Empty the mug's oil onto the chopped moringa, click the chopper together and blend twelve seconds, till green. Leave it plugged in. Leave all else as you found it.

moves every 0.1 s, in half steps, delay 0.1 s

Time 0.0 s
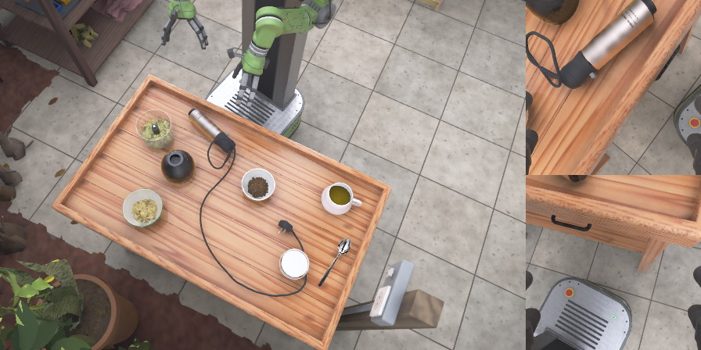C568 R445797499501588452401509515126t518426647i518574647m482574647r482426647e491766586 L498787444468588465489533594126t518574647i518426647m482426647r482574647e564769516

hold
E510500
E534500
E562500
E579500
E575500
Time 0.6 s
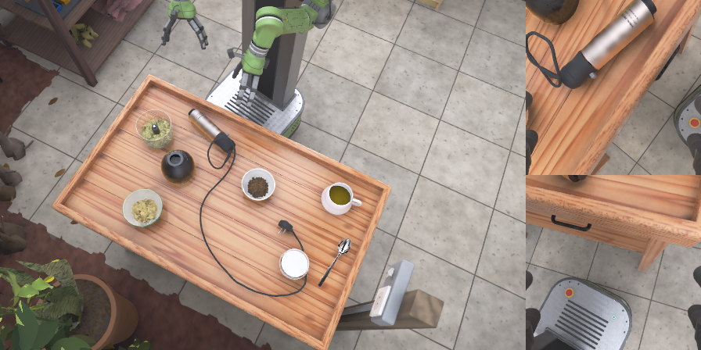C568 R445797499501588452401509515126t518426647i518574647m482574647r482426647e491766586 L498787444468588465489533594126t518574647i518426647m482426647r482574647e564769516

E551500
hold
hold
hold
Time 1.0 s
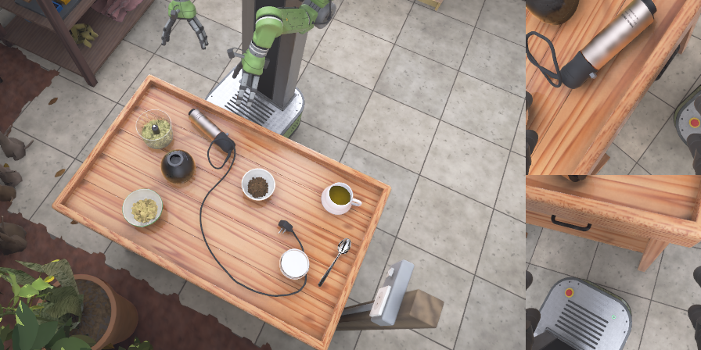C568 R445797499501588452401509515126t518426647i518574647m482574647r482426647e491766586 L498787444468588465489533594126t518574647i518426647m482426647r482574647e564769516

hold
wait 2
R492500490500498500500 L506500487497494499500t500497500i500504500m500504500r500496500
R483502476501496502500 L513500472493484498500t500495500i500505500m500505500r500495500
R464504453499496503500 L525502444488470496500t500495500i500505500m500505500r500495500
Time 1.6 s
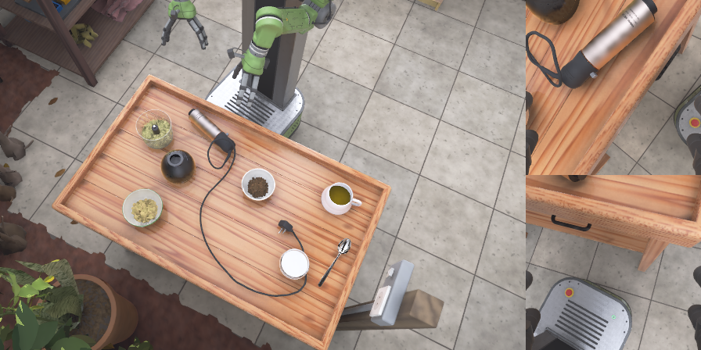C568 R445797499501588452401509514126t518426647i518574647m482574647r482426647e490767585 L499787443469588464488533593126t518573647i518427647m482427647r482573647e563769516

R447504434 L538500423483456493500t500496500i500504500m500504500r500496500
R427502420499506498500 L553496403476444493500t500497500i500504500m500504500r500496500
R416498413500516494500 L566494392472436493500t500497500
R410494413498526488500 L580492389473432495500t500496502i500508502m500508502r500492502
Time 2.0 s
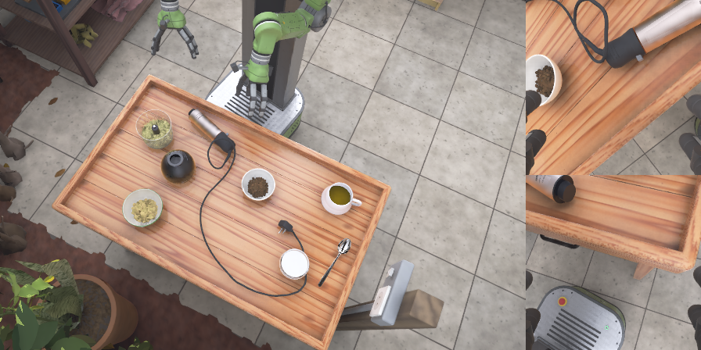C568 R435798487501588452401509514126t518426647i518574647m482574647r482426647e479773571 L507787429484584448464544582117t518567647i518434647m482434647r482566647e559772513

R407490416497532484500e422512405 L589492392475432496500t500500499i500500499m500500499r500500499
R406488421495536479500e422506411 L598498399481432500500t500498501i500505501m500505501r500495501
R404486426494538477500e422498417 L604508404486432507500t500492501i500512501m500512501r500488501
R403486430493540473500e422490424 L608520409491432516500t500500499i500497499m500497499r500503499
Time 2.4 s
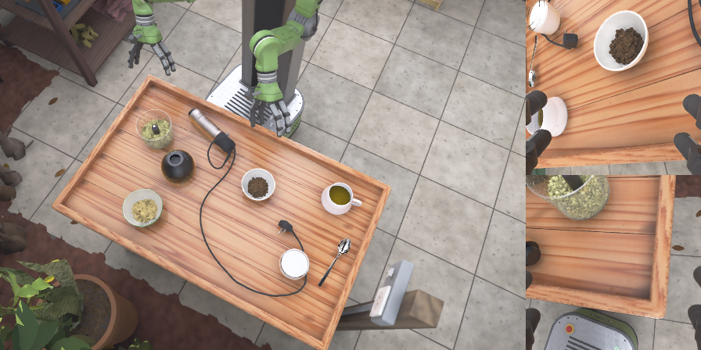C568 R416796469501587450408520533126t518426647i518574647m482574647r482426647e463776551 L525786406514575435433555550111t518565647i518438647m482438647r482562647e549776506

R405486434489540468500e421486433 L610532414494436525500t500503499r500506499
R402486439487540462500 L612536420493440534500
R400486446484540461500 L613534424489442540500
R406490455480536462500 L613528428484444544500i500499500m500499500
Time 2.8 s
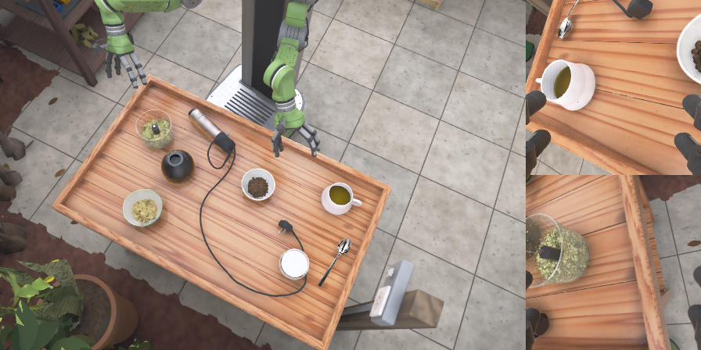C568 R396794455507583444427542554126t518426647i518574647m482574647r482426647e446773536 L547792388529577443411543512112t518565647i518436647m482436647r482564647e541778493

R416494466480532467500e463488486 L610520433479446543500e510506437
R438498480483524476500e457494488 L603512442475450538500e508504463
R460498489488514485500e479500495 L591504453475458532500e517502458
R482498496493506492500e487502498 L569498467482470521500e511500477
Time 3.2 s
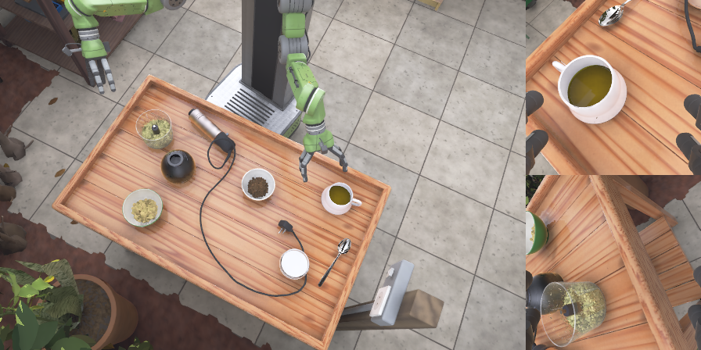C568 R379792447512573433452563561126t518426647i518574647m482574647r482426647e433769530 L569797374527578443405514473114t518565647i518435646m482435646r482564647e542778480

L544496480488480513500
R499498503498502501500 L520498491
L508498497496496501500
R501500502
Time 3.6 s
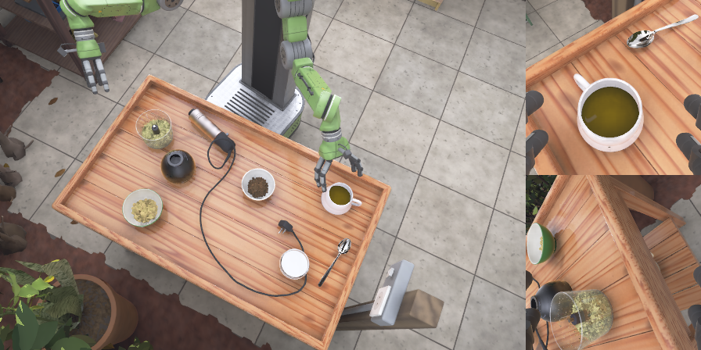C568 R377792446513571430456567560126t518426647i518574647m482574647r482426647e431769530 L579797369528576441409500458114t518565647i518435647m482435647r482564647e545778476

hold
hold
hold
R501498504
L501498504
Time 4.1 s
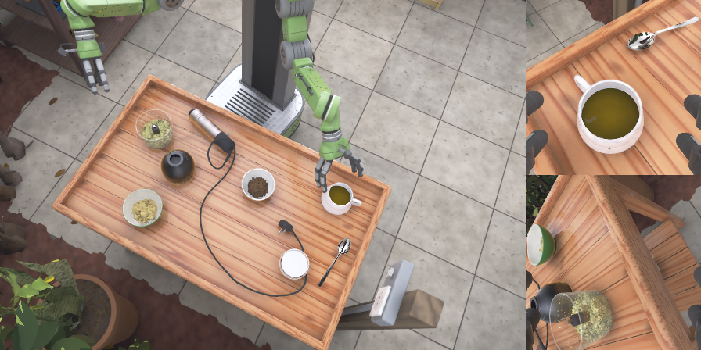C568 R377792446512570430456567560126t518426647i518574647m482574647r482426647e431769530 L579797369528575440409500458114t518565647i518435647m482435647r482564647e544778476

R501498504
hold
hold
hold
L502512499
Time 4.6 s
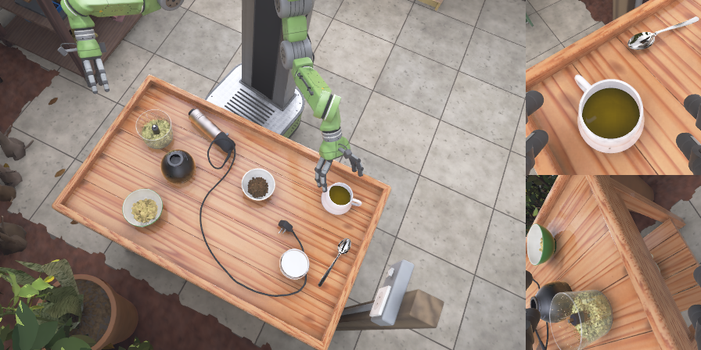C568 R377792446512570430456567560126t518426647i518574647m482574647r482426647e432769530 L579797369528575440409500458114t518565647i518435647m482435647r482564647e544778476

L505528496500502500500
L507546491500504500500
L511558488500504500500
L511558488
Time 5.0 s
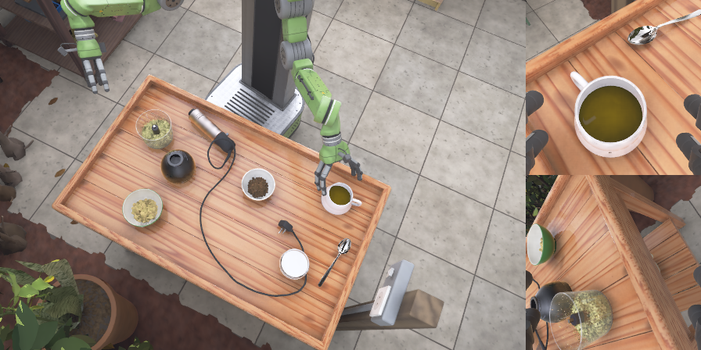C568 R377792446512570430456567560126t518426647i518574647m482574647r482426647e432769530 L580804367527575440409500459114t518565647i518435647m482435647r482564647e545779476

L511550488498502501500
L508540487
L508538487
L507532485500500500500
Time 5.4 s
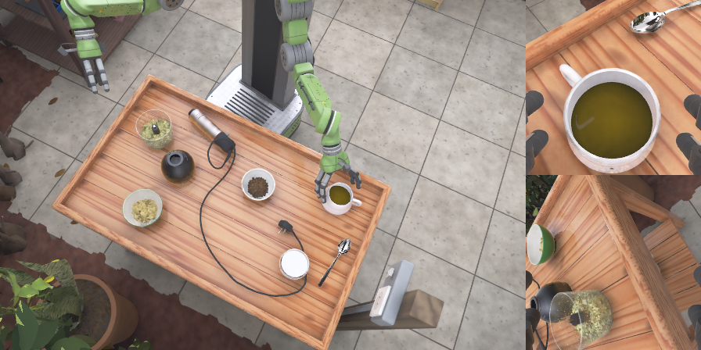C568 R377792446512570430456567560126t518426647i518574647m482574647r482426647e432769530 L582814364526575439408500460114t518565647i518435647m482435647r482564647e545780476

L506528487
L504514492
L502506499
hold
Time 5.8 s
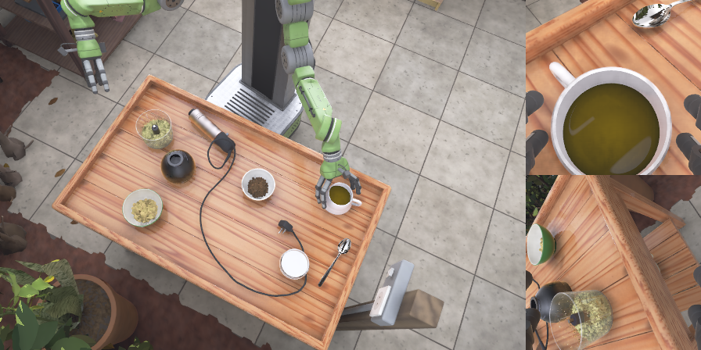C568 R377792446512571430456567560126t518426647i518574647m482574647r482426647e432769530 L583819362526575440408500460114t518565647i518435647m482435647r482564647e546780474

Lt500497500i500503500m500503500r500498500
Lt500491500i500509500m500509500r500493500
Lt500488500i500512500m500512500r500489500
Li500512500m500512500r500489500
Lt500494500i500512500m500512500r500489500
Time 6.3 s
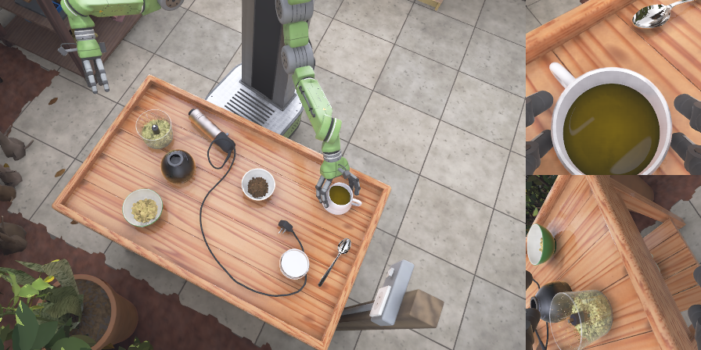C568 R377792446512570430456567560126t518426647i518574647m482574647r482426647e432769530 L583819362526575440408500460094t518555647i518445647m482445647r482556647e546780473

Lt500496500i500512500m500500501r500489500
Lt500495500i500505500m500498500r500501500
Lt500493500i500499500
Lt500492500
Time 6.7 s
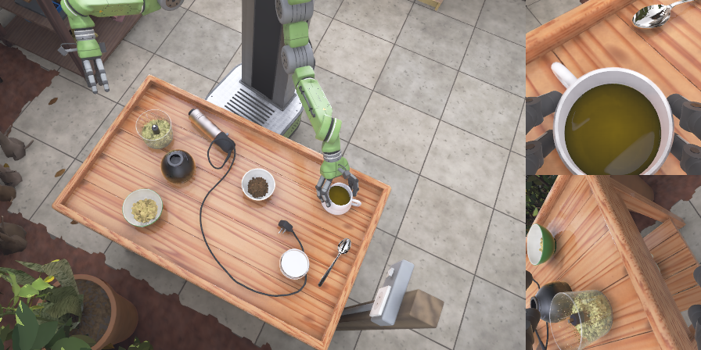C568 R377792446512570430456567560126t518426647i518574647m482574647r482426647e432769530 L583819362526575440408500460081t518549647i518452647m482446647r482553647e546780473

Lt500499500i500509500m500509500r500490500
Lt500490499i500528497m500526499r500474498
Lt500479497i500542491m500541495r500460494
Lt500475496i500542490m500541494r500457493
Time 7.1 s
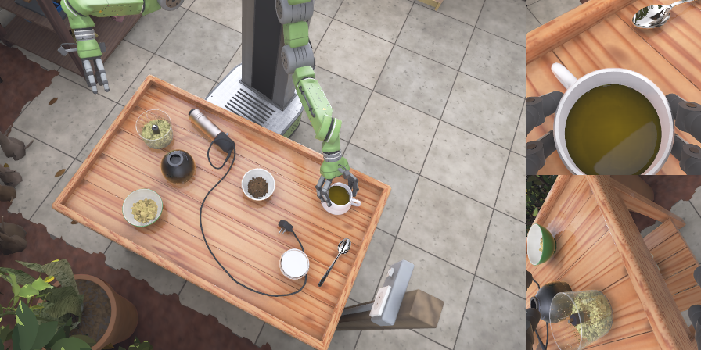C568 R377792446512570430456567560126t518426647i518574647m482574647r482426647e432769530 L583819362526575440408500460076t518547647i518455647m482449647r482552647e546780473

Li500540490
Lm500539494
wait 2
L493486505498504501500
L483468506498508501500
L471442508497512499500
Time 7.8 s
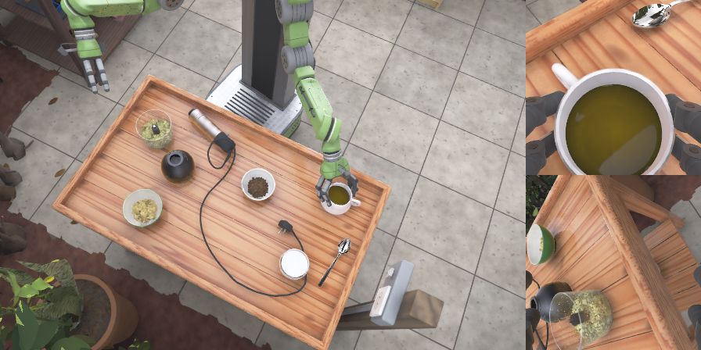C568 R377792446512571430456567560126t518426647i518574647m482574647r482426647e432769530 L583819362525576440408500461074t519546646i518455647m482450647r482551647e546780474

L462422511499516498500
L452408515500520500500
L446406515500522500500
L436412518499528498500
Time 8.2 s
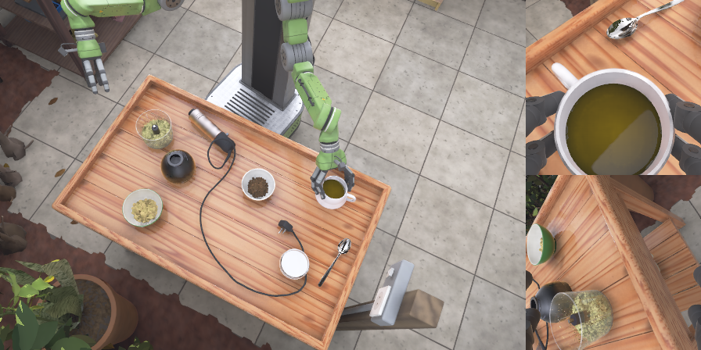C568 R377792446512571430456567560126t518426647i518574647m482574647r482426647e432769530 L575805364519576437404500471074t519546646i518455647m482450647r482551647e545779475

L430422518499532498500
L420438520501538496500
L412458523500542494500
L409478524500544494500
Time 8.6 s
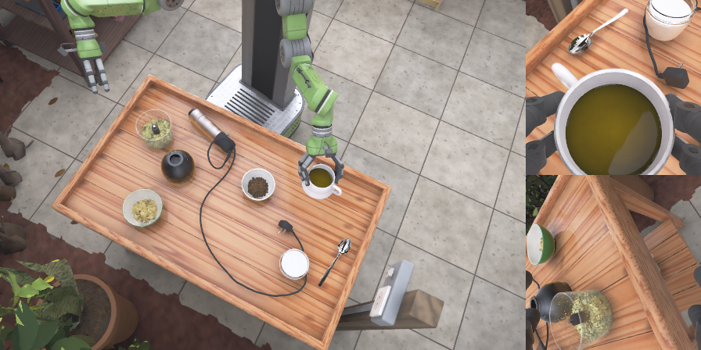C568 R377792446512571430456567560126t518426647i518574647m482574647r482426647e432769530 L561790367507575434400502492074t519546646i518455647m482450647r482551647e543776477

L411488523500544494500
L412496523501546491500
L412498523501546491500
L412496523500546494500
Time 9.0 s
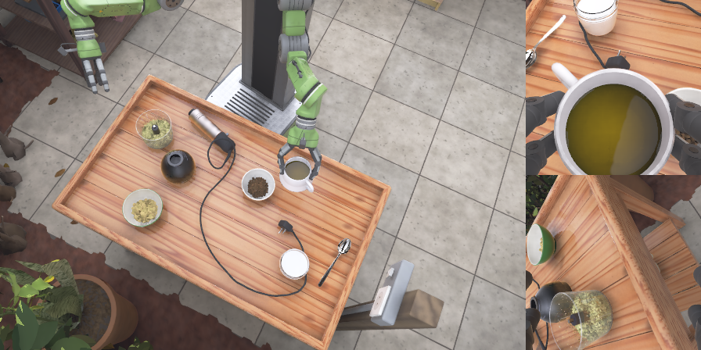C568 R377792446512571430456567560126t518426647i518574647m482574647r482426647e432769530 L542788372491576435403508523074t519546646i518455647m482450647r482551647e542776481

L411496523500544494500
L412496523501544491500
L412496523501544491500
L412496521500544494500
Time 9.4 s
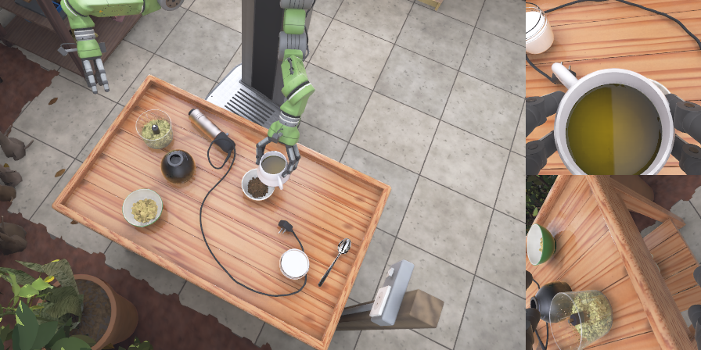C568 R377792446512571430456567560126t518426647i518574647m482574647r482426647e432769530 L523788376476577441415514552074t519546646i518455647m482450647r482551647e540776482

L412498521500544494500
L414498522501544491500
L414496522501544491500
L412496521502546493500
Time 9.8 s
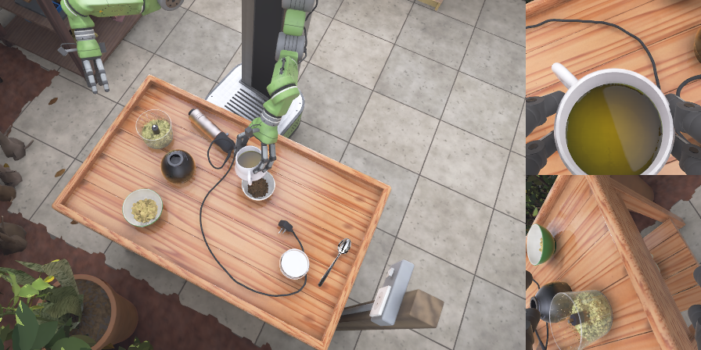C568 R377792446512571430456567560126t518426647i518574647m482574647r482426647e432769530 L505789380464579451436518575074t519546646i518455647m482450647r482551647e539775479

L412496521500546494500
L412494521500544494500
L412496523500542494500
L414496522501544491500
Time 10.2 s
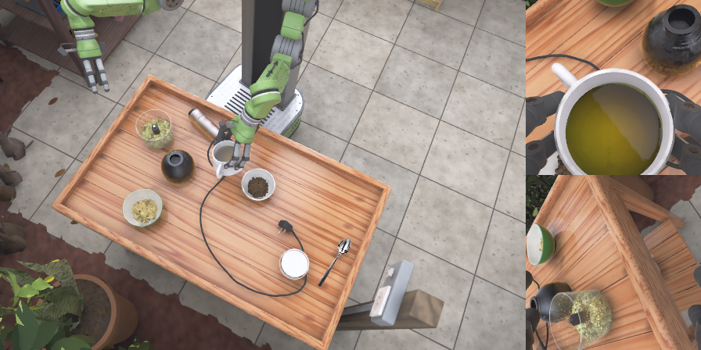C568 R377792446512571430456567560126t518426647i518574647m482574647r482426647e432769530 L486789385455582464464521591074t519546646i518455647m482450647r482551647e535773473

L414496520501544491500
L412494521502544493500
L412496521500544494500
L412496521499544492500
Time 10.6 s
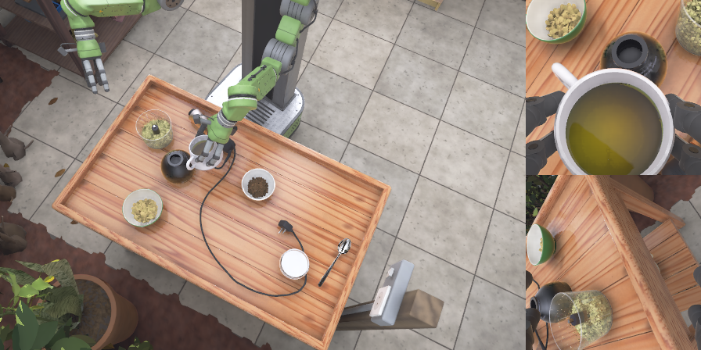C568 R377792446512571430456567560126t518426647i518574647m482574647r482426647e432769530 L467789389452585479495521598074t519546646i518455647m482450647r482551647e528769464

L414496520499542492500
L422494519500538494500
L434494517501534496500
L452494513501526496500
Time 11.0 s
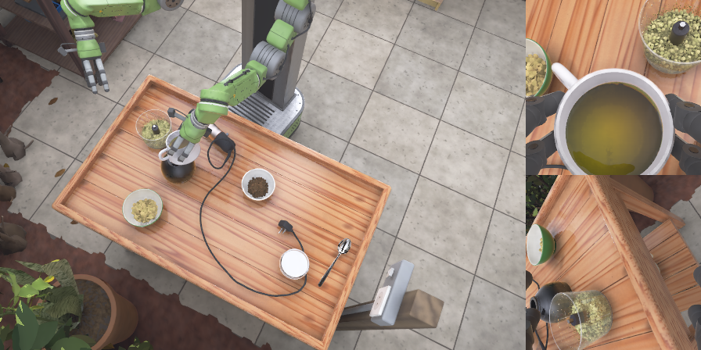C568 R377792446512571430456567560126t518426647i518574647m482574647r482426647e432769530 L449789393453588494526520595074t519546646i518455647m482450647r482551647e518764457

L467494509499516498500
L485496505500508500500
hold
hold
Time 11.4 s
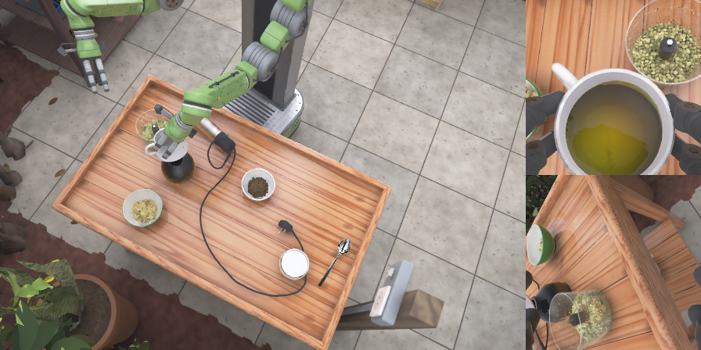C568 R377792446512570430456567560126t518426647i518574647m482574647r482426647e432769530 L441789395454589501539519590074t519546646i518455647m482450647r482551647e513760453

hold
hold
hold
L504496501
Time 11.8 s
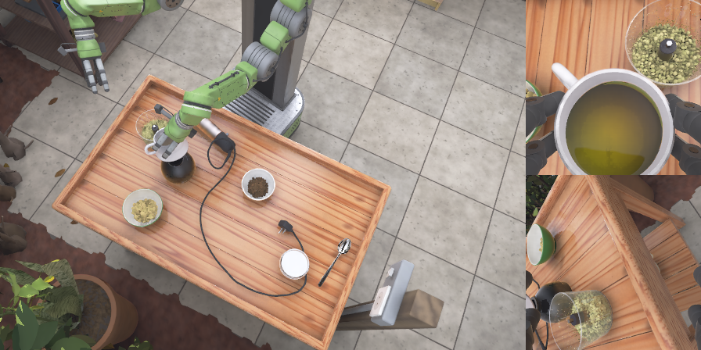C568 R377792446512570430456567560126t518426647i518574647m482574647r482426647e432769530 L441789395454589501539519590074t519546646i518455647m482450647r482551647e513760453

hold
hold
hold
L493496505499504498500
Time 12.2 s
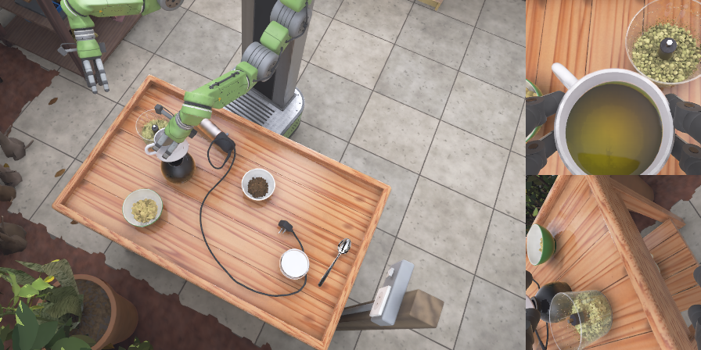C568 R377792446512570430456567560126t518426647i518574647m482574647r482426647e432769530 L442789395454589501539519590074t519546646i518455647m482450647r482551647e513760453

L484496508499510498500
L474496511496516495500
L469494515493520492500
L473492520485514486500
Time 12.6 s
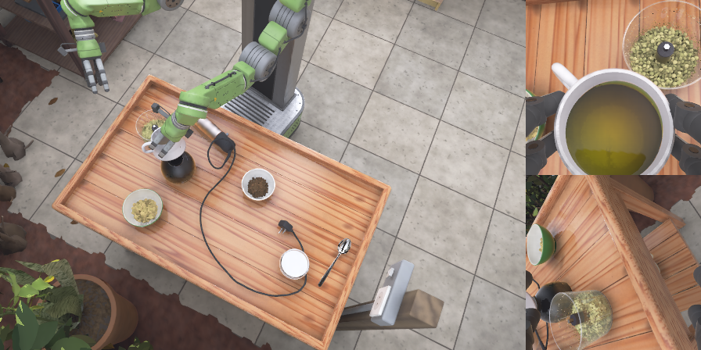C568 R377792446512570430456567560126t518426647i518574647m482574647r482426647e432769530 L438789396456590503545519587074t519546646i518455647m482450647r482551647e511759452

L481488524476506485500
L488486526469502484500
L492486524466500482500
L493488522466500482500
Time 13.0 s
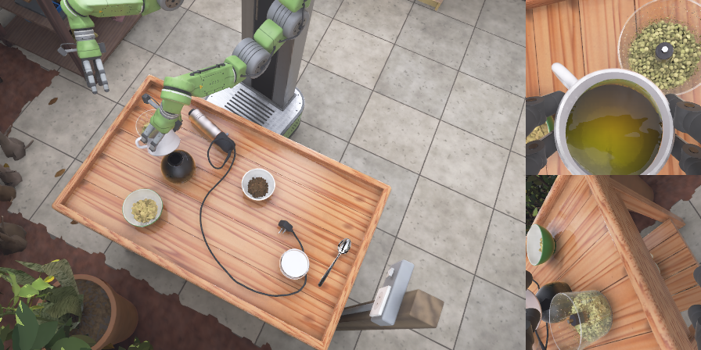C568 R377792446512570430456567560126t518426647i518574647m482574647r482426647e432769530 L434788400466594492553526581074t519546646i518455647m482450647r482551647e506758456

L492490520468500482500
L493492517469500484500
L495494515471500483500
L496496514471500485500
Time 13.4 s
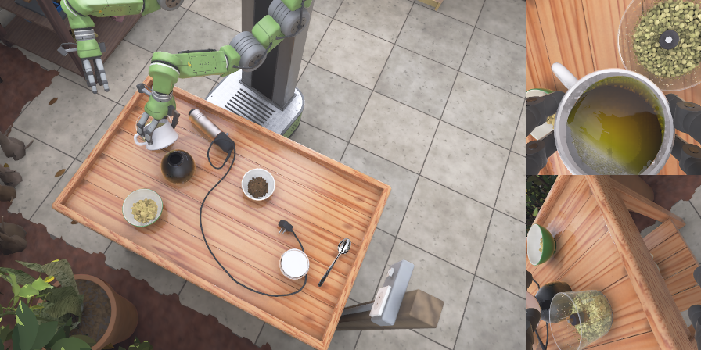C568 R377792446512570430456567560126t518426647i518574647m482574647r482426647e432769530 L432786403478593470557537573074t519546646i518455647m482450647r482551647e503761463

L496496512471500485500
L498500511471500483500
L496500512471500483500
L496504514471500485500
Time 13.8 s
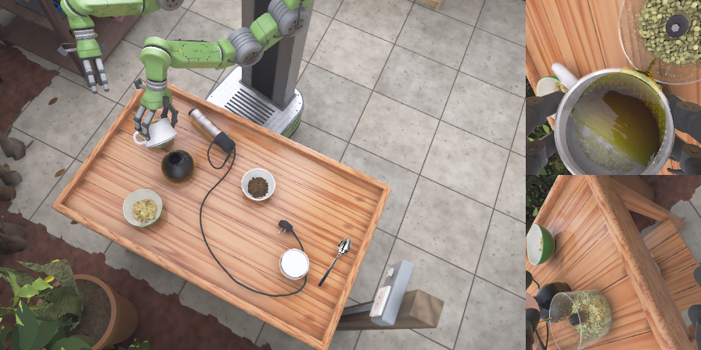C568 R377792446512570430456567560126t518426647i518574647m482574647r482426647e432769530 L431786405488587452562544565074t519546646i518455647m482450647r482551647e501763469

L496504514469500485500
L496506514469500485500
L496506514471500483500
L496508514471500483500
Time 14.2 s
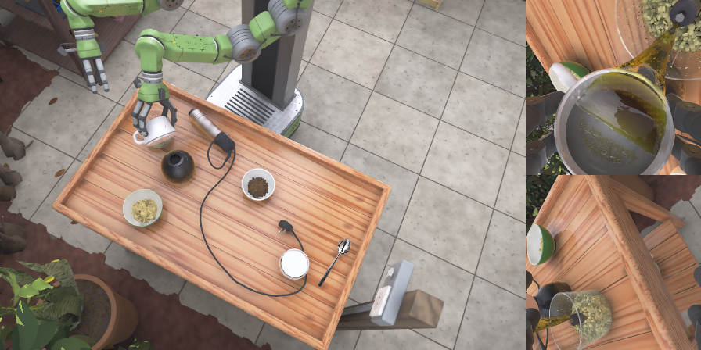C568 R377792446512570430456567560126t518426647i518574647m482574647r482426647e432769530 L430788407497576435567550555074t519546646i518455647m482450647r482551647e500766474

L496510514471500485500
L495512515471500485500
L495512517471500485500
L495512517471500483500
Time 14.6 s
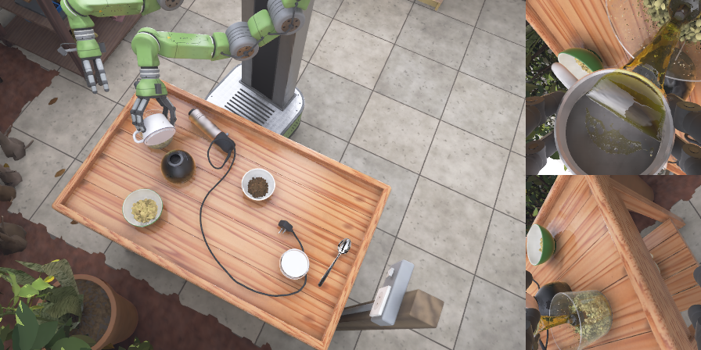C568 R377792446512570430456567560126t518426647i518574647m482574647r482426647e432769530 L429790409505561421573552545074t519546646i518455647m482450647r482551647e498768479

L495512515469500484500
L496510514469500485500
L495506517471502485500
L495502517471502483500
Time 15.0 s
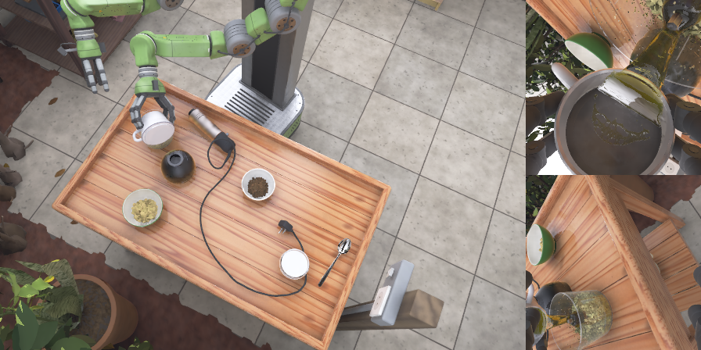C568 R377792446512570430456567560126t518426647i518574647m482574647r482426647e432769530 L427792411512542410579551534074t519546646i518455647m482450647r482551647e496769482

L495500515471500483500
L496502514471500485500
L496500514474500488500
L498502511480502490500
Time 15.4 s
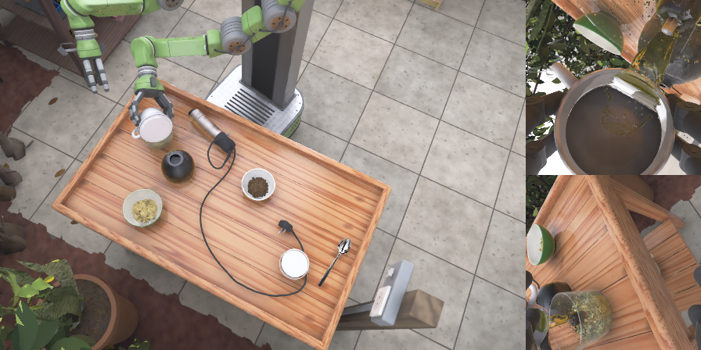C568 R377792446512570430456567560126t518426647i518574647m482574647r482426647e432769530 L426792414515521403585547523074t519546646i518455647m482450647r482551647e493769485

L498498507487500492500
hold
L503496501497500499500
hold
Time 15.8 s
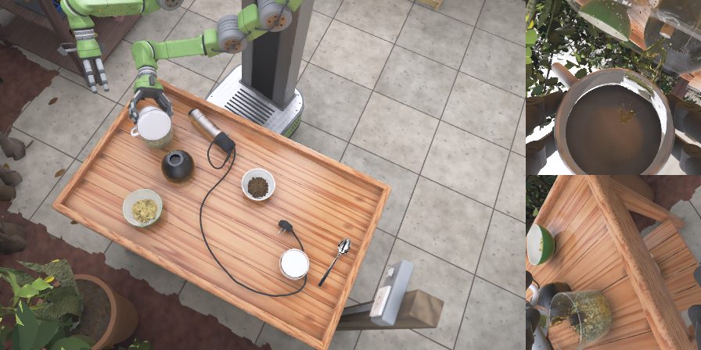C568 R377792446512570430456567560126t518426647i518574647m482574647r482426647e432769530 L425792416516510402588544519074t519546646i518455647m482450647r482551647e490768485

hold
hold
hold
hold
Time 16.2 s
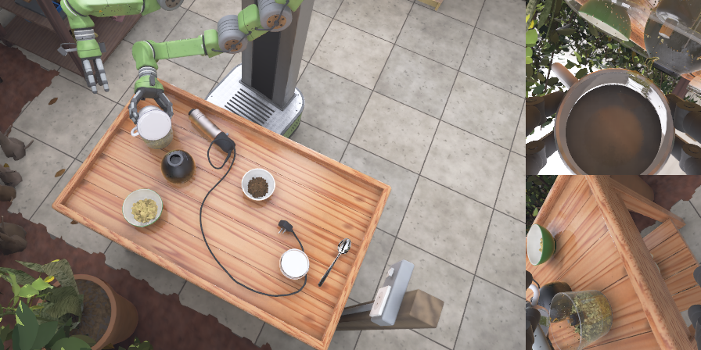C568 R377792446512570430456567560126t518426647i518574647m482574647r482426647e432769530 L425792416515510402588544518074t519546646i518455647m482450647r482551647e490768485

hold
hold
hold
hold
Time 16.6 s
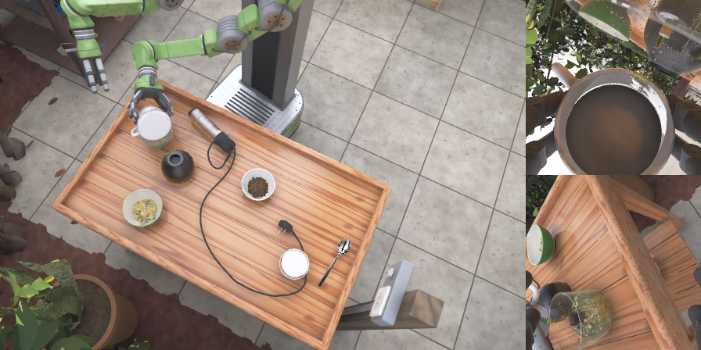C568 R377792446512570430456567560126t518426647i518574647m482574647r482426647e432769530 L425792416515510402588544518074t519546646i518455647m482450647r482551647e490768485

L504498501
hold
hold
hold
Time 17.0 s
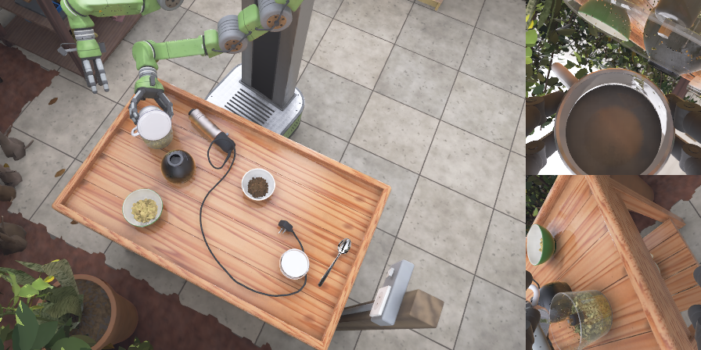C568 R377792446512570430456567560126t518426647i518574647m482574647r482426647e432769530 L425792416515510402588544518074t519546646i518455647m482450647r482551647e490768485

hold
L506496498505500502500
L507494495513500508500
L509492490522500514500
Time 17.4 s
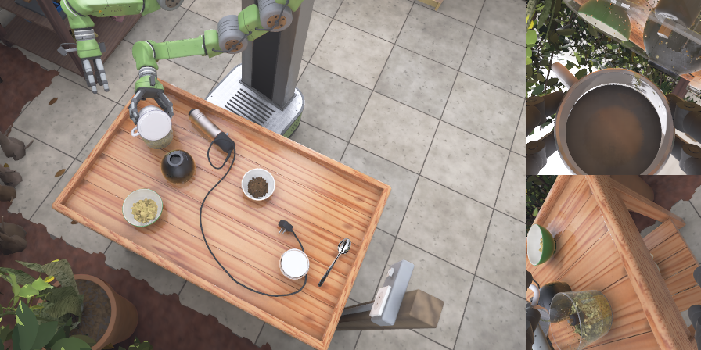C568 R377792446512570430456567560126t518426647i518574647m482574647r482426647e432769530 L425792415515511402588544519074t519546646i518455647m482450647r482551647e491768485

L512488485530500519500
L514488480540500524500
L517486477548498528500
L517482475552498528500
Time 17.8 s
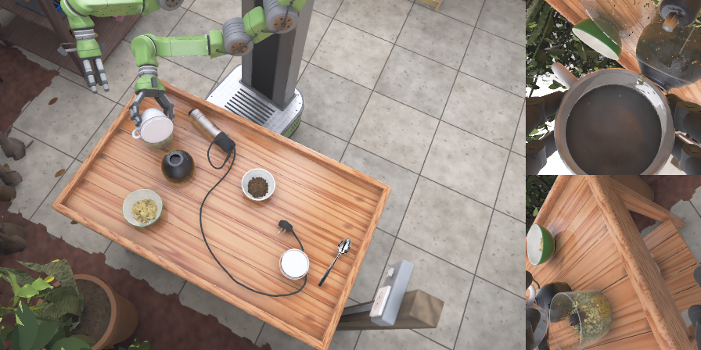C568 R377792446512570430456567560126t518426647i518574647m482574647r482426647e432769530 L427792413513533407582550529074t519546646i518455647m482450647r482551647e496770484

L517476475552500528500
L515474476553500530500
L515474478553500530500
L515478478553500530500
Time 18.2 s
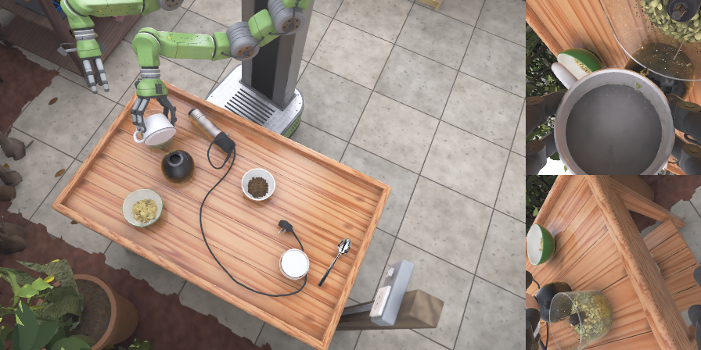C568 R377792446512570430456567560126t518426647i518574647m482574647r482426647e432769530 L430789408502567426571551548074t519546646i518455647m482450647r482551647e499768477

R506498500501498502500 L516484479553500530500
R516496492499494504500 L514490480553500530500
R530494483499490509500 L514492480553500530500e512478445
R551492469497482516500 L517498475553498530500e515480442
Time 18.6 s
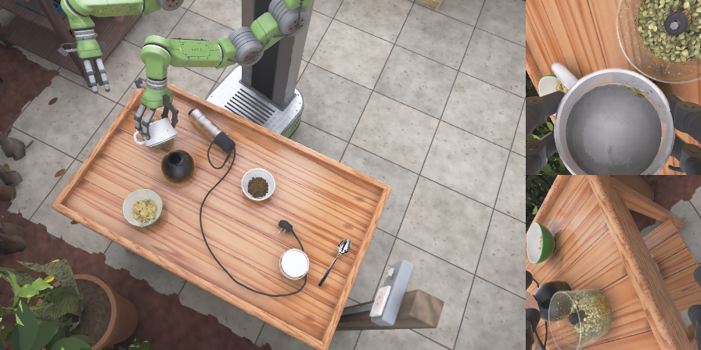C568 R378792446513571430454567559126t518426647i518574647m482574647r482426647e432769530 L432787405485588456561543566074t519546646i518455647m482450647r482551647e502763468

R570492458497472522500 L520504472555498529500e520482438
R588490448497464529500 L528508467553496530500t500476497i501540490m501538493r501457492
R596488443496462531500 L543510466547490530500
R599488439494460532500 L569508467533474528500
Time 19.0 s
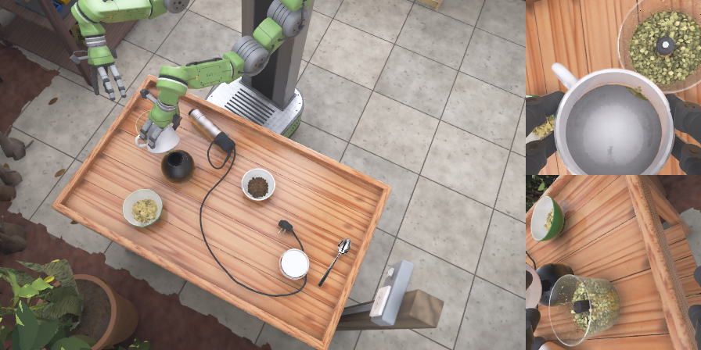C568 R391791438515572432435559548126t518426647i518574647m482574647r482426647e437771528 L435787400466594490553527581074t519546646i518455647m482450647r482551647e506759456

R602492441494460532500 L592504472519460523500
R602494441494460532500 L608502476508450516500
R600498441494460532500 L612498480502446512500
R598502442494460532500 L613498479499446509500
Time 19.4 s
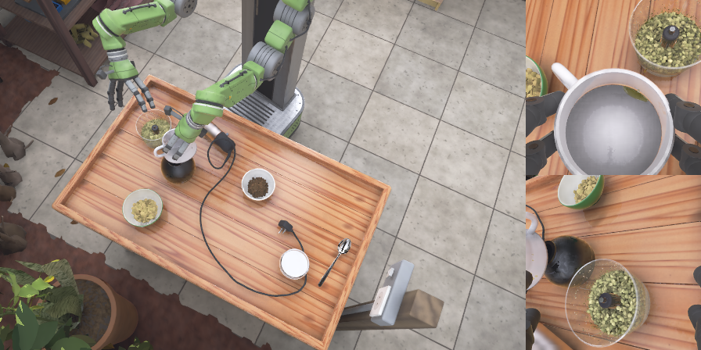C568 R411789425517573434413542525126t518426647i518574647m482574647r482426647e443772525 L451789393452587495526520594074t519546647i518455647m482450647r482551647e519764457

R598508442494460532500 L611498478499446509500
R598510440494460532500 L611500478499444509500
R596512441494460532500 L611500478500444511500
R589512445495464529500e514494478 L611498478499446509500e534522543
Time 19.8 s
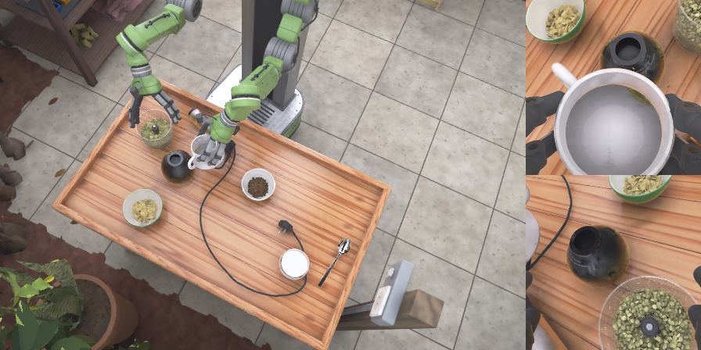C568 R431791412518575436402521497126t518426647i518574647m482574647r482426647e448771519 L474788388451584475487521597074t519546647i518455647m482450647r482551647e531769468

R579510453496468525500 L611498478499446509500
R560508466496476518500 L611498478499446509500
R539502478496484512500 L609498478499444509500
R519502493498492505500 L609496478499444509500
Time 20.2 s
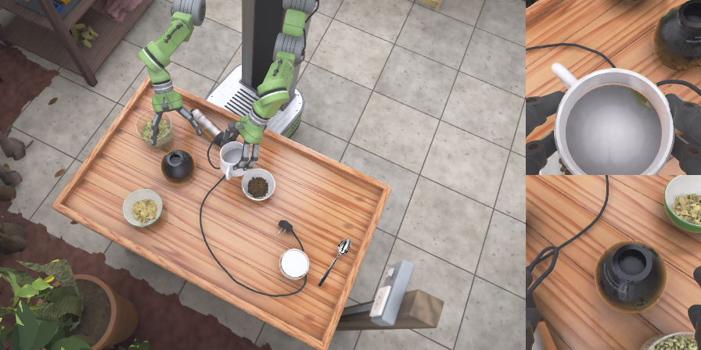C568 R448793402519577439403503474126t518426647i518574647m482574647r482426647e453770512 L497788382458580458450518585074t519546647i518455647m482450647r482551647e538773477

R504498501 L607498479499444509500
L609498478499446509500
R499498503500500500500 L609498478497446510500
L608498476499444509500
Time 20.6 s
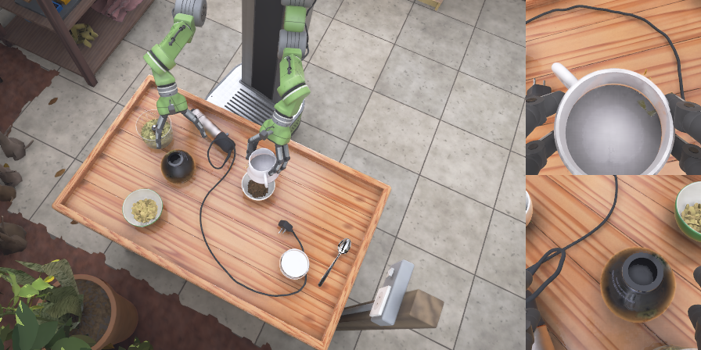C568 R450794401519577439404500471126t518426647i518574647m482574647r482426647e453769511 L520788377472577443420514559074t519546647i518455647m482450647r482551647e540774482

L608498476499444509500
Re499498498 L608496475499444509500e507506483
L608496476499444509500
L608504476499446509500
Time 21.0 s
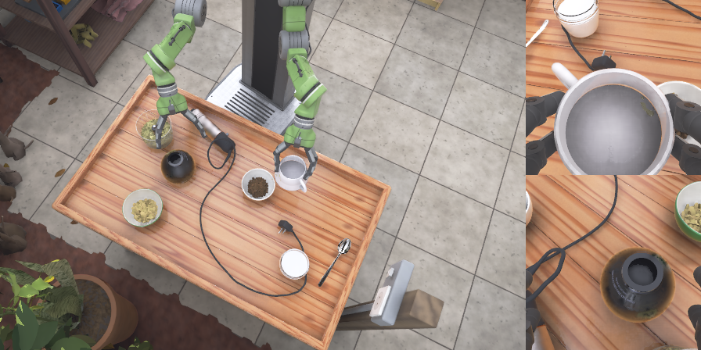C568 R450794400519577439404500471126t518426647i518574647m482574647r482426647e453769511 L543788371490576435403507524074t519546647i518455647m482450647r482551647e542774481

L606512475498446507500
L596534479498452505500
L583552481499460503500
L571570483501468502500
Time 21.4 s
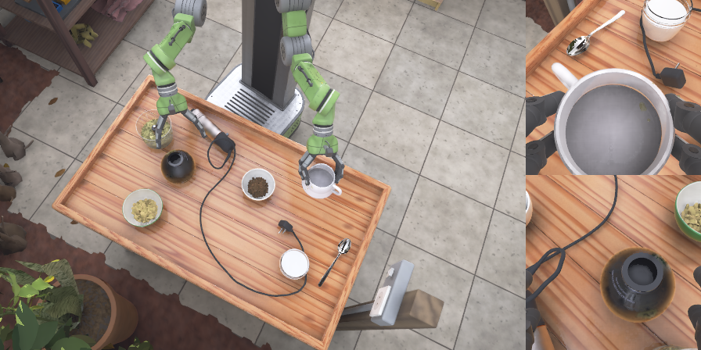C568 R450794400519577439404500471126t518426647i518574647m482574647r482426647e453769511 L565792366509575435401501487074t519546647i518455647m482450647r482551647e544774477

L560576485500472500500
L553580488499476498500i501540489m501538493r501457492
L545574490499480498500i501540489m501538493r501457492
L531556493499486498500i501540489m501538493r501457492
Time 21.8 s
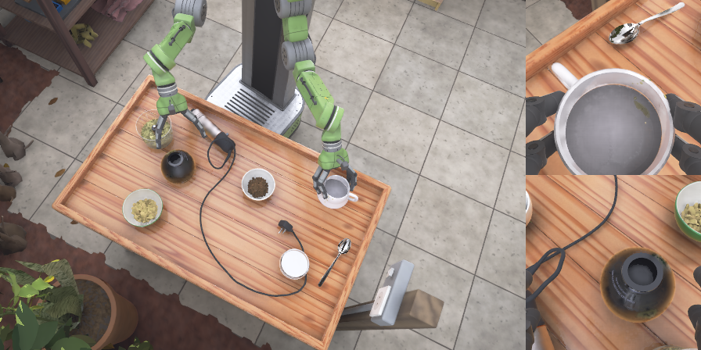C568 R450794400519577439404500471126t518426647i518574647m482574647r482426647e453769511 L579807363521576438406500467074t519546647i518455647m482450647r482551647e545777474

L516540497i501540490m501538493r501457492
L504530501499498498500i501539490m501538493r501457492
L499526503t500482498i501531494m501529496r501467496
Lt500494500i500511499m500510500r500489500
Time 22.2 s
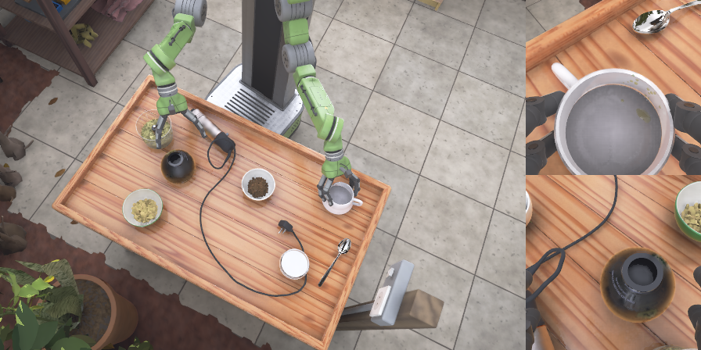C568 R450794400519577439404500471126t518426647i518574647m482574647r482426647e453769511 L584818362526575440408500461074t519546647i518456647m482450647r482551647e546778473

L497504503t500501500i500499500m500499500r500501500
Lt500501500i500499500r500501500
Lt500501500i500499500m500499500r500501500
Lt500502500i500499500m500498500r500502500
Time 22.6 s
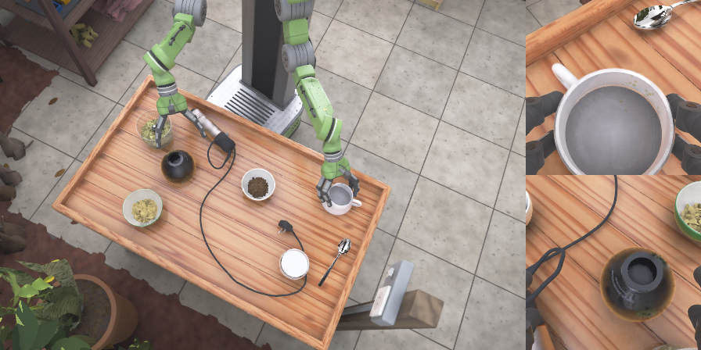C568 R450794401519577439404500471126t518426647i518574647m482574647r482426647e453769511 L584819362526575440408500461079t519548647i518453647m482448646r482554646e546778473

Lt500507500i500494500m500495500r500505500
Lt500514500i500485500m500488500r500512500
Li500485500r500511500
Li500491500m500495500r500506500
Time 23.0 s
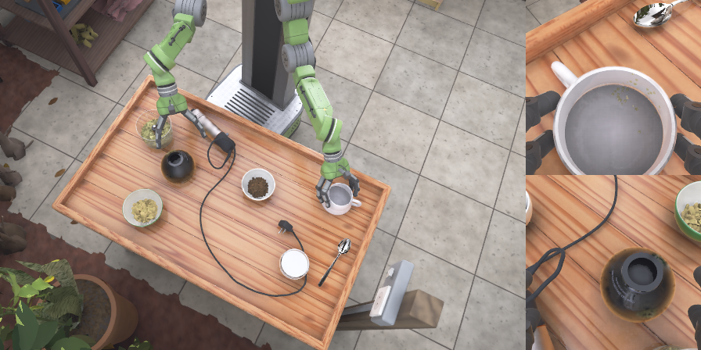C568 R450794400519577439404500471126t518426647i518574647m482574647r482426647e453769511 L584820362526575440408500461093t519555647i518446647m482442647r482559647e546779474

Lt500501500r500499500
Lm500502500r500496500
Lm500501500r500497500
hold
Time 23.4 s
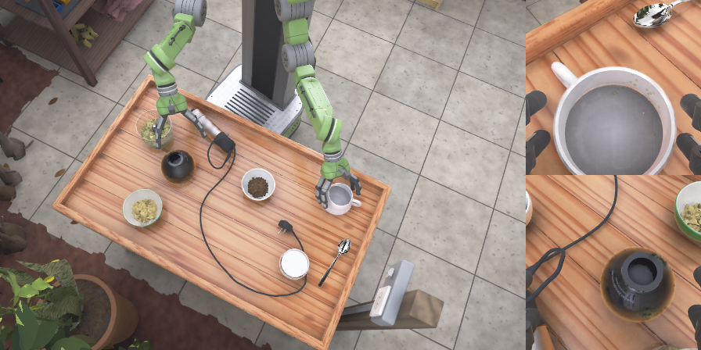C568 R450794400519577439404500471126t518426647i518574647m482574647r482426647e453769511 L584820362526575440408500461108t519562647i518438647m482437647r482563647e546779474

hold
hold
hold
L497496503
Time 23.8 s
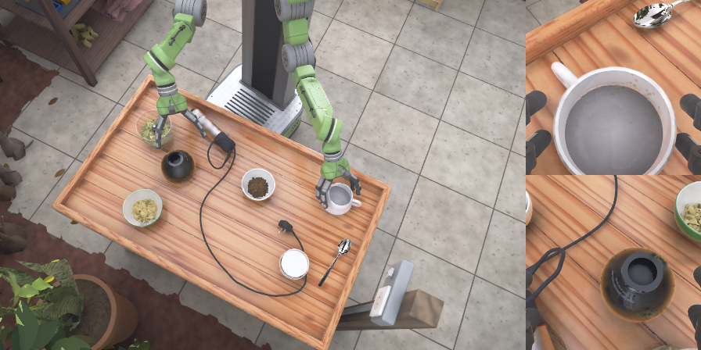C568 R450794400519577439404500471126t518426647i518574647m482574647r482426647e453769511 L584820362526575440408500461108t519562647i518438647m482438647r482562647e546779474

R499498503
hold
hold
hold
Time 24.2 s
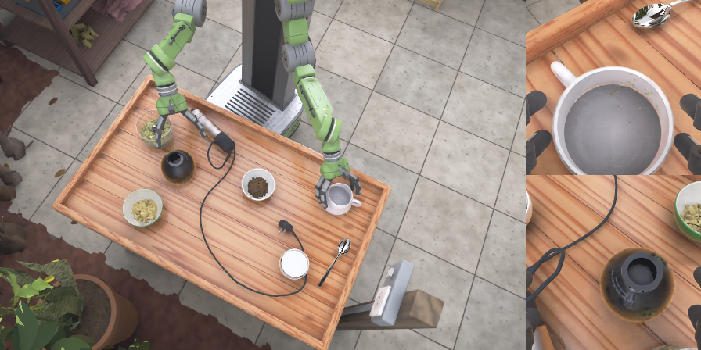C568 R450794400519577439404500471126t518426647i518574647m482574647r482426647e453769511 L583819362526575440408500461108t519562647i518438647m482438647r482562647e546779474

hold
hold
hold
hold
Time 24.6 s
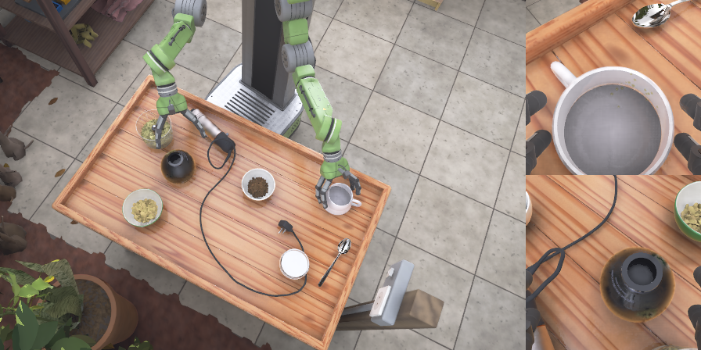C568 R450794400519577439404500471126t518426647i518574647m482574647r482426647e453769511 L583819362526575440408500461108t519562647i518438647m482438647r482562647e546779474

hold
hold
Re501492502 L495484510e498488507
L491466518
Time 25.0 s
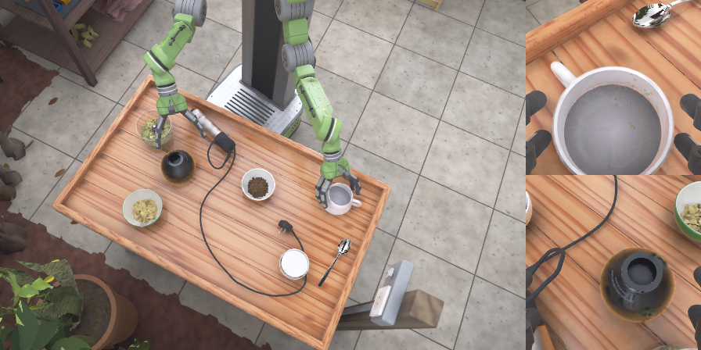C568 R450794400519577439404500471126t518426647i518574647m482574647r482426647e453769511 L583819362526575440408500461108t519562647i518438647m482438647r482562647e546779474

L490450525
L490444527
L490430527
L490422525t500498500i500502500m500503500r500497500
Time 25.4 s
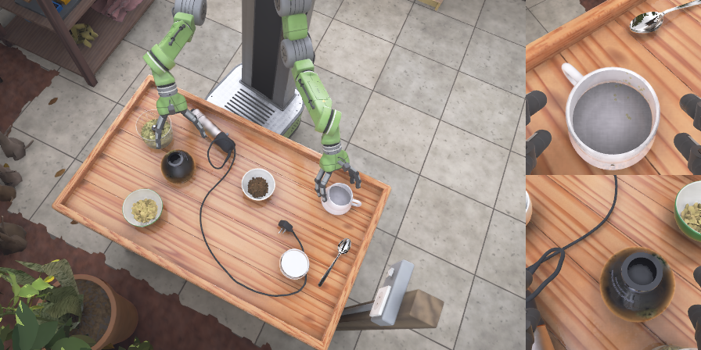C568 R450794401519577439404500471126t518426647i518574647m482574647r482426647e453768511 L581811366526575439408500461108t519562647i518438647m482438647r482562647e545776477

L491430522t500493500i500508500m500509500r500492500
L495448515t500489500i500511500m500512500r500488500
L497472510i500511500m500512500r500488500
Lt500494500i500511500m500512500r500488500
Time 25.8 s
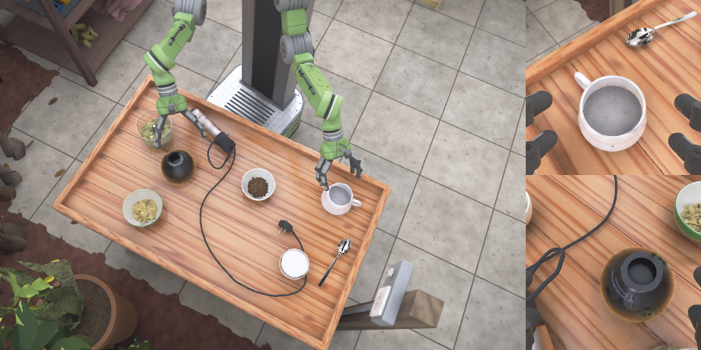C568 R450794400519577439404500471126t518426647i518574647m482574647r482426647e453768511 L580798370526575439408500461095t519555647i518444647m482445646r482555647e544774479

Lt500496500i500511500m500512500r500488500
L501498502t500495500i500511500m500511500r500489500
Lt500493500i500505500m500505500r500495500
Lt500492500i500505500m500504500r500496500 B500503497
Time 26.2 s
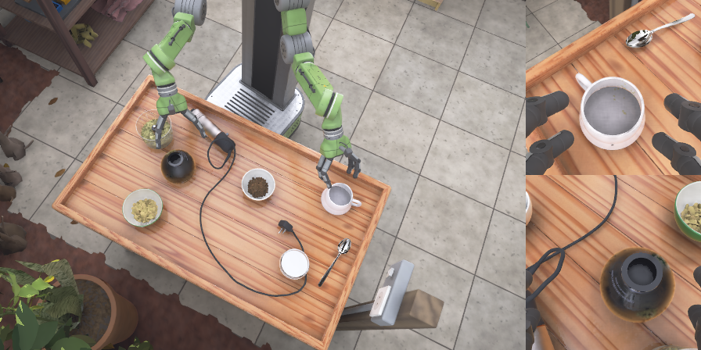C568 R450794400519577439404500471126t518426647i518574647m482574647r482426647e453768511 L580797370526575440408500461074t519548647i518457647m482460646r482541647e544774479

Lt500491500i500504500m500502500 B499511489
Lt500499499i500508499m500507499r500493499 B497522478
Lt500499500i500502500m500501500r500499500 B496533467
Lt500497500i500503500m500502500r500497500 B496543458
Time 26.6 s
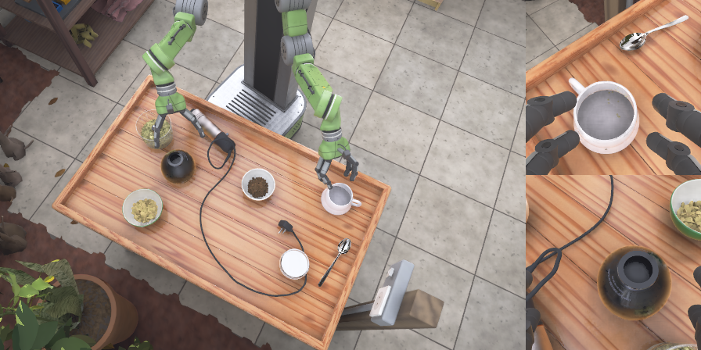C568 R448794401517577438404501474126t518426647i518574647m482574647r482426647e456768511 L577796367525575439407501463059t519539647i518463647m482464646r482536646e546774476

Lt500497500i500498500m500497500r500502500 B496551450
R504500498 Lm500498500r500502500 B496557445
B496560441
B496561439
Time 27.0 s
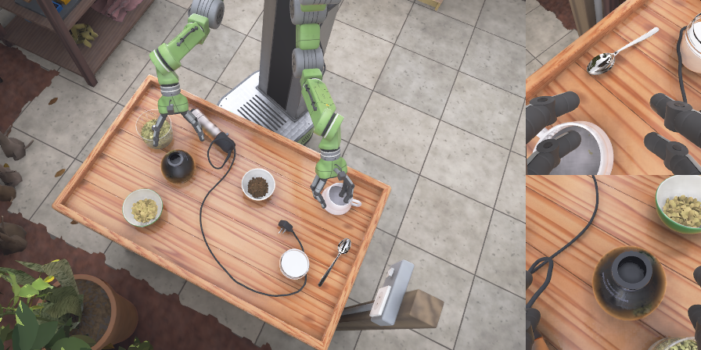C568 R448794400509577436401500487126t518426647i518574647m482574647r482426647e470768508 L571796349516575436403500476057t519537646i518464647m482464646r482536646e554774461

B496560440
B496556444
B496551450
B496543458
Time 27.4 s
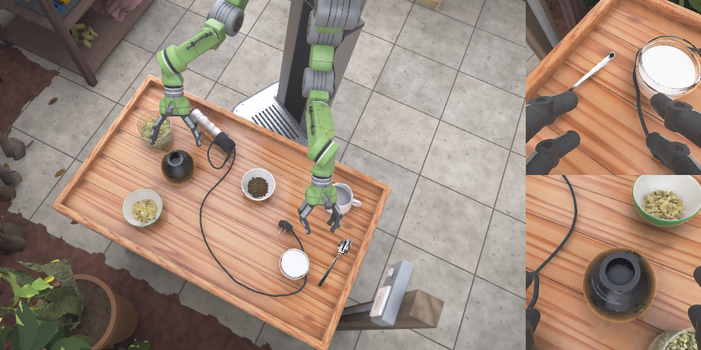C568 R447794398498577436400500504126t518426647i518574647m482574647r482426647e486768502 L559797327505575434400500493058t519537646i518463646m482463646r482537646e561774441

B497534467
B498522477
B499511488
hold
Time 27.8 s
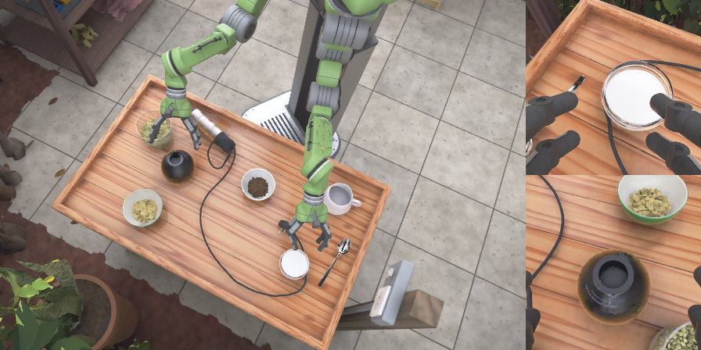C568 R446794397491577437401500514126t518426647i518574647m482574647r482426647e495768497 L551797315498575434400500503058t519537646i518463646m482463646r482537646e564774429

hold
hold
hold
hold
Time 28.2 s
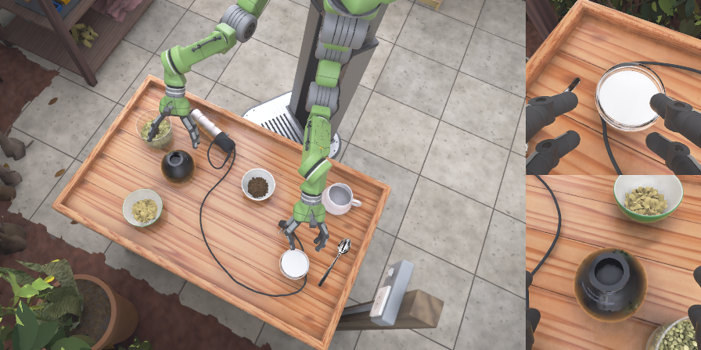C568 R445794399491577436401500514126t518426647i518574647m482574647r482426647e495768497 L549796316498575434400501504058t519537646i518463646m482463646r482537646e564774429

R503512494 L497502497499506501500t500499500i500502500m500502500r500498500
R500528492 L486504497494512503500t500495499i500508499m500507499r500493499
R501548487 L475506494487520507500t500498500i500503500m500503500r500497500
R501560482 L463508489482530510500t500501500i500499500m500499500r500501500
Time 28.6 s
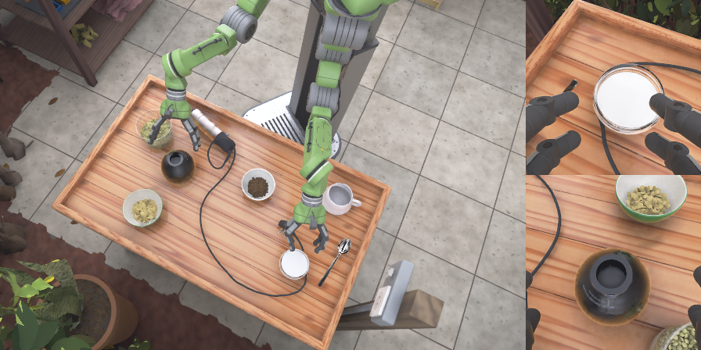C568 R445797397491577437401500514126t518426647i518574647m482574647r482426647e495769496 L548797315495574433400500507054t519535646i518465646m482465646r482535646e564774429

R502564479 L459506484476536510500t500502501
R500562477 L456500481469536511500m500497501
R500554480499500501500 L459492481463532511500
R500548483 L463484483460528511500
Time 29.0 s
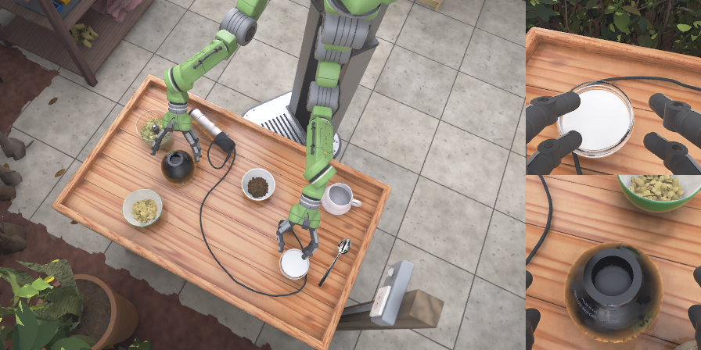C568 R445809392491577437401500514126t518426647i518574647m482574647r482426647e495770494 L539798311474562426405496530055t519536647i518465646m482465646r482535646e565777432

R499538484 L470476484458520508500
R500530486t500503500i500497500m500497500r500503500 L477472486456514507500
R500516492t500508500i500492500m500492500r500508500 L484470487455508505500
Rt500512500i500488500m500488500r500512500 L492470489455502503500
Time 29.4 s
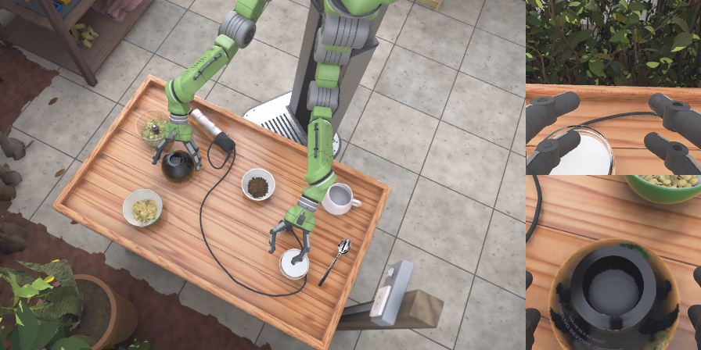C568 R445818388491577437401500514126t518427647i518573647m482573647r482427647e494770492 L532794307459538417411502545055t519536647i518465646m482464647r482535646e565780435

Rt500510500i500489500m500489500r500511500 L499472490456494501500
Rt500508500i500489500r500511500 L503474492459488498500
Rt500506500i500496500m500503500r500498500 L506480494462480496500
R500498503t500505499i500496499r500498500 L507484496465476493500
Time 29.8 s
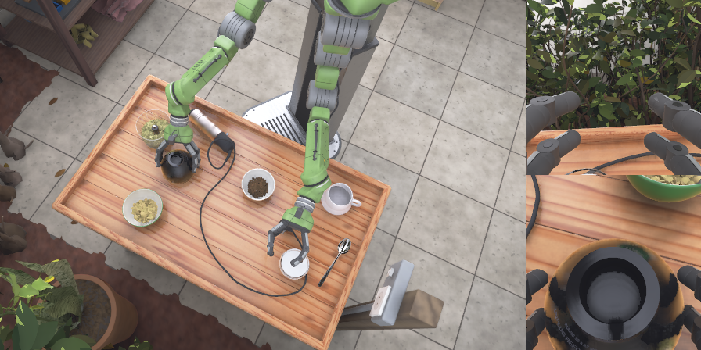C568 R445819388491577436401500514103t518440647i518559647m482564646r482437646e494770491 L532788304461511408409514540055t519536647i518465646m482464647r482535646e566783438

Rt500502500i500499500m500497501r500503501 L504494499472474491500
Rt500504502i500483501m500480502r500520502 L501498499479474490500
Rt500516502i500467499m500463501r500537500 L496502504486476489500
Rt500525500i500456495m500453498r500547497 L493504507490476487500
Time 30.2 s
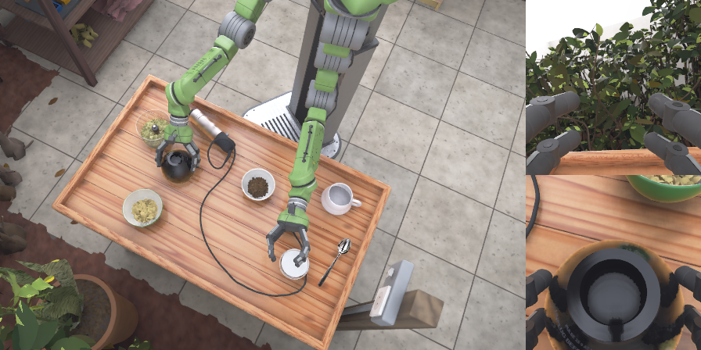C568 R445819388491577436401500514098t518443647i518557647m482564647r482437647e494770491 L533786302478494403405526520055t519536647i518465646m482464647r482535646e565784438

Rt500525500i500459496m500455498r500548497e499502499 L487508513493474484500e492468486
L483510514494472483500
L476512518499470482500
L473512521503470480500
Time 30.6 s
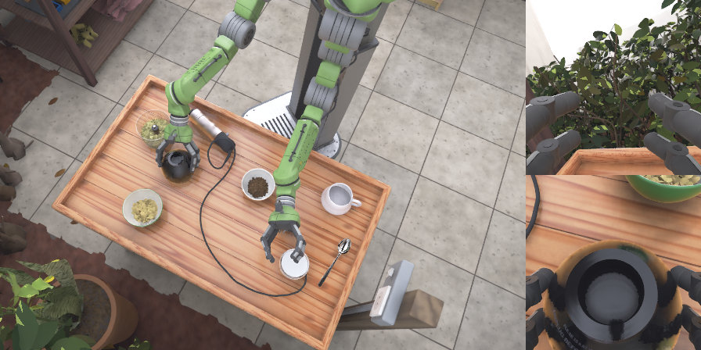C568 R445819388491576436401500514093t519444648i518554647m482561647r482437647e494770492 L531788304495490401407536501055t519536647i518465646m482464647r482535646e564779436

L470508527509470477500
L470506530511470477500
L474504534514470477500
R501496501 L479502538518470476500
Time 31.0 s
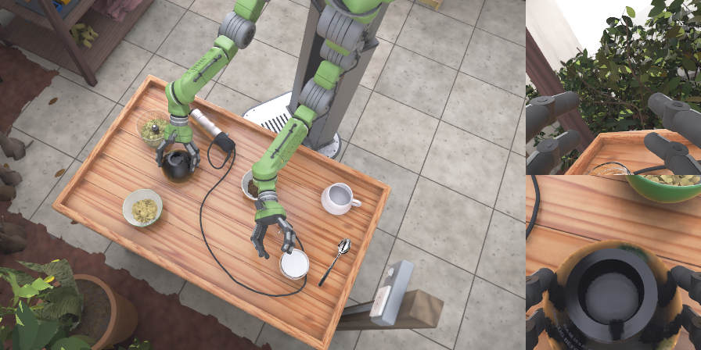C568 R445819388491576436401500514093t519444648i518554647m482561647r482437647e494770492 L525790309514494401415550484055t519536647i518465646m482464647r482535646e560776432

R501482501 L486502542526468477500
R501460501 L491500542530468479500
R500428500 L500502545534468480500
R500406503 L507504547540470483500
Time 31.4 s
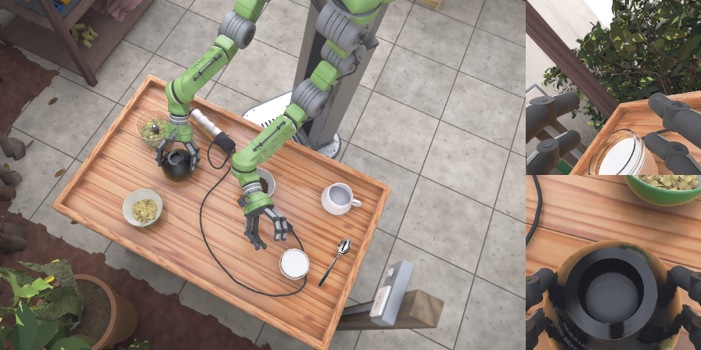C568 R445816388491577436401500514093t519445648i518554647m482561647r482437647e494770492 L522792317535506406429566477055t519536647i518465646m482464647r482535646e554773429

R499394507500502500500 L511508548545472486500
R494400514500506500500 L515510550550474490500
R481426532500516500500 L515516552557478495500
R467454555500528500500 L514516551562482497500
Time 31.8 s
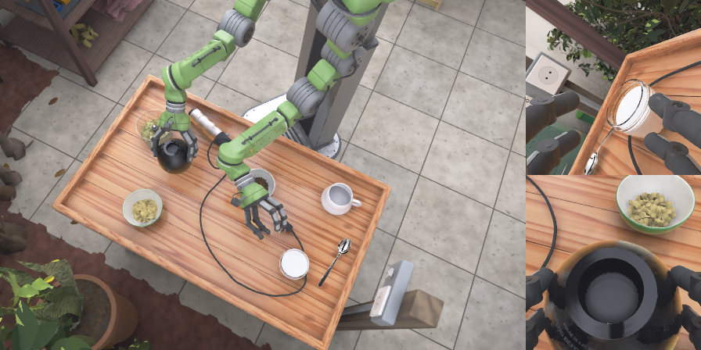C568 R444797389490577437401500516093t519445648i518553647m482561647r482437647e494766491 L524795327553528420440579487055t519536647i518465646m482464647r482535646e549768427

R459480569500534500500 L510518552565486503500
R456490572500538500500 L507516552566492507500
R454498573500538500500 L503514545562498514500
R457498573500538500500 L498508538554502517500
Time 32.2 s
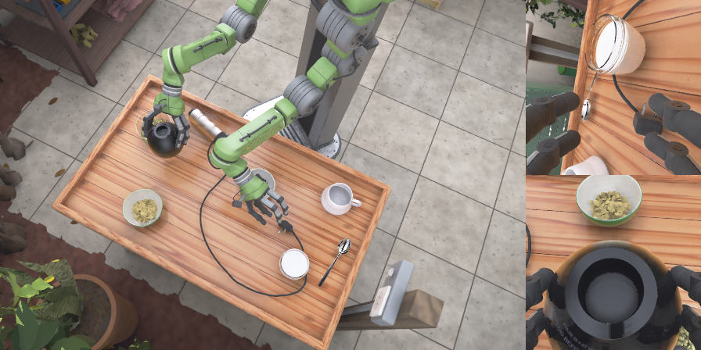C568 R436791401476577441407500537093t519445648i518553647m482561647r482437647e496768497 L526800338559559445439577518055t519536647i518465646m482464647r482535646e547762424

R459498572500538500500 L498504527538502513500
R460498565500536500500 L497500517524502510500
R469506551500526500500
R481508532501516501500 L500496503503500503500
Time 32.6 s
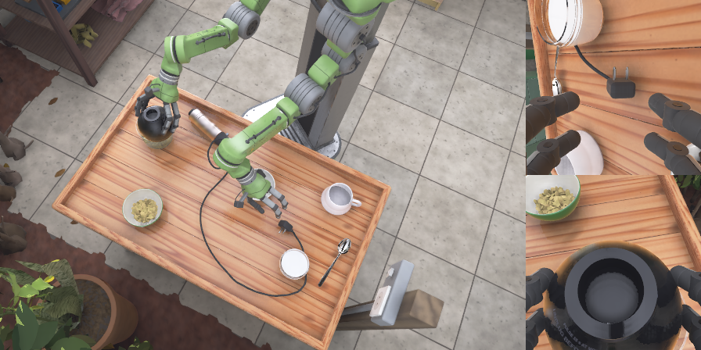C568 R427791416462577449420500560093t519445648i518553647m482561647r482437647e498770503 L525802345552578464433563540055t519536647i518465646m482464647r482535646e547757422

R493508516501508501500
L501498501500500500500
R501498501
hold
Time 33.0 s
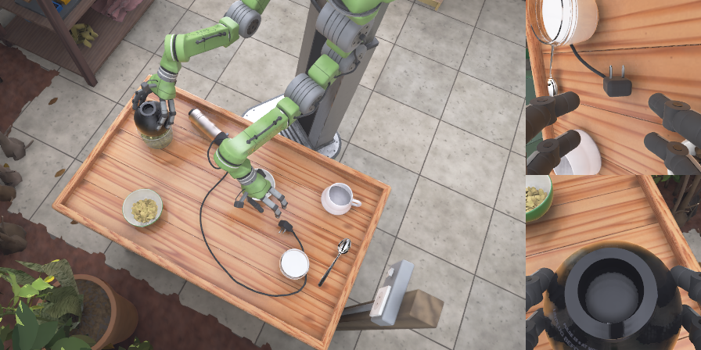C568 R424793420457577452425500566093t519445648i518553647m482561647r482437647e499771504 L525802345551579465433562541055t519536647i518465646m482464647r482535646e547757422

hold
hold
R497508503496500501500
R493518504494500503500
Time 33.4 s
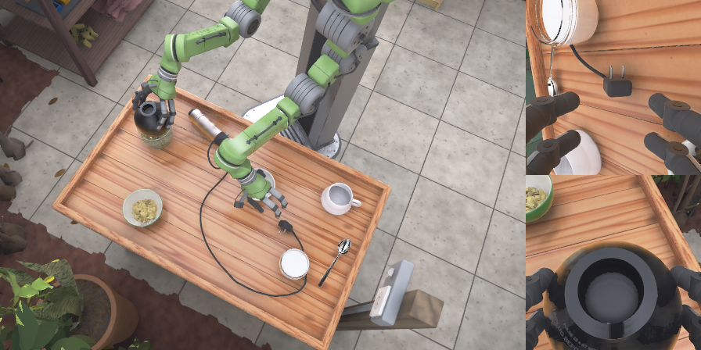C568 R424793420457577452425499566093t519445648i518553647m482561647r482437647e499771504 L525802345551579465433562541055t519536647i518465646m482464647r482535646e547757422

R494526506
R499526504
R501528501i501460495m501456498r501549497
R501528501
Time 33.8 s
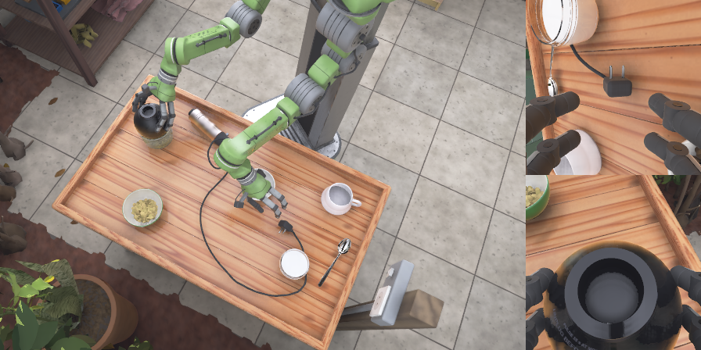C568 R423797420457575450425500566093t519445648i518553647m482561647r482437647e500773506 L525802345551579465433562541055t519536647i518465646m482464647r482535646e547757422

R501524501
R501520504
R501530504
R501534504
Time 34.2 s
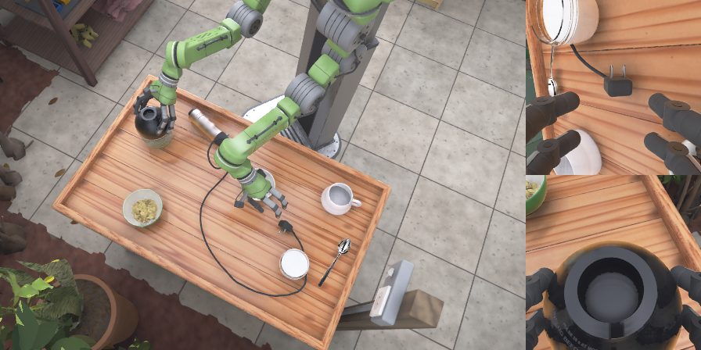C568 R423801420456574450425500566093t519444648i518554647m482561647r482437646e500774507 L525802345551579465433562541055t519536647i518465646m482464647r482535646e547757422

R501536504m500455497r500548497
hold
hold
R501526504e503508503 L510514496503500500500e507496501
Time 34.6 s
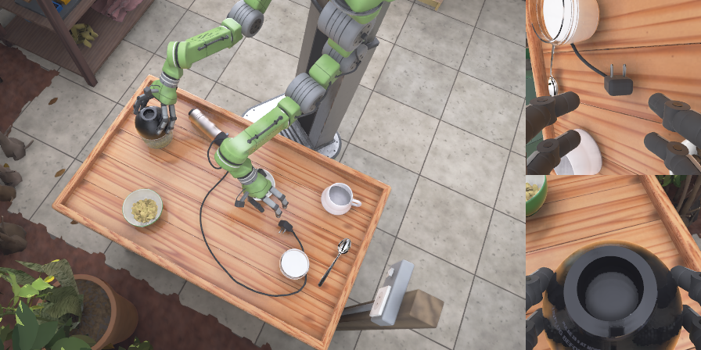C568 R423801420455574449425500566093t519444648i518554647m482561647r482437646e500774507 L525802345551579465433562541055t519536647i518465646m482464647r482535646e547757422

R501518504e500504500 L524530493
R501508504 L538546490506500500500
R503502503t499517501i500469498m500466501r500537501 L545552489506500500500
R503500503t500506501i500490501m500489502r500512502 L542548489504500501500
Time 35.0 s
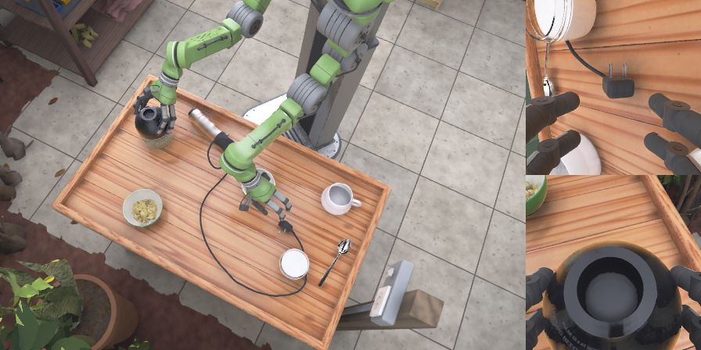C568 R423801420456574450425500566093t519444648i518553647m482561647r482437646e500774507 L529807344551579467433561542055t519536647i518465646m482464647r482535646e549758422

Rt500499500i500501500m500501500r500499500 L533538490
Rt500499500i500501500m500501500r500499500 L525530492
Rt500499500i500501500m500501500r500499500 L521528493500502500500
Rt500498500i500502500m500502500r500498500 L518526493
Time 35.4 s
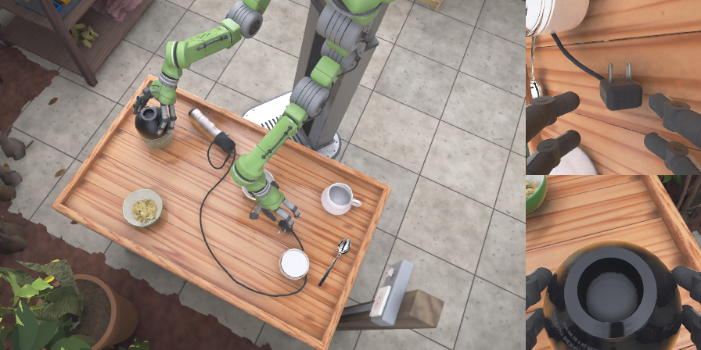C568 R423801420456575450425500566097t519442648i518556647m482563647r482435646e500774506 L536816341550580469432559543055t519536647i518465646m482464647r482535646e552761422

Rt500493500i500507500m500505500r500495500 L517522492t500497500i500502501m500503500r500498501
R500500503t500489499i500514499m500508500r500493500 L511516494t500499500i500508501m500509500r500492501
Rt499492499m500504500r500496500 L507508499i500512500m500512500r500488500
Ri500506499m500500501r500501500 Li500513500m500513500r500488500
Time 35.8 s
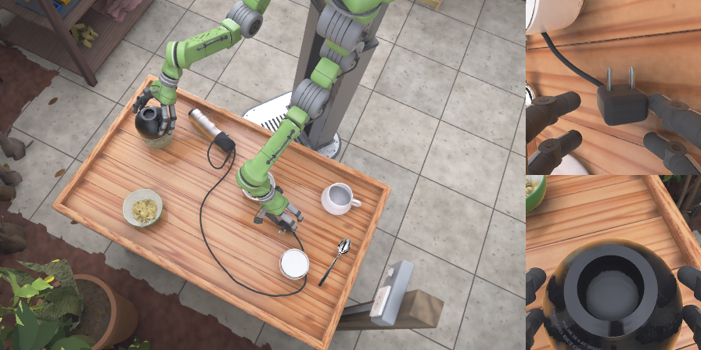C568 R423801420457575450425500566112t519435648i518563647m482569646r482429646e500774507 L539821339550580468433559544051t519534647i518467647m482467647r482533647e552763422

Ri500501500m500498500 Li500513500m500513500r500487500
Rr500502500 Lt500497499i500502499m500502499r500498499
Lt500492499i500506498m500506498r500494498
Lt500495500i500505500m500505500r500496500
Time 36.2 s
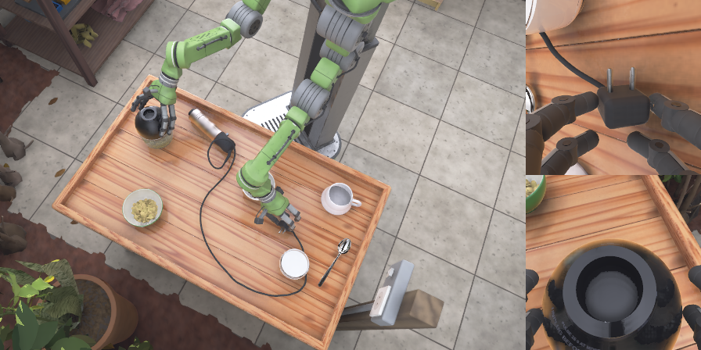C568 R423801420456575450425500566122t518431647i518569646m482569647r482430646e500774507 L540821339550580468433559544038t519534647i518480647m482480647r482520647e553763422

R501496501 Lt500501500i500499500m500504500
R503480503 Li500499500m500503501r500497501
R504460504 L501496501t500496499i500504498m500502499r500498499
R504434507 L499482504t500492499i500510497m500507497r500494497
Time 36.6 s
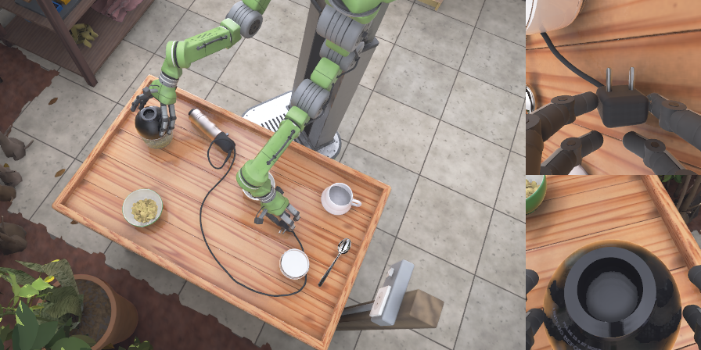C568 R423800420456575450425500566122t518431647i518569647m482569646r482431646e500773506 L540821339550580468433559544037t519533646i518480647m482484646r482516647e553763422

R508418509 L494462506t500490499i500514496m500510496r500491496
R517424509504492501500 L493442507
R528446509511484503500t500502499i500497500m500497500r500504500 L490428507499498501500t500491498
R541478507520472503500t500508499i500491500m500491500r500509500 L490424501496496501500i500512496
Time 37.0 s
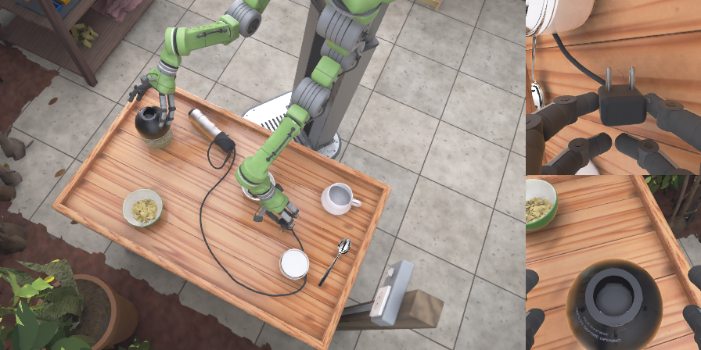C568 R425786421457575450424499565122t518431647i518569647m482569646r482431646e499770505 L539815340550581468433559544032t519530647i518482646m482493643r482508643e553761423

R552502504527462504500t500511500i500488500m500488500r500513500 L490426493494492503500
R559514503531456506500t500510500i500488500m500488500r500513500 L497434477487484504500
R562516503531454506500t500507500i500488500m500488500r500513500 L500442463482478507500
R562516503530454507500t500505500i500489500m500489500r500506500 L504452456477474508500
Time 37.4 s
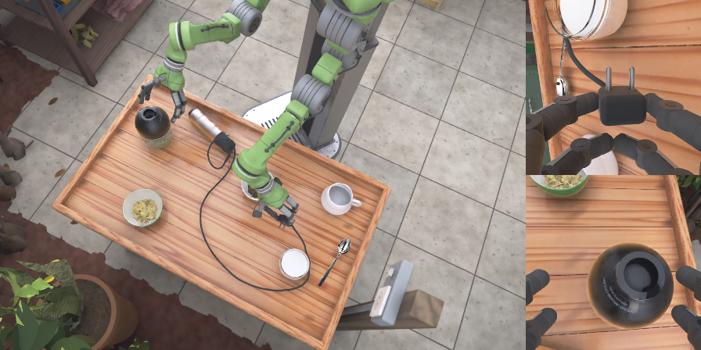C568 R435784422466582454411487543099t518442647i518557647m482557647r482443646e500768504 L537800338550580467429560537032t519530647i518482646m482494643r482508643e551756421

R562516503530454507500t500505500i500495500m500495500r500506500 L504456453476472510500
R562514503531456506500t500507500i500496500m500496500r500504500 L507460451474472511500
R562516503531456506500t500499500i500496500m500496500r500505500 L507458451474472511500
R562518503531456506500t500507500i500481498m500481498r500518499 L512458449474474511500
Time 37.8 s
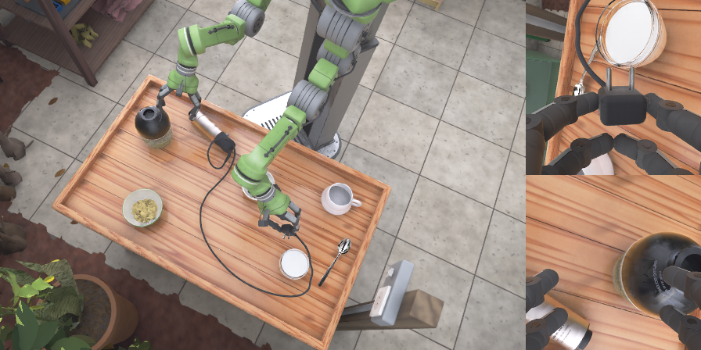C568 R448788422474589463403476509083t518449647i518548647m482548647r482452646e502767502 L538792328551578464420558513032t519530647i518482646m482494643r482508643e548754414

R562516503531456506500t500502500i500499500m500499500r500501500 L514456446474474511500
R562516503531456506500t500506500i500497500m500497500r500503500 L520454444474474511500
R562516503530456507500t500501500i500509501m500509501r500492501 L526452441476472510500
R562516503530456507500r500495500 L531450438476472510500
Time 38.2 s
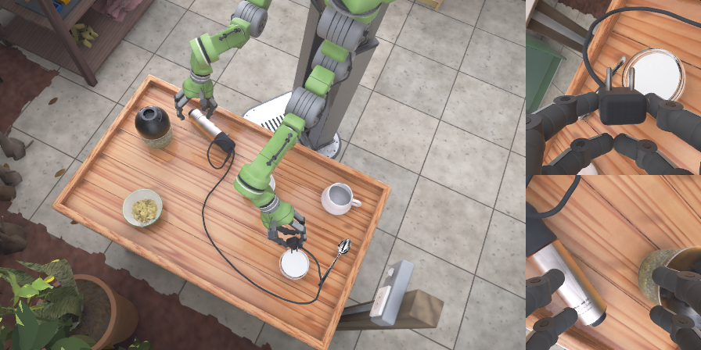C568 R461792423479595477408473473071t518453647i518541646m482541646r482459646e505766500 L541783316552576461415552487032t519530647i518482646m482494643r482508643e546752406

R562516503528456506500 L534446435474472511500
R557514503527460504500 L540446432474474511500
R547512504524468504500 L544444431473474510500
R534508503517476503500 L540444432475474508500
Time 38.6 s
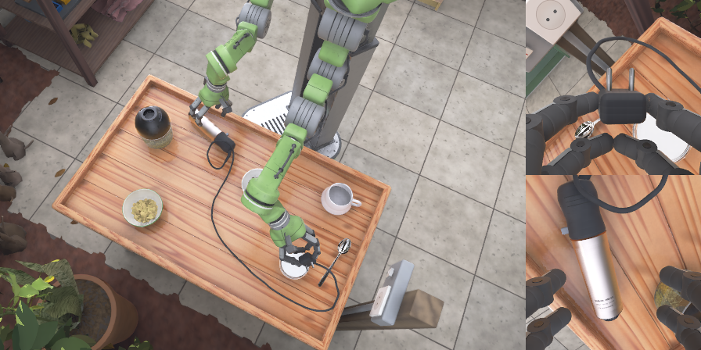C568 R473795423480597490422478441076t518454647i518546647m482546647r482454646e509764497 L548773302555573460417541462032t519530646i518482646m482494643r482508643e545747395

R524506502511484503500 L533444434476474510500
R511502503506492500500 L517442438474474511500
L503442443474474511500
L487442450473474510500
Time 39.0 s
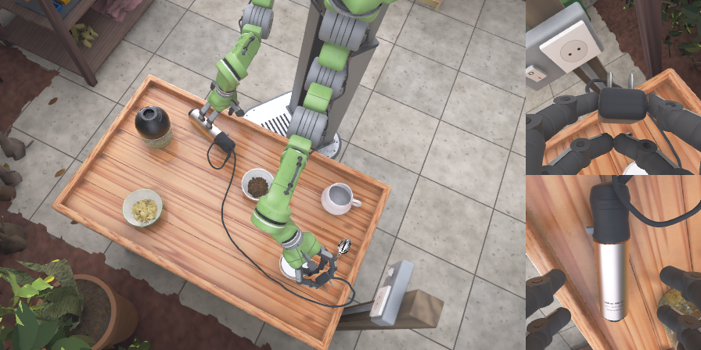C568 R478797424478598497431482430076t518454647i518546647m482546647r482454646e511763496 L554762288558570458424527441032t519530646i518482646m482494643r482508643e544739384

R500500503500500500500 L475442455473474510500
L465444462476474510500
L463446466479476510500
L468458473480480508500
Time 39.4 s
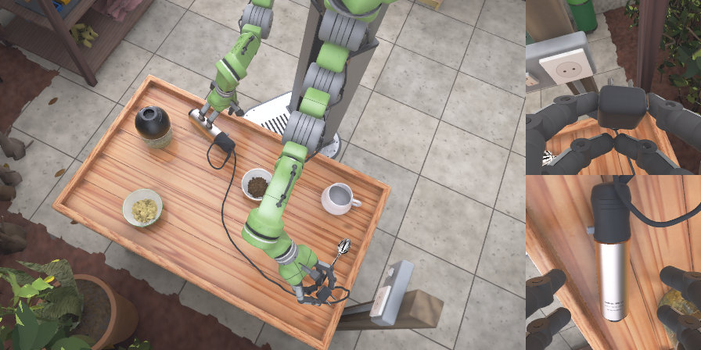C568 R478797424479598497431483430076t518454647i518546647m482546647r482454646e510763496 L550751277561567458436511424031t519530646i518482646m482494643r482508643e539728374

L477470483486486506500
L489482494492494503500
hold
hold
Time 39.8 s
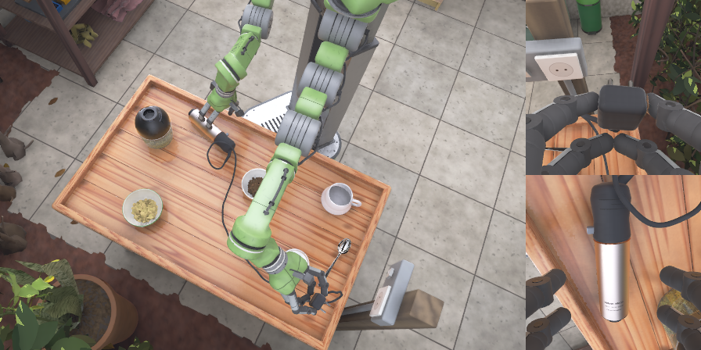C568 R478797424479598497431483430076t518454647i518546647m482546647r482454646e511763496 L545745273563566459445501417031t519530646i518482646m482494643r482508643e535719369

hold
hold
hold
hold
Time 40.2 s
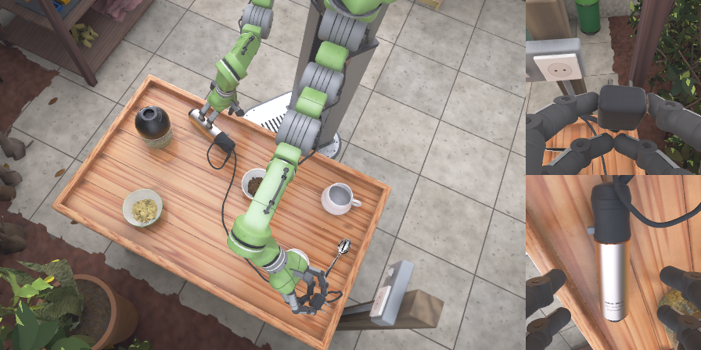C568 R478797424479598497431483430076t518454647i518546647m482546647r482454646e511763496 L545745273563566458444500417031t519530646i518482646m482494643r482508643e535719369

hold
hold
R499512501504500504500t500502500i500498500m500498500r500503500
R494528500510502507500t500506500i500492500m500492500r500508500 L500498506
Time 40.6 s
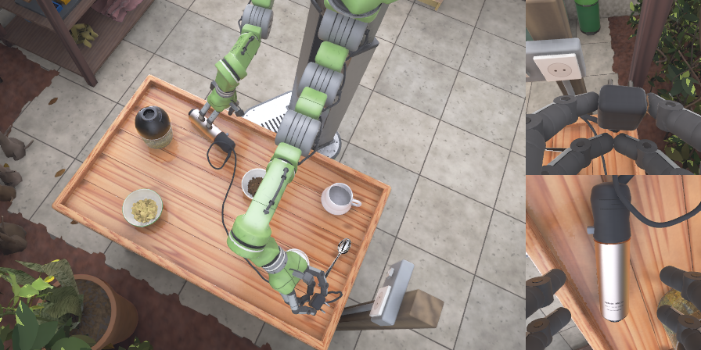C568 R478797424479598497431483430076t518454647i518546647m482546647r482454646e511763496 L545745273563566458444500417031t519530646i518482646m482494643r482508643e535719369

R490552499517502511500t500501500i500499500m500498500r500502500e502516476
R484566496521504516500i500500499r500499500 L501498504
R483570497520504517500t500498500i500502500
R483560500517502514500i500501500
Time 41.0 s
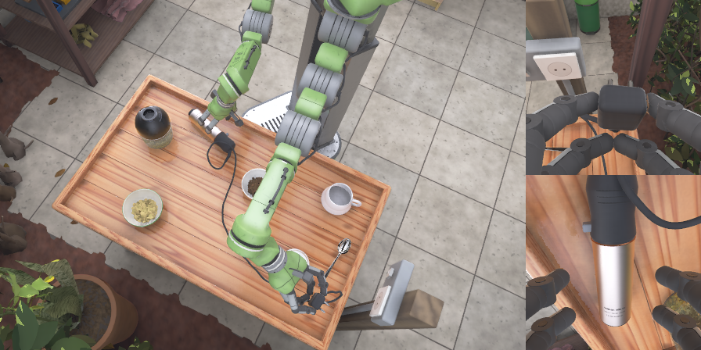C568 R476807423472596508431486429070t518456647i518543647m482542647r482458646e511766491 L545745273563566458444500417031t519530646i518482646m482494643r482508643e535720369

R484556507
R486548508504500504500
R487540510
R487532510t500503500i500497500m500497500r500503500
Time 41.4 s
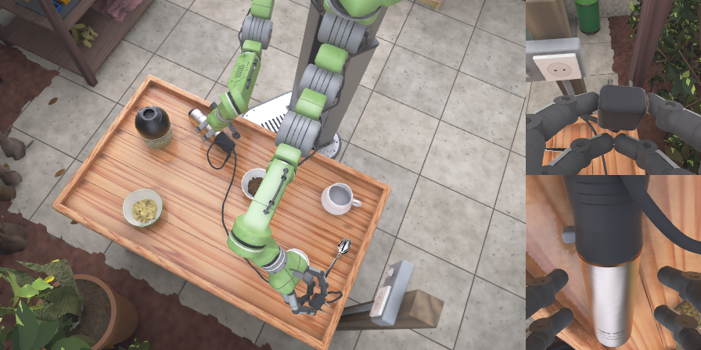C568 R472818423466592517431487429072t518456647i518544647m482543647r482456646e510768488 L545745273563566458444500417031t519530646i518482646m482494643r482508643e535720369

R493520507t500508500i500492500m500492500r500509500
Rt500512500i500488500m500488500r500512500
Rt500512500i500488500m500488500r500512500
Rm500493500r500507500
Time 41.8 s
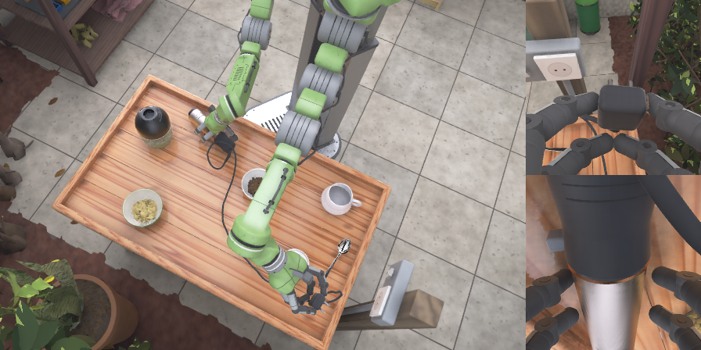C568 R470823424465592517431487429058t518463647i518537647m482537647r482463646e510770489 L545745273563566458444500417031t519530646i518482646m482494643r482508643e535720369

Rt500507499i500489498m500489498r500511498
Rt500516495i500477493m500476492r500524493
Rt500525491i500465486m500463485r500536486
R501494501t500523492i500468488m500466487r500534487
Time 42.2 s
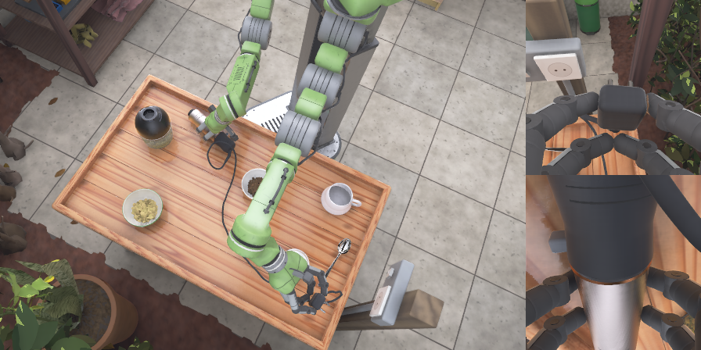C568 R470823425465592517431487429043t518470646i518529646m482530646r482470646e510770489 L545745273563566458444500417031t519530646i518482646m482494643r482508643e535720369

R501478501t500521492i500470488m500468488r500532488
R500458503t500520493i500472489m500470489r500531489
R496430501494500497500t500519494i500473490r500530490
R490410504490502493500m500471490r500529490
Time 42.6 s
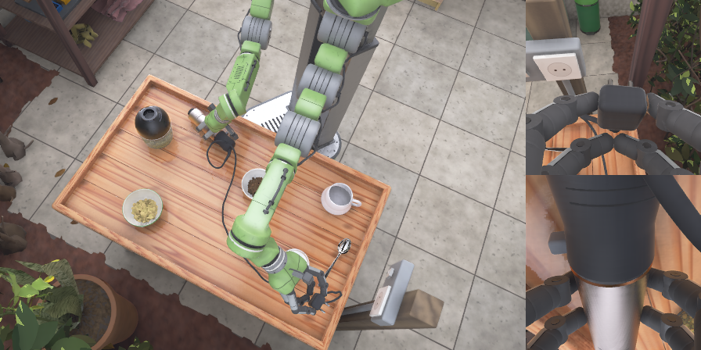C568 R470820424465592517431487429041t519471646i518528646m482529646r482470646e510769489 L545745273563566458444500417031t519530646i518482646m482494643r482508643e535720369

R475402506479504484500
R460406511469506474500
R450410513463506469500
R450412513462506467500
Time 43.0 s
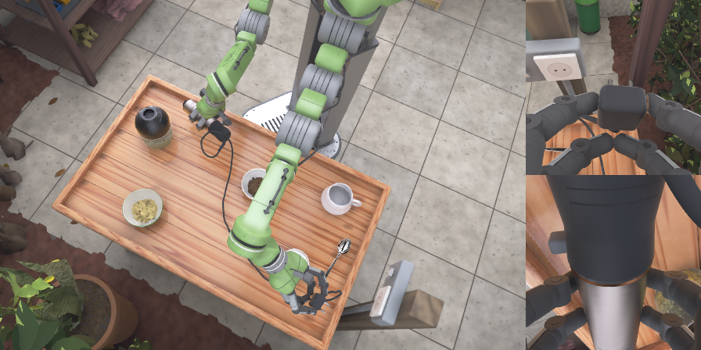C568 R466803425475597505428485432041t519471646i518528646m482529646r482470646e507764492 L545745273563566458444500417031t519530646i518482646m482494643r482508643e535720369

R452414511462506467500
R452414511463506469500
R453414513462506470500t500518494i500474490m500472490r500528490
R453414513461506469500
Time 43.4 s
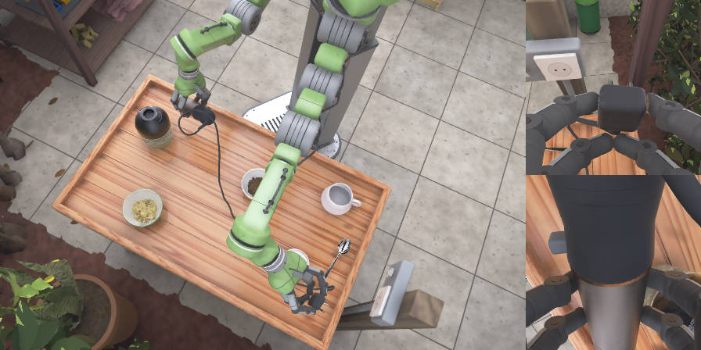C568 R456786426498598479422485439041t519471646i518528646m482529646r482470646e498757497 L545745273563566458444500417031t519530646i518482646m482494643r482508643e535720369

R452416514462506467500
R452418511462506467500
R452422508463504469500
R450430507463500469500
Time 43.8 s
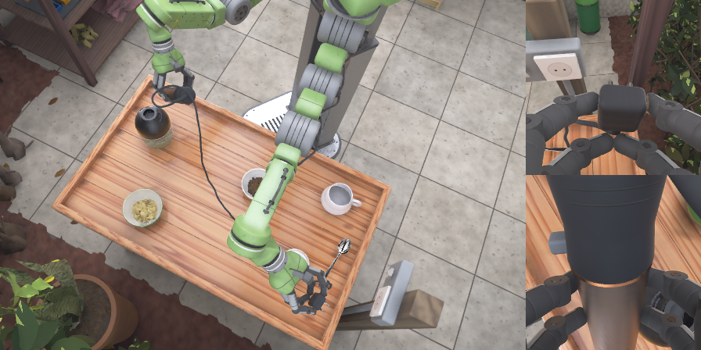C568 R447769427518587454417488446041t519471646i518528646m482529646r482470646e488750501 L545745273563566458444500417031t519530646i518482646m482494643r482508643e536720369

R446446500462496467500
R442462493463492466500
R439480484466486466500
R436492479469482469500
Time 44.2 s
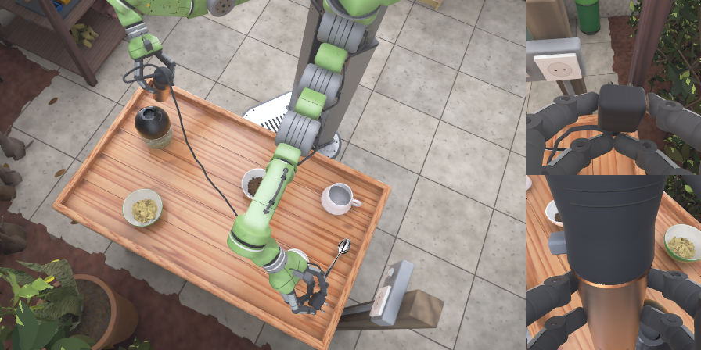C568 R436758426537566435416495446041t519471646i518528646m482529646r482470646e476743503 L545745273563566458444500417031t519530646i518482646m482494643r482508643e536720369

R442502479470484473500
R452502480475486477500
R472510489483490486500
R489512497490496493500
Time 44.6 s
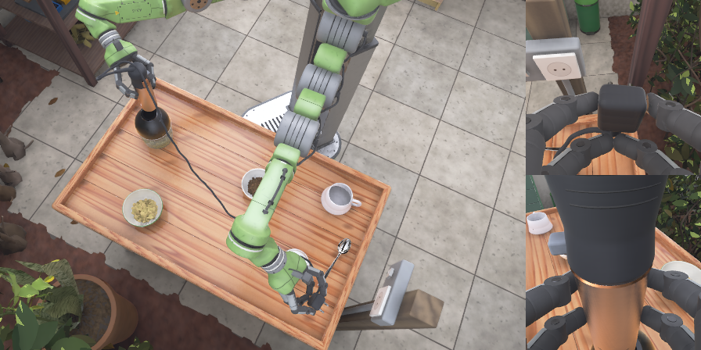C568 R425757421557543430422500437041t519471646i518528646m482529646r482470646e459735499 L545745273563566458444500417031t519530646i518482646m482494643r482508643e536720369

R501512501
hold
hold
hold
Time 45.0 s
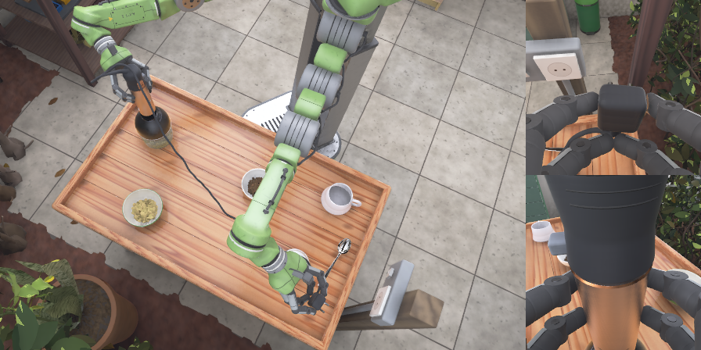C568 R423759420560538429424500435041t519471646i518528646m482529646r482470646e456734498 L545745273563566458444500417031t519530646i518482646m482494643r482508643e536720369

Rt500519494i500473491m500471490r500529490
hold
hold
R503496506
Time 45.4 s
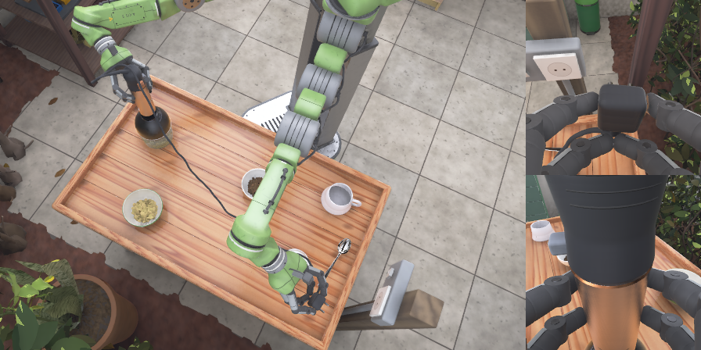C568 R423760420560538429424500436041t519471646i518528646m482529646r482470646e456734498 L545745273563566458444500417031t519530646i518482646m482494643r482508643e536720369

hold
hold
R501502504500500500500 L511500509499498499500
R500510506503500503500 L524506513497498497500
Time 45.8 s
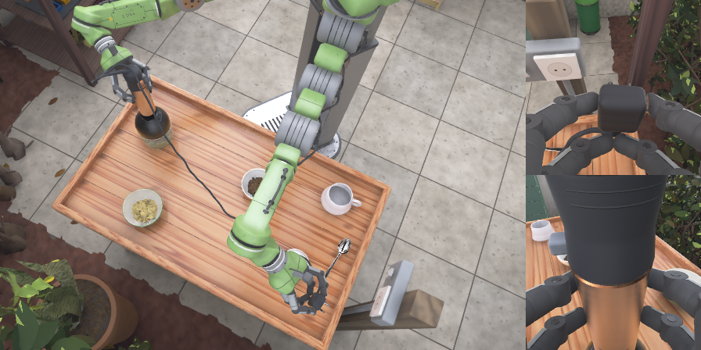C568 R423760420560538429424500436041t519471646i518528646m482529646r482470646e456734498 L545745273563566458444500417031t519530646i518482646m482494643r482508643e536720369

R500518506504500504500 L547516519497496494500
R500520506504500504500 L564524524496494490500
R503520506e496520496 L572528527494492489500e514530511
R503518506 L573532529493492490500
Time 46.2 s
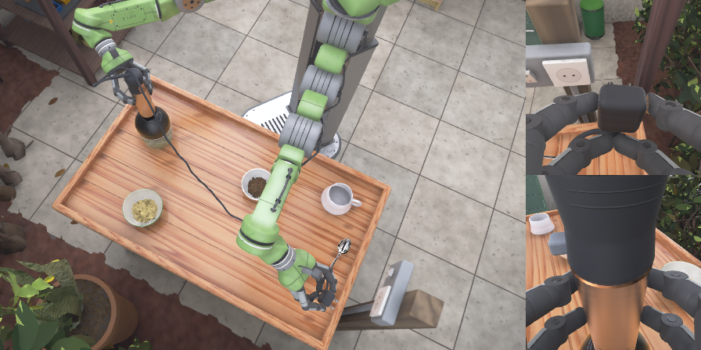C568 R422764420559541431424500435041t519471646i518528646m482529646r482470646e456735497 L553748275566563458446500416031t519530646i518482646m482494643r482508643e539728372

R503520506 L569538527493494490500
R501518504 L564550524494494489500
R501518504 L552560519494492489500
R501526504t499518494i501474491m501472490 L541572516494492489500
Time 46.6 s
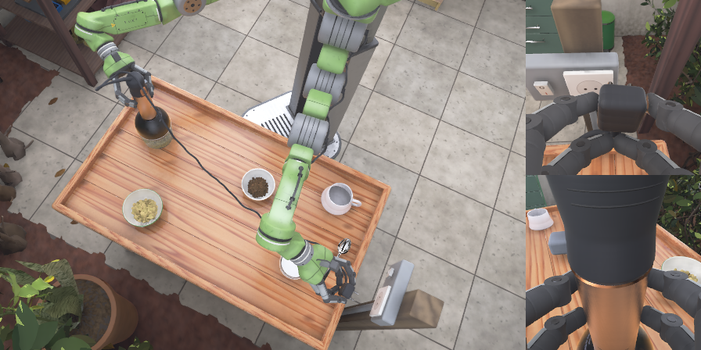C568 R422767420559541430424500435041t519471646i518528646m482529646r482470646e456739497 L567756280572556459450500413031t519530646i518482646m482494643r482508643e546737378

R501534504 L528576511494494489500
R501538504 L520578509494494491500
R501542504i500473490 L514566506496496493500
L508550506497496494500
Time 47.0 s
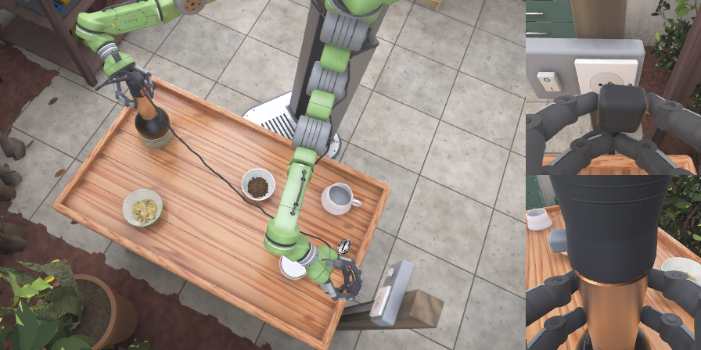C568 R422768420558540430424498436041t519471646i518528646m482529646r482470646e455738497 L575771283577550461455500411031t519530646i518482646m482494643r482508643e548747381

Rt500519494i500472490m500471490r500530490 L503528503499498496500
Rt500520493i500471489m500471489r500531489
hold
L494498500
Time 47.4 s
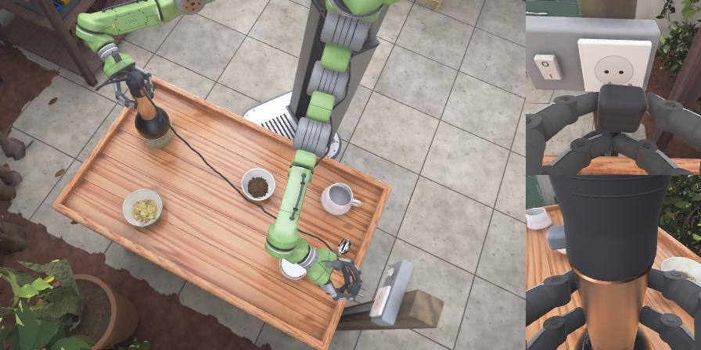C568 R422768420558541430424498436041t520471646i518528646m482528645r482470645e454738497 L577779283579547462457500410031t519530646i518482646m482494643r482508643e548750381

hold
Rt499521493i500470489m500470489r500533489 Le500510503
hold
hold
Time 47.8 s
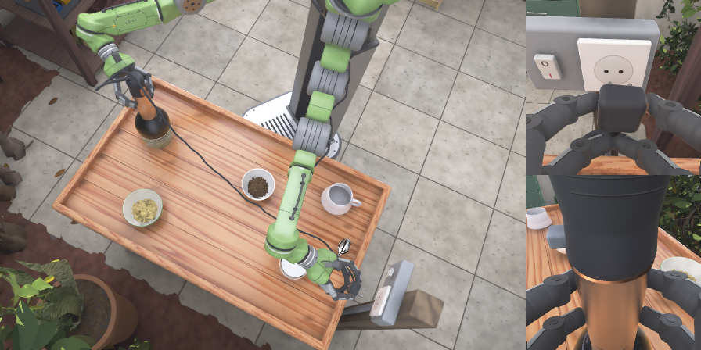C568 R422769420558541430424498436041t520471646i518528646m482528645r482470645e454738497 L577779283579547462456500410031t519530646i518482646m482494643r482508643e548750381

R503526506 L501502499494504500500
R503516506 L510510496489508503500t500484496i499521492m500510496r500490496
R501506504 L518518496486512506500t500476492i499532484m500521488r500479489
R504500504t499516496i500477493m500477493r500525493 L524518496482514507500t500473489i499536480m500523485r500476485
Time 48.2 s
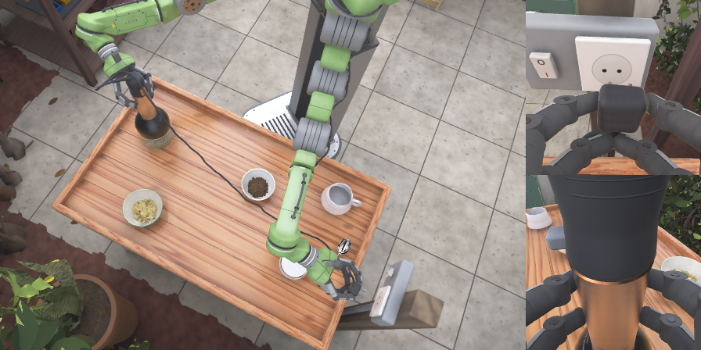C568 R422768420558541430424499435041t520471646i518528646m482528645r482470645e455738497 L578780283578547458454497411031t519529646i518482646m482494643r482507643e549753383

R504500504t500506498i500492498m500492498r500509498 L531518497479514507500t500472489i499538479m500524485r500475485
Rt501500500i500501500m500501500r500499500 L531518497477514508500
Rt501499500i500501500 L527516499482512507500
Rt500499500i500502500m500501500r500499500 L518514499486510506500i499538480
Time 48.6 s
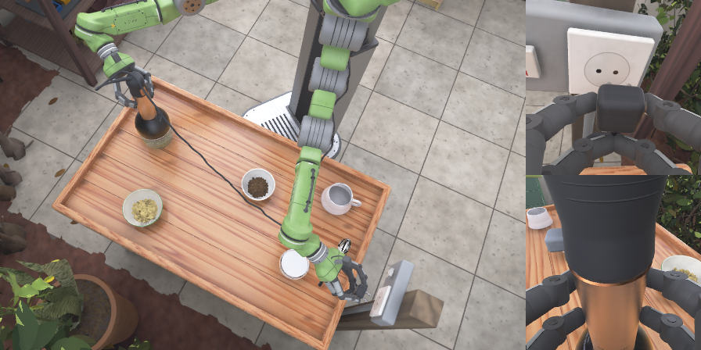C568 R422768420559542430424500435043t520470646i518529646m482529645r482468646e455739497 L582784281571544445447482417029t519527646i518482646m482496642r482506642e555761391

Rt500498500i500502500m500501500r500498500 L511506500
Rt499494500i500507500m500506500r500494500
Rt499490500i500511500m500512500r500489500 Li499539479
Rm500511501r500492501
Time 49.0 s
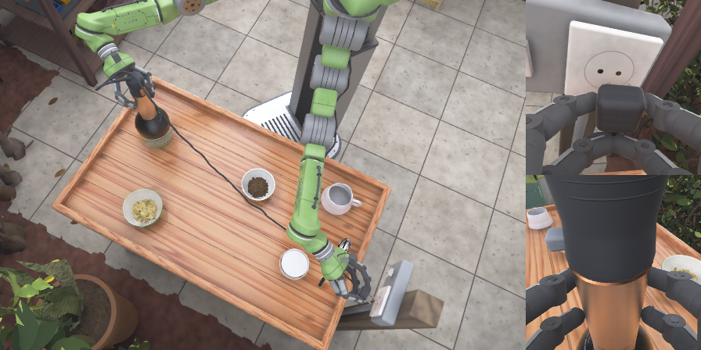C568 R422768420559542431424500435050t520467646i518532646m482532646r482466646e455739497 L585786280567543439444476421029t519527646i518482646m482496642r482506642e557764394

Rm500506501
hold
hold
Rt500500501
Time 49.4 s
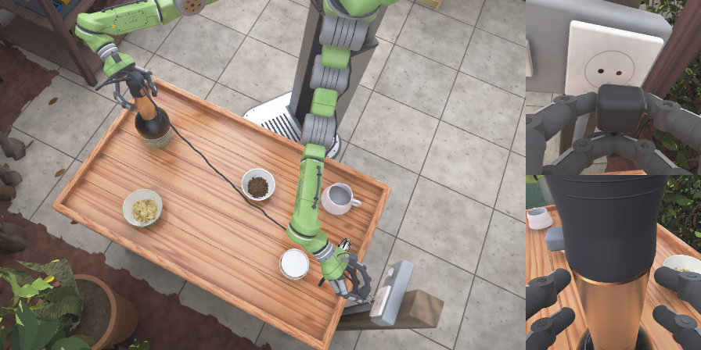C568 R422768420559542431424500435067t519458646i518541646m482542646r482458647e455739497 L585786280567543439444476421029t519527646i518482646m482496642r482506642e557764394

hold
Rt500497500i500503500m500503500r500498500
R503496503500506500500t499494500i500506501m500506500r500494500
R504492504499514501500
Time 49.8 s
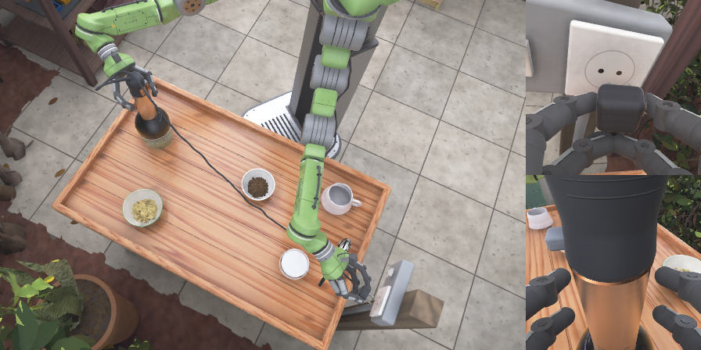C568 R422768420559542431424500435068t519458647i518542646m482542647r482458647e455739497 L585786280567543439444476421029t519527646i518482646m482496642r482506642e557764394

R506488506497526500500i500504500
R508482506496534499500t500499500
R508480506494544500500
R510476504494550500500
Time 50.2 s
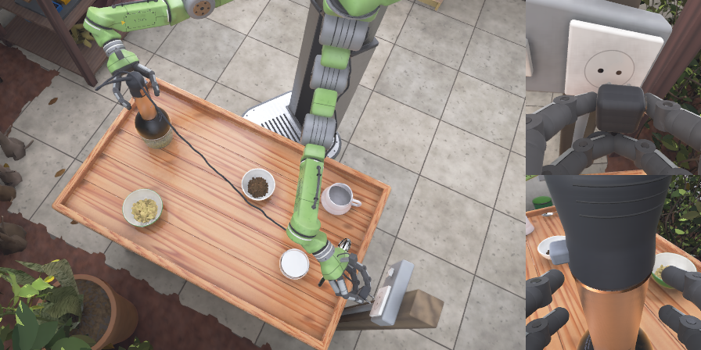C568 R423766420547541422414499449079t518453647i518548647m482547647r482452647e464747502 L585786280567543439444476421029t519527646i518482646m482496642r482506642e557764394

R510476504493554499500
R511474503493554499500
R511476503493556499500
R511476503492556500500
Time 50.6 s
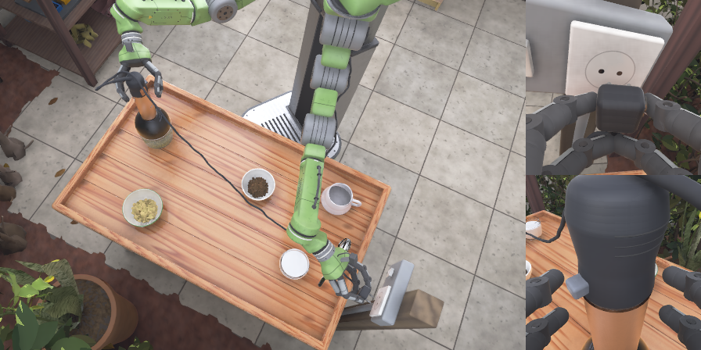C568 R424762420515538409401498484079t518452647i518548646m482548647r482452647e481759510 L585786280567543439444476421029t519527646i518482646m482496642r482506642e557764394

R510476501492554500500
R510476501493554499500
R508476500494548500500
R507480501496542501500
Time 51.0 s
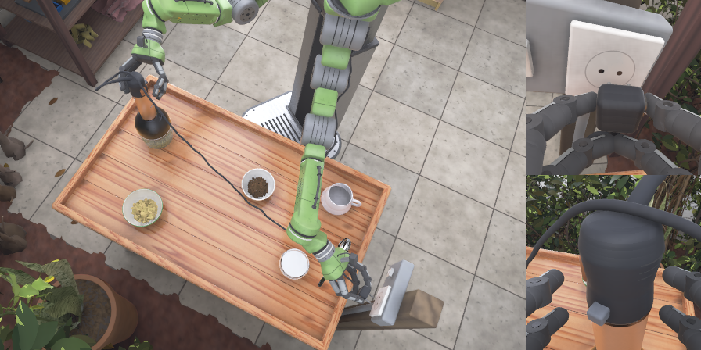C568 R424757420479534408403499522079t518452647i518548646m482548647r482452647e498765515 L585786280567543439444476421029t519527646i518482646m482496642r482506642e557764394

R504486501496532501500
R503492503497522500500
R503496503
Re500514497
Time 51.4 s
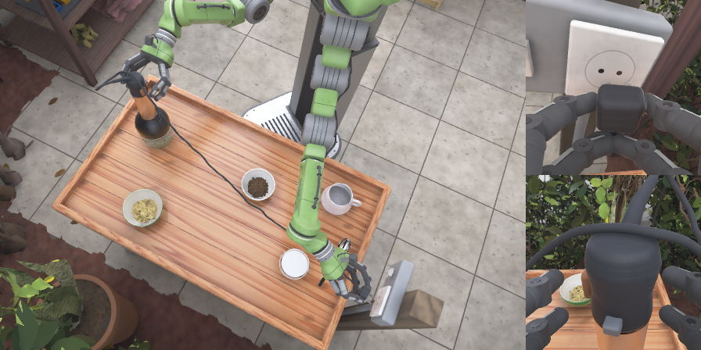C568 R425753420457531415411500545079t518452647i518548646m482548647r482452647e506767517 L585786280567543439444476421029t519527646i518482646m482496642r482506642e557764394

R500500503499500501500
R500500503
hold
hold
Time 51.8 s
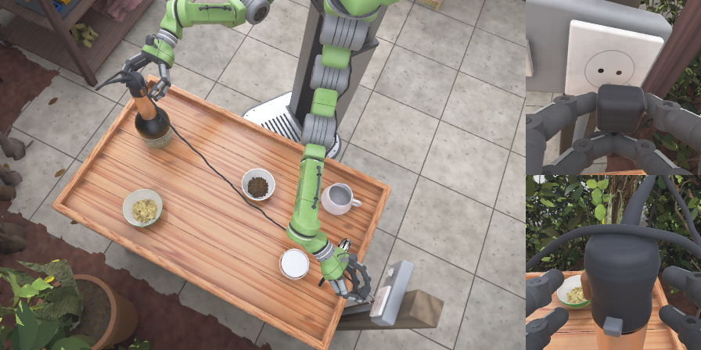C568 R425753420456531416411500546079t518452647i518548646m482548647r482452647e506768517 L585786280567543439444476421029t519527646i518482646m482496642r482506642e557764394

L501498501503498497500
L503496500507492496500
L504494499510488493500
L504494499511486494500
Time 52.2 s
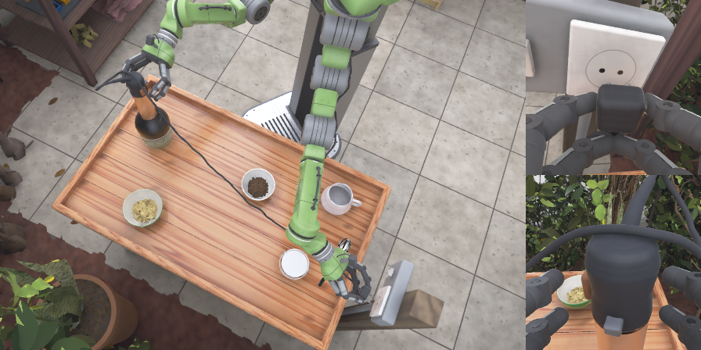C568 R425753420456531415411499546079t518452647i518548646m482548647r482452647e506768517 L585786280569543442445479419029t519527646i518482646m482496642r482506642e557763392

L504496499513486493500
L504496499513486493500
L504496499513486493500
L506496500511488494500
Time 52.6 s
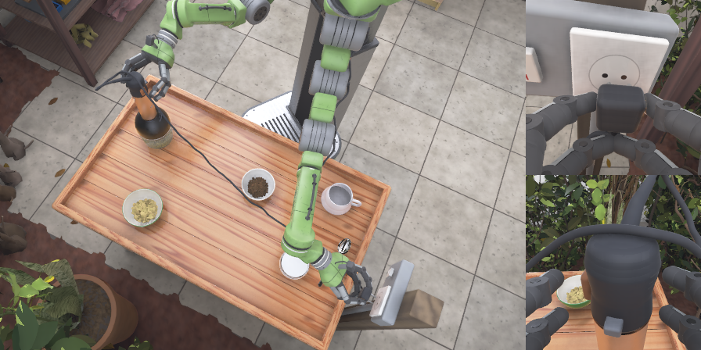C568 R425753420456531415411499546079t518452647i518548646m482548647r482452647e506768517 L586786279576544453453489413029t519527646i518482646m482496642r482506642e554757385

L510496499507492496500
L516496496
L520496494
L523496494
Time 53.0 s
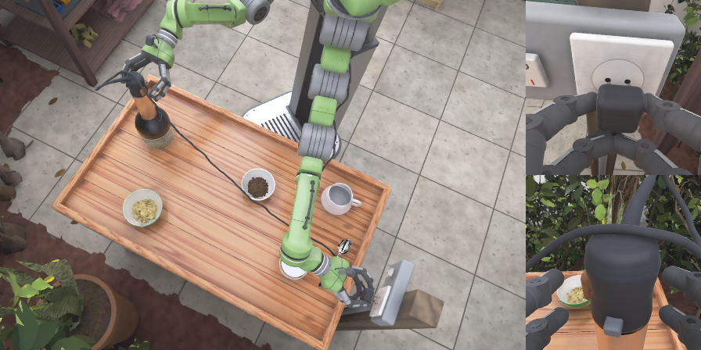C568 R425753420456531415411499546079t518452647i518548646m482548647r482452647e506768517 L588786279580544460458495409029t519527646i518482646m482496642r482506642e553752379

L524498490
L526498489
L527498490
L530498487
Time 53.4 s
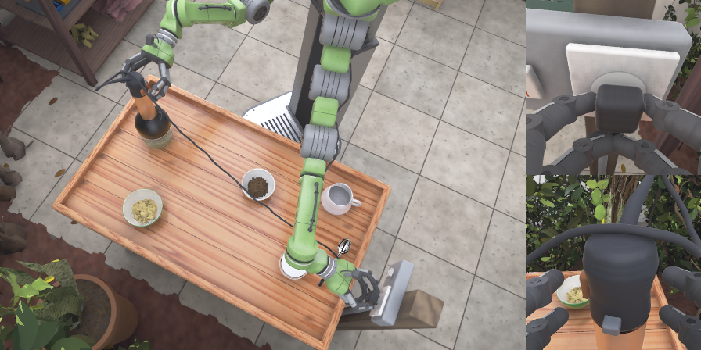C568 R425753420456531415411500546079t518452647i518548646m482548647r482452647e506768517 L591786277580545460458495409029t519527646i518481647m482496642r482506642e555751378

L535498485t500475491i499539479r500476486
L537498483t500474490
L537498483
hold
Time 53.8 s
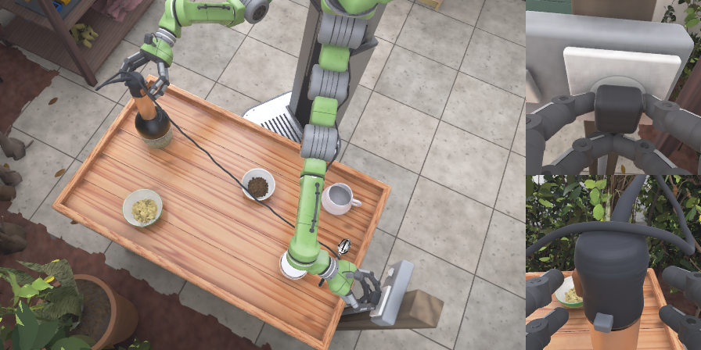C568 R424754421456531416411500546079t518452647i518548646m482548647r482452647e506768517 L592786277580544460458495410029t519526645i518481646m482496642r482505642e555751377

hold
R508496500t500506500i500494500m500494500r500506500 L525498489
R507496504t500511500i500488500m500489500r500511500 L516498493
Rt500511500i500488500m500488500r500512500 L507498499
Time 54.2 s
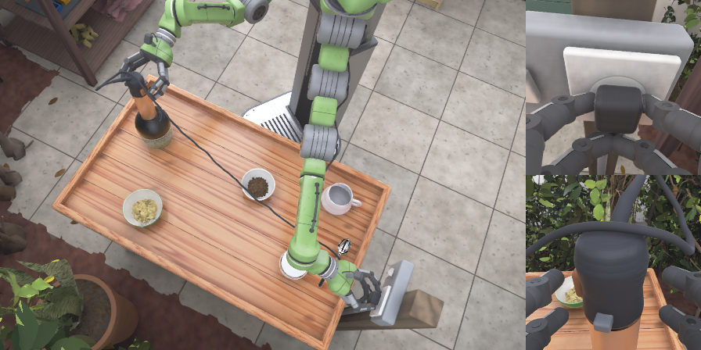C568 R424754421456531415411500546077t518454647i518547646m482547647r482453647e506768517 L592786277580544460458495410029t519526645i518481646m482496642r482505642e555751377

Rt500511500i500488500m500488500r500512500 L500498503t500480493i500531486m500519489r500482490
Rt500512500i500488500m500488500r500512500 L501498504t500493498i500511497m500507497r500493497
Rt500502500i500496500m500496500r500504500 Lt500500499i500499500m500499500r500499500
Rt500509498i500486497m500484497r500513497 Lt500501500m500499500r500501500
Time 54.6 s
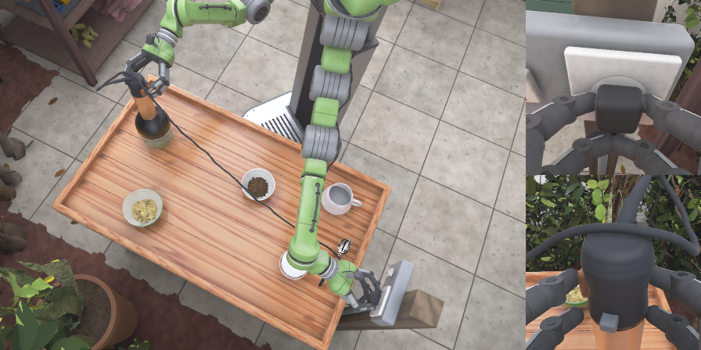C568 R425753420456531415411499546051t518467647i518534647m482534647r482468647e507768517 L592786277580544460458495409030t519527646i518481647m482495643r482506642e555751378

Rt500520493i500472491m500471490r500525491 Lt500501500i500498500m500499500r500502500
Rt500527491i500465487m500464486r500532487 Lt500501500i500498500m500499499r500503500
Rt500524492 Lt500505500i500493500m500493501r500509502
Rr500530488 Lt500513501i500484500m500479503r500527504
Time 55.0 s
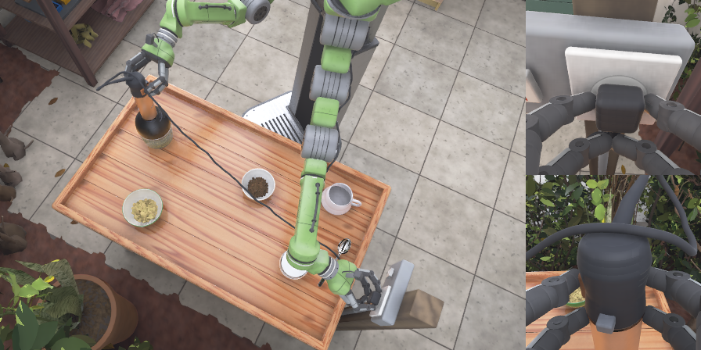C568 R425753421456531415411499546045t518469646i518530646m482531646r482473645e506768517 L592786277580544460458495409035t519530646i518479647m482492643r482507642e555751378

Lt500513501i500483499m500476503r500526504
Lt500511500i500491499m500481502r500518502
Lt500506500i500498500m500489501
Lt500499500i500502500
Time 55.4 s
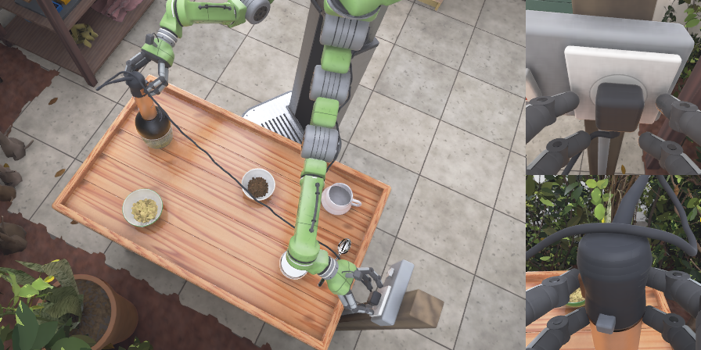C568 R425753421456531416411499546044t518469646i518530646m482531646r482473645e506768517 L592786277580544460458495409064t519543646i518463646m482470646r482532646e555751378

Lt500495500
Lt500493500i500501500r500501500
Lt500494500r500501501
Lt500495500
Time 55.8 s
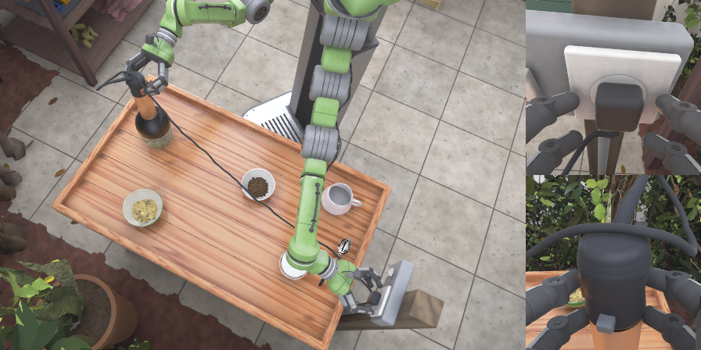C568 R425753421456531416411499546044t518469646i518530646m482531646r482473645e506768517 L592786277580544460458495409060t519540646i518465646m482466647r482534646e555751378

hold
Lt500498500
L499496504
L484494510
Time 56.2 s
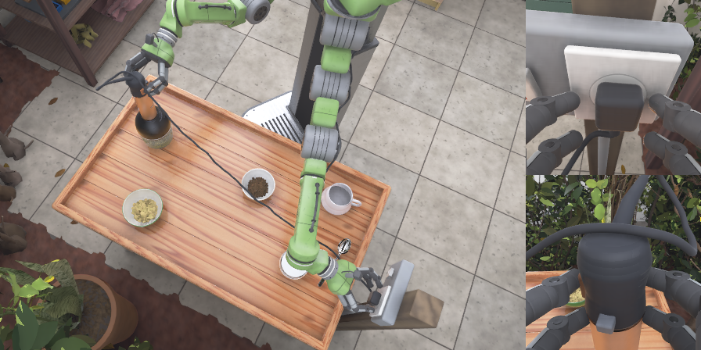C568 R425753421456531416411499546044t518469646i518530646m482531646r482473645e506768517 L592786277580544460458495409055t519536646i518465646m482466647r482535647e555751378

L470492518
L459488524
L450480527
L448464529
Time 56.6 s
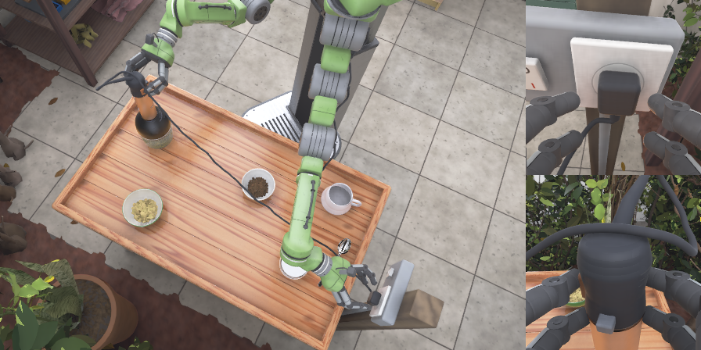C568 R425753421456531416411499546044t518469646i518530646m482531646r482473645e506768517 L586785279580544460458495410054t519535646i518465646m482466647r482535647e553753380

L443452531
L452452528
L465462521
L483478511
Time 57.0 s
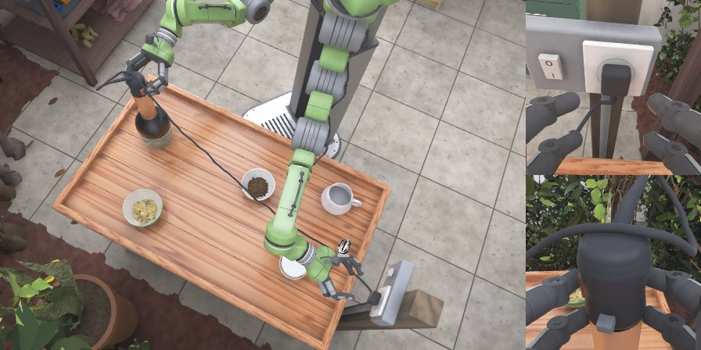C568 R425753421456531416411499546044t518469646i518530646m482531646r482473645e506768517 L575777285580544460457495410054t519535646i518465646m482466647r482535647e548752384

L494490506
hold
hold
hold
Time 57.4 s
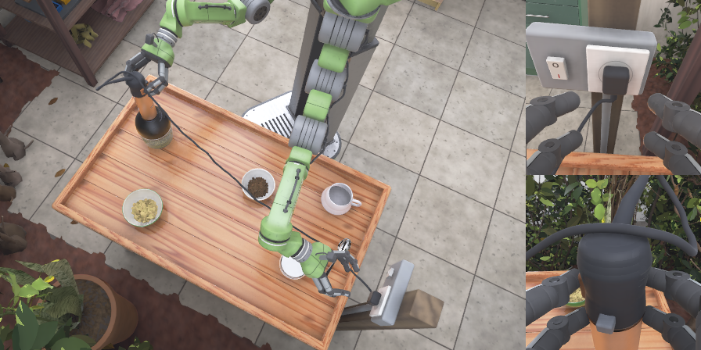C568 R425753421456531416411499546044t518469646i518530646m482531646r482473645e506768517 L573774286580544460458495410054t519535646i518465646m482466647r482535647e547752385

hold
R501498504
hold
R501498504
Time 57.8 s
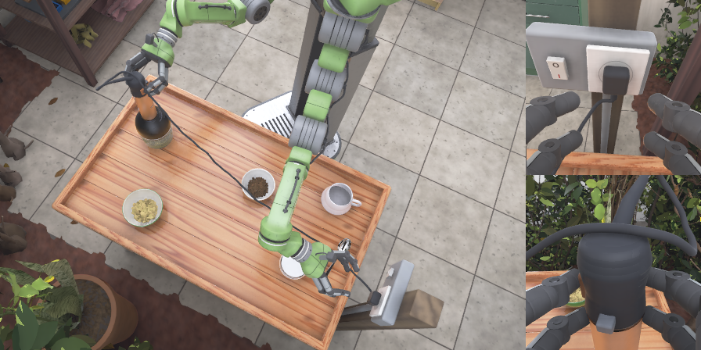C568 R425753421456531416411499546044t518469646i518530646m482531646r482473645e506768517 L573774286580544460458495409054t519535646i518465646m482466647r482535647e547752384

hold
hold
hold
hold
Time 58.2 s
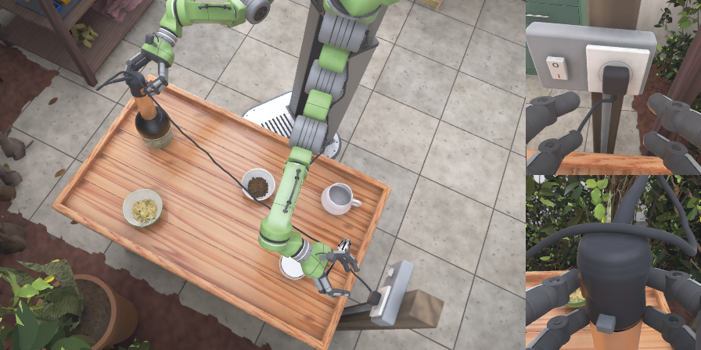C568 R425753421456531416411499546044t518469646i518530646m482531646r482473645e506768517 L573774286580544460458495409054t519535646i518465646m482466647r482535647e547752384

hold
hold
hold
hold
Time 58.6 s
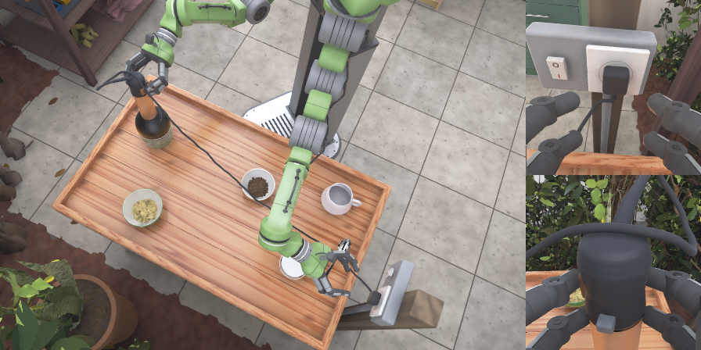C568 R425753421456531416411499546044t518469646i518530646m482531646r482473645e506768517 L573774286580544460458495409054t519535646i518465646m482466647r482535647e547752384

hold
hold
hold
hold
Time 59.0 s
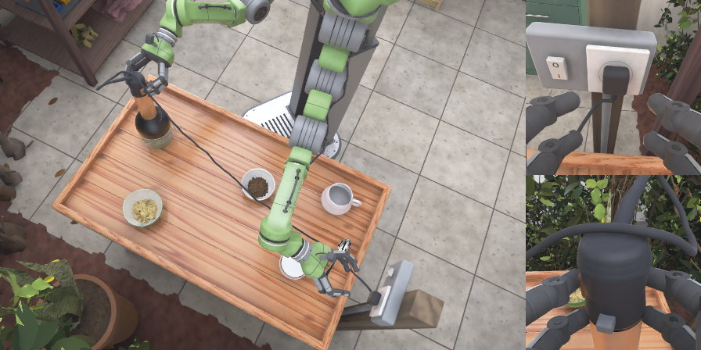C568 R425753421456531416411499546044t518469646i518530646m482531646r482473645e506768517 L573774286580544460458495409054t519535646i518465646m482466647r482535647e547752384

hold
hold
hold
hold
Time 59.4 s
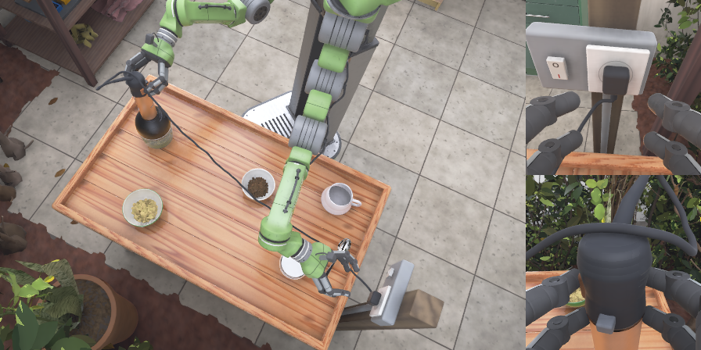C568 R425753421456531416411499546044t518469646i518530646m482531646r482473645e506768517 L573774286580544460458495409054t519535646i518465646m482466647r482535647e547752384

hold
hold
hold
hold
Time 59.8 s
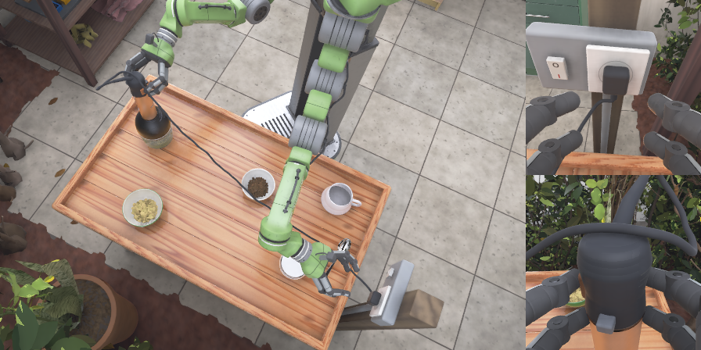C568 R425753421456531416411499546044t518469646i518530646m482531646r482473645e506768517 L573774286580544460458495409054t519535646i518465646m482466647r482535647e547752384

hold
hold
hold
hold
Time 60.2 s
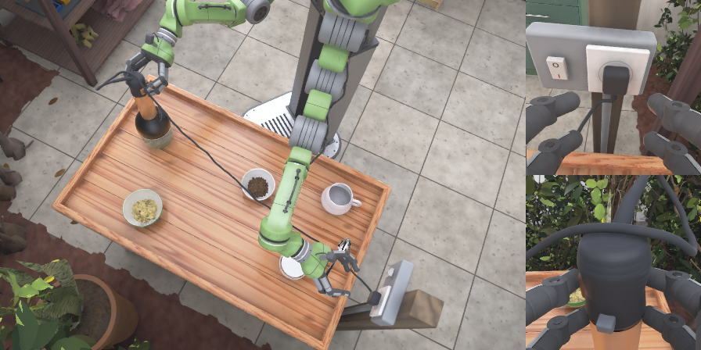C568 R425753421456531416411499546044t518469646i518530646m482531646r482473645e506768517 L573774286580544460458495409054t519535646i518465646m482466647r482535647e547752384

hold
hold
hold
hold
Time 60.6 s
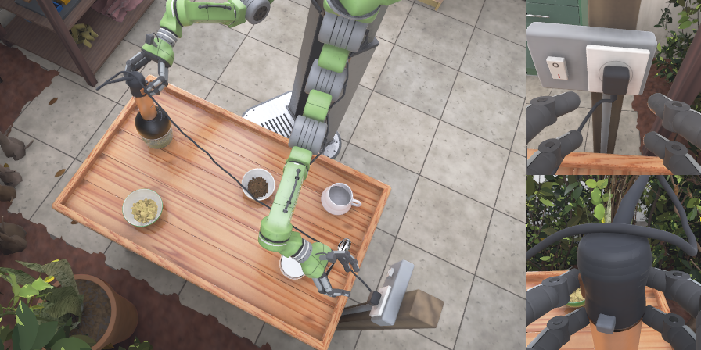C568 R425753421456531416411499546044t518469646i518530646m482531646r482473645e506768517 L573774286580544460458495409054t519535646i518465646m482466647r482535647e547752384

hold
hold
hold
hold
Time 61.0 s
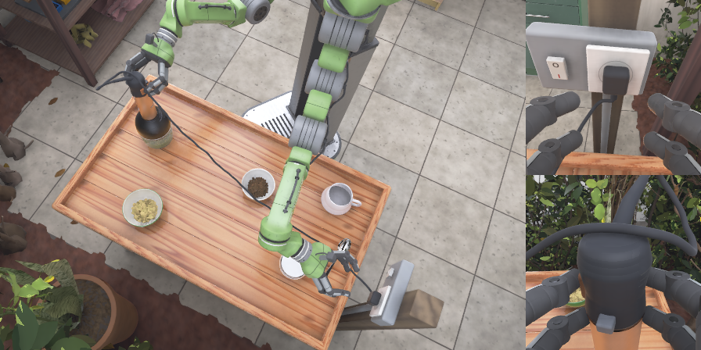C568 R425753421456531416411499546044t518469646i518530646m482531646r482473645e506768517 L573774286580544460458495409054t519535646i518465646m482466647r482535647e547752384

hold
hold
hold
hold
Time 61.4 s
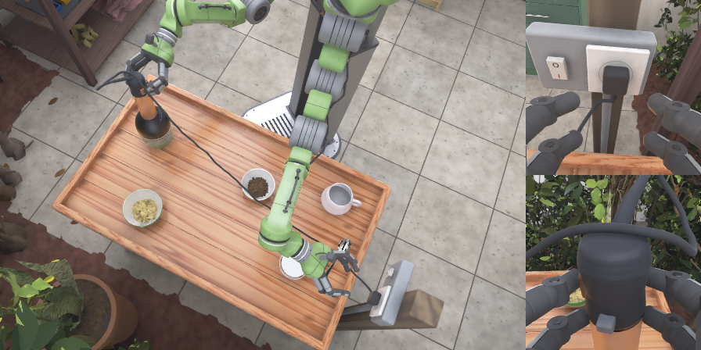C568 R425753421456531416411499546044t518469646i518530646m482531646r482473645e506768517 L573774286580544460458495409054t519535646i518465646m482466647r482535647e547752384

hold
hold
hold
hold
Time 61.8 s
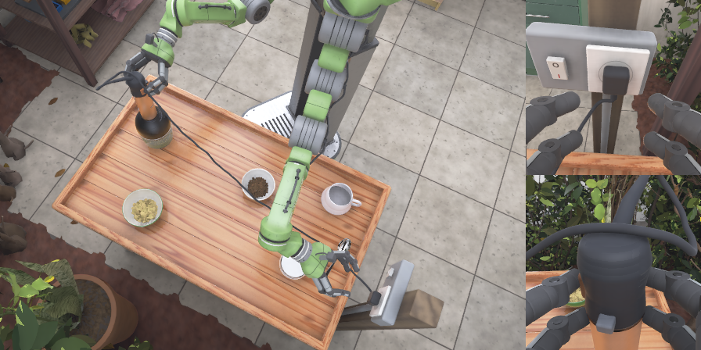C568 R425753421456531416411499546044t518469646i518530646m482531646r482473645e506768517 L573774286580544460458495409054t519535646i518465646m482466647r482535647e547752384

hold
hold
Ri500467487r500529489
hold
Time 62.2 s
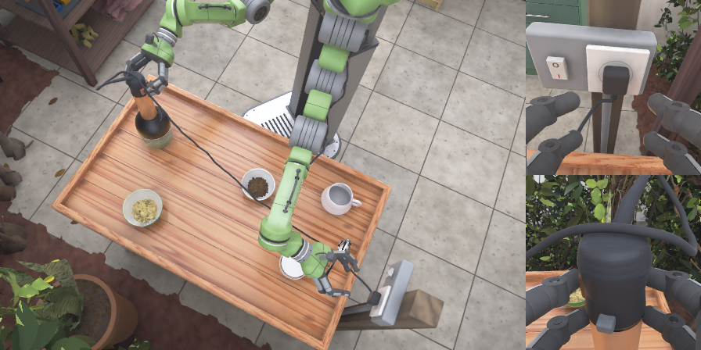C568 R425753421456531416411499546044t518469646i518530646m482531646r482473645e506768517 L573774286580544460458495409054t519535646i518465646m482466647r482535647e547752384

hold
hold
hold
hold
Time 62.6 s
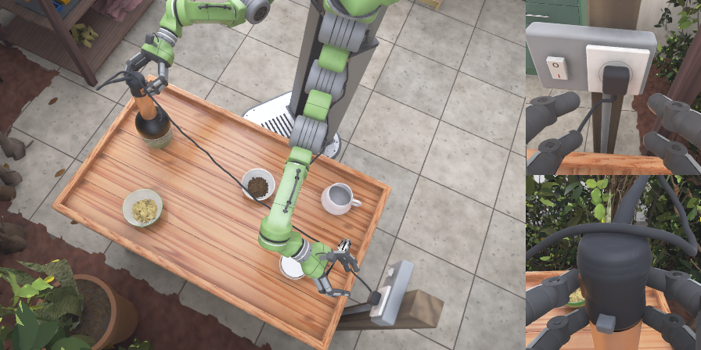C568 R425753421456531416411499546044t518469646i518530646m482531646r482473645e506768517 L573774286580544460458495409054t519535646i518465646m482466647r482535647e547752384

hold
hold
hold
hold
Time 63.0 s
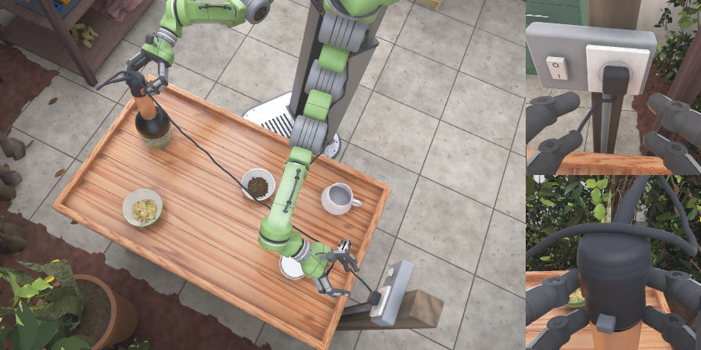C568 R425753421456531416411499546044t518469646i518530646m482531646r482473645e506768517 L573774286580544460458495409054t519535646i518465646m482466647r482535647e547752384

hold
hold
hold
hold
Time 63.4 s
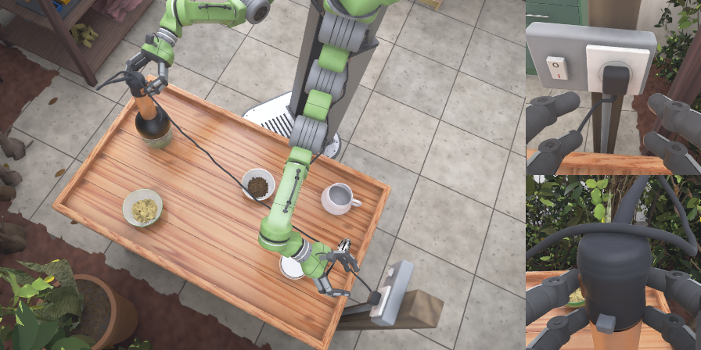C568 R425753421456531416411499546044t518469646i518530646m482531646r482473645e506768517 L573774286580544460458495409054t519535646i518465646m482466647r482535647e547752384

hold
hold
hold
hold
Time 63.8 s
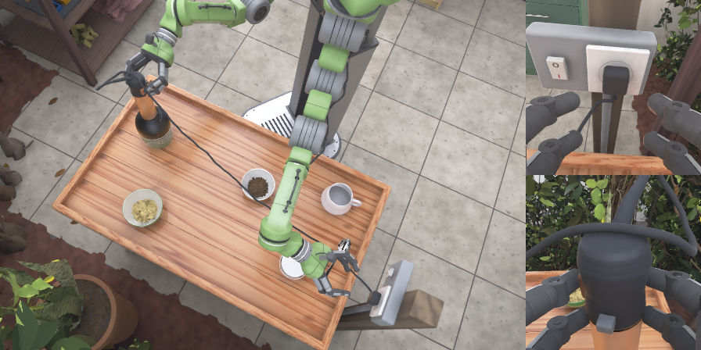C568 R425753421456531416411499546044t518469646i518530646m482531646r482473645e506768517 L573774286580544460458495409054t519535646i518465646m482466647r482535647e547752384

hold
hold
hold
hold
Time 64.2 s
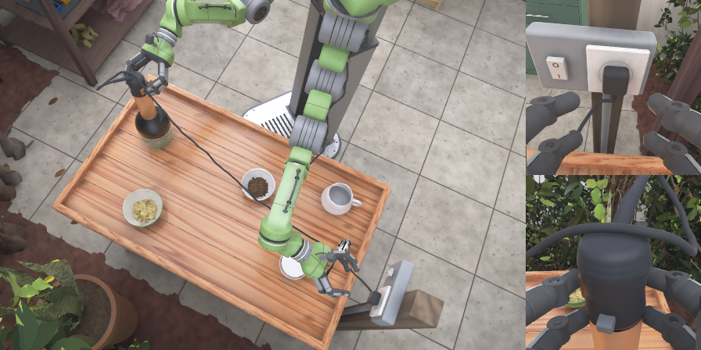C568 R425753421456531416411499546044t518469646i518530646m482531646r482473645e506768517 L573774286580544460458495409054t519535646i518465646m482466647r482535647e547752384

hold
hold
hold
hold
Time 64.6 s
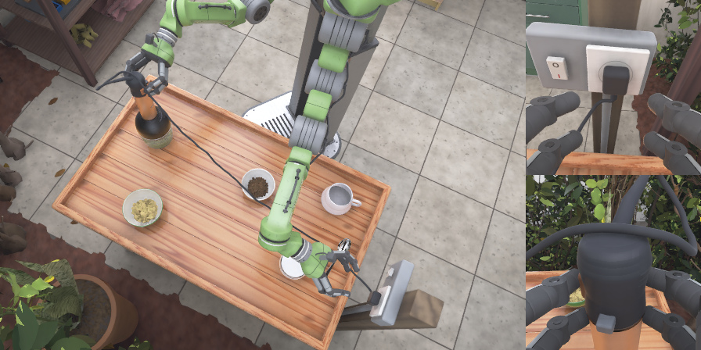C568 R425753421456531416411499546044t518469646i518530646m482531646r482473645e506768517 L573774286580544460458495409054t519535646i518465646m482466647r482535647e547752384

hold
hold
hold
hold
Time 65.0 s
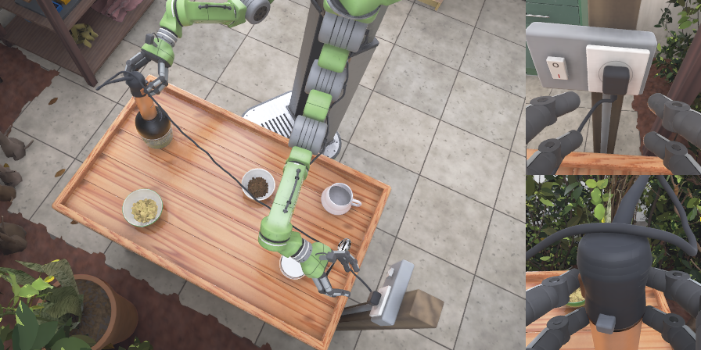C568 R425753421456531416411499546044t518469646i518530646m482531646r482473645e506768517 L573774286580544460458495409054t519535646i518465646m482466647r482535647e547752384

hold
hold
hold
hold
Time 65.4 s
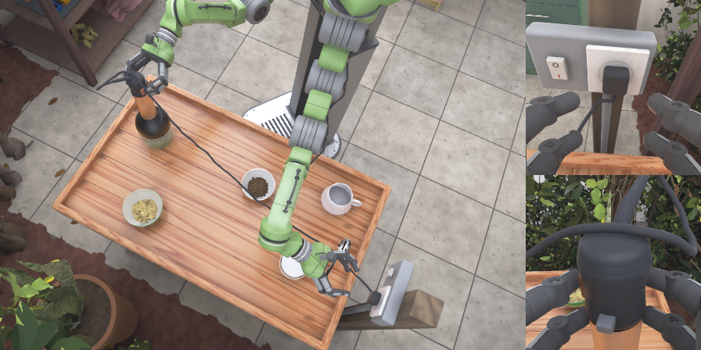C568 R425753421456531416411499546044t518469646i518530646m482531646r482473645e506768517 L573774286580544460458495409054t519535646i518465646m482466647r482535647e547752384

hold
hold
hold
hold
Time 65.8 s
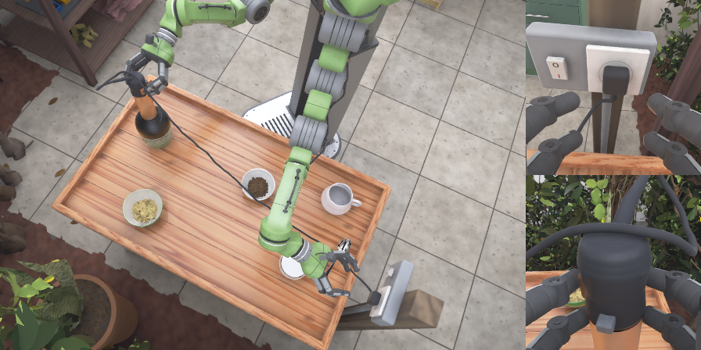C568 R425753421456531416411499546044t518469646i518530646m482531646r482473645e506768517 L573774286580544460458495409054t519535646i518465646m482466647r482535647e547752384

hold
hold
hold
hold
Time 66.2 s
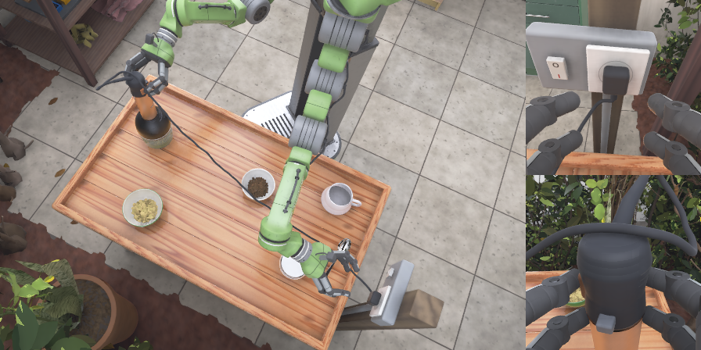C568 R425753421456531416411499546044t518469646i518530646m482531646r482473645e506768517 L573774286580544460458495409054t519535646i518465646m482466647r482535647e547752384

hold
hold
hold
hold
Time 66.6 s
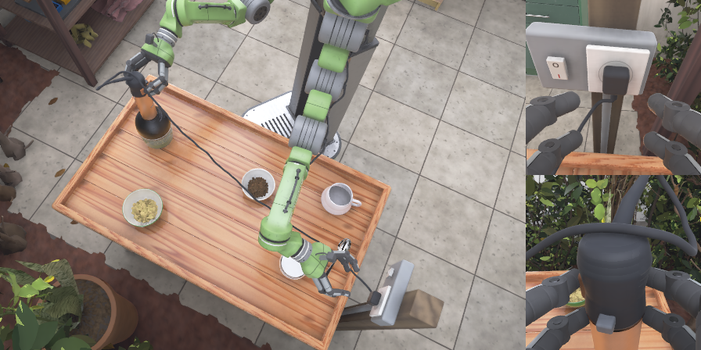C568 R425753421456531416411499546044t518469646i518530646m482531646r482473645e506768517 L573774286580544460458495409054t519535646i518465646m482466647r482535647e547752384

hold
hold
hold
hold
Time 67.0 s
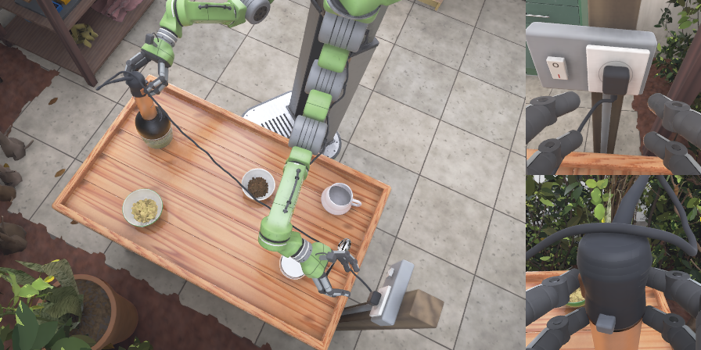C568 R425753421456531416411499546044t518469646i518530646m482531646r482473645e506768517 L573774286580544460458495409054t519535646i518465646m482466647r482535647e547752384

hold
hold
hold
hold
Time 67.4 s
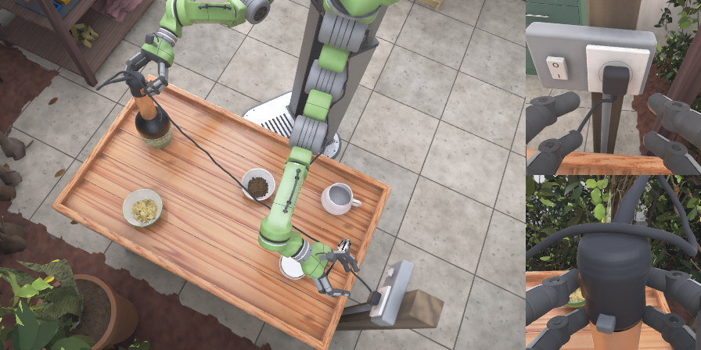C568 R425753421456531416411499546044t518469646i518530646m482531646r482473645e506768517 L573774286580544460458495409054t519535646i518465646m482466647r482535647e547752384

hold
hold
hold
hold
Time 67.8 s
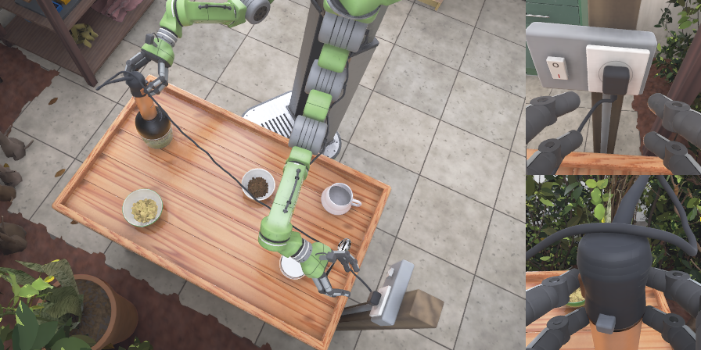C568 R425753421456531416411499546044t518469646i518530646m482531646r482473645e506768517 L573774286580544460458495409054t519535646i518465646m482466647r482535647e547752384

hold
hold
hold
hold
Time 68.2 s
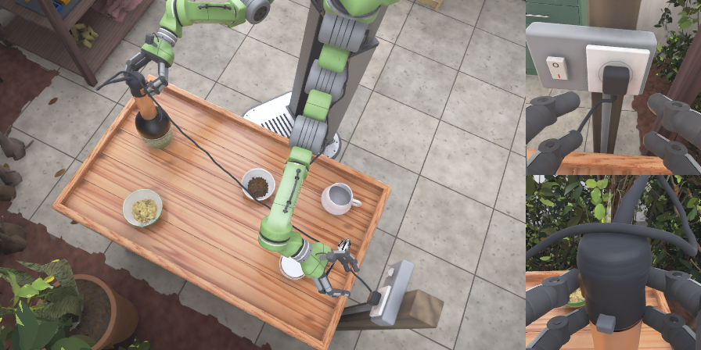C568 R425753421456531416411499546044t518469646i518530646m482531646r482473645e506768517 L573774286580544460458495409054t519535646i518465646m482466647r482535647e547752384

hold
hold
hold
hold
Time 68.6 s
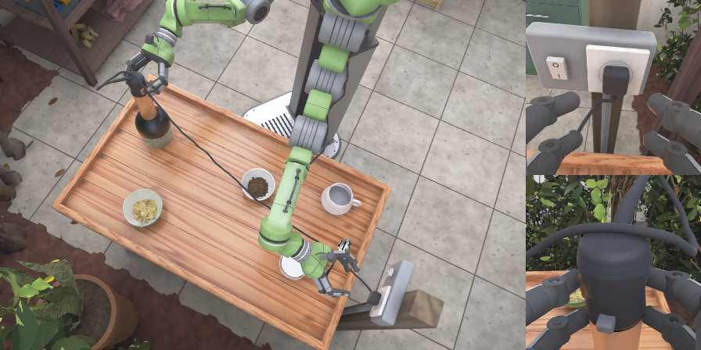C568 R425753421456531416411499546044t518469646i518530646m482531646r482473645e506768517 L573774286580544460458495409054t519535646i518465646m482466647r482535647e547752384

hold
hold
Rt500520494i500471489m500471490r500525492
Rt500508498i500487497m500487497r500511498
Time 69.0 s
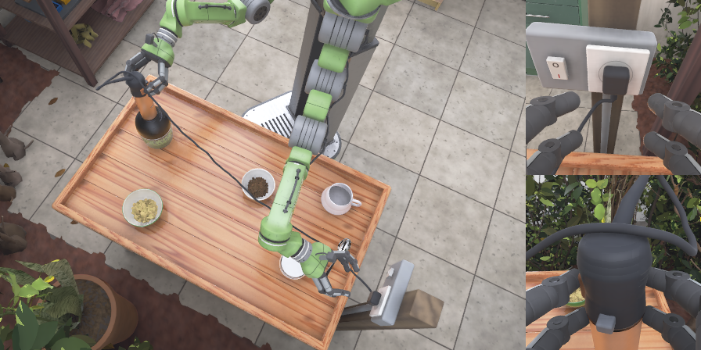C568 R425753421456531416411499546044t518469646i518530646m482531646r482473645e506768517 L573774286580544460458495409054t519535646i518465646m482466647r482535647e547752384

Rt500499500i500500501m500500501r500500501
Rt500499500i500501500m500501500r500499500
Rt500499500i500501500m500501500r500499500
Rt500500499i500501499m500501499r500498499
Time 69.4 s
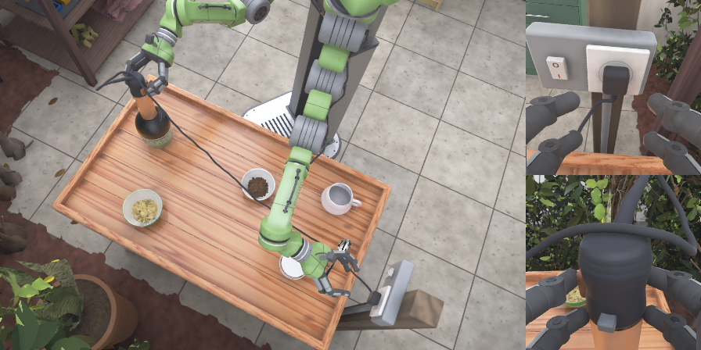C568 R425753421456531416411500546051t518466646i518532647m482533647r482471646e506768517 L573774286580544460458495409054t519535646i518465646m482466647r482535647e547752384

Rt500498500i500504500m500503500r500495500
Rt500491500i500511500m500510500r500488501
Rt500488500i500511500m500510500r500487501
Rt500493500i500507500m500507500
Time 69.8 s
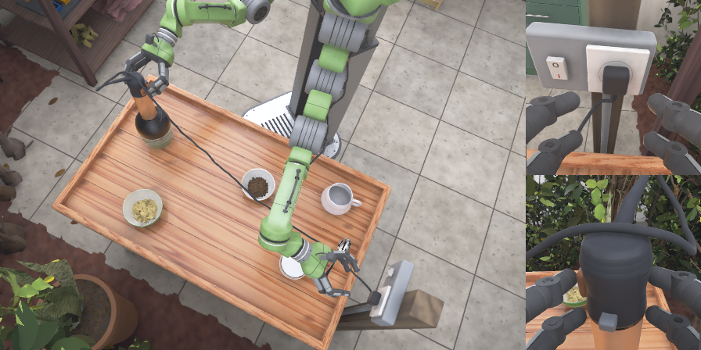C568 R425753421456531416411499546059t518462646i518537647m482537646r482466646e506768518 L573774286580544460458495409054t519535646i518465646m482466647r482535647e547752384

Rt500499500
hold
Rt500499500i500502500m500502500r500497500
R506496511t500493500i500507500m500507500r500492500
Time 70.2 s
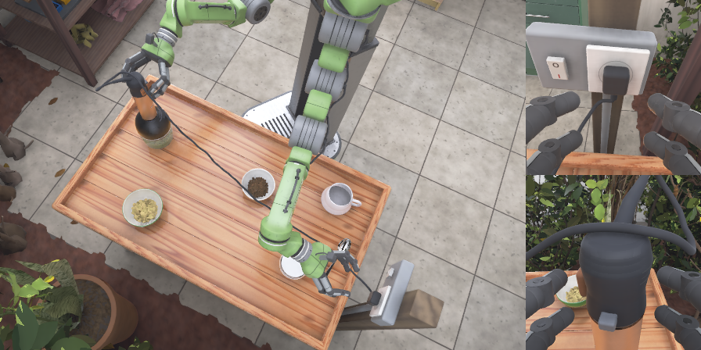C568 R425753421456531415411499546072t518456646i518544647m482544646r482457647e506768518 L573774286580544460458495409054t519535646i518465646m482466647r482535647e547752384

R510492521t500491500i500509500m500509500r500491500
R515486533r500493500
R520482540r500496500
R524478547
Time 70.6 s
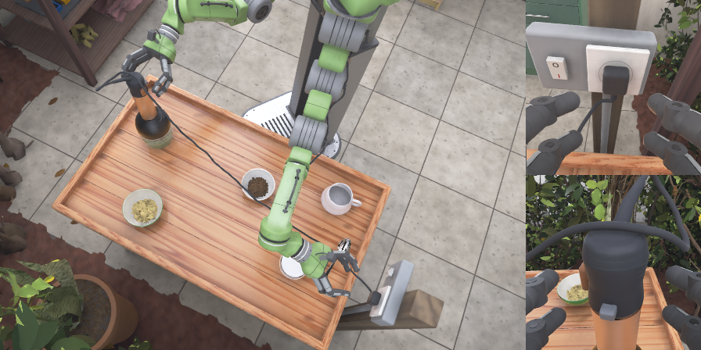C568 R426752424456531416411499546088t518448646i518552647m482552647r482449647e508768519 L573774286580544460458495409054t519535646i518465646m482466647r482535647e547752384

R525476551
R524478547
R518484535
R510490521
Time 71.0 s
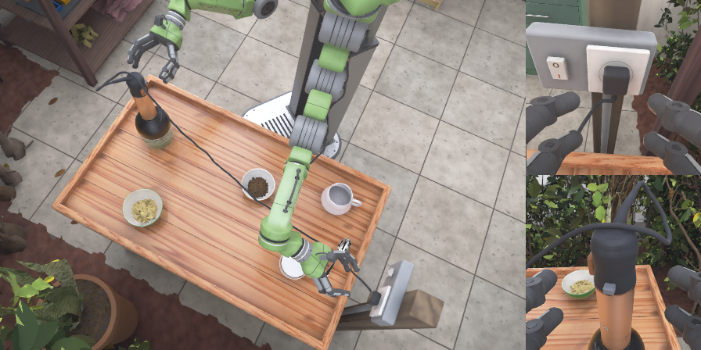C568 R431748433456531415411499546090t518447646i518553647m482553646r482447647e514767524 L573774286580544460458495409054t519535646i518465646m482466647r482535647e547752384

hold
hold
hold
hold
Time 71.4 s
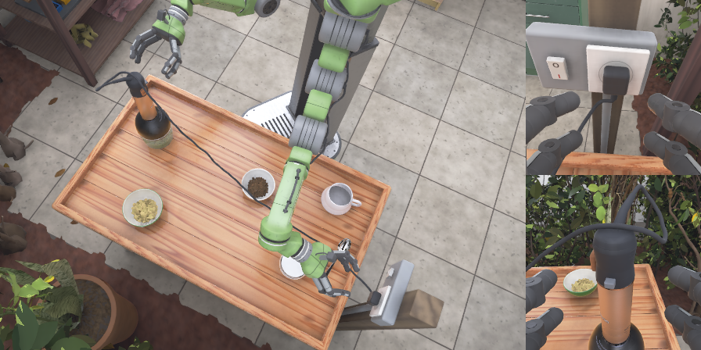C568 R432747436456531415411499546090t518447646i518553647m482553646r482447647e515767525 L573774286580544460458495409054t519535646i518465646m482466647r482535647e547752384

hold
hold
hold
hold
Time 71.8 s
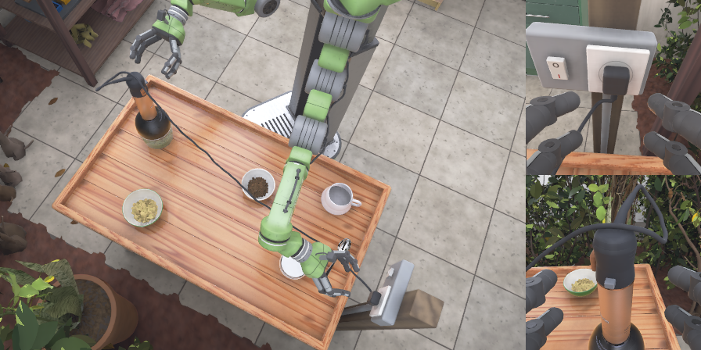C568 R432747436456531415411499546090t518447646i518553647m482553646r482447647e515767525 L573774286580544460458495409054t519535646i518465646m482466647r482535647e547752384

hold
hold
hold
hold
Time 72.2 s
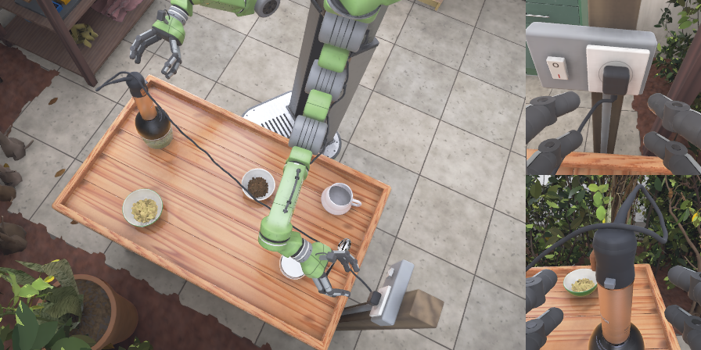C568 R432747436456531415411499546090t518447646i518553647m482553646r482447647e515767525 L573774286580544460458495409054t519535646i518465646m482466647r482535647e547752384

hold
hold
hold
hold
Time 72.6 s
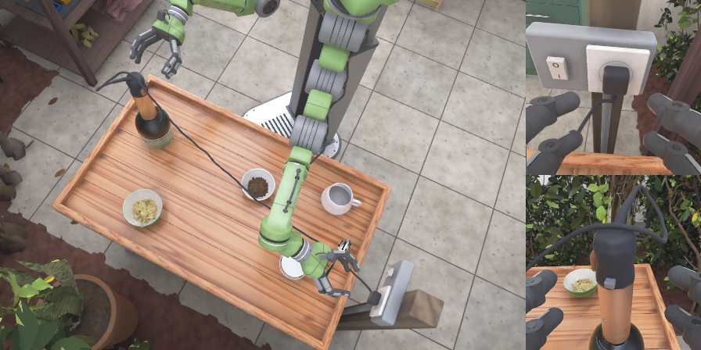C568 R432747436456531415411499546090t518447646i518553647m482553646r482447647e515767525 L573774286580544460458495409054t519535646i518465646m482466647r482535647e547752384

hold
hold
hold
hold
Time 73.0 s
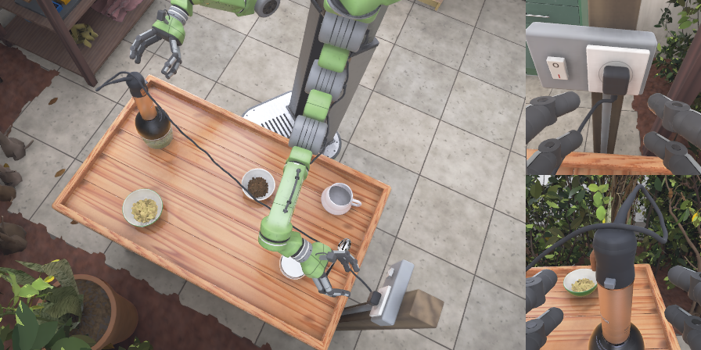C568 R432747436456531415411499546090t518447646i518553647m482553646r482447647e515767525 L573774286580544460458495409054t519535646i518465646m482466647r482535647e547752384

done
